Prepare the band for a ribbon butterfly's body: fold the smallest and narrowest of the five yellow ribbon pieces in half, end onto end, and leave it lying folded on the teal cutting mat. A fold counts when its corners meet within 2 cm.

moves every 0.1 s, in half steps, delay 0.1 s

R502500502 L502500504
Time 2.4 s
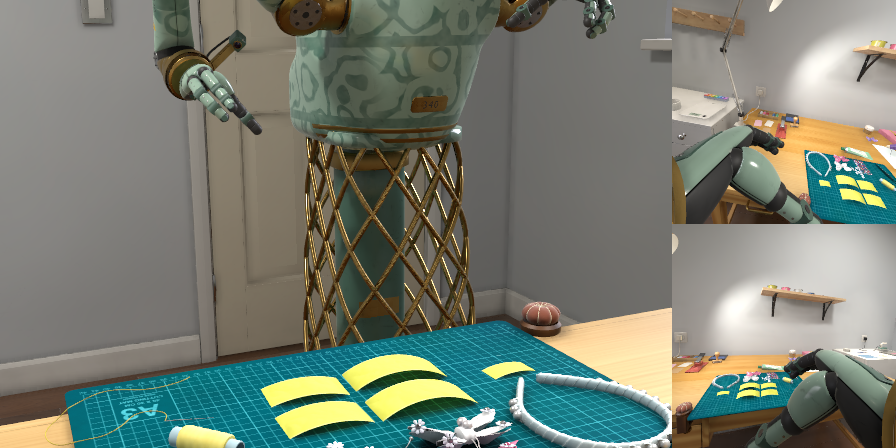C512 R471521497567563460476467409081t513490603i518589604m503590605e454455519 L563495495442560445428494569081t513510603i518411604m503411605e612448567

R500504504 L502504504
R500514504e500514500 L500514502e498516496
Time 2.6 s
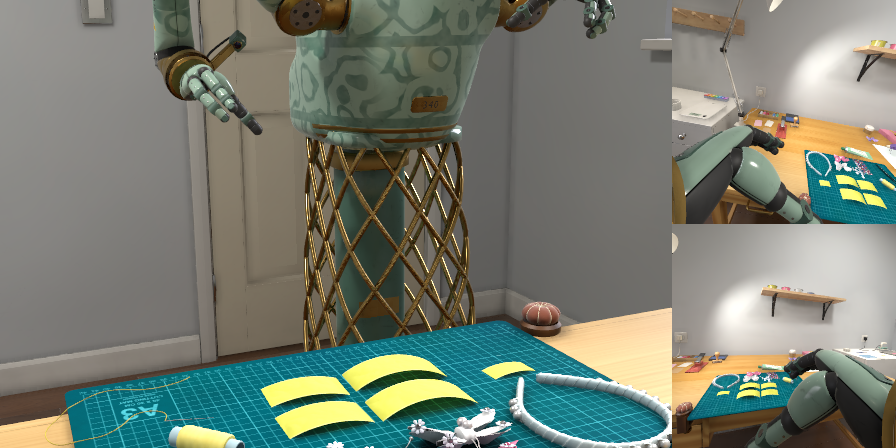C512 R471522497567563460476467409081t513490603i518589604m503590605e454455519 L563495495442560445428494569081t513510603i518411604m503411605e612448567

R500528502e504528500 L500530502e498532498
R502540502e502540498 L502542502e500542498
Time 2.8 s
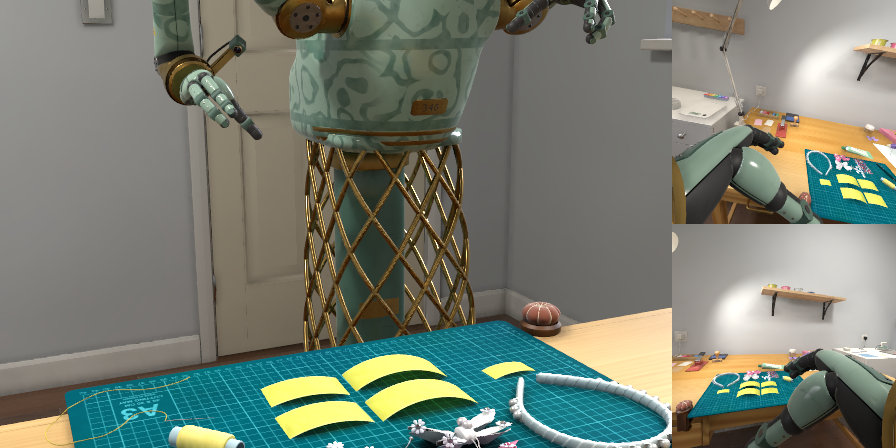C512 R471525497567563460476467409081t513490603i518589604m503590605e453458519 L563499495442560445428494569081t513510603i518411604m503411605e612452566

R502550502e494550498 L502550504e502546492
R500546502e494546500 L500548504e500544492
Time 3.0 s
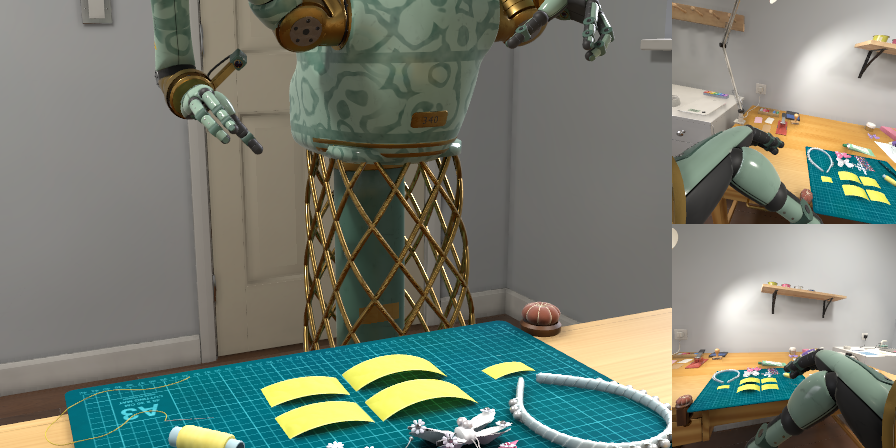C512 R471531497567563460476467409081t513490603i518589604m503590605e453464519 L563504495442560445428494569081t513510603i518411604m503411605e612457566

R500540504e500540500 L500540502e498540496
R502540504e500540500 L502540504e500542498
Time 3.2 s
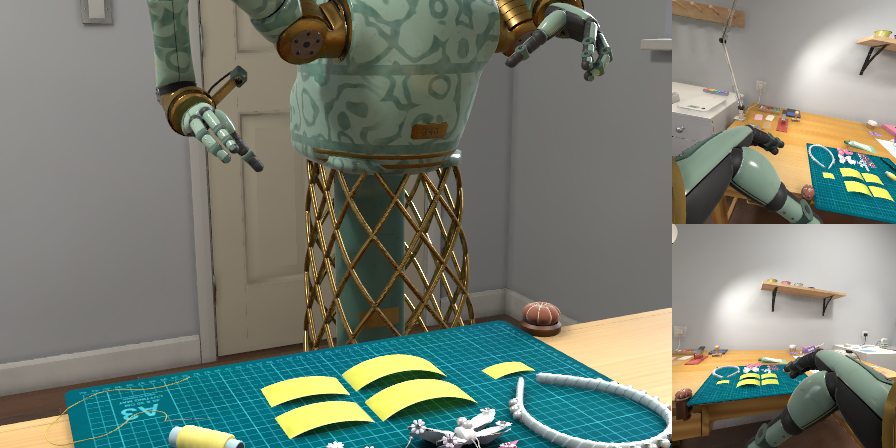C512 R471535497567563460476467409081t513490603i518589604m503590605e452469519 L563509495442560445428494569081t513510603i518411604m503411605e612461565

R502540504e500540500 L502540504e500542498
R502538502e502540500 L502540502e498540496
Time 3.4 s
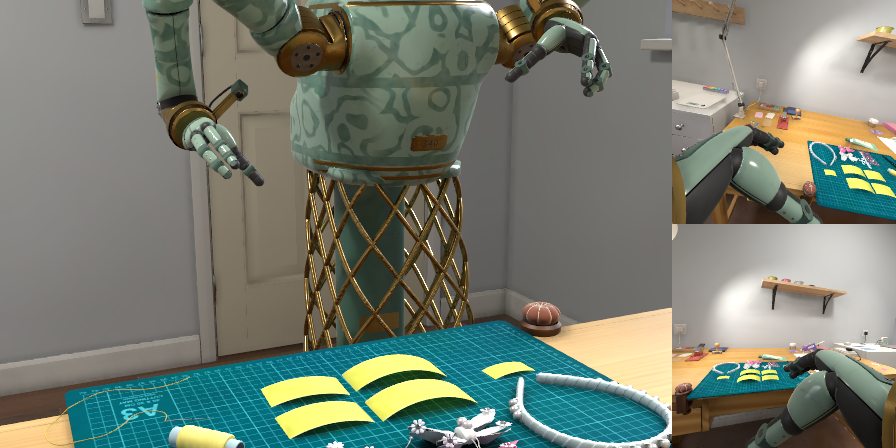C512 R471540497567563460476467409081t513490603i518589604m503590605e452473519 L563513495442560445428494569081t513510603i518411604m503411605e612466566

R500536502e504536500 L500538502e498538498
R500540502e502540500 L500540502e498540498
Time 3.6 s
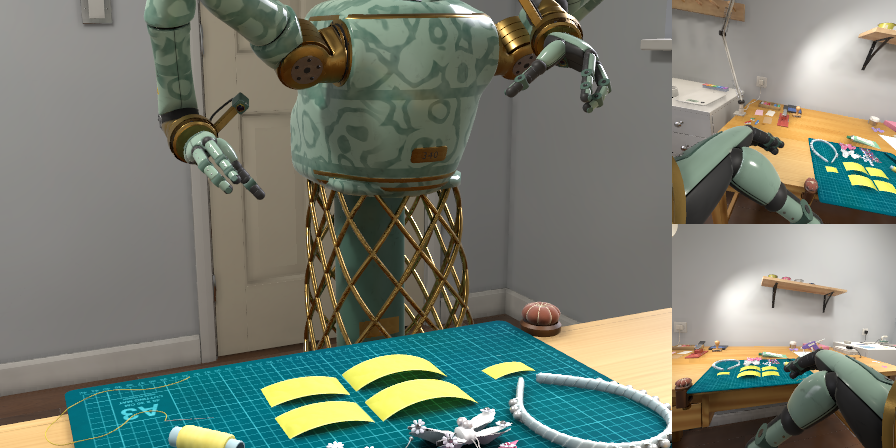C512 R471544497567563460476467409081t513490603i518589604m503590605e452477519 L563518495442560445428494569081t513510603i518411604m503411605e612470566

R500540502e502542500 L500540504e500542498
R502532504e506534498 L502532504e500538502
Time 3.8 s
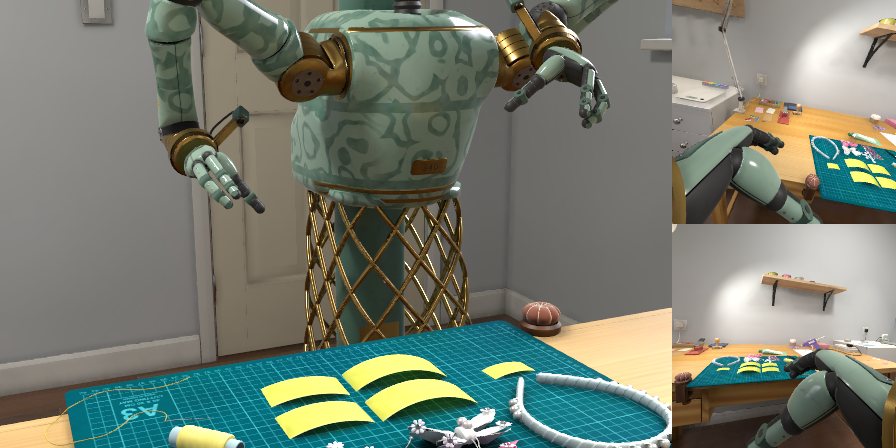C512 R471549497567563460476467409081t513490603i518589604m503590605e452482519 L563522495442560445428494569081t513510603i518411604m503411605e612475566

R502518504e512522500 L502520502e498528506
hold
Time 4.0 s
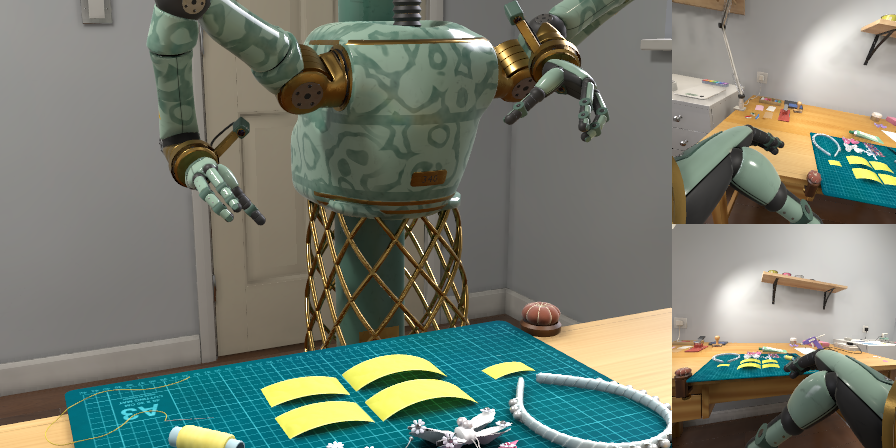C512 R471551497567563460476467409081t513490603i518589604m503590605e454485519 L563525495442560445428494569081t513510603i518411604m503411605e612478566

hold
L500500504
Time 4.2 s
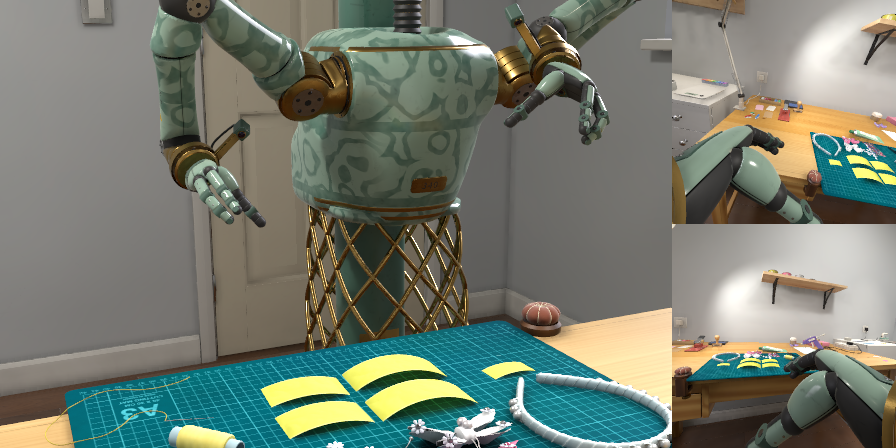C512 R471551497567563460476467409081t513490603i518589604m503590605e454485519 L563525495442560445428494569081t513510603i518411604m503411605e612478567

R500502502
hold
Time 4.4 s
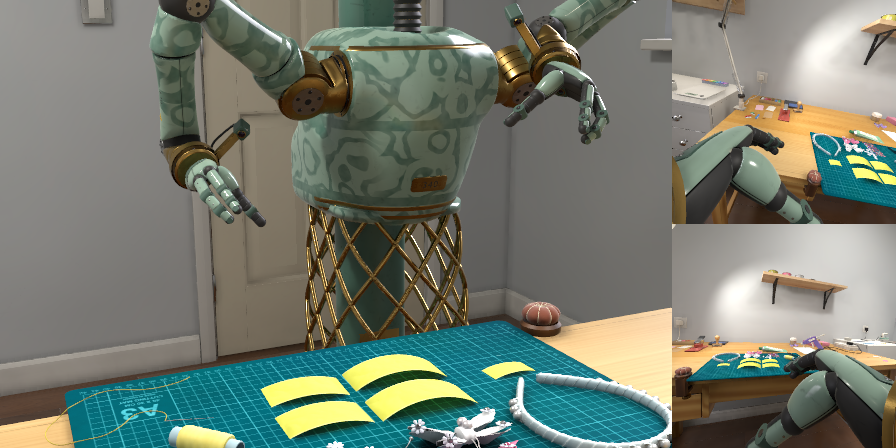C512 R471551497567563460476467409081t513490603i518589604m503590605e454484519 L563525495442560445428494569081t513510603i518411604m503411605e612478567

hold
Ri499500500m500489500
Ri497500500m500467492
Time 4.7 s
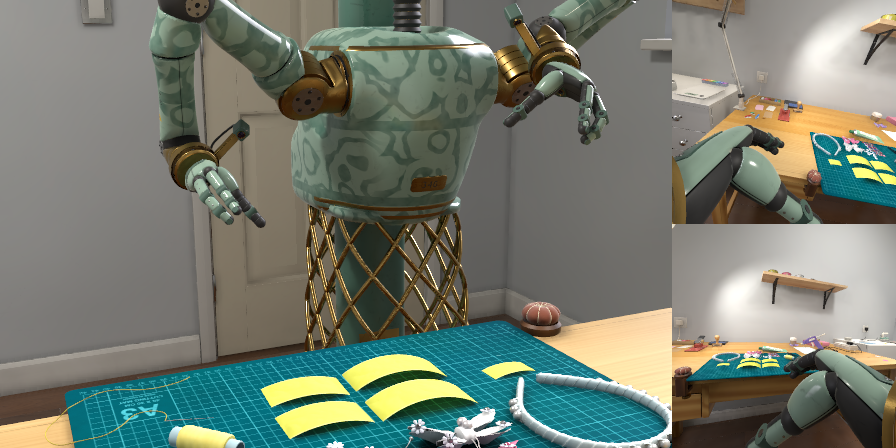C512 R471551497567563460476467409081t513490603i518589604m503590605e454485519 L562525495442560445428494569081t513510603i518411604m503411605e612478567

Ri496500500m501452473
Ri496500500m502459461
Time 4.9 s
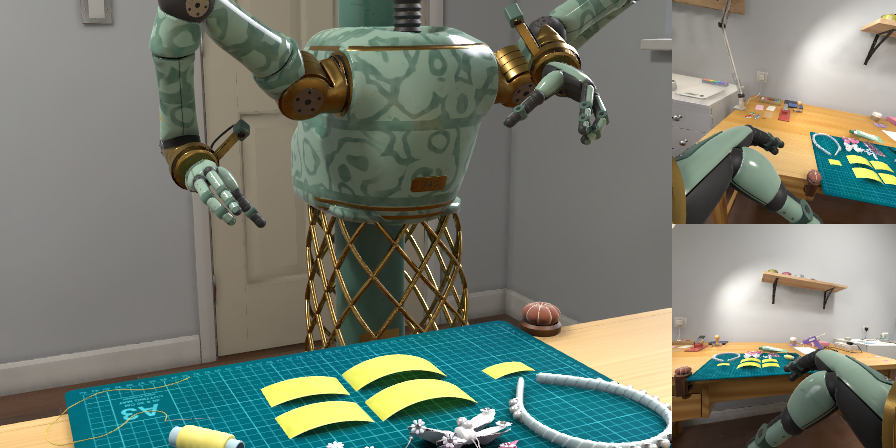C512 R471551497567563460476467409076t513490603i516589604m503568602e454485519 L563525495442560445428494569081t513510603i518411604m503411605e612478567

Rm502478465
hold
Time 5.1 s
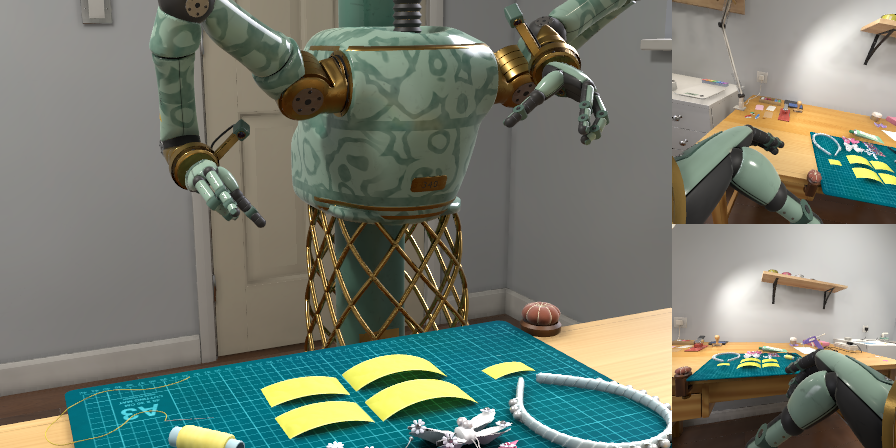C512 R471551497567563460476467409062t513490603i514589604m505539575e454485519 L563525495442560445428494569081t513510603i518411604m503411605e612478567

Rm500499493
Rm500500498
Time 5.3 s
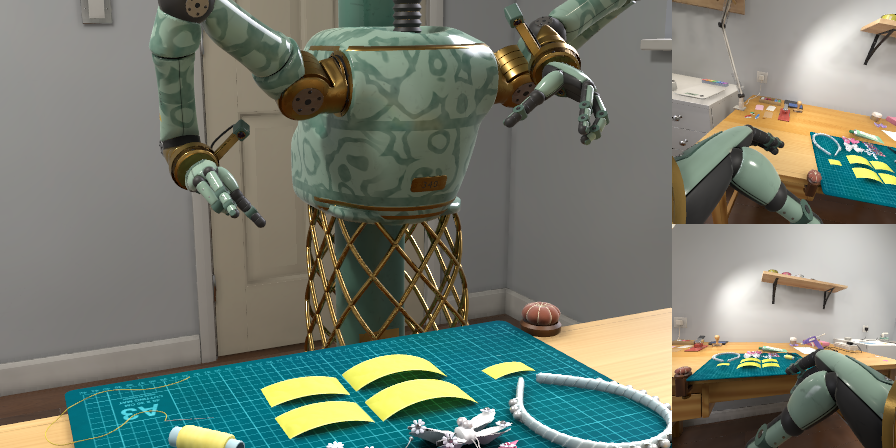C512 R471551497567563460476467409060t513490603i513588604m505536564e454485519 L563525495442560445428494569081t513510603i518411604m503411605e612478567

R506500494t500506501i500493501
R518500474498504502500t500512501i500488501
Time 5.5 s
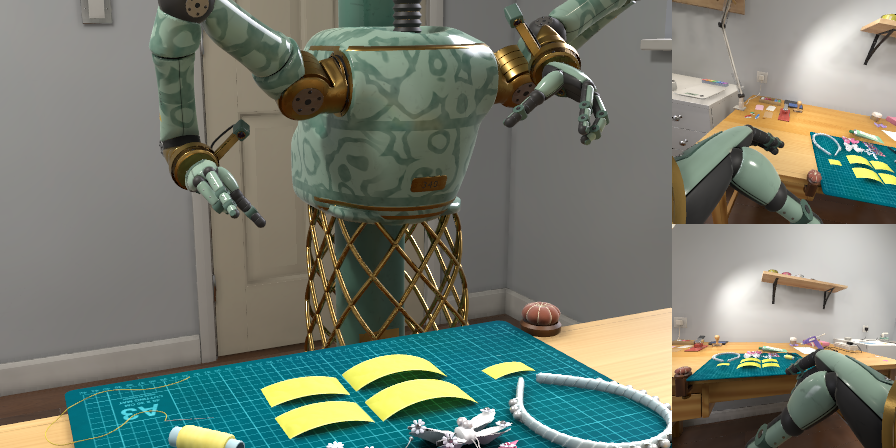C512 R471551497567563460476467409060t513490603i513587604m505536563e454484519 L563525495442560445428494569081t513510603i518411604m503411605e612478567

R530498452498510504500t500513501i500488501
R542496432498512506500t500513500
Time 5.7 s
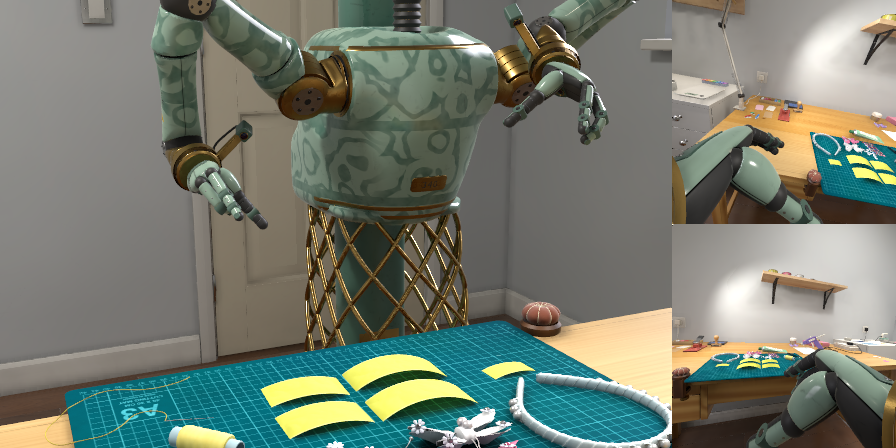C512 R474552493565563458474466409047t513497605i513578607m505537563e456483519 L562525495442560445428494569081t513510603i518411604m503411605e612478567

R549494422498514506500t500511500i500493499
R553494420498514504500t500507500i500496500m500500499
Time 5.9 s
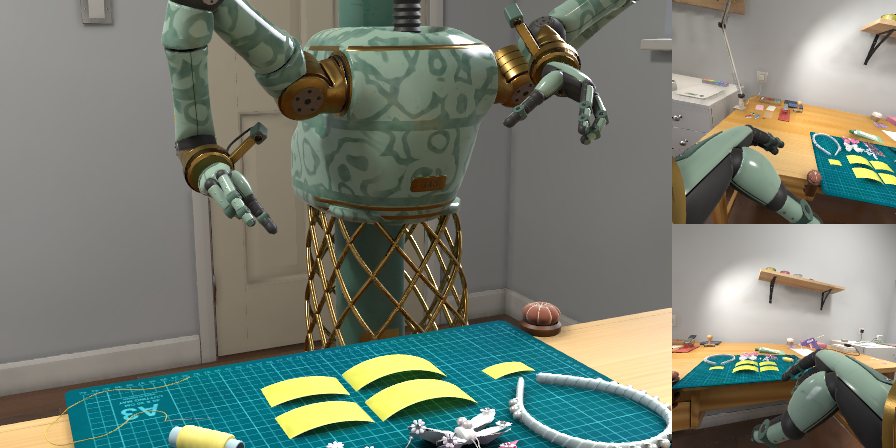C512 R477551487563564456472466410040t513503605i513574606m505537563e458481518 L563525495442560445428494569081t513510603i518411604m503411605e612478567

R555494420496516502500t500502500i500501500m500500499
R555494420496516500500i500500499m499500500
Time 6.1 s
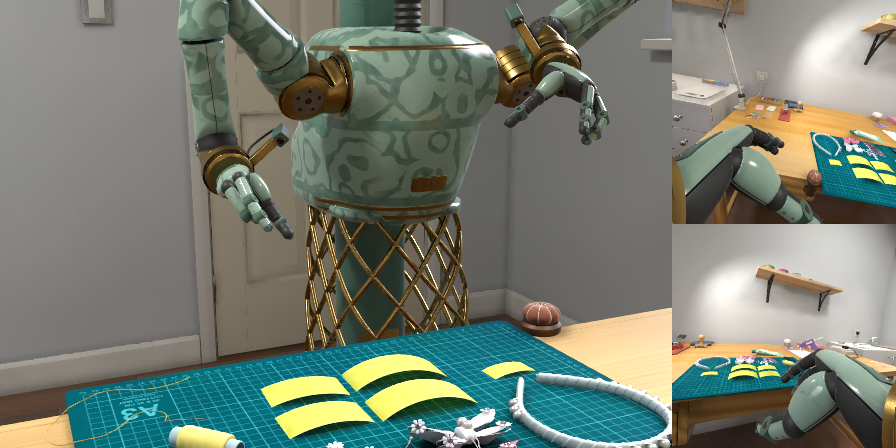C512 R484551475558565451467464413032t513509605i513571606m505537562e463480516 L563525495442560445428494569081t513510603i518411604m503411605e612478567

R557496422498516500500t501515498i501484498m500500499
R559498424498518498500t500501500i500501500m500500501
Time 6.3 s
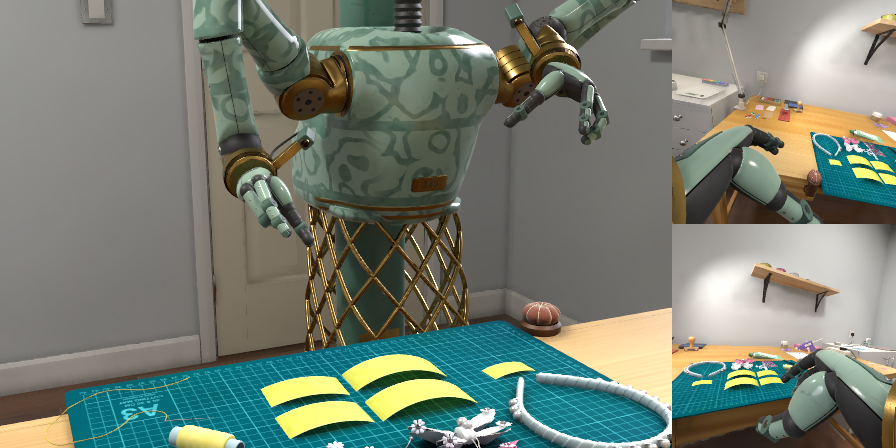C512 R490550466555564447461463415032t513509605i513571605m505537562e467480513 L563525495442560445428494569081t513510603i518411604m503411605e612478567

R561498424498520496500t500504500i500496500
R563500426498520496500t499494500i499505500m500500501
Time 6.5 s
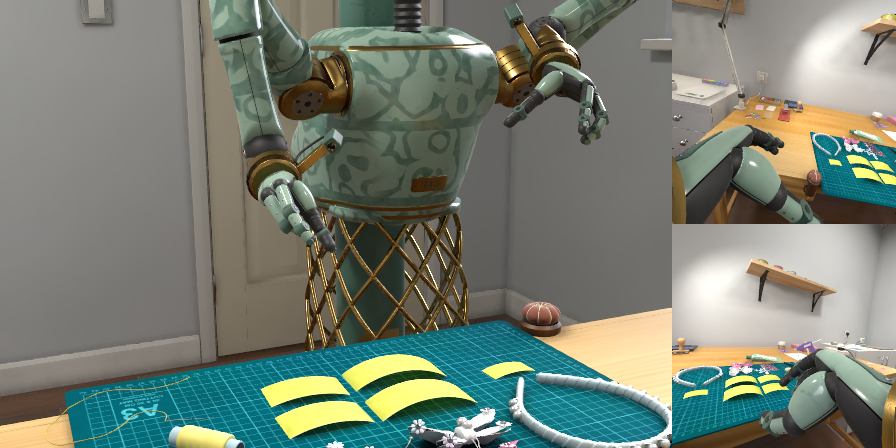C512 R497550457552564443455464418024t513515604i513566605m505537562e473482510 L563525495442560445428494569081t513510603i518411604m503411605e612478567

R567504428498522494500
R570510431500524490500t500497500
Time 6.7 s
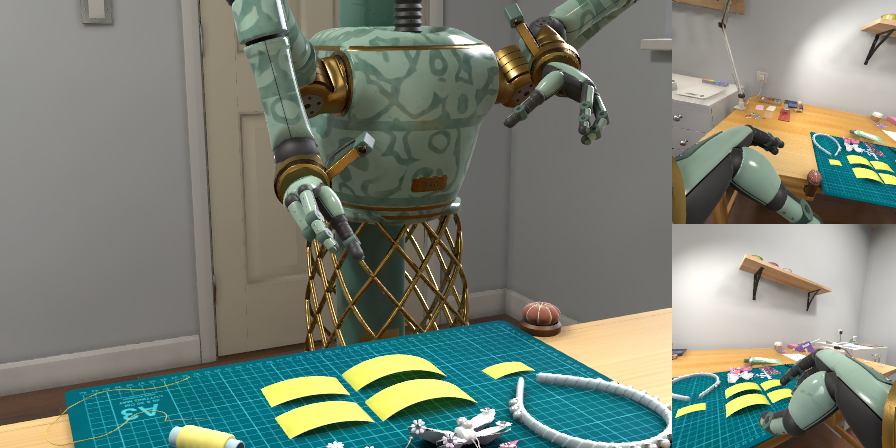C512 R502550450549563440450464421025t513513604i513566605m505537563e477483508 L563525495442560445428494569081t513510603i518411604m503411605e612478567

R570518435504524488500
R570526439506526486500
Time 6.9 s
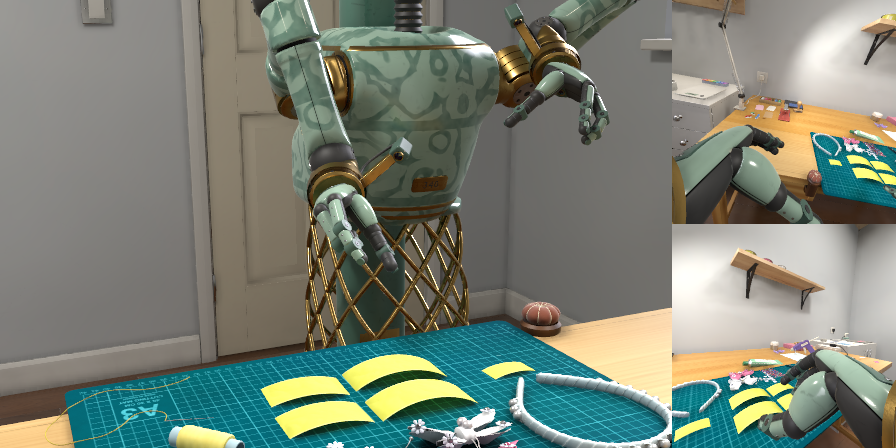C512 R509552442546561436442466426029t513511604i513568605m505537563e485486505 L563525495442560445428494569081t513510603i518411604m503411605e611478567

R568534450508526484500
R558538464508524482500
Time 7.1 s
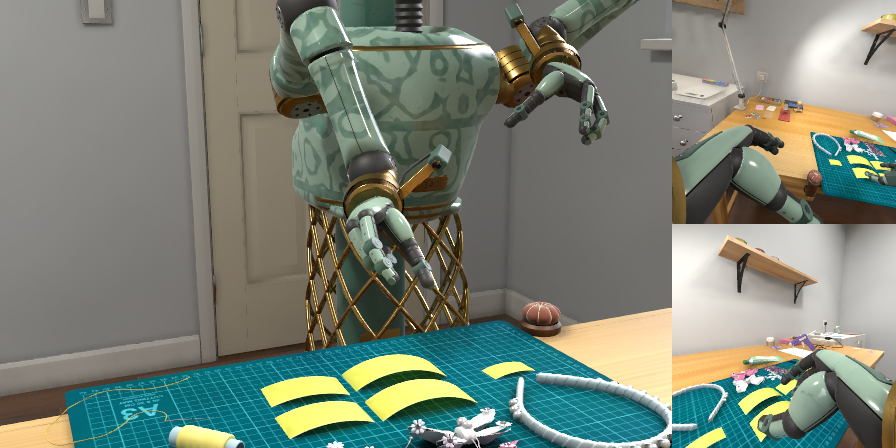C512 R519555433542561432431472433029t513510604i512568605m505537563e497494502 L563525495442560445428494569081t513510603i518411604m503411605e611478567

R544538478508520484500
R532532490508514488500
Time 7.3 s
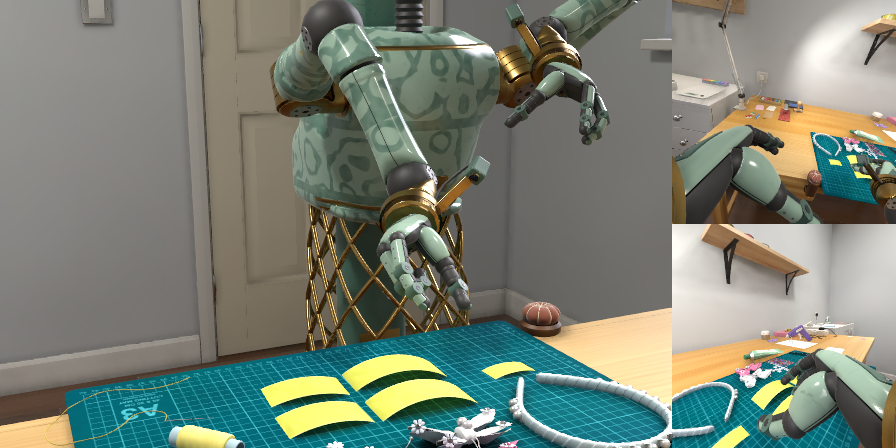C512 R525560430540560431424479438029t513510604i512568605m505537563e502500501 L563525495442560445428494569081t513510603i518411604m503411605e611478567

R520522496506510492500
R506510500504506496500
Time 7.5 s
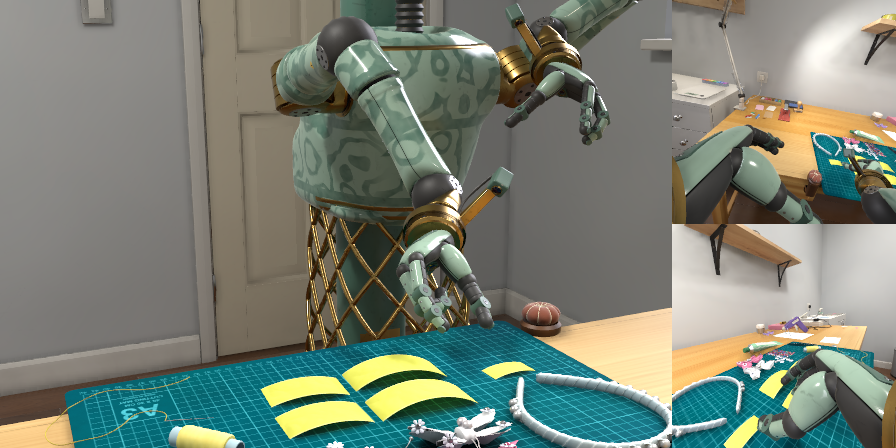C512 R528563429539561431420484441029t513510604i512568605m505537563e504503501 L563525495442560445428494569081t513510603i518411604m503411605e611478567

hold
hold
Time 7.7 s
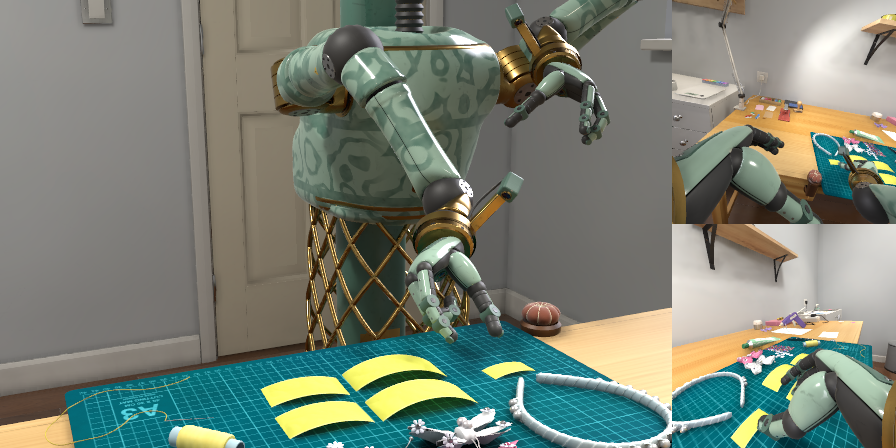C512 R529564428538561431419486443029t513510604i512568605m505537563e504503501 L563525495442560445428494569081t513510603i518411604m503411605e611478567

hold
hold
hold
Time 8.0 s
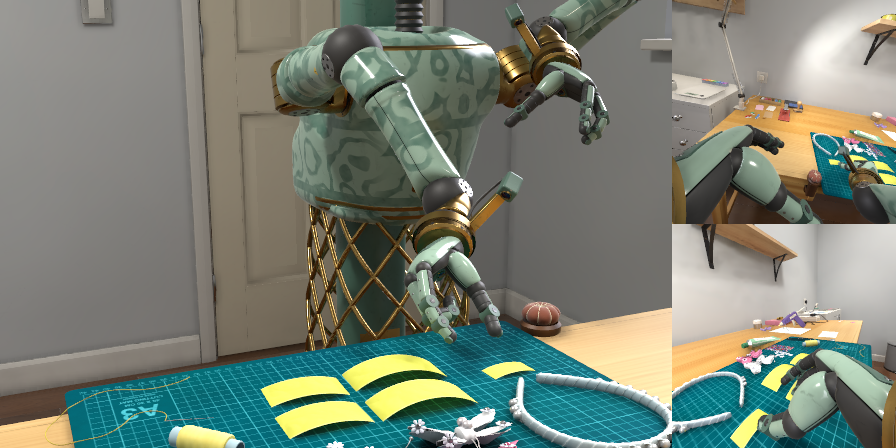C512 R528564428538561431419486443029t513510604i512568605m505537563e504503501 L563525495442560445428494569081t513510603i518411604m503411605e612478567

R498498504
hold
hold
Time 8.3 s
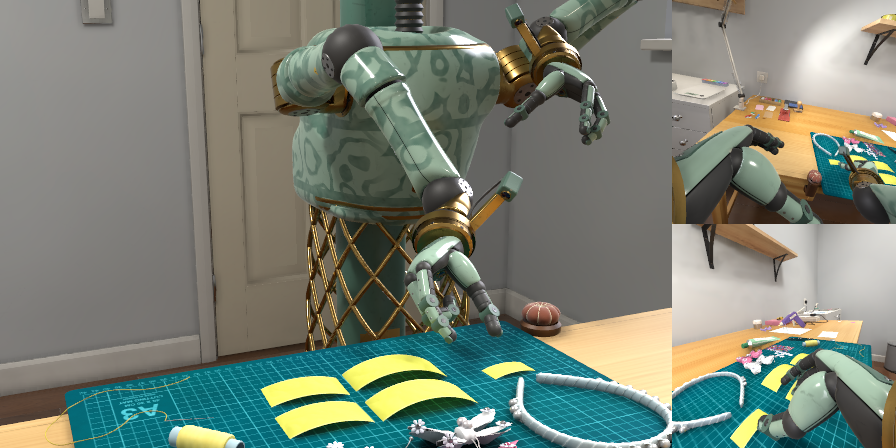C512 R528564428538561431419486443029t513510604i512568605m505537563e504503501 L563525495442560445428494569081t513510603i518411604m503411605e612478567

hold
R500500502
R504502500
R508504498
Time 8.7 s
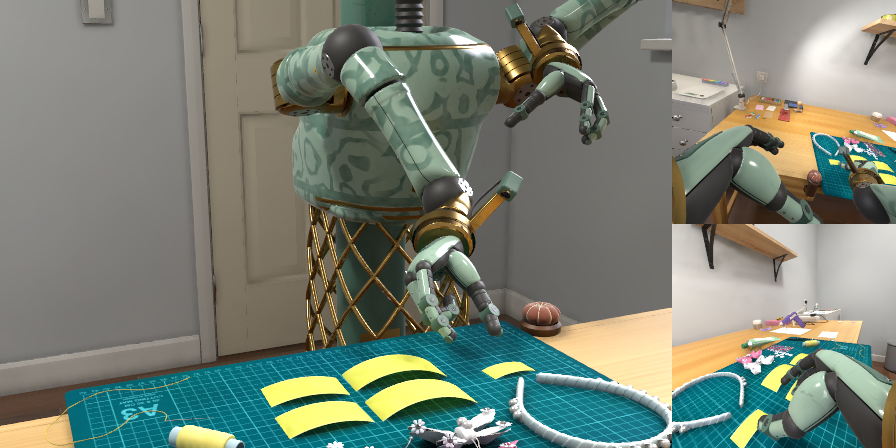C512 R528564428538561431419486443029t513510604i512568605m505537563e504503501 L563525495442560445428494569081t513510603i518411604m503411605e612478567

R510504496
R508504498
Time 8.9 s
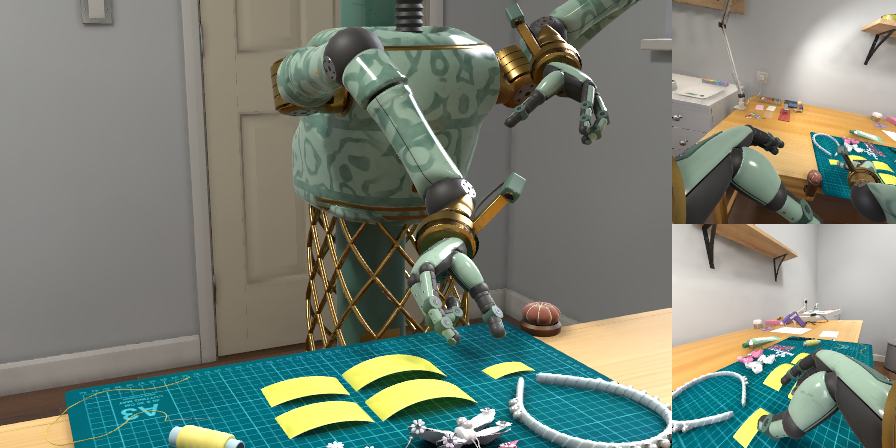C512 R529564428538561431419486443029t513510604i512568605m505537563e505504501 L563525495442560445428494569081t513510603i518411604m503411605e612478567

R506504498
R506504498
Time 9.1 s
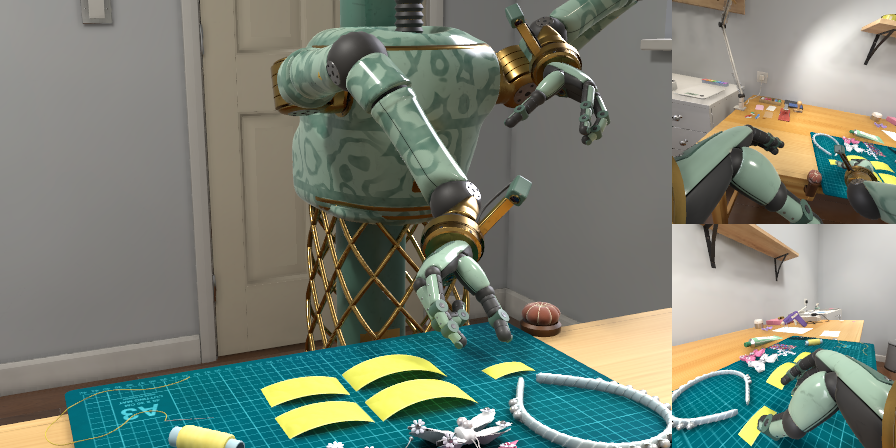C512 R531565427538561431419486443029t513510604i512568605m505537563e506506501 L563525495442560445428494569081t513510603i518411604m503411605e612478567

R506504498
R506504496
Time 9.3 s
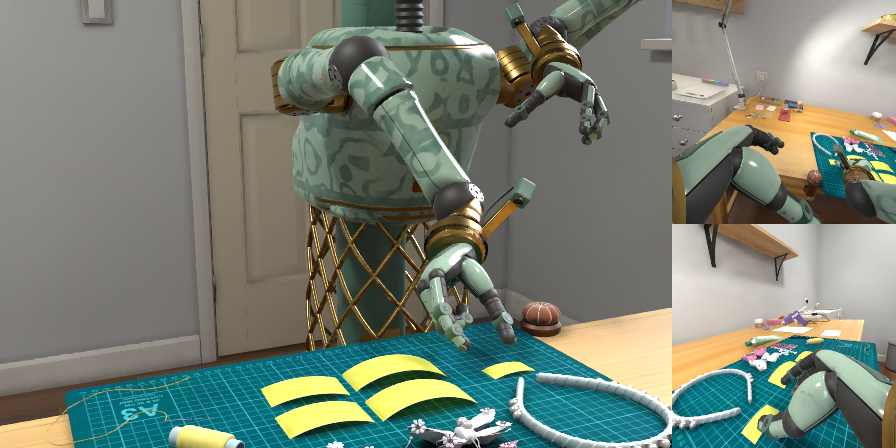C512 R532566426538561431419486443029t513510604i512568605m505537563e507507501 L563525495442560445428494569081t513510603i518411604m503411605e612478567

R504506496
R502506496500502500500
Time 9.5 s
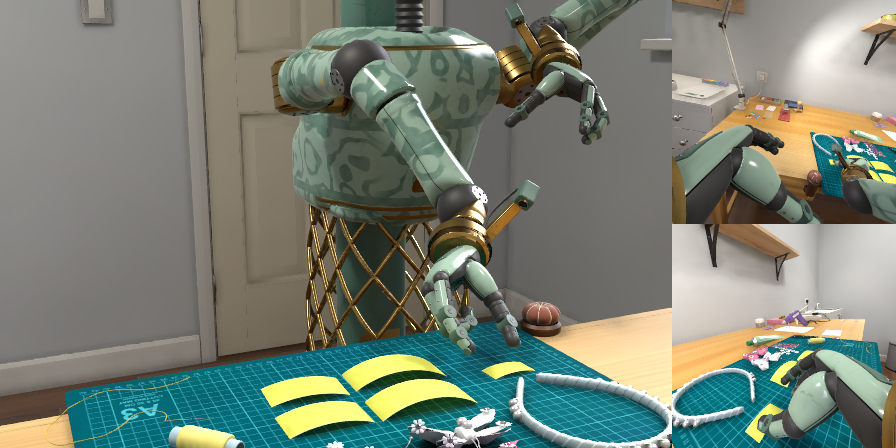C512 R533566426538561431419486443029t513510604i512568605m505537563e507509501 L563525495442560445428494569081t513510603i518411604m503411605e612478567

R502506496
R500508498
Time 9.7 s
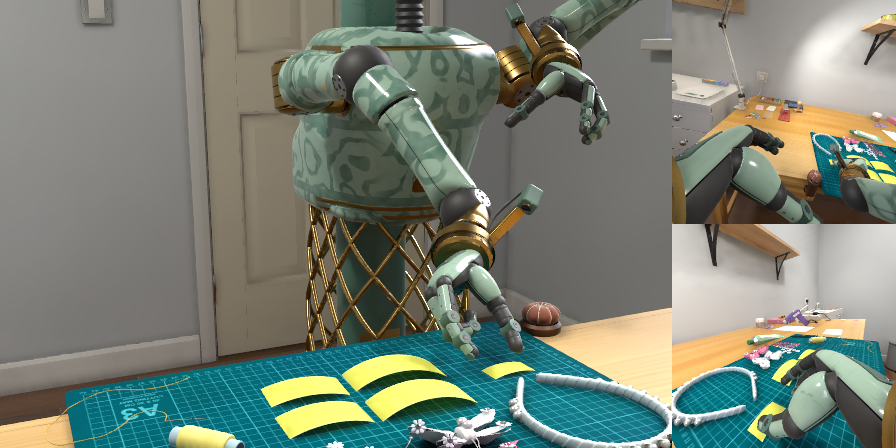C512 R533567425538561431419486443029t513510604i512568605m505537563e508511501 L563525495442560445428494569081t513510603i518411604m503411605e612478567

R498506498
R496506498
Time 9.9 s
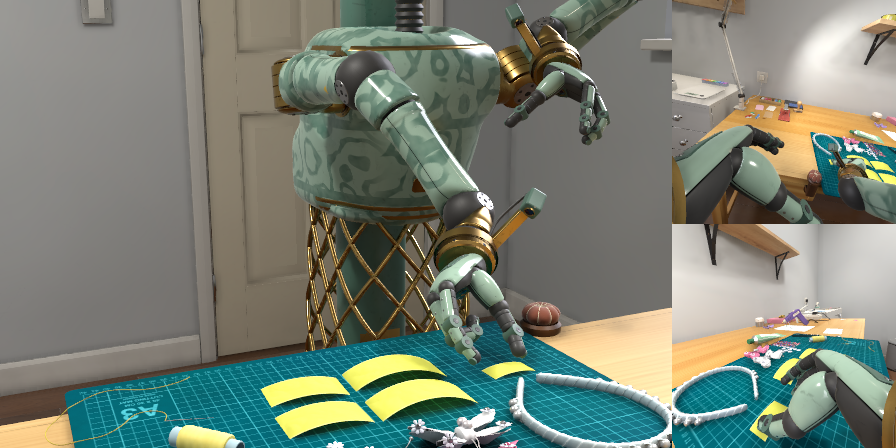C512 R533568424538561431419486443029t513510604i512568605m505537563e508512501 L563525495442560445428494569081t513510603i518411604m503411605e612478567

R496506498
R498506496
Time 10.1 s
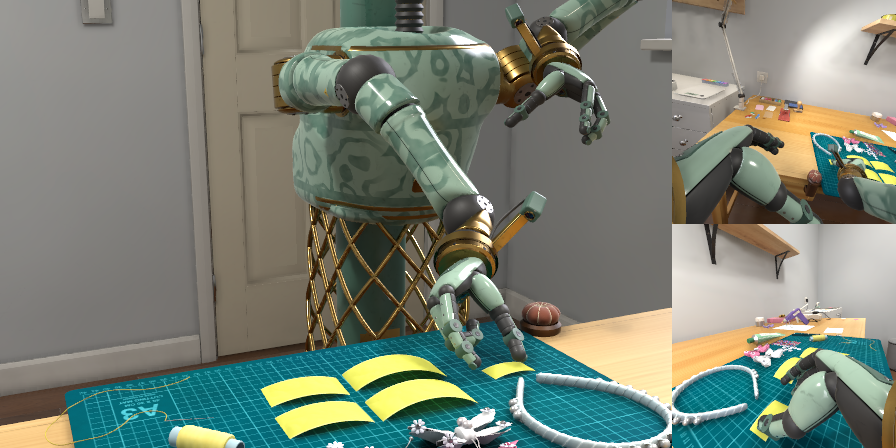C512 R533569424538561431419486443029t513510604i512568605m505537563e508512501 L563525495442560445428494569081t513510603i518411604m503411605e612478567

R498506498
R498506498
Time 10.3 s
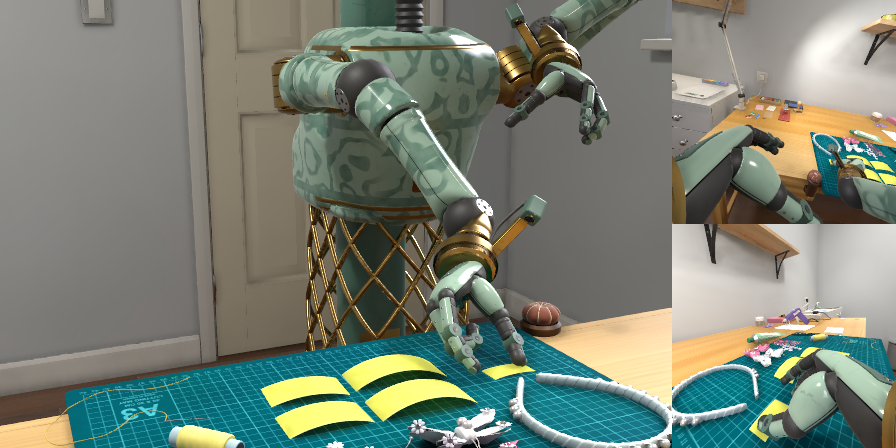C512 R533569423538561431419486443029t514511604i512568605m505537563e508514501 L563525495442560445428494569081t513510603i518411604m503411605e612478567

R496508496t498500500
R496512496
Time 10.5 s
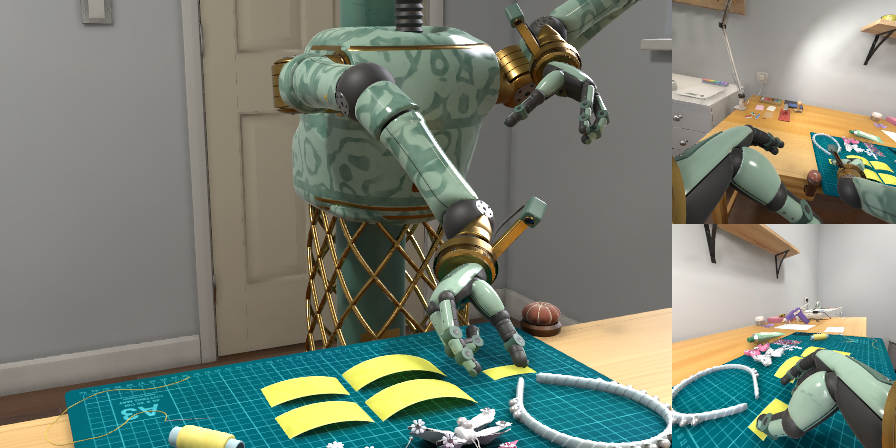C512 R533570422538561431419486443029t515511604i512568605m505537563e508516501 L563525496442560445428494569081t513510603i518411604m503411605e612478567

R498500504t496500500
R500498506500500500500t494500500
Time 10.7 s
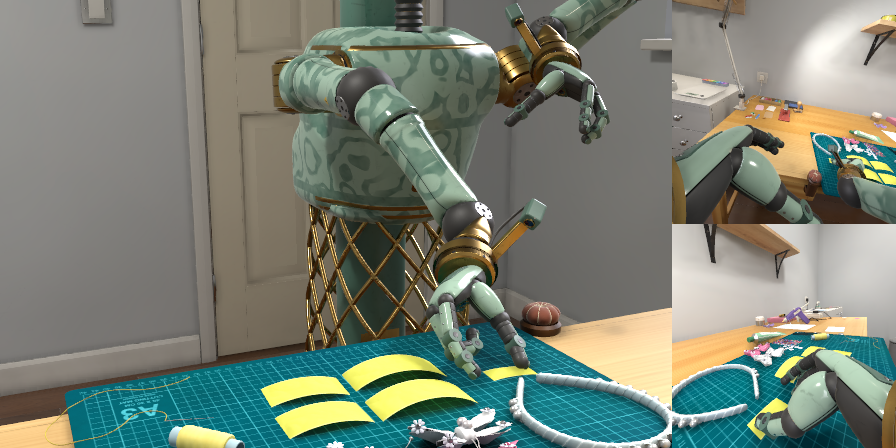C512 R533570422538561430419486443029t517510604i512568605m505537563e508516501 L563525496442560445428494569081t513510603i518411604m503411605e612478567

hold
Rt494499500
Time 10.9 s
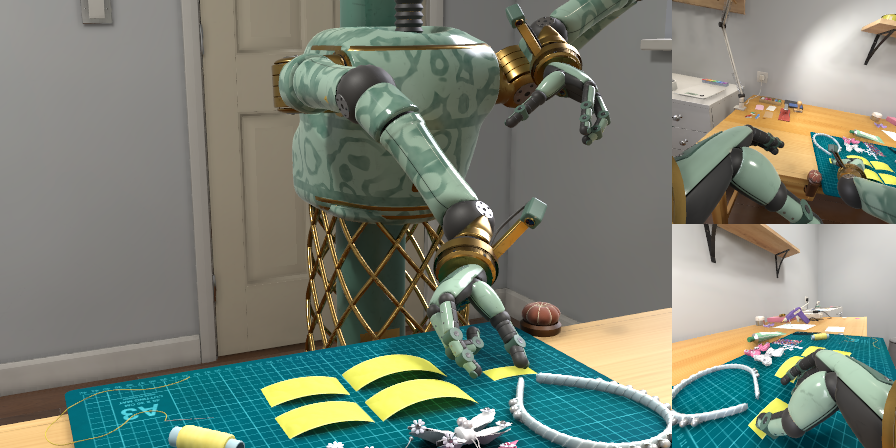C512 R533570422538561431419486443028t515511604i512568605m505537563e508515501 L563525495442560445428494569081t513510603i518411604m503411605e612478566

hold
hold
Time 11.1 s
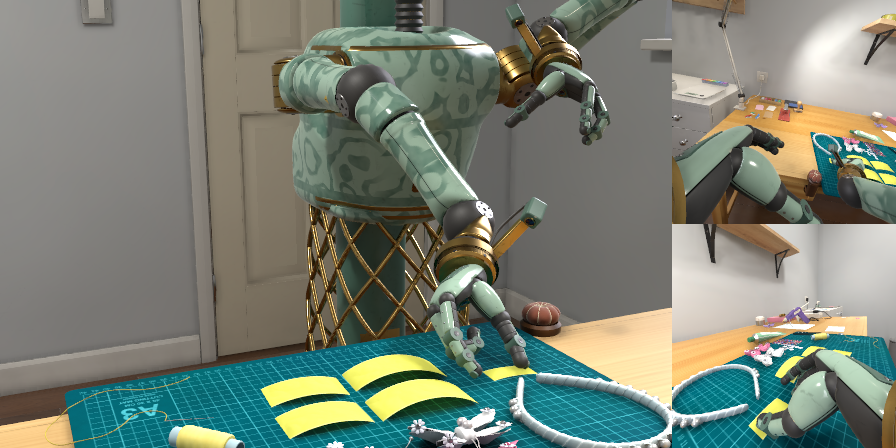C512 R533570422538561430419486443028t514511605i512568605m505537563e508515501 L563525495442560445428494569081t513510603i518411604m503411605e612478567

R494504508500496502500t494499500
R490504514500492502500
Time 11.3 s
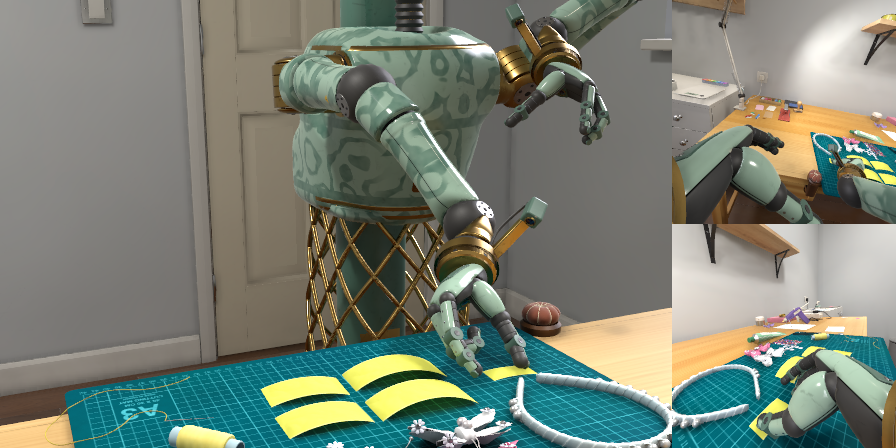C512 R533570422539561431419486443028t515512605i512568605m505537563e508514501 L563525495442560445428494569081t513510603i518411604m503411605e612478567

R486504516500490502500t493498500
R484502516500488500500
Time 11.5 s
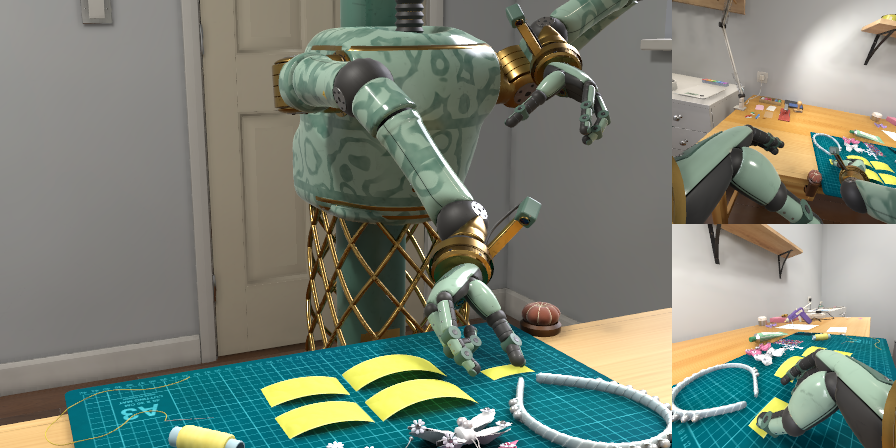C512 R532570424541561432422486440028t515512605i512568605m505537563e507512500 L563525495442560445428494569081t513510603i518411604m503411605e612478567

R484502518500486500500t492497499
R482504520500486502500t492497499
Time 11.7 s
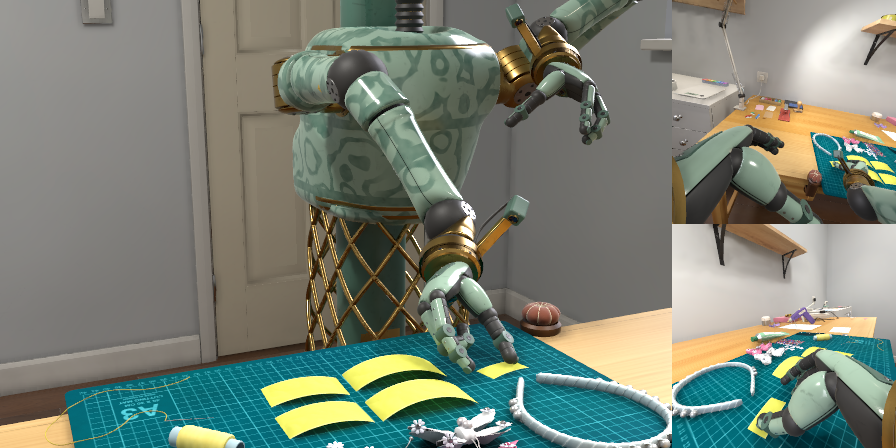C512 R531569425545561434425486436028t514511605i512568605m505537563e504510500 L563525495441560445428494570081t513510603i518411604m503411605e612478567

R482504522500484502500
R482504524500484502500t492497499
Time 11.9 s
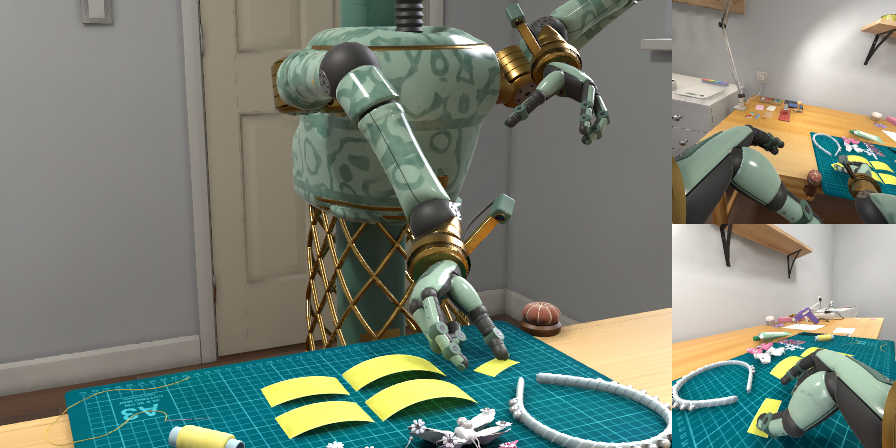C512 R529569428548561437428485432029t514511605i512568605m505537563e502507499 L563525495441560445428494570081t513510603i518411604m503411605e612478567

R482504522500484502500
R482504522502484500500t491497499
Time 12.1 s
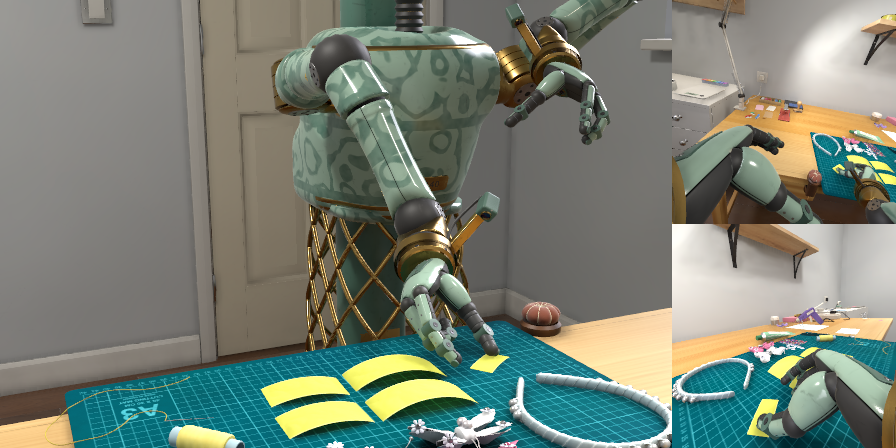C512 R528569430551561439433485428029t514511604i512568605m505537563e499505499 L563525495441560445428494570081t513510603i518411604m503411605e612478567

R482504522502484500500
R484504522500484502500
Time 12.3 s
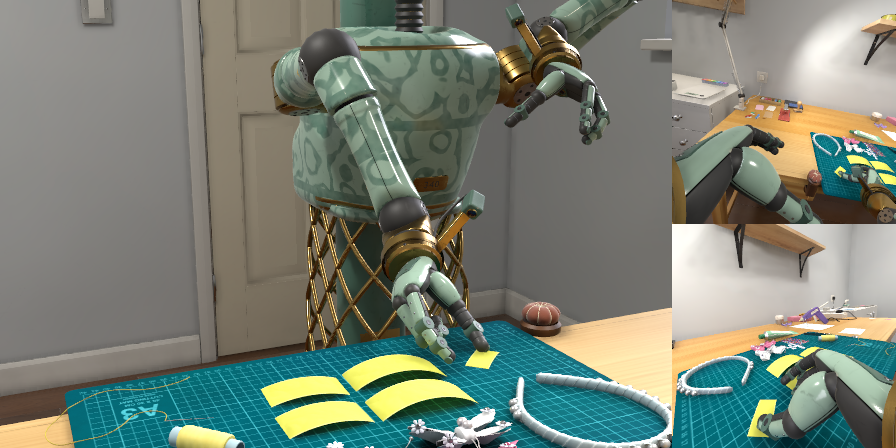C512 R526569432555561443437486424029t513511604i512568605m505537563e496504499 L563525495441560445428494570081t513510603i518411604m503411605e612478567

R486506520500484502500
R486506518500486500500
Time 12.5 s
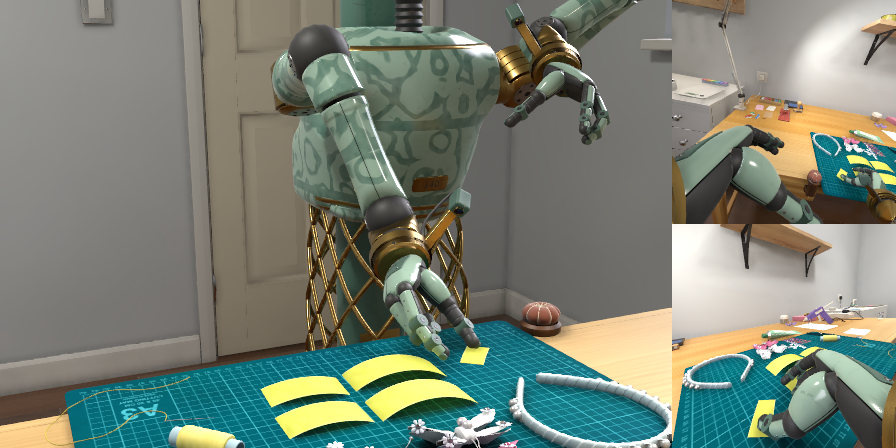C512 R525569434558561446441485420029t513511604i512568605m505537563e493503499 L563525495442560445428494570081t513510603i518411604m503411605e612478567

R488506516502488500500
R490504514502490502500t491497500
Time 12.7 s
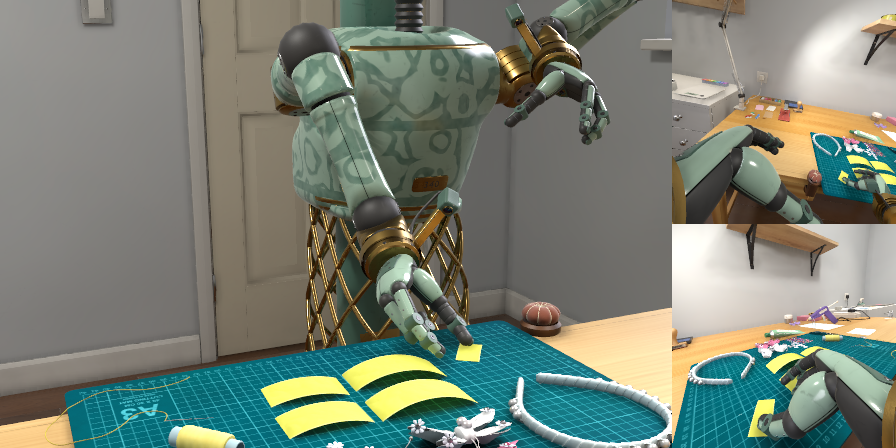C512 R524569435560561448444486418028t513511604i512568605m505537563e491503499 L563525495442560445428494569081t513510603i518411604m503411605e612478567

R492496512
R492490508
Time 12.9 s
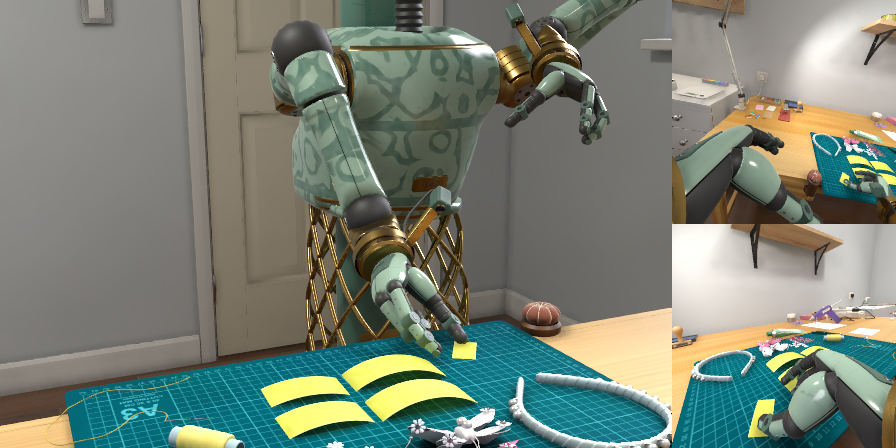C512 R524569436562561450446486417029t511511605i512568605m505537563e489501499 L563525495442560445428494569081t513510603i518411604m503411605e612478567

R494490506
hold
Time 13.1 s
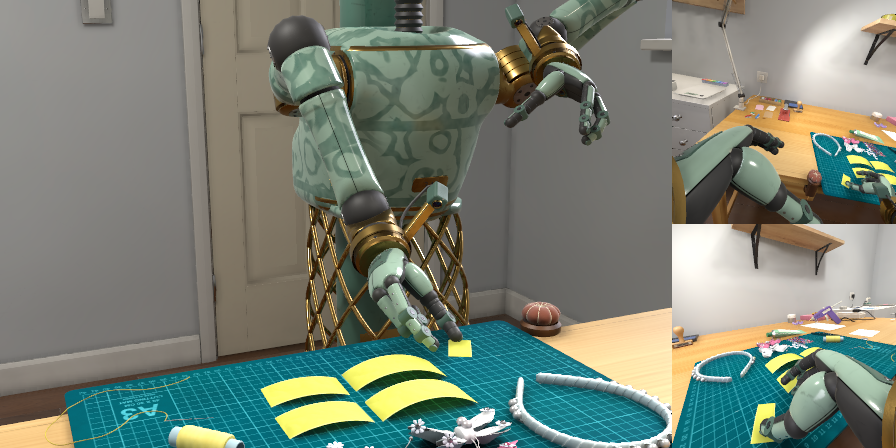C512 R523568437561562451447486417031t507509604i512568605m505537563e488500499 L563525495442560445428494569081t513510603i518411604m503411605e611478567

R498498504498500500500t499499499
R500500502t501499500
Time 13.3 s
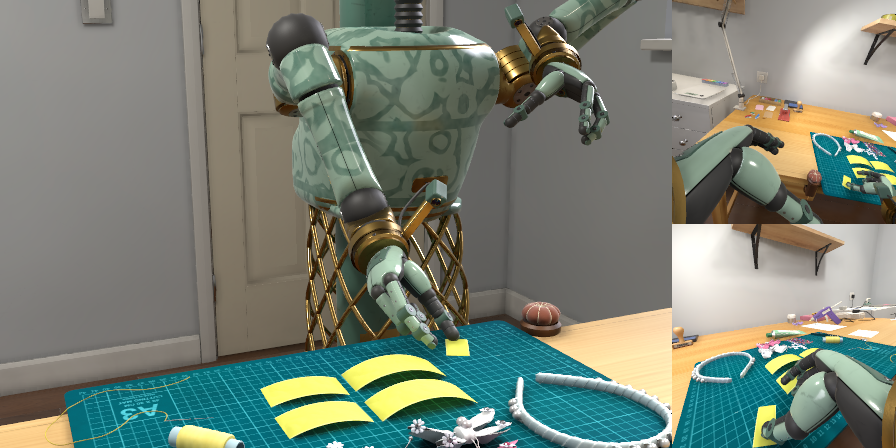C512 R523568437561561450447486417031t506509604i512568605m505537563e488500499 L563525495442560445428494569081t513510603i518411604m503411605e611478567

R500500502t502500500
Rt503500500
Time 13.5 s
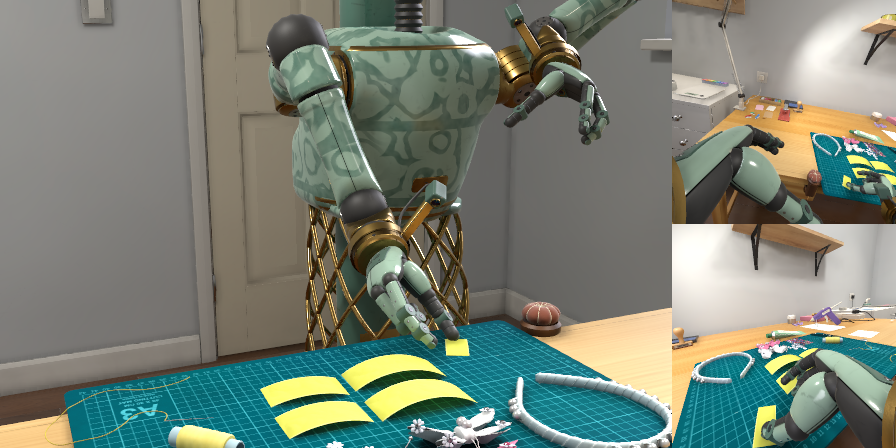C512 R523568437561561450447486417031t507508604i512568605m505537563e488500499 L563525495442560445428494569081t513510603i518411604m503411605e611478567

Rt504500500i500499500
R500498502502498504500t505502500i501498500
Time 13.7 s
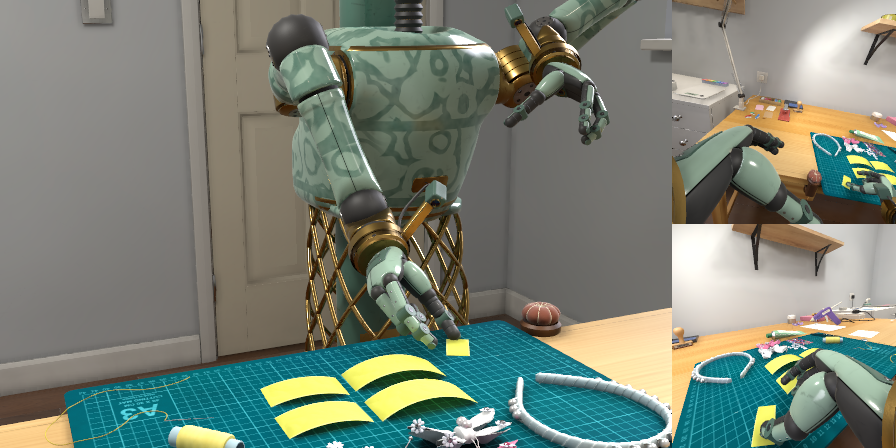C512 R523568437561561450447486417031t509509604i512568605m505537563e488500499 L563525495442560445428494569081t513510603i518411604m503411605e612478567

R502498504506496510500t504506500i501493500m500500498
R504496504508494516500t502503500i500498500m500500499
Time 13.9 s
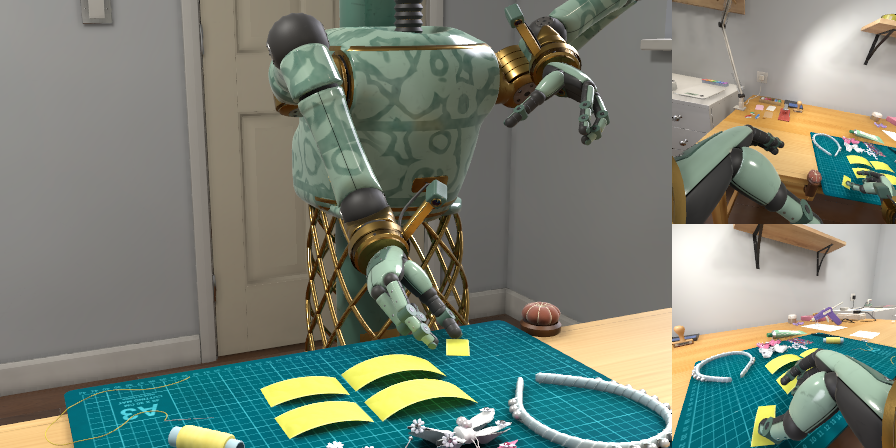C512 R523568437560564452448486416028t512510604i513566605m505537562e489499499 L563525495442560445428494569081t513510603i518411604m503411605e612478567

R504494504508492520500t501507500i500494500m500500499
R506496504510490522500t501500500i499503500m500500501
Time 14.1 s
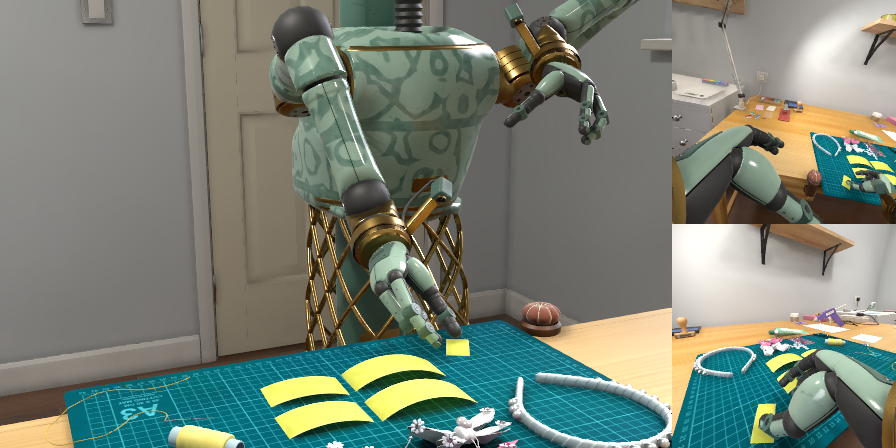C512 R523568437556570456452485414025t512513604i513564605m505537561e491497500 L563525495442560445428494569081t513510603i518411604m503411605e612478567

R506498504514488524500i500503500
R506496502514488528500t500498500
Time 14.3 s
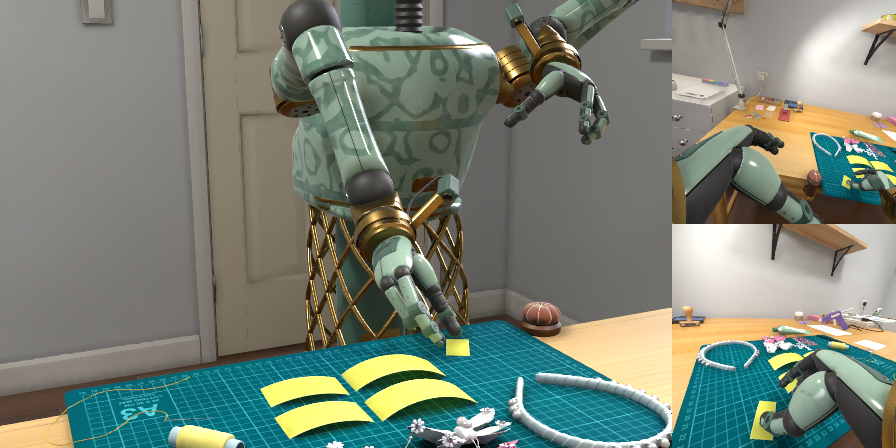C512 R524568437553575461456485412024t513514604i513564605m505537562e492495501 L563525495442560445428494569081t513510603i518411604m503411605e611478567

R506496504514488528500
R506498504514488530500
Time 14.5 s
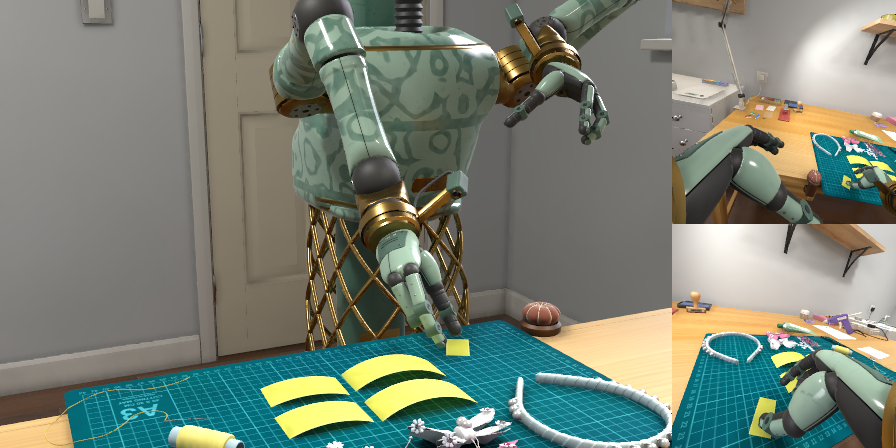C512 R524568438544584470463486408026t513512604i513566605m505537562e498492503 L563525495442560445428494569081t513510603i518411604m503411605e611478567

R506498504514488530500
R508498504516488530500
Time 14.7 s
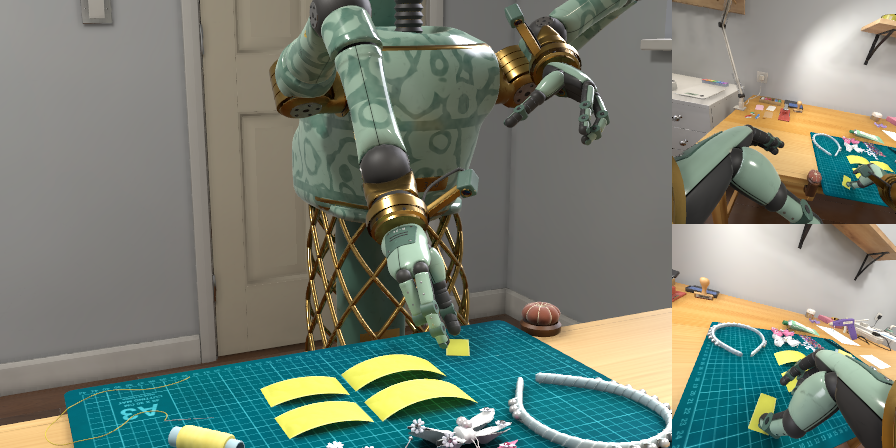C512 R525568438535590476469487406027t513512604i513567605m505537562e504491505 L563525495442560445428494569081t513510603i518411604m503411605e611478567

R508500504516488530500
R508502504514488528500
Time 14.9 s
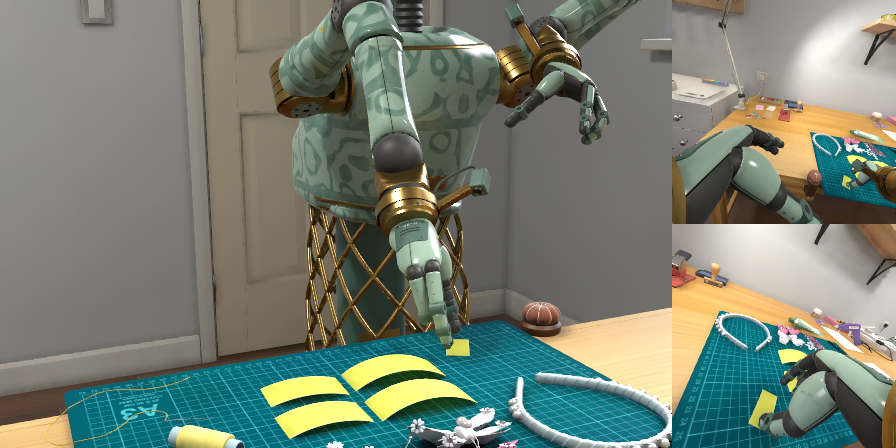C512 R526568438526595484475490404027t513512604i513567605m505537562e511491508 L563525495442560445428494569081t513510603i518411604m503411605e611478567

R506502504512488526500
R504502506512488524500
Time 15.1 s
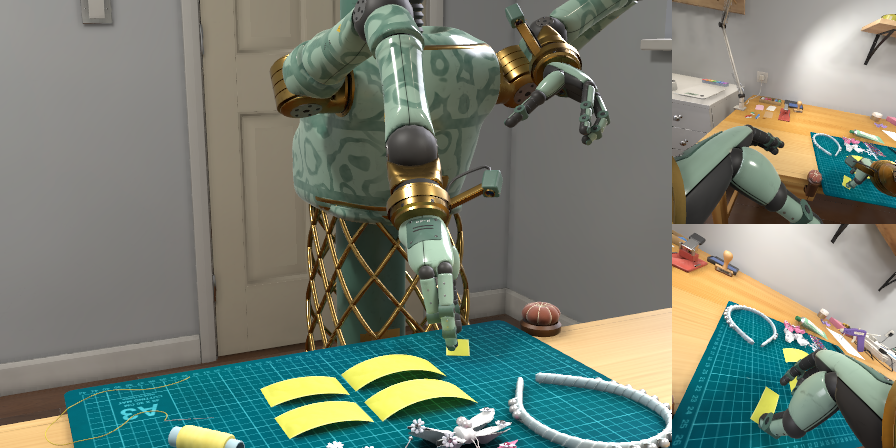C512 R526568439517598490480493402027t513512604i513567605m505537562e516494510 L563525495442560445428494569081t513510603i518411604m503411605e611478567

R504500506512490524500
R504502504510492520500
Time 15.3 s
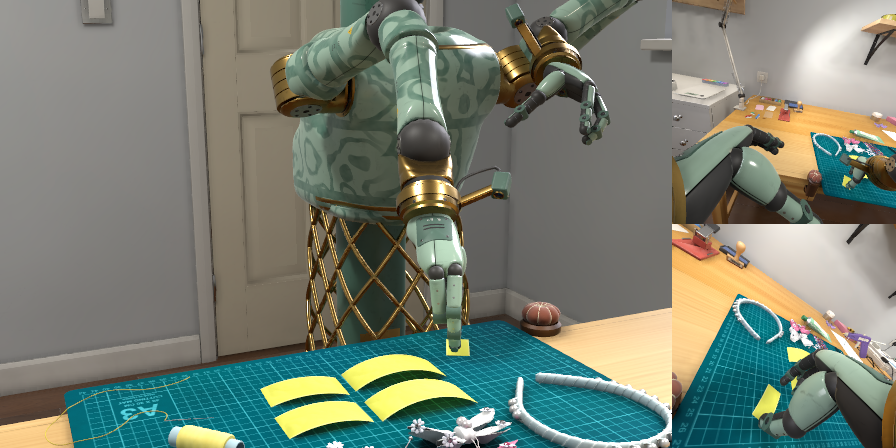C512 R527568439508600495485496401027t513512604i513567605m505537562e520496511 L563525495442560445428494569081t513510603i518411604m503411605e611478567

R502502504508494516500
R500504504506496510500
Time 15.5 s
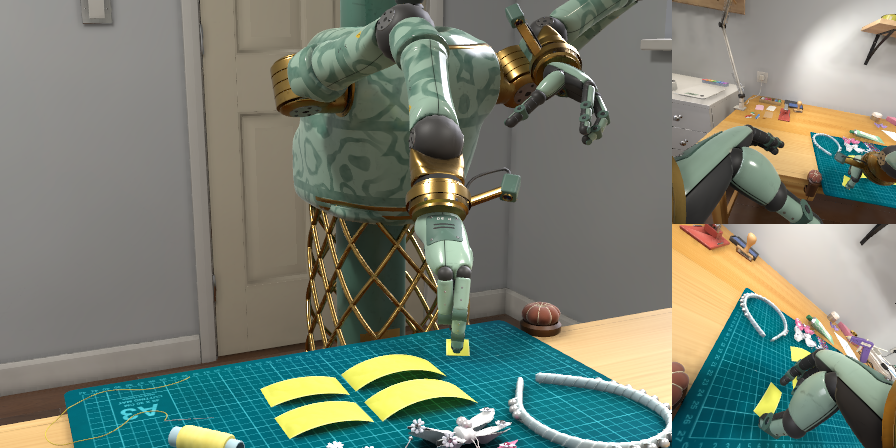C512 R527569440501600498488499401027t513512604i513567605m505537562e522498512 L563525495442560445428494569081t513510603i518411604m503411605e611478567

R498506502502498504500
R496506502
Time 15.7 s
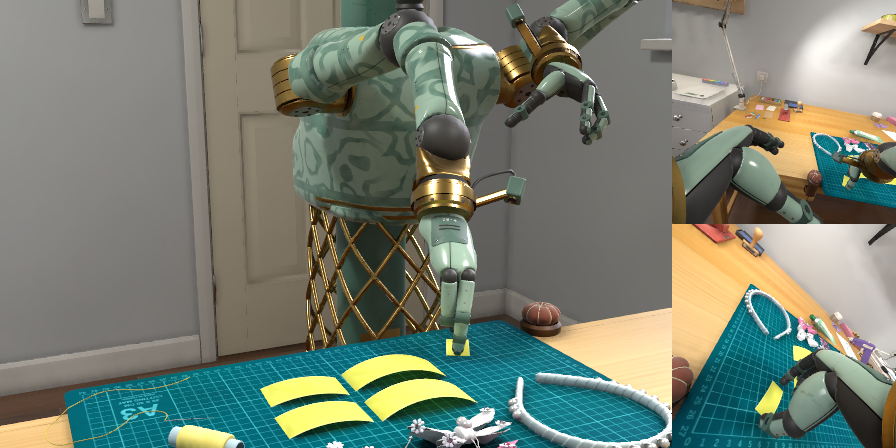C512 R527569440500600500489500401027t513512604i513567605m505537562e522499512 L563525495442560445428494569081t513510603i518411604m503411605e611478567

R496506502
R498504504
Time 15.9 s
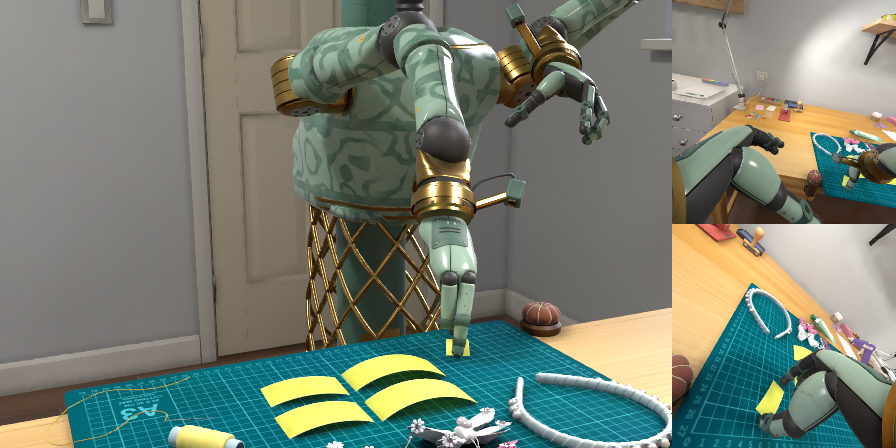C512 R527570439500600500489499401027t513512604i513567605m505537562e522500511 L563525495442560445428494569081t513510603i518411604m503411605e612478567

hold
hold
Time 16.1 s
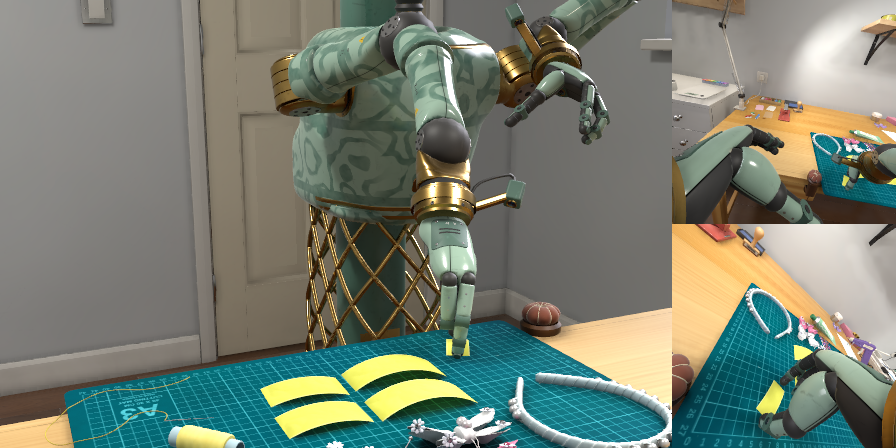C512 R527570440500600499489499401026t512513604i513567605m505537562e522500511 L563525495442560445428494569081t513510603i518411604m503411605e612478567

Rt500501500
R496502502500502500500t500505500i500495500
R494502500502504500500
hold
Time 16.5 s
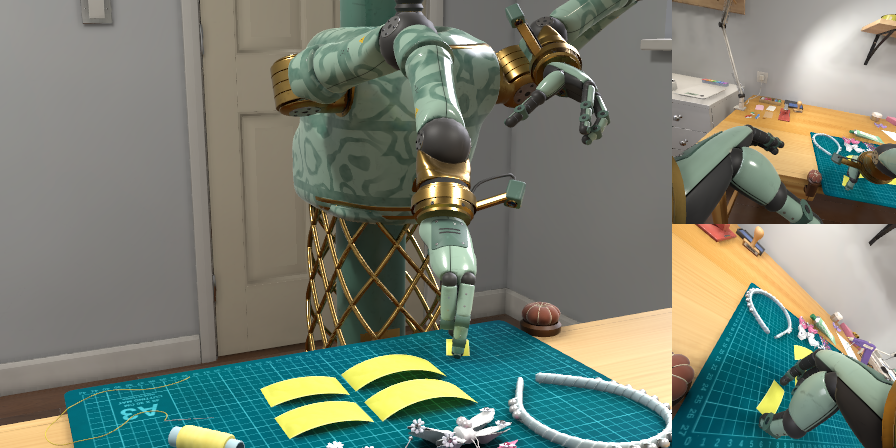C512 R527570440499600500488500401024t513514604i513565605m505537562e522500511 L563525495442560445428494569081t513510603i518411604m503411605e612478567

Rt500504500i500495500
Rt500503500
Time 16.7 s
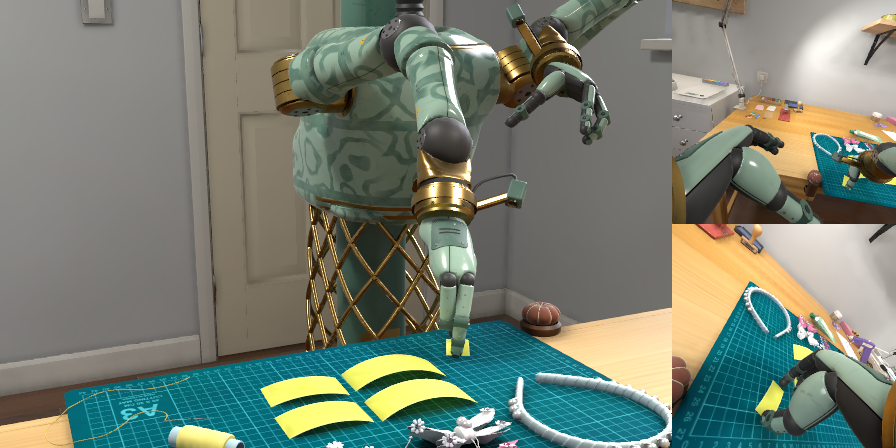C512 R527570439499600500487500401021t513517604i513564605m505537562e522501511 L563525495442560445428494569081t513510603i518411604m503411605e612478567

Rt500503500i500495500
Rt500503500i500495500
Rt500503500i500495500
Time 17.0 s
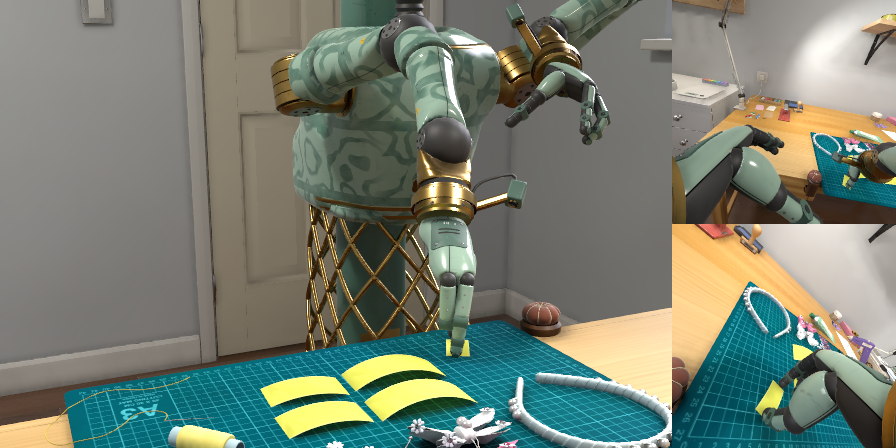C512 R527570439499600500487500401016t513520604i513561606m505537562e522501511 L563525495442560445428494569081t513510603i518411604m503411605e612478567

Rt500503500i500495500
Rt500503500i500494500
Rt500504500i500494499
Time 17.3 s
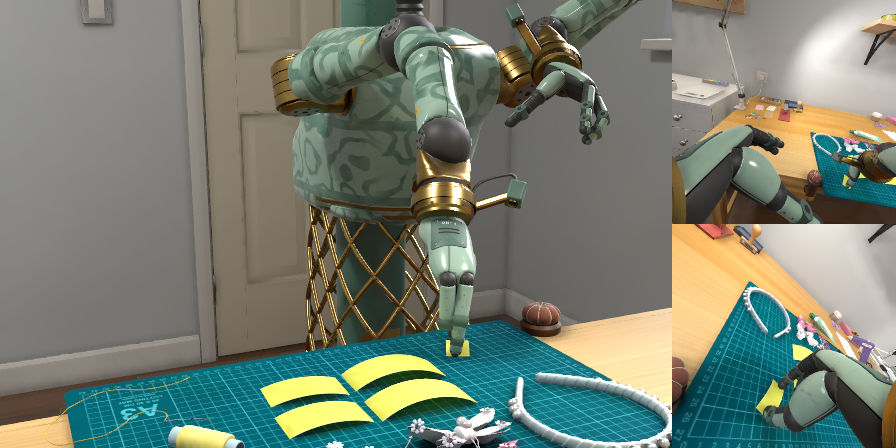C512 R527570439499600500487500401014t513522604i513560606m505537562e522501511 L563525495442560445428494569081t513510603i518411604m503411605e612478567

Ri500493499
R498502504t500503500i501493499
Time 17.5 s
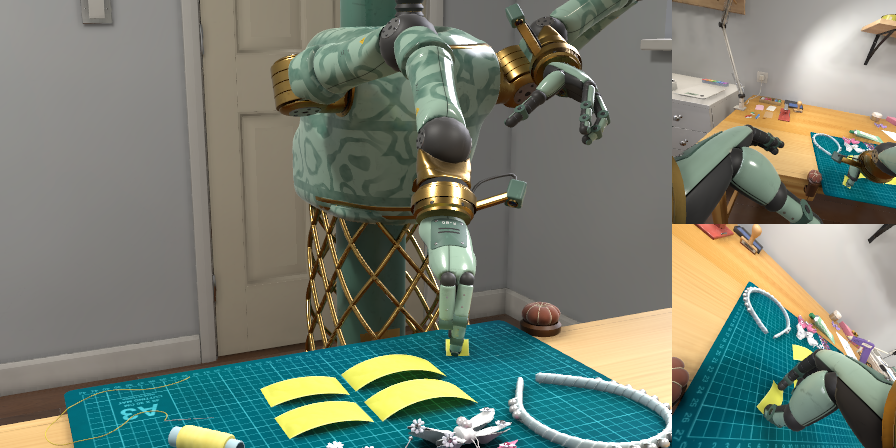C512 R527570439499600500487500401011t513523604i513558606m505537562e522501511 L563525495442560445428494569081t513510603i518411604m503411605e612478567

R498500504t500503500
R496498504t500504500i500496500
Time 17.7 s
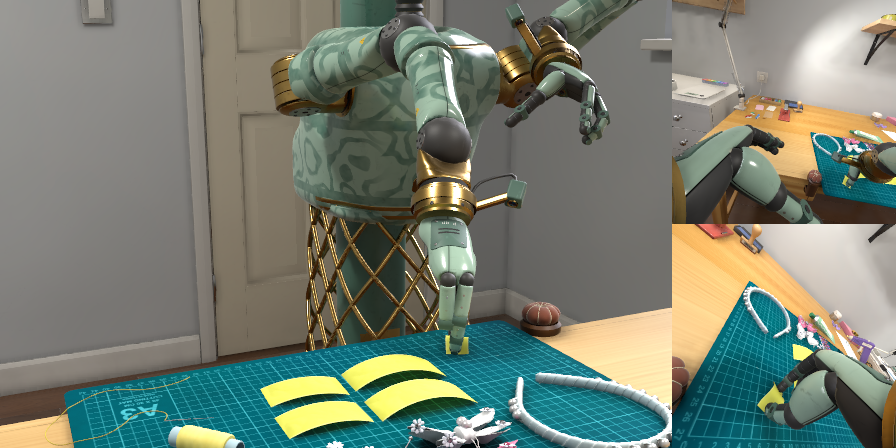C512 R527570439499600500487500401007t513525604i513553605m505537562e522501511 L563525495442560445428494569081t513510603i518411604m503411605e612478567

Rt500504500i500497500
R498496502t500504500i500497500
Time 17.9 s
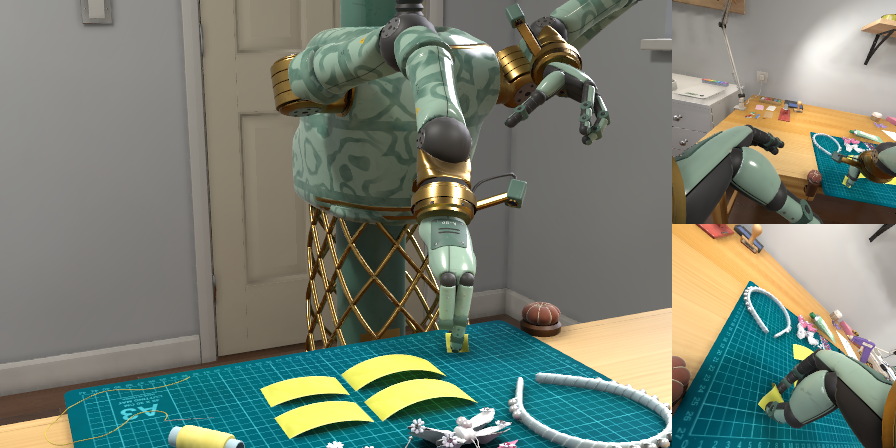C512 R527570439499600500487500401004t513527604i513551605m505537562e522500511 L563525495442560445428494569081t513510603i518411604m503411605e611478567

R498494502t500504500i501496500
Rt500504500i501496500
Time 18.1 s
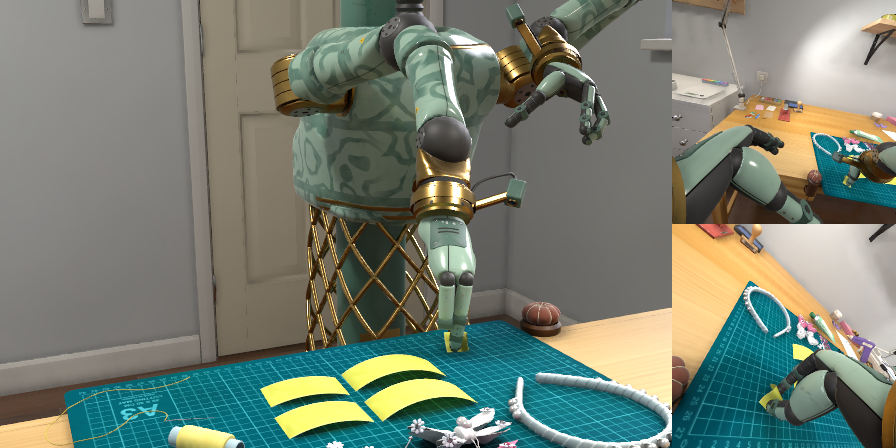C512 R527569439499600501487500401001t513529604i513550605m505537562e522500511 L563525495442560445428494569081t513510603i518411604m503411605e612478567

Rt499504500i500496500
Rt500504500i500496500
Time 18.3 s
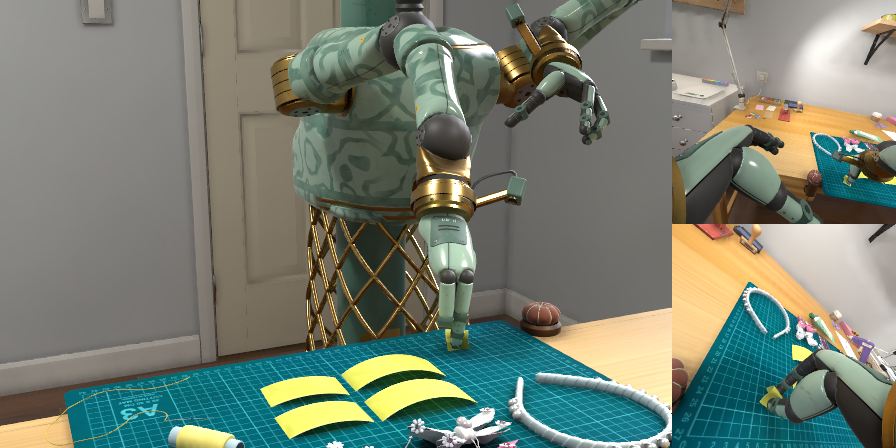C512 R527569439499600500487500401000t513531604i514547605m505537562e522500511 L563525495442560445428494569081t513510603i518411604m503411605e611478567

Rt500505500i500496500
Rt500505500i501495499
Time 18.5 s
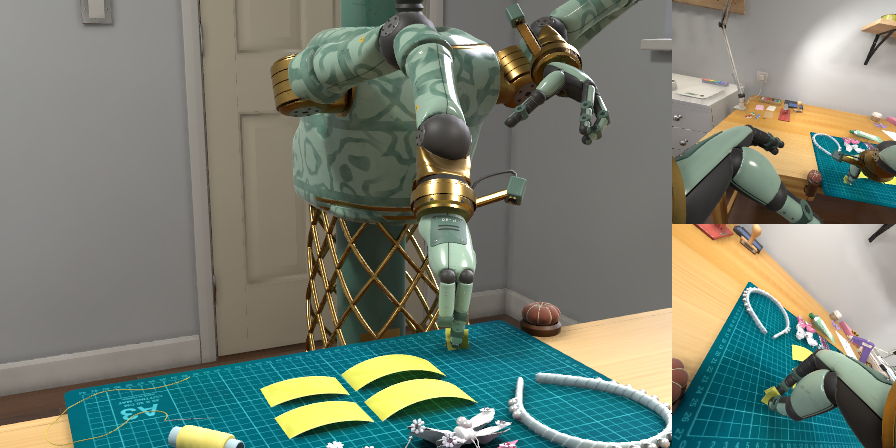C512 R527569439499600500487500401000t513533605i514546606m505537562e522500511 L563525495442560445428494569081t513510603i518411604m503411605e612478567

Rt500506500i501495499
Rt500507499i501494498
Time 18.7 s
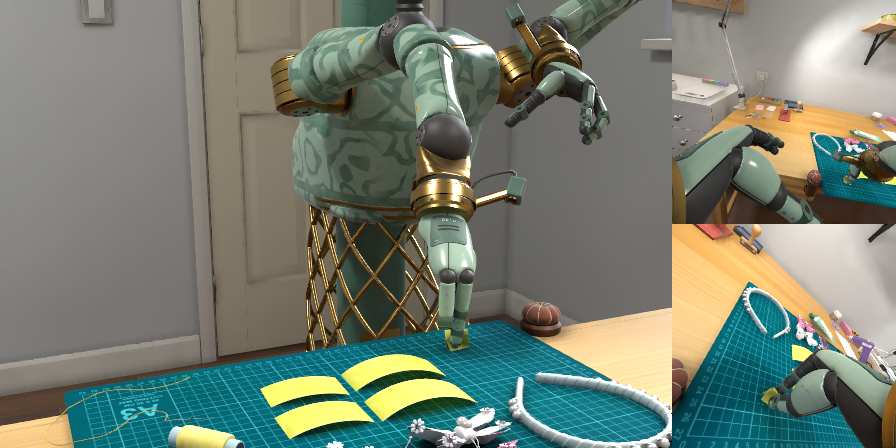C512 R527569439499600500487500401000t513534605i514545606m505537562e522500511 L563525495442560445428494569081t513510603i518411604m503411605e612478567

Rt501506498i501495498
R498500504t501512496i502488496m500500498
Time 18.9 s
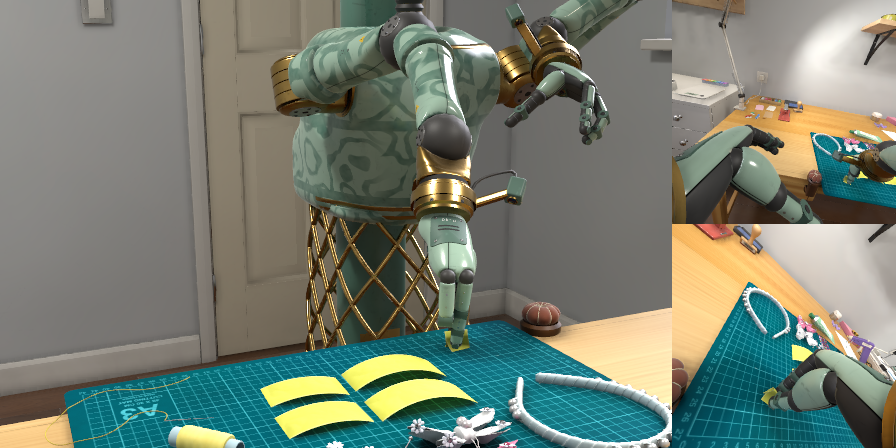C512 R527569439500600500487500401000t512535606i514546606m505537562e522500511 L563525495442560445428494569081t513510603i518411604m503411605e612478567

Rt501515495i502484495m500500497
hold
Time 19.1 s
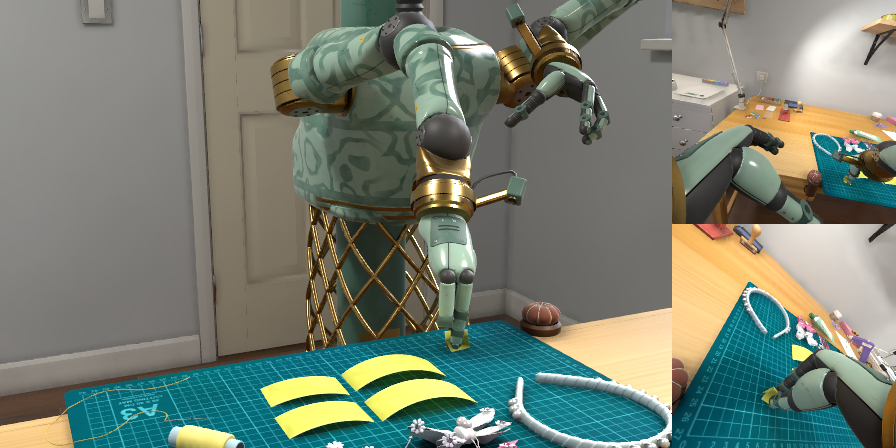C512 R527569439499600500487500401000t512535606i514546606m505537562e522500511 L563525495442560445428494569081t513510603i518411604m503411605e612478567

Rm500500497
Rm500500497
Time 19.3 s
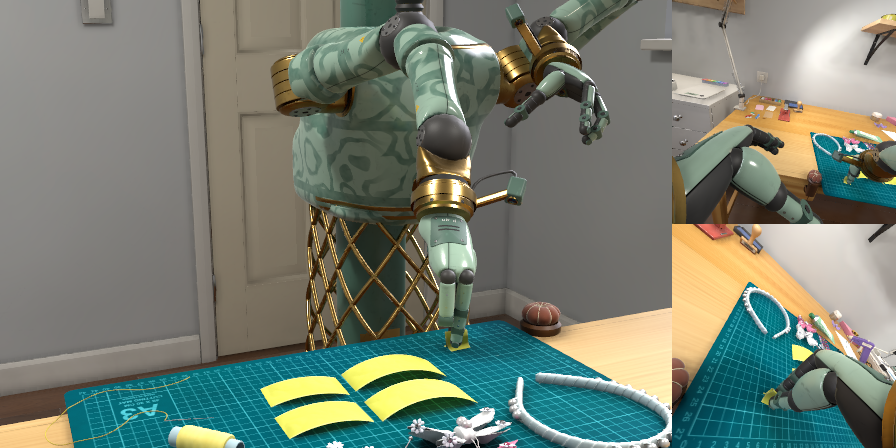C512 R527569439500600500487500401000t512534606i514544606m505537560e522500511 L563525495442560445428494569081t513510603i518411604m503411605e612478567

hold
Rt501514496i502488496
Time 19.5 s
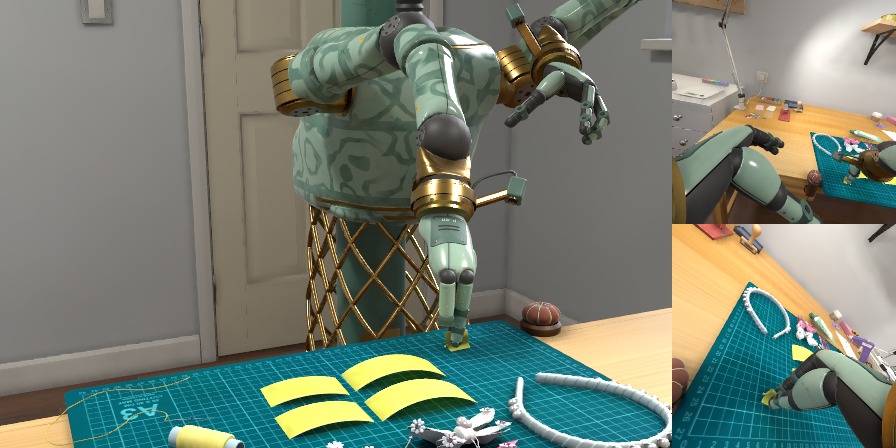C512 R527569439499600500487500401000t512534606i514544606m505537557e522500511 L563525495442560445428494569081t513510603i518411604m503411605e612478567

Rt501505498i501496498m500500502
R498498504t501494499i500506500m500500504
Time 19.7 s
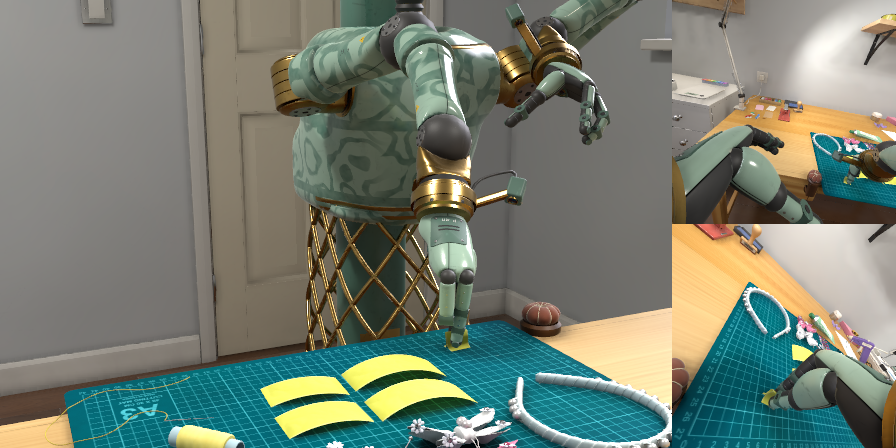C512 R527569439499600500487500401000t512534606i514545606m505537557e522500511 L563525495442560445428494569081t513510603i518411604m503411605e612478567

Rt501490499i499510500m500500505
R498496502t501490498i499512499
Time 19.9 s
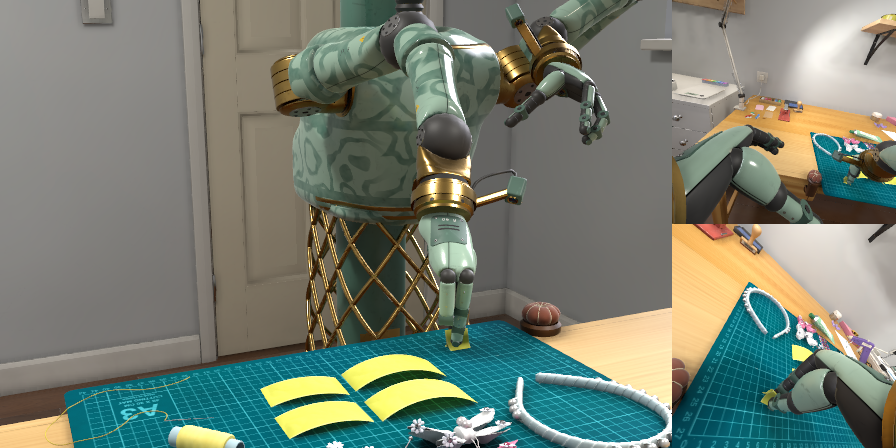C512 R527569439500600500487500401000t513530605i514547606m505536561e522500512 L563525495442560445428494569081t513510603i518411604m503411605e612478567

R498496502t500493499
R498496502t500497499i500504499
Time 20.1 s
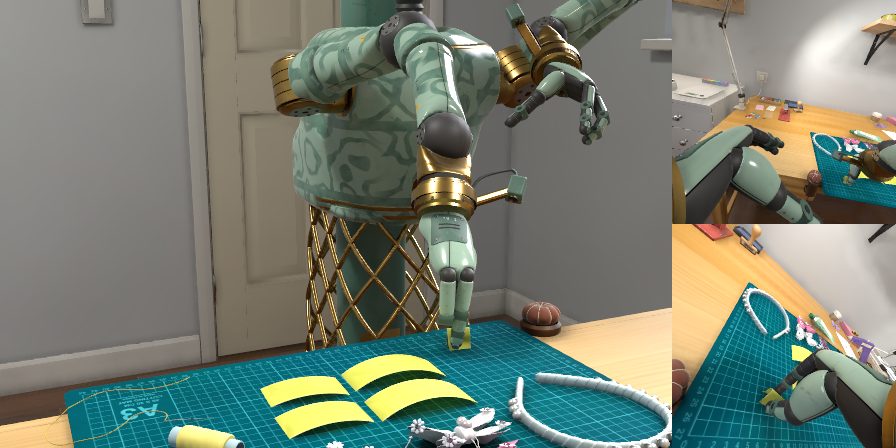C512 R527568439499600500487500401008t513525604i513554605m505537562e522500512 L563525495442560445428494569081t513510603i518411604m503411605e612478567

hold
R498498504
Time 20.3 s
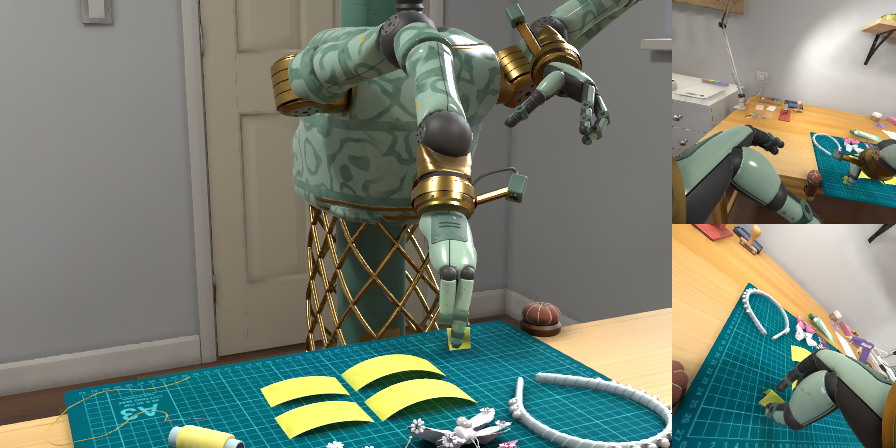C512 R527568439499600500487500401009t513524604i513555605m505537562e522499512 L563525495442560445428494569081t513510603i518411604m503411605e612478567

hold
Ri499499500
Re494504494
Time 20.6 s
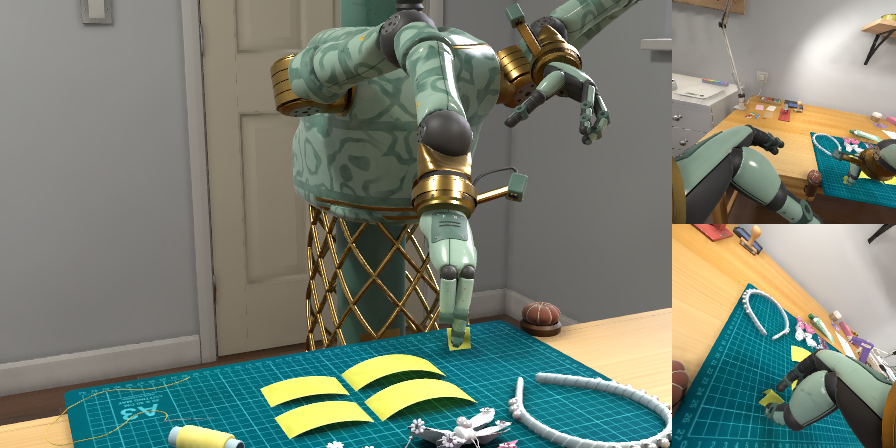C512 R527568439499600500487500401009t513524604i513555605m505537562e522499512 L563525495442560445428494569081t513510603i518411604m503411605e612478567

Re486498490
Re480496486
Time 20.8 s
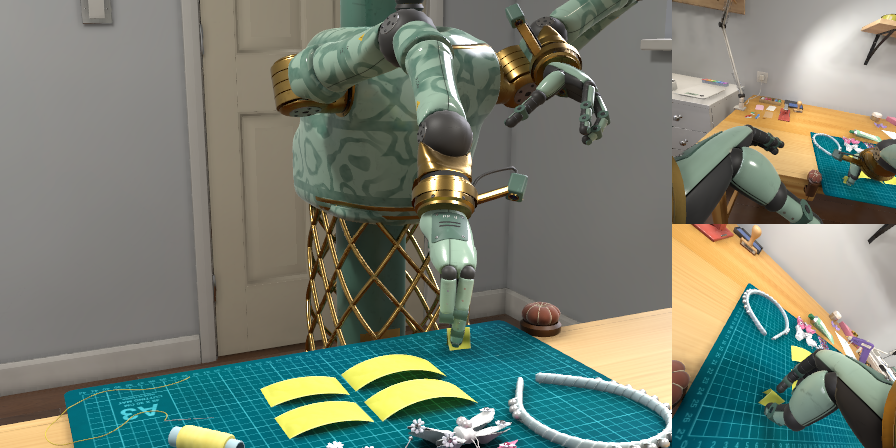C512 R527568439499600500487500401009t513524604i513554605m505537562e521498511 L563525495442560445428494569081t513510603i518411604m503411605e612478567

Re478496486
Re480498486
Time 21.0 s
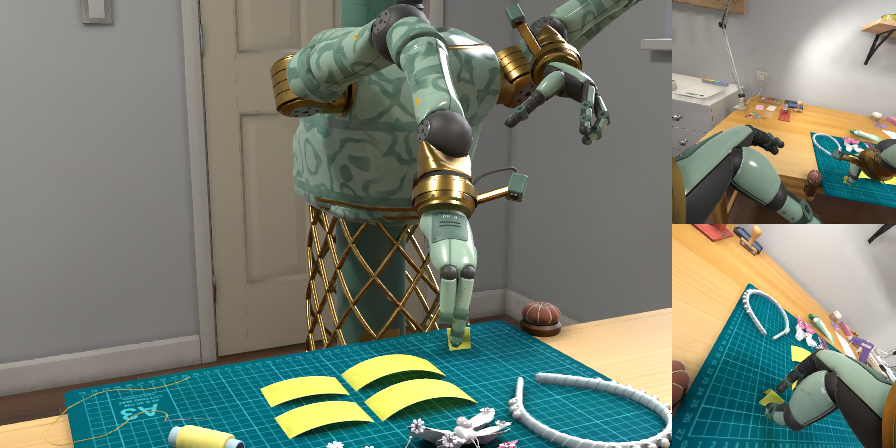C512 R527568439500600500487500401009t513524604i513554605m505537562e519497510 L563525495442560445428494570081t513510603i518411604m503411605e611478567

Re478498486
Re476500484
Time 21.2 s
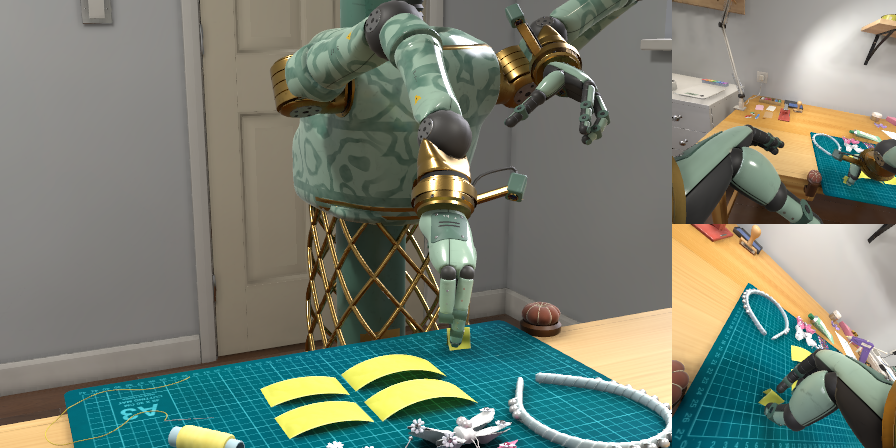C512 R527568439500600500487500401009t513524604i513554605m505537562e516496509 L563525495442560445428494569081t513510603i518411604m503411605e612478567

Re474500484
Re474502484
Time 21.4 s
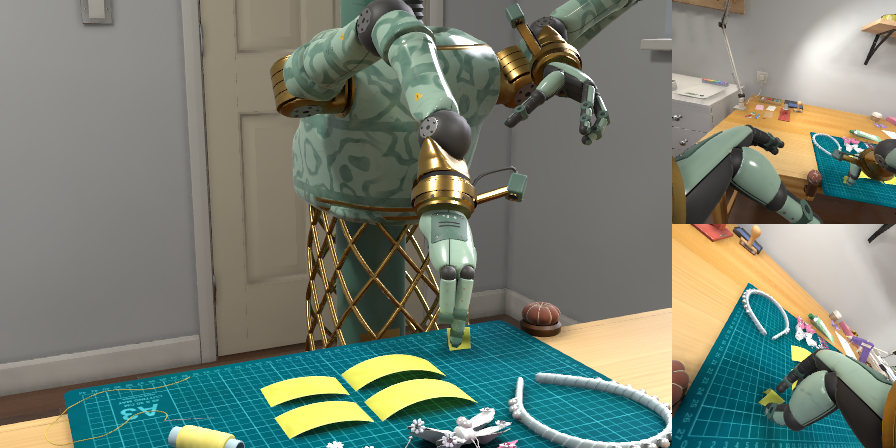C512 R527568439500600500487500401009t513524604i513554605m505537562e515496508 L563525495442560445428494569081t513510603i518411604m503411605e611478567

Re472504484
Re470506482
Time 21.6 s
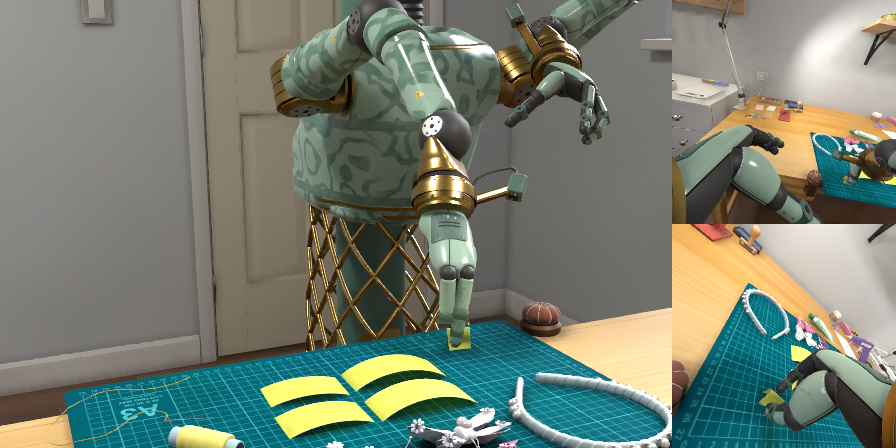C512 R527568439500600501487500401009t513524604i513554605m505537562e511495506 L563525495442560445428494569081t513510603i518411604m503411605e612478567

R498500504e468508482
Re466512480
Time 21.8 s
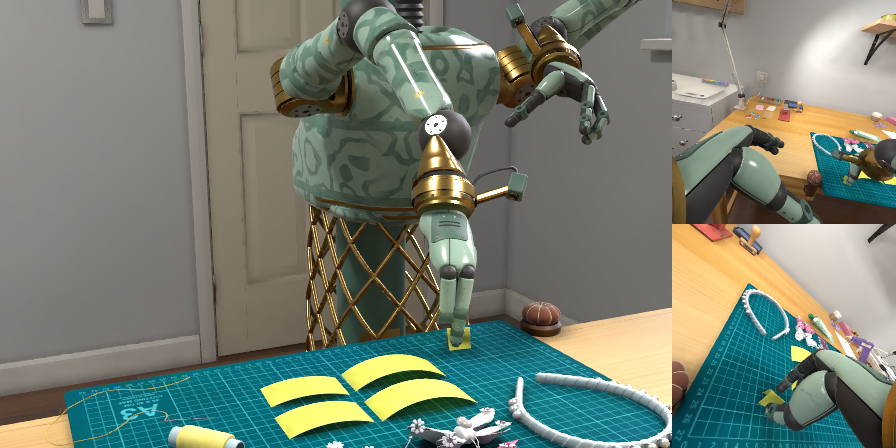C512 R527568439500600500487500401009t513524604i513554605m505537562e507495505 L563525495442560445428494569081t513510603i518411604m503411605e612478567

Re462516480
Re462520480
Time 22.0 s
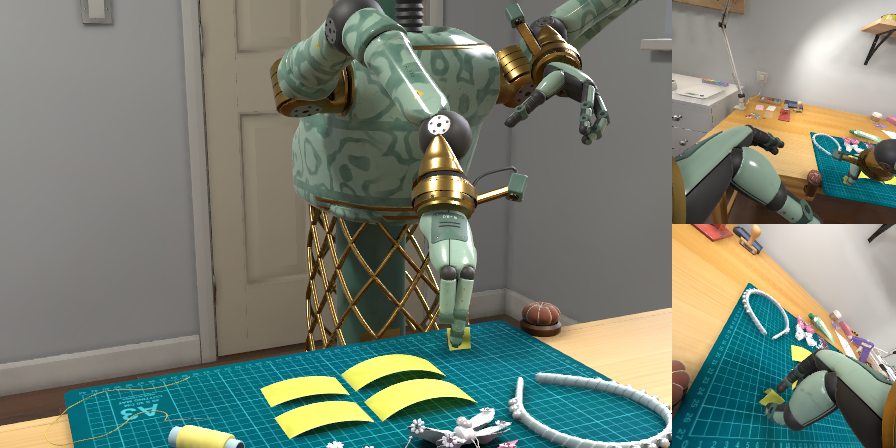C512 R527568439500600501487500401009t513524604i513554605m505537562e503495503 L563525495442560445428494569081t513510603i518411604m503411605e612478567

Rt500503500i501496500e468522482
R498498502
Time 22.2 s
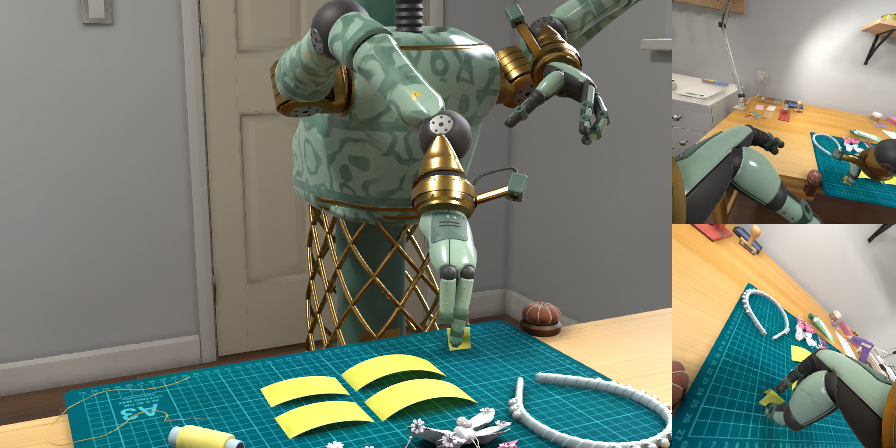C512 R527568439500600500487500401008t513524604i513553605m505537562e499497501 L563525495442560445428494569081t513510603i518411604m503411605e612478567

Ri500496500
Rt499503500i500496500
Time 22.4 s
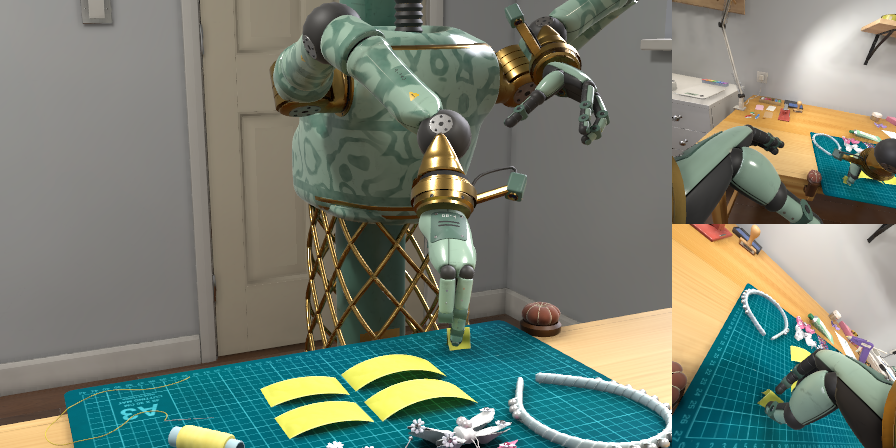C512 R527568439500600500487500401004t513527604i513551605m505537562e499497501 L563525495442560445428494569081t513510603i518411604m503411605e612478567

Ri500496500
Rt500503500i501496500
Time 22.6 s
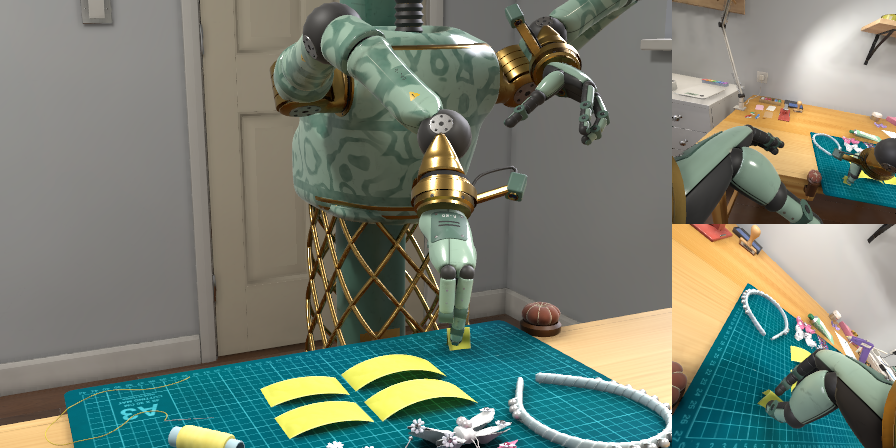C512 R527568439500600500487500401002t513528604i513548605m505537562e499497501 L563525495442560445428494569081t513510603i518411604m503411605e612478567

Rt500503500i501495500
Rt500503501i500495500
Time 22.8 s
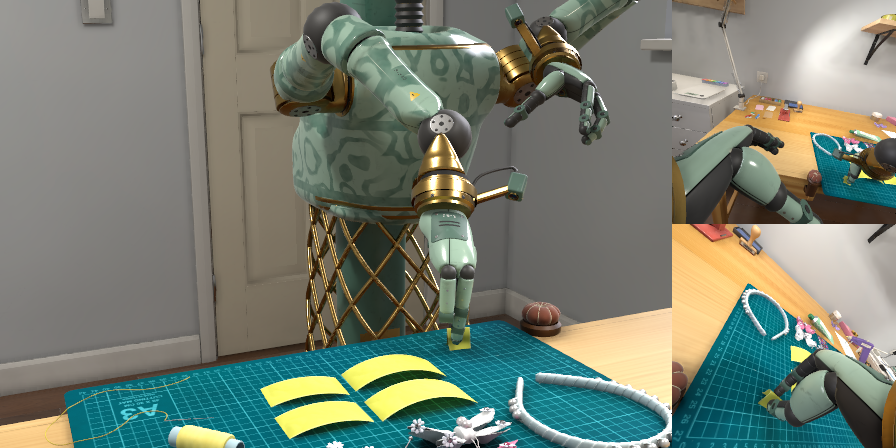C512 R527568439500600500487500401000t513530604i514546605m505537562e499497501 L563525495442560445428494569081t513510603i518411604m503411605e612478567

Rt500503501i500495500
Rt500504501i501495499
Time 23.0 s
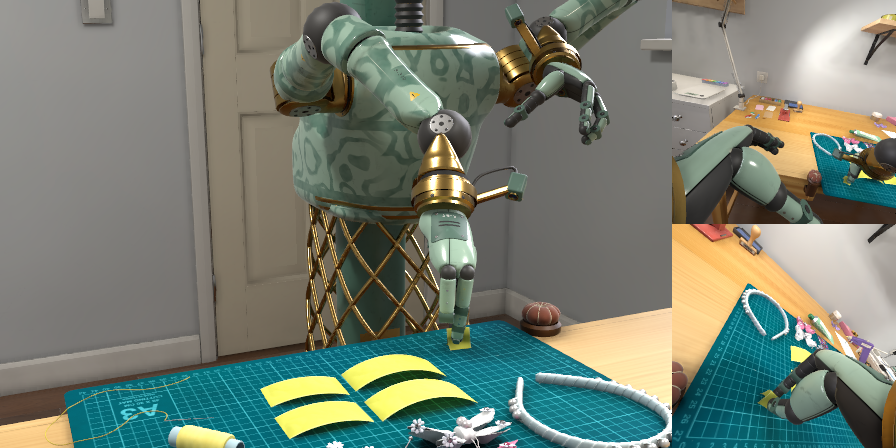C512 R527568439500600500487500401000t513531604i514544606m505537562e499497501 L563525495442560445428494569081t513510603i518411604m503411605e612478567

R500498504498500500500t500506500i501495499
R500494502490500502500t500507500e502502500
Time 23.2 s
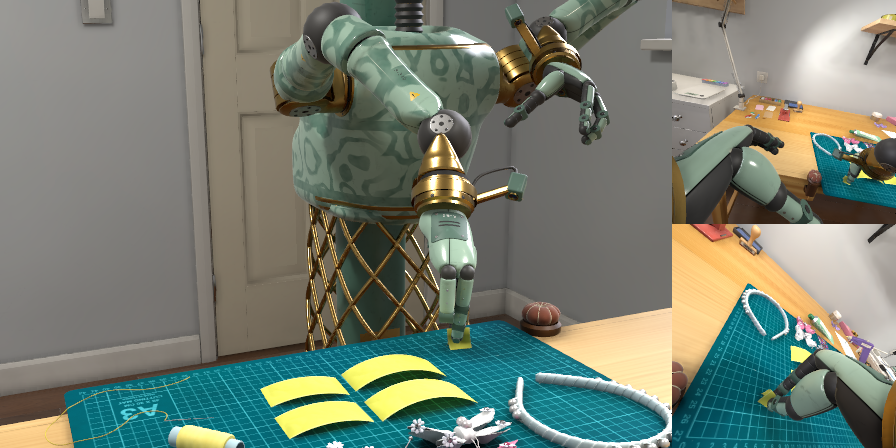C512 R527568439500600500487500401000t513532606i514543606m505537562e499497501 L563525495442560445428494569081t513510603i518411604m503411605e612478567

R500490500484498502500t500509499
R498492500480496502500t501507498
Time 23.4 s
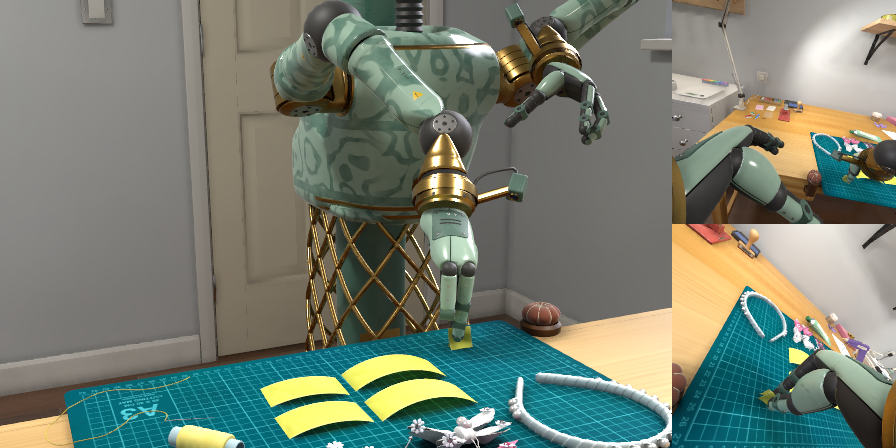C512 R527567439499600496487496401000t512532606i514544606m505537562e499496501 L563525495442560445428494569081t513510603i518411604m503411605e612478567

R498494500476494502500t501511497i501491497m500500498
R500496498472494502500m500500497
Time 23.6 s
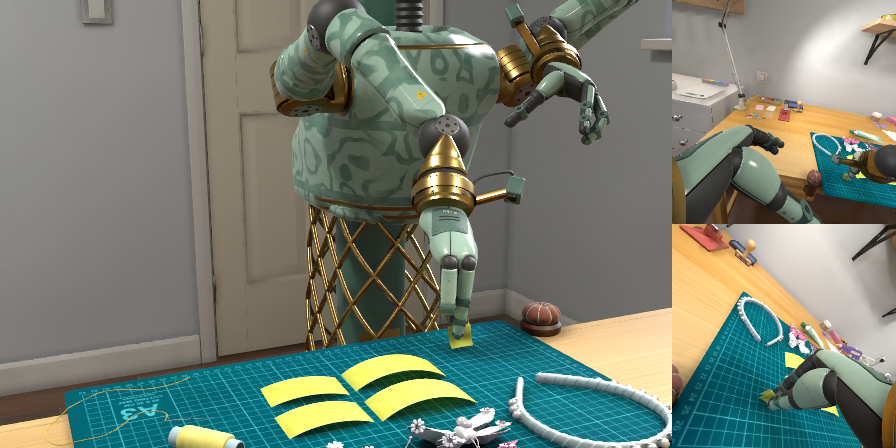C512 R527566438498599485490485402000t512533606i514544606m505537562e501494503 L563525495442560445428494569081t513510603i518411604m503411605e612478567

R498500498470494504500
R498500498468494502500m500500497
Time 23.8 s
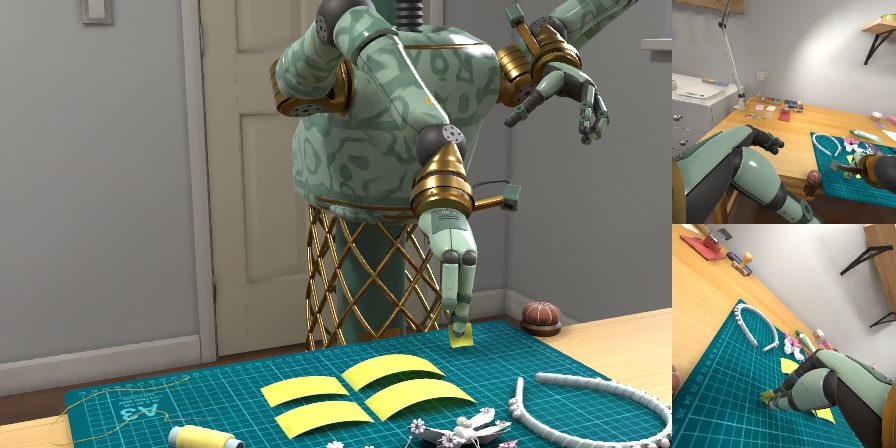C512 R527566437497596474493474404000t512533606i514543606m505537560e504493504 L563525495442560445428494569081t513510603i518411604m503411605e612478567

R498502498468494502500t501512497m500500497
R500502498466494500500
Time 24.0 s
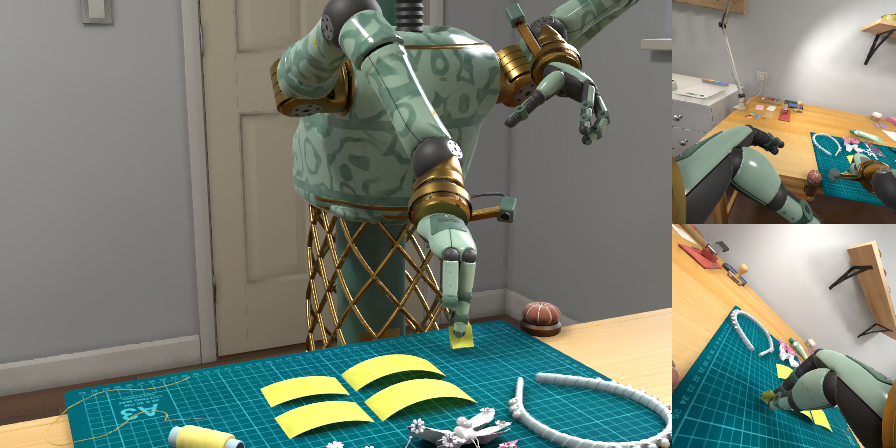C512 R527566436497593462495462408000t512533606i514543606m505537558e505494504 L563525495442560445428494569081t513510603i518411604m503411605e612478567

R500504498464494500500m500500498
R498504500466492500500i502491497
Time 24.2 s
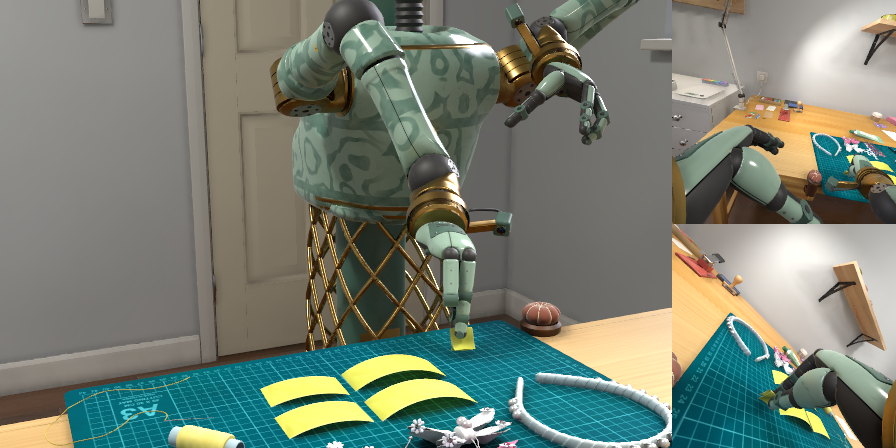C512 R527566435497588453496453412000t512533606i514544606m505537557e505495503 L563525495442560445428494569081t513510603i518411604m503411605e612478567

R498504500466492500500
R498506500468494500500m500500499
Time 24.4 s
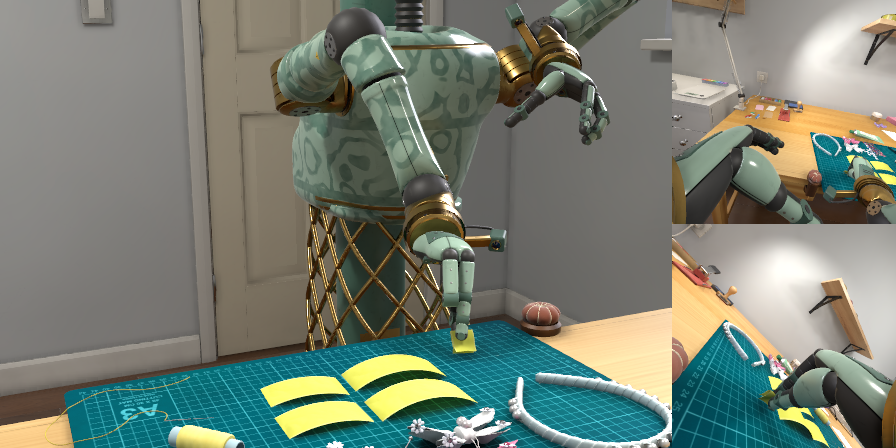C512 R527566435499581442499442419000t512533606i514544606m505537556e505499502 L563525495442560445428494569081t513510603i518411604m503411605e612478567

R500506502470494500500
R498506502472494498500
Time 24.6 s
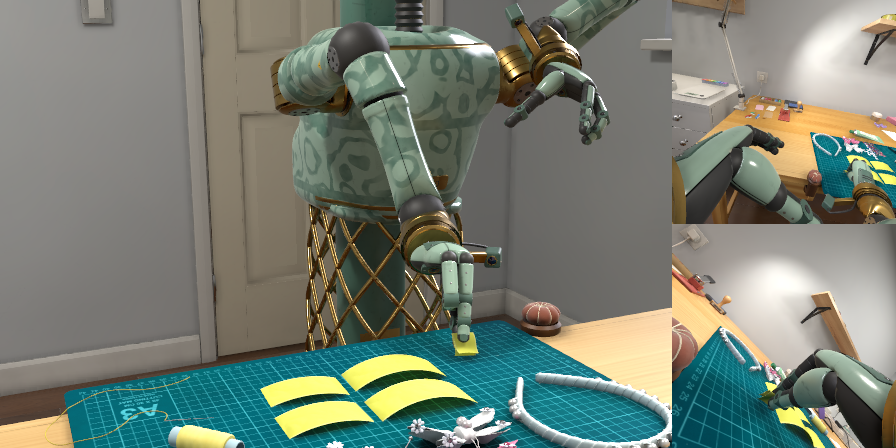C512 R527567434501572431502431428000t512533606i515543606m505537556e507505501 L563525495442560445428494569081t513510603i518411604m503411605e612478567

R498506502474496498500
R498506502478496500500
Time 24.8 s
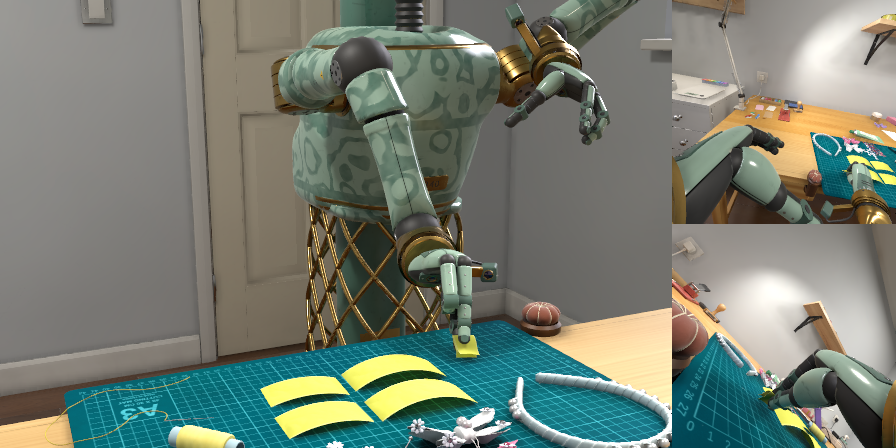C512 R527568434502566425502425434000t512533606i515543606m505537556e507507501 L563525495442560445428494569081t513510603i518411604m503411605e612478567

R498504504484496500500
R498504508
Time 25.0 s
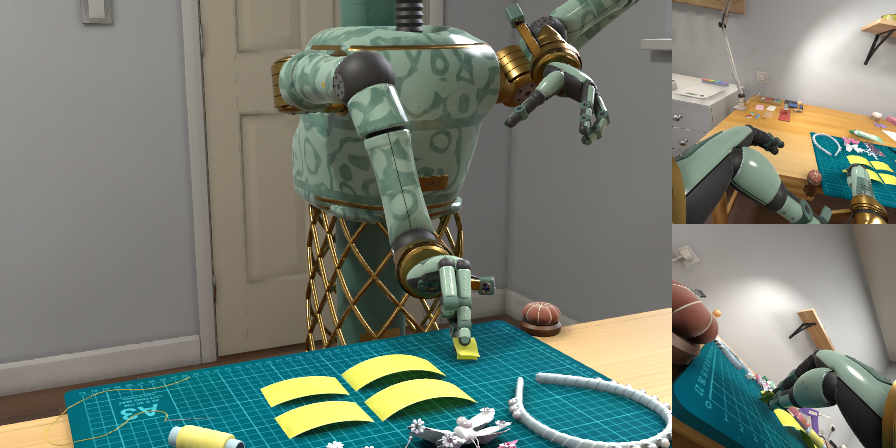C512 R527568434504560420503420440000t512533606i515543606m505537556e508512501 L563525495442560445428494569081t513510603i518411604m503411605e612478567

R498504512498500500500
R498504514
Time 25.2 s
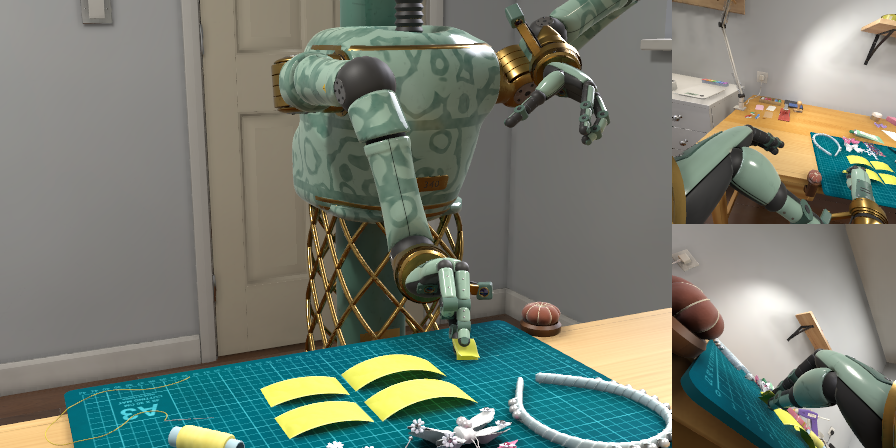C512 R527569435504559419504419441000t512533606i515543606m505537556e508513501 L563525495442560445428494569081t513510603i518411604m503411605e612478567

R498504512
R498504512
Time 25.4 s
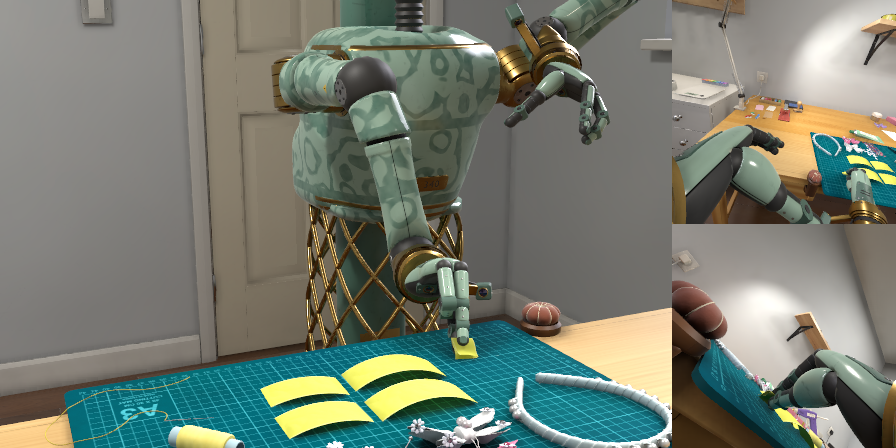C512 R527569436504559419504419441000t512533606i515543606m505537556e508513501 L563525495442560445428494569081t513510603i518411604m503411605e612478567

R498504510500500500500
hold
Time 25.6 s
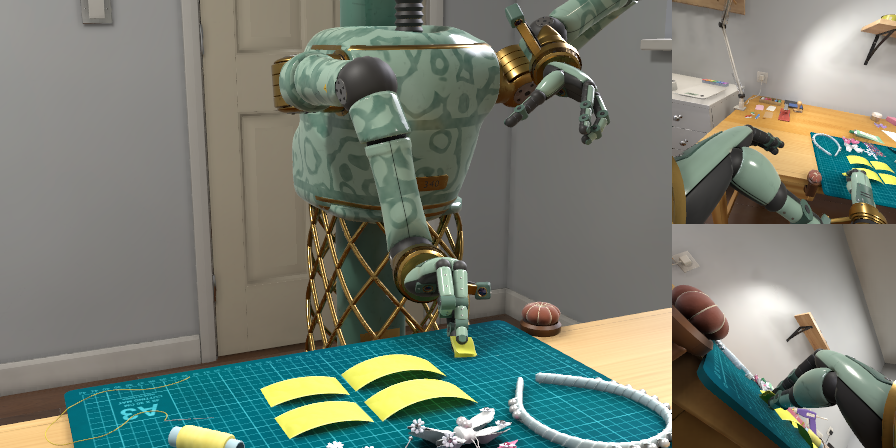C512 R527569437504558419503419442000t512534606i515544606m505537556e508513501 L563525495442560445428494569081t513510603i518411604m503411605e612478566

hold
R498502504504500500500
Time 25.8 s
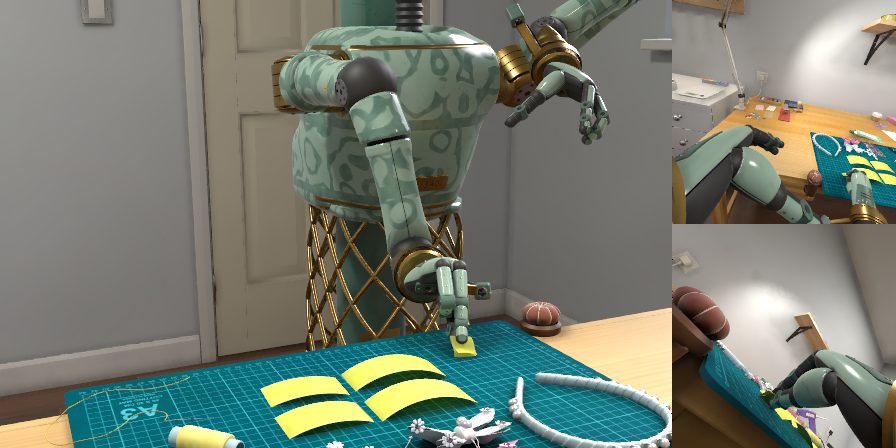C512 R527569437504558419504419442000t512534606i515544606m505537556e508513501 L563525495442560445428494569081t513510603i518411604m503411605e612478566

R498498506514500500500t501507498i500494498m500500501
R498494506526500502500t500493500i498508501m500499502
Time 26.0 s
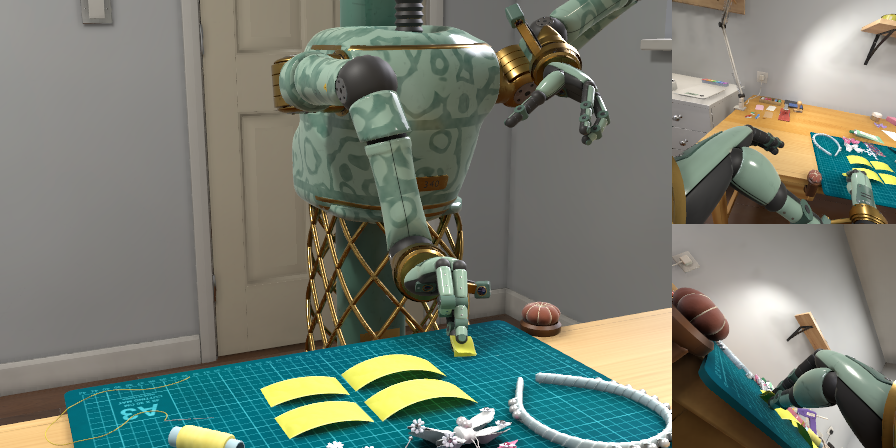C512 R527569437504560420504420440000t512534606i515544606m505537556e508512501 L563525495442560445428494569081t513510603i518411604m503411605e612478566

R498494508532500502500t501483500i498524501m500500505
R498494508534502502500t501480499i498528500m500500505
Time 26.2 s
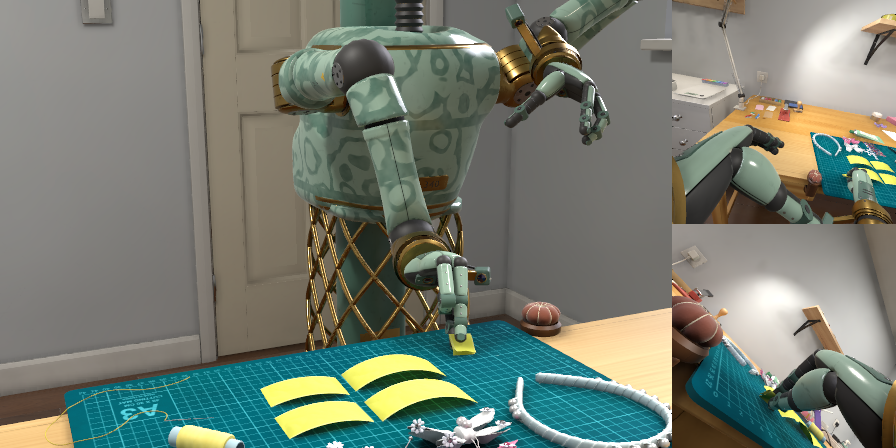C512 R527568438503571429504429429000t512531606i514549607m505536558e507505501 L563525495442560445428494569081t513510603i518411604m503411605e612478566

R498494508536500502500t501473498i499525499m500500505
R498496508534500502500t500472497m500500502
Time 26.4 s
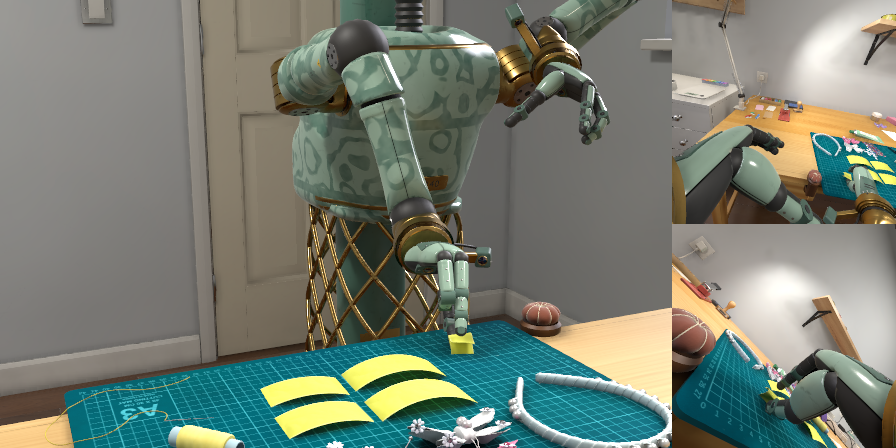C512 R527568439503580439504439421016t513523605i513567607m505536561e505499502 L563525495442560445428494569081t513510603i518411604m503411605e612478567

R498498508530500502500t500473497i500504498m500500501e478474502
R498498510524500502500t499476497i500499499e480480502
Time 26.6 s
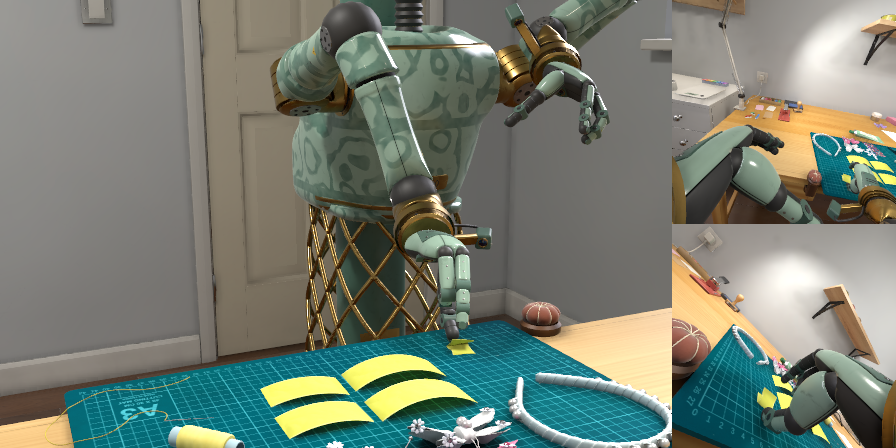C512 R527567440502586449504449414029t514513603i513572606m505536562e502495503 L563525495442560445428494569081t513510603i518411604m503411605e612478566

R498488512506500500500t501480497
R498474512488500498500
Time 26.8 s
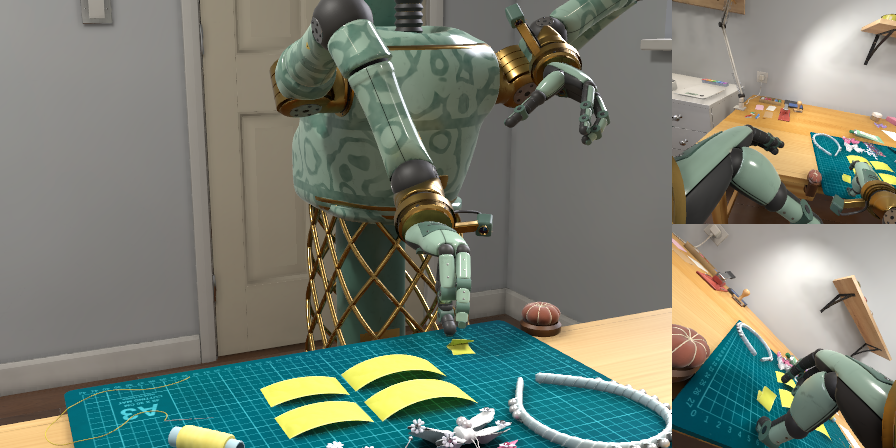C512 R527566442502588452505452412040t514501602i513571605m505536562e501493503 L563525495442560445428494569081t513510603i518411604m503411605e612478567

R498460518476500498500t501493499
R498452526470500500500t499509503
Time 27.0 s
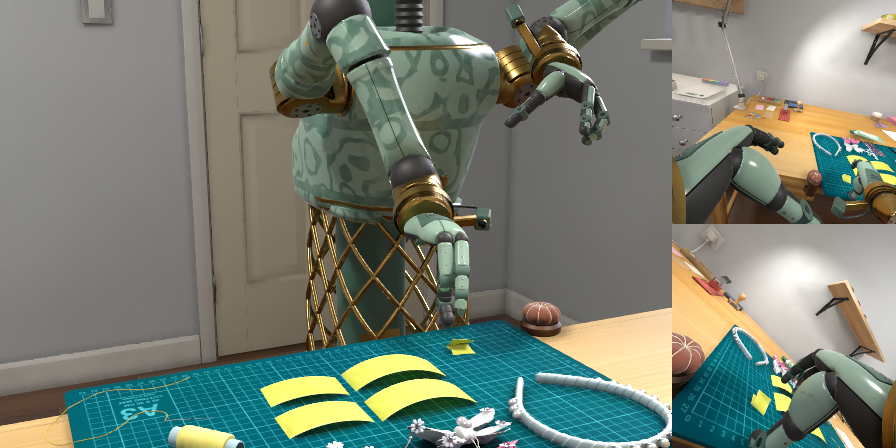C512 R527562443503584445504445417047t515494600i513570605m505536562e501491504 L563525495442560445428494569081t513510603i518411604m503411605e611478567

R498450534468500498500t498513504
R498456536470500498500t499514503
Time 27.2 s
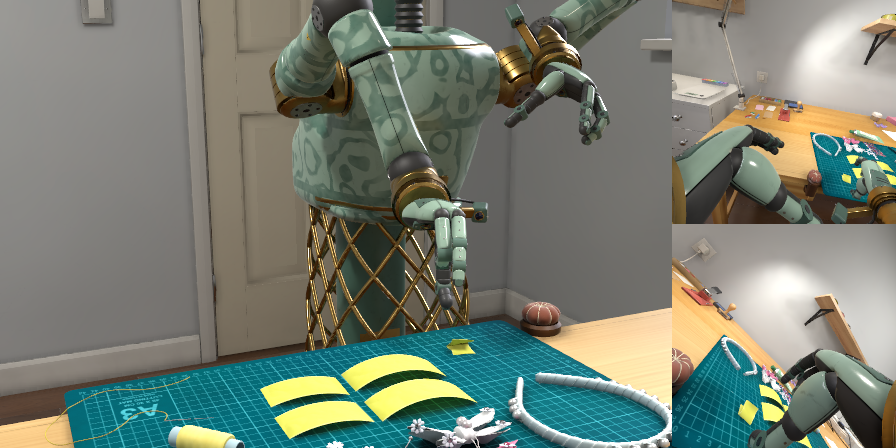C512 R527556446503576435504435424040t513501603i513570605m505536562e502489505 L563525495442560445428494569081t513510603i518411604m503411605e611478567

R498468530476500498500t499507501
R498480522482500500500
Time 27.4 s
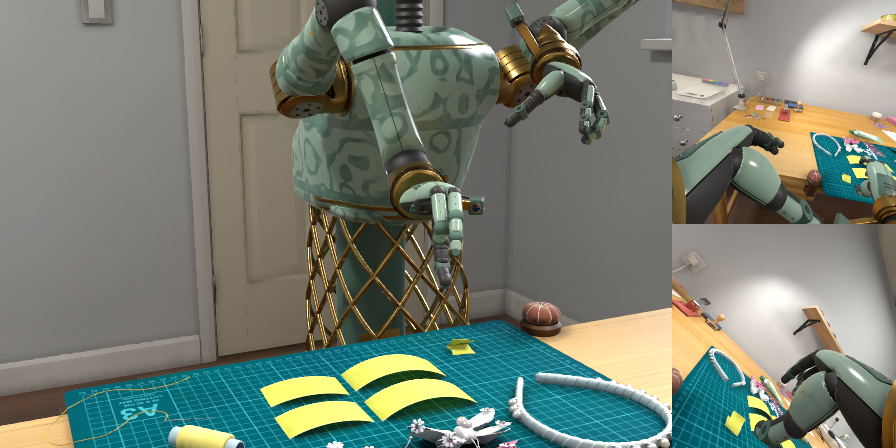C512 R527552449503571430504430429034t513506604i513570605m505536562e503489506 L563525495442560445428494569081t513510603i518411604m503411605e612478567

R498490512
R498498504498500500500
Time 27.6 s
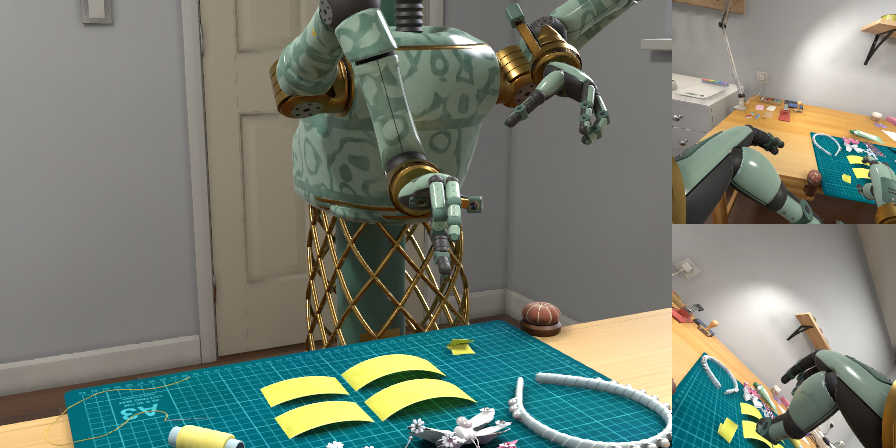C512 R527550451503567426504426433033t512508604i513570605m505536562e504489506 L563525495442560445428494569081t513510603i518411604m503411605e612478567

hold
hold
hold
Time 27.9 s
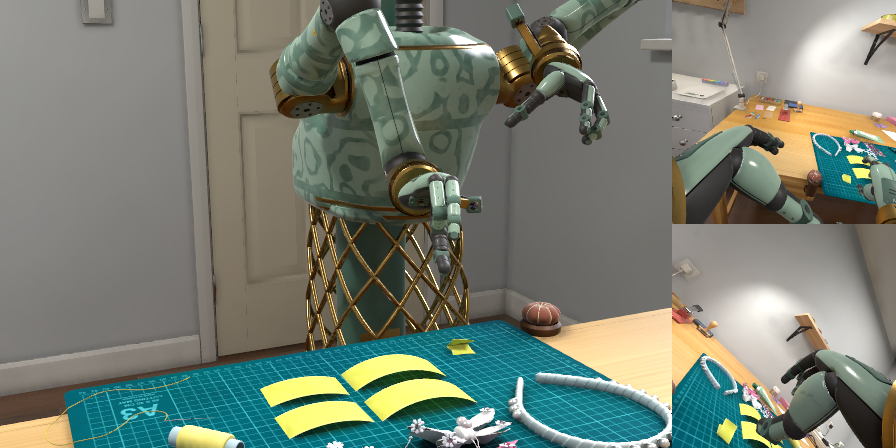C512 R527550450503567426504426433033t512508604i513570605m505536562e504489506 L563525495442560445428494569081t513510603i518411604m503411605e612478567

hold
R500500500
hold
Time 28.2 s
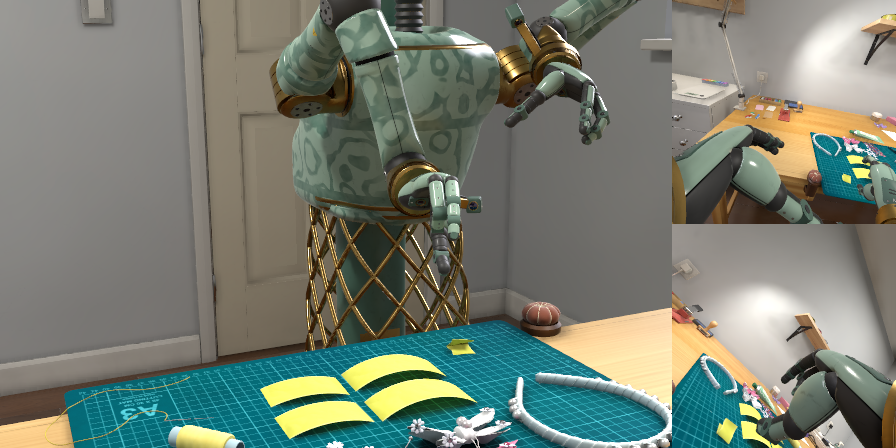C512 R527550450503567426504426433033t512508604i513570605m505536562e504489506 L563525495442560445428494569081t513510603i518411604m503411605e612478567

hold
R498500502
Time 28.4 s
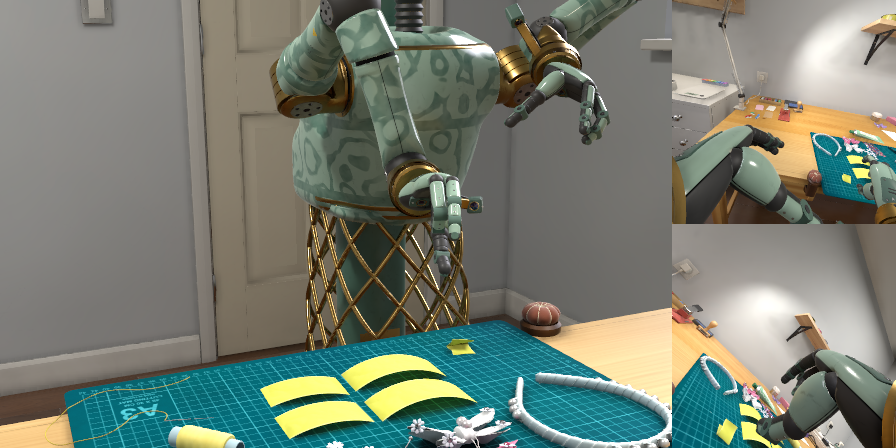C512 R527550450503567426504426433033t512508604i513570605m505536562e504489506 L563525495442560445428494569081t513510603i518411604m503411605e612478567

hold
hold
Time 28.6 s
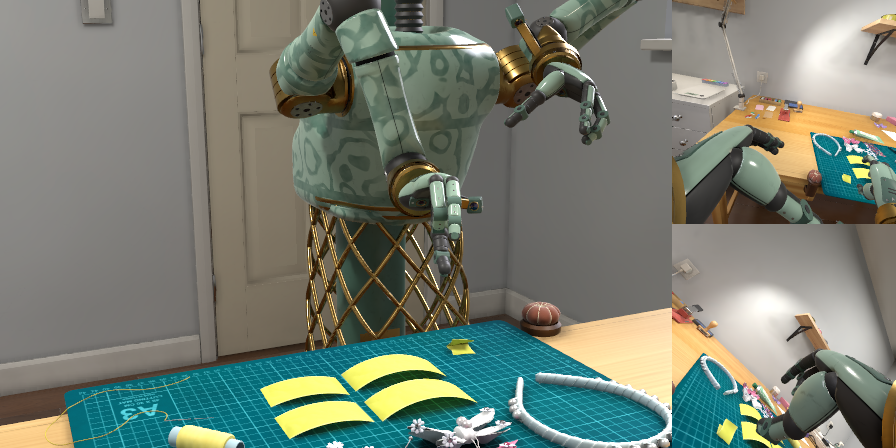C512 R527550450503567426504426433033t512508604i513570605m505536562e504489506 L563525495442560445428494569081t513510603i518411604m503411605e612478567

hold
hold
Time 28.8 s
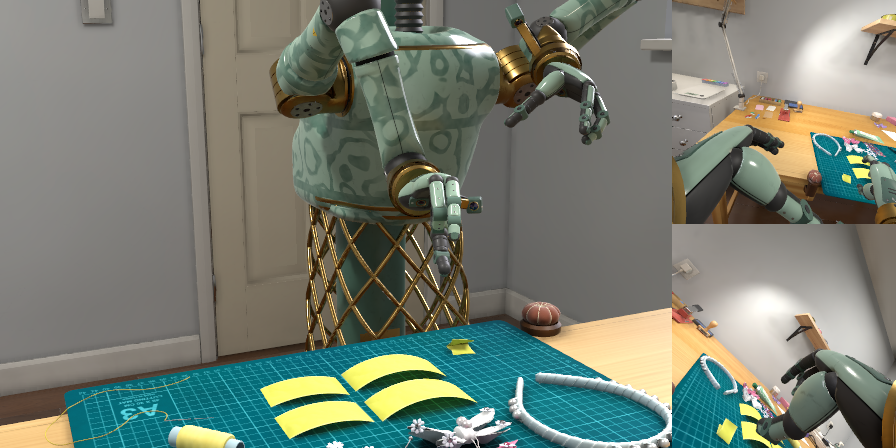C512 R527550450503567426504426433033t512508604i513570605m505536562e504489506 L563525495442560445428494569081t513510603i518411604m503411605e612478567

hold
hold
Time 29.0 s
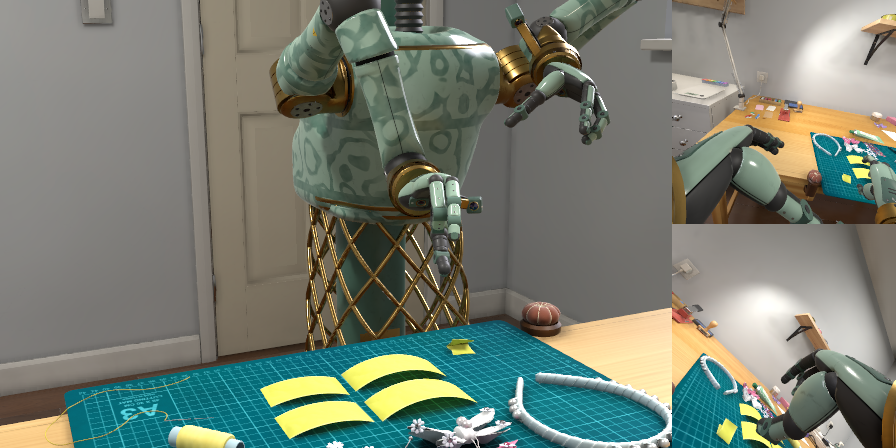C512 R527550450503567426504426433033t512508604i513570605m505536562e504489506 L563525495442560445428494569081t513510603i518411604m503411605e612478567

done
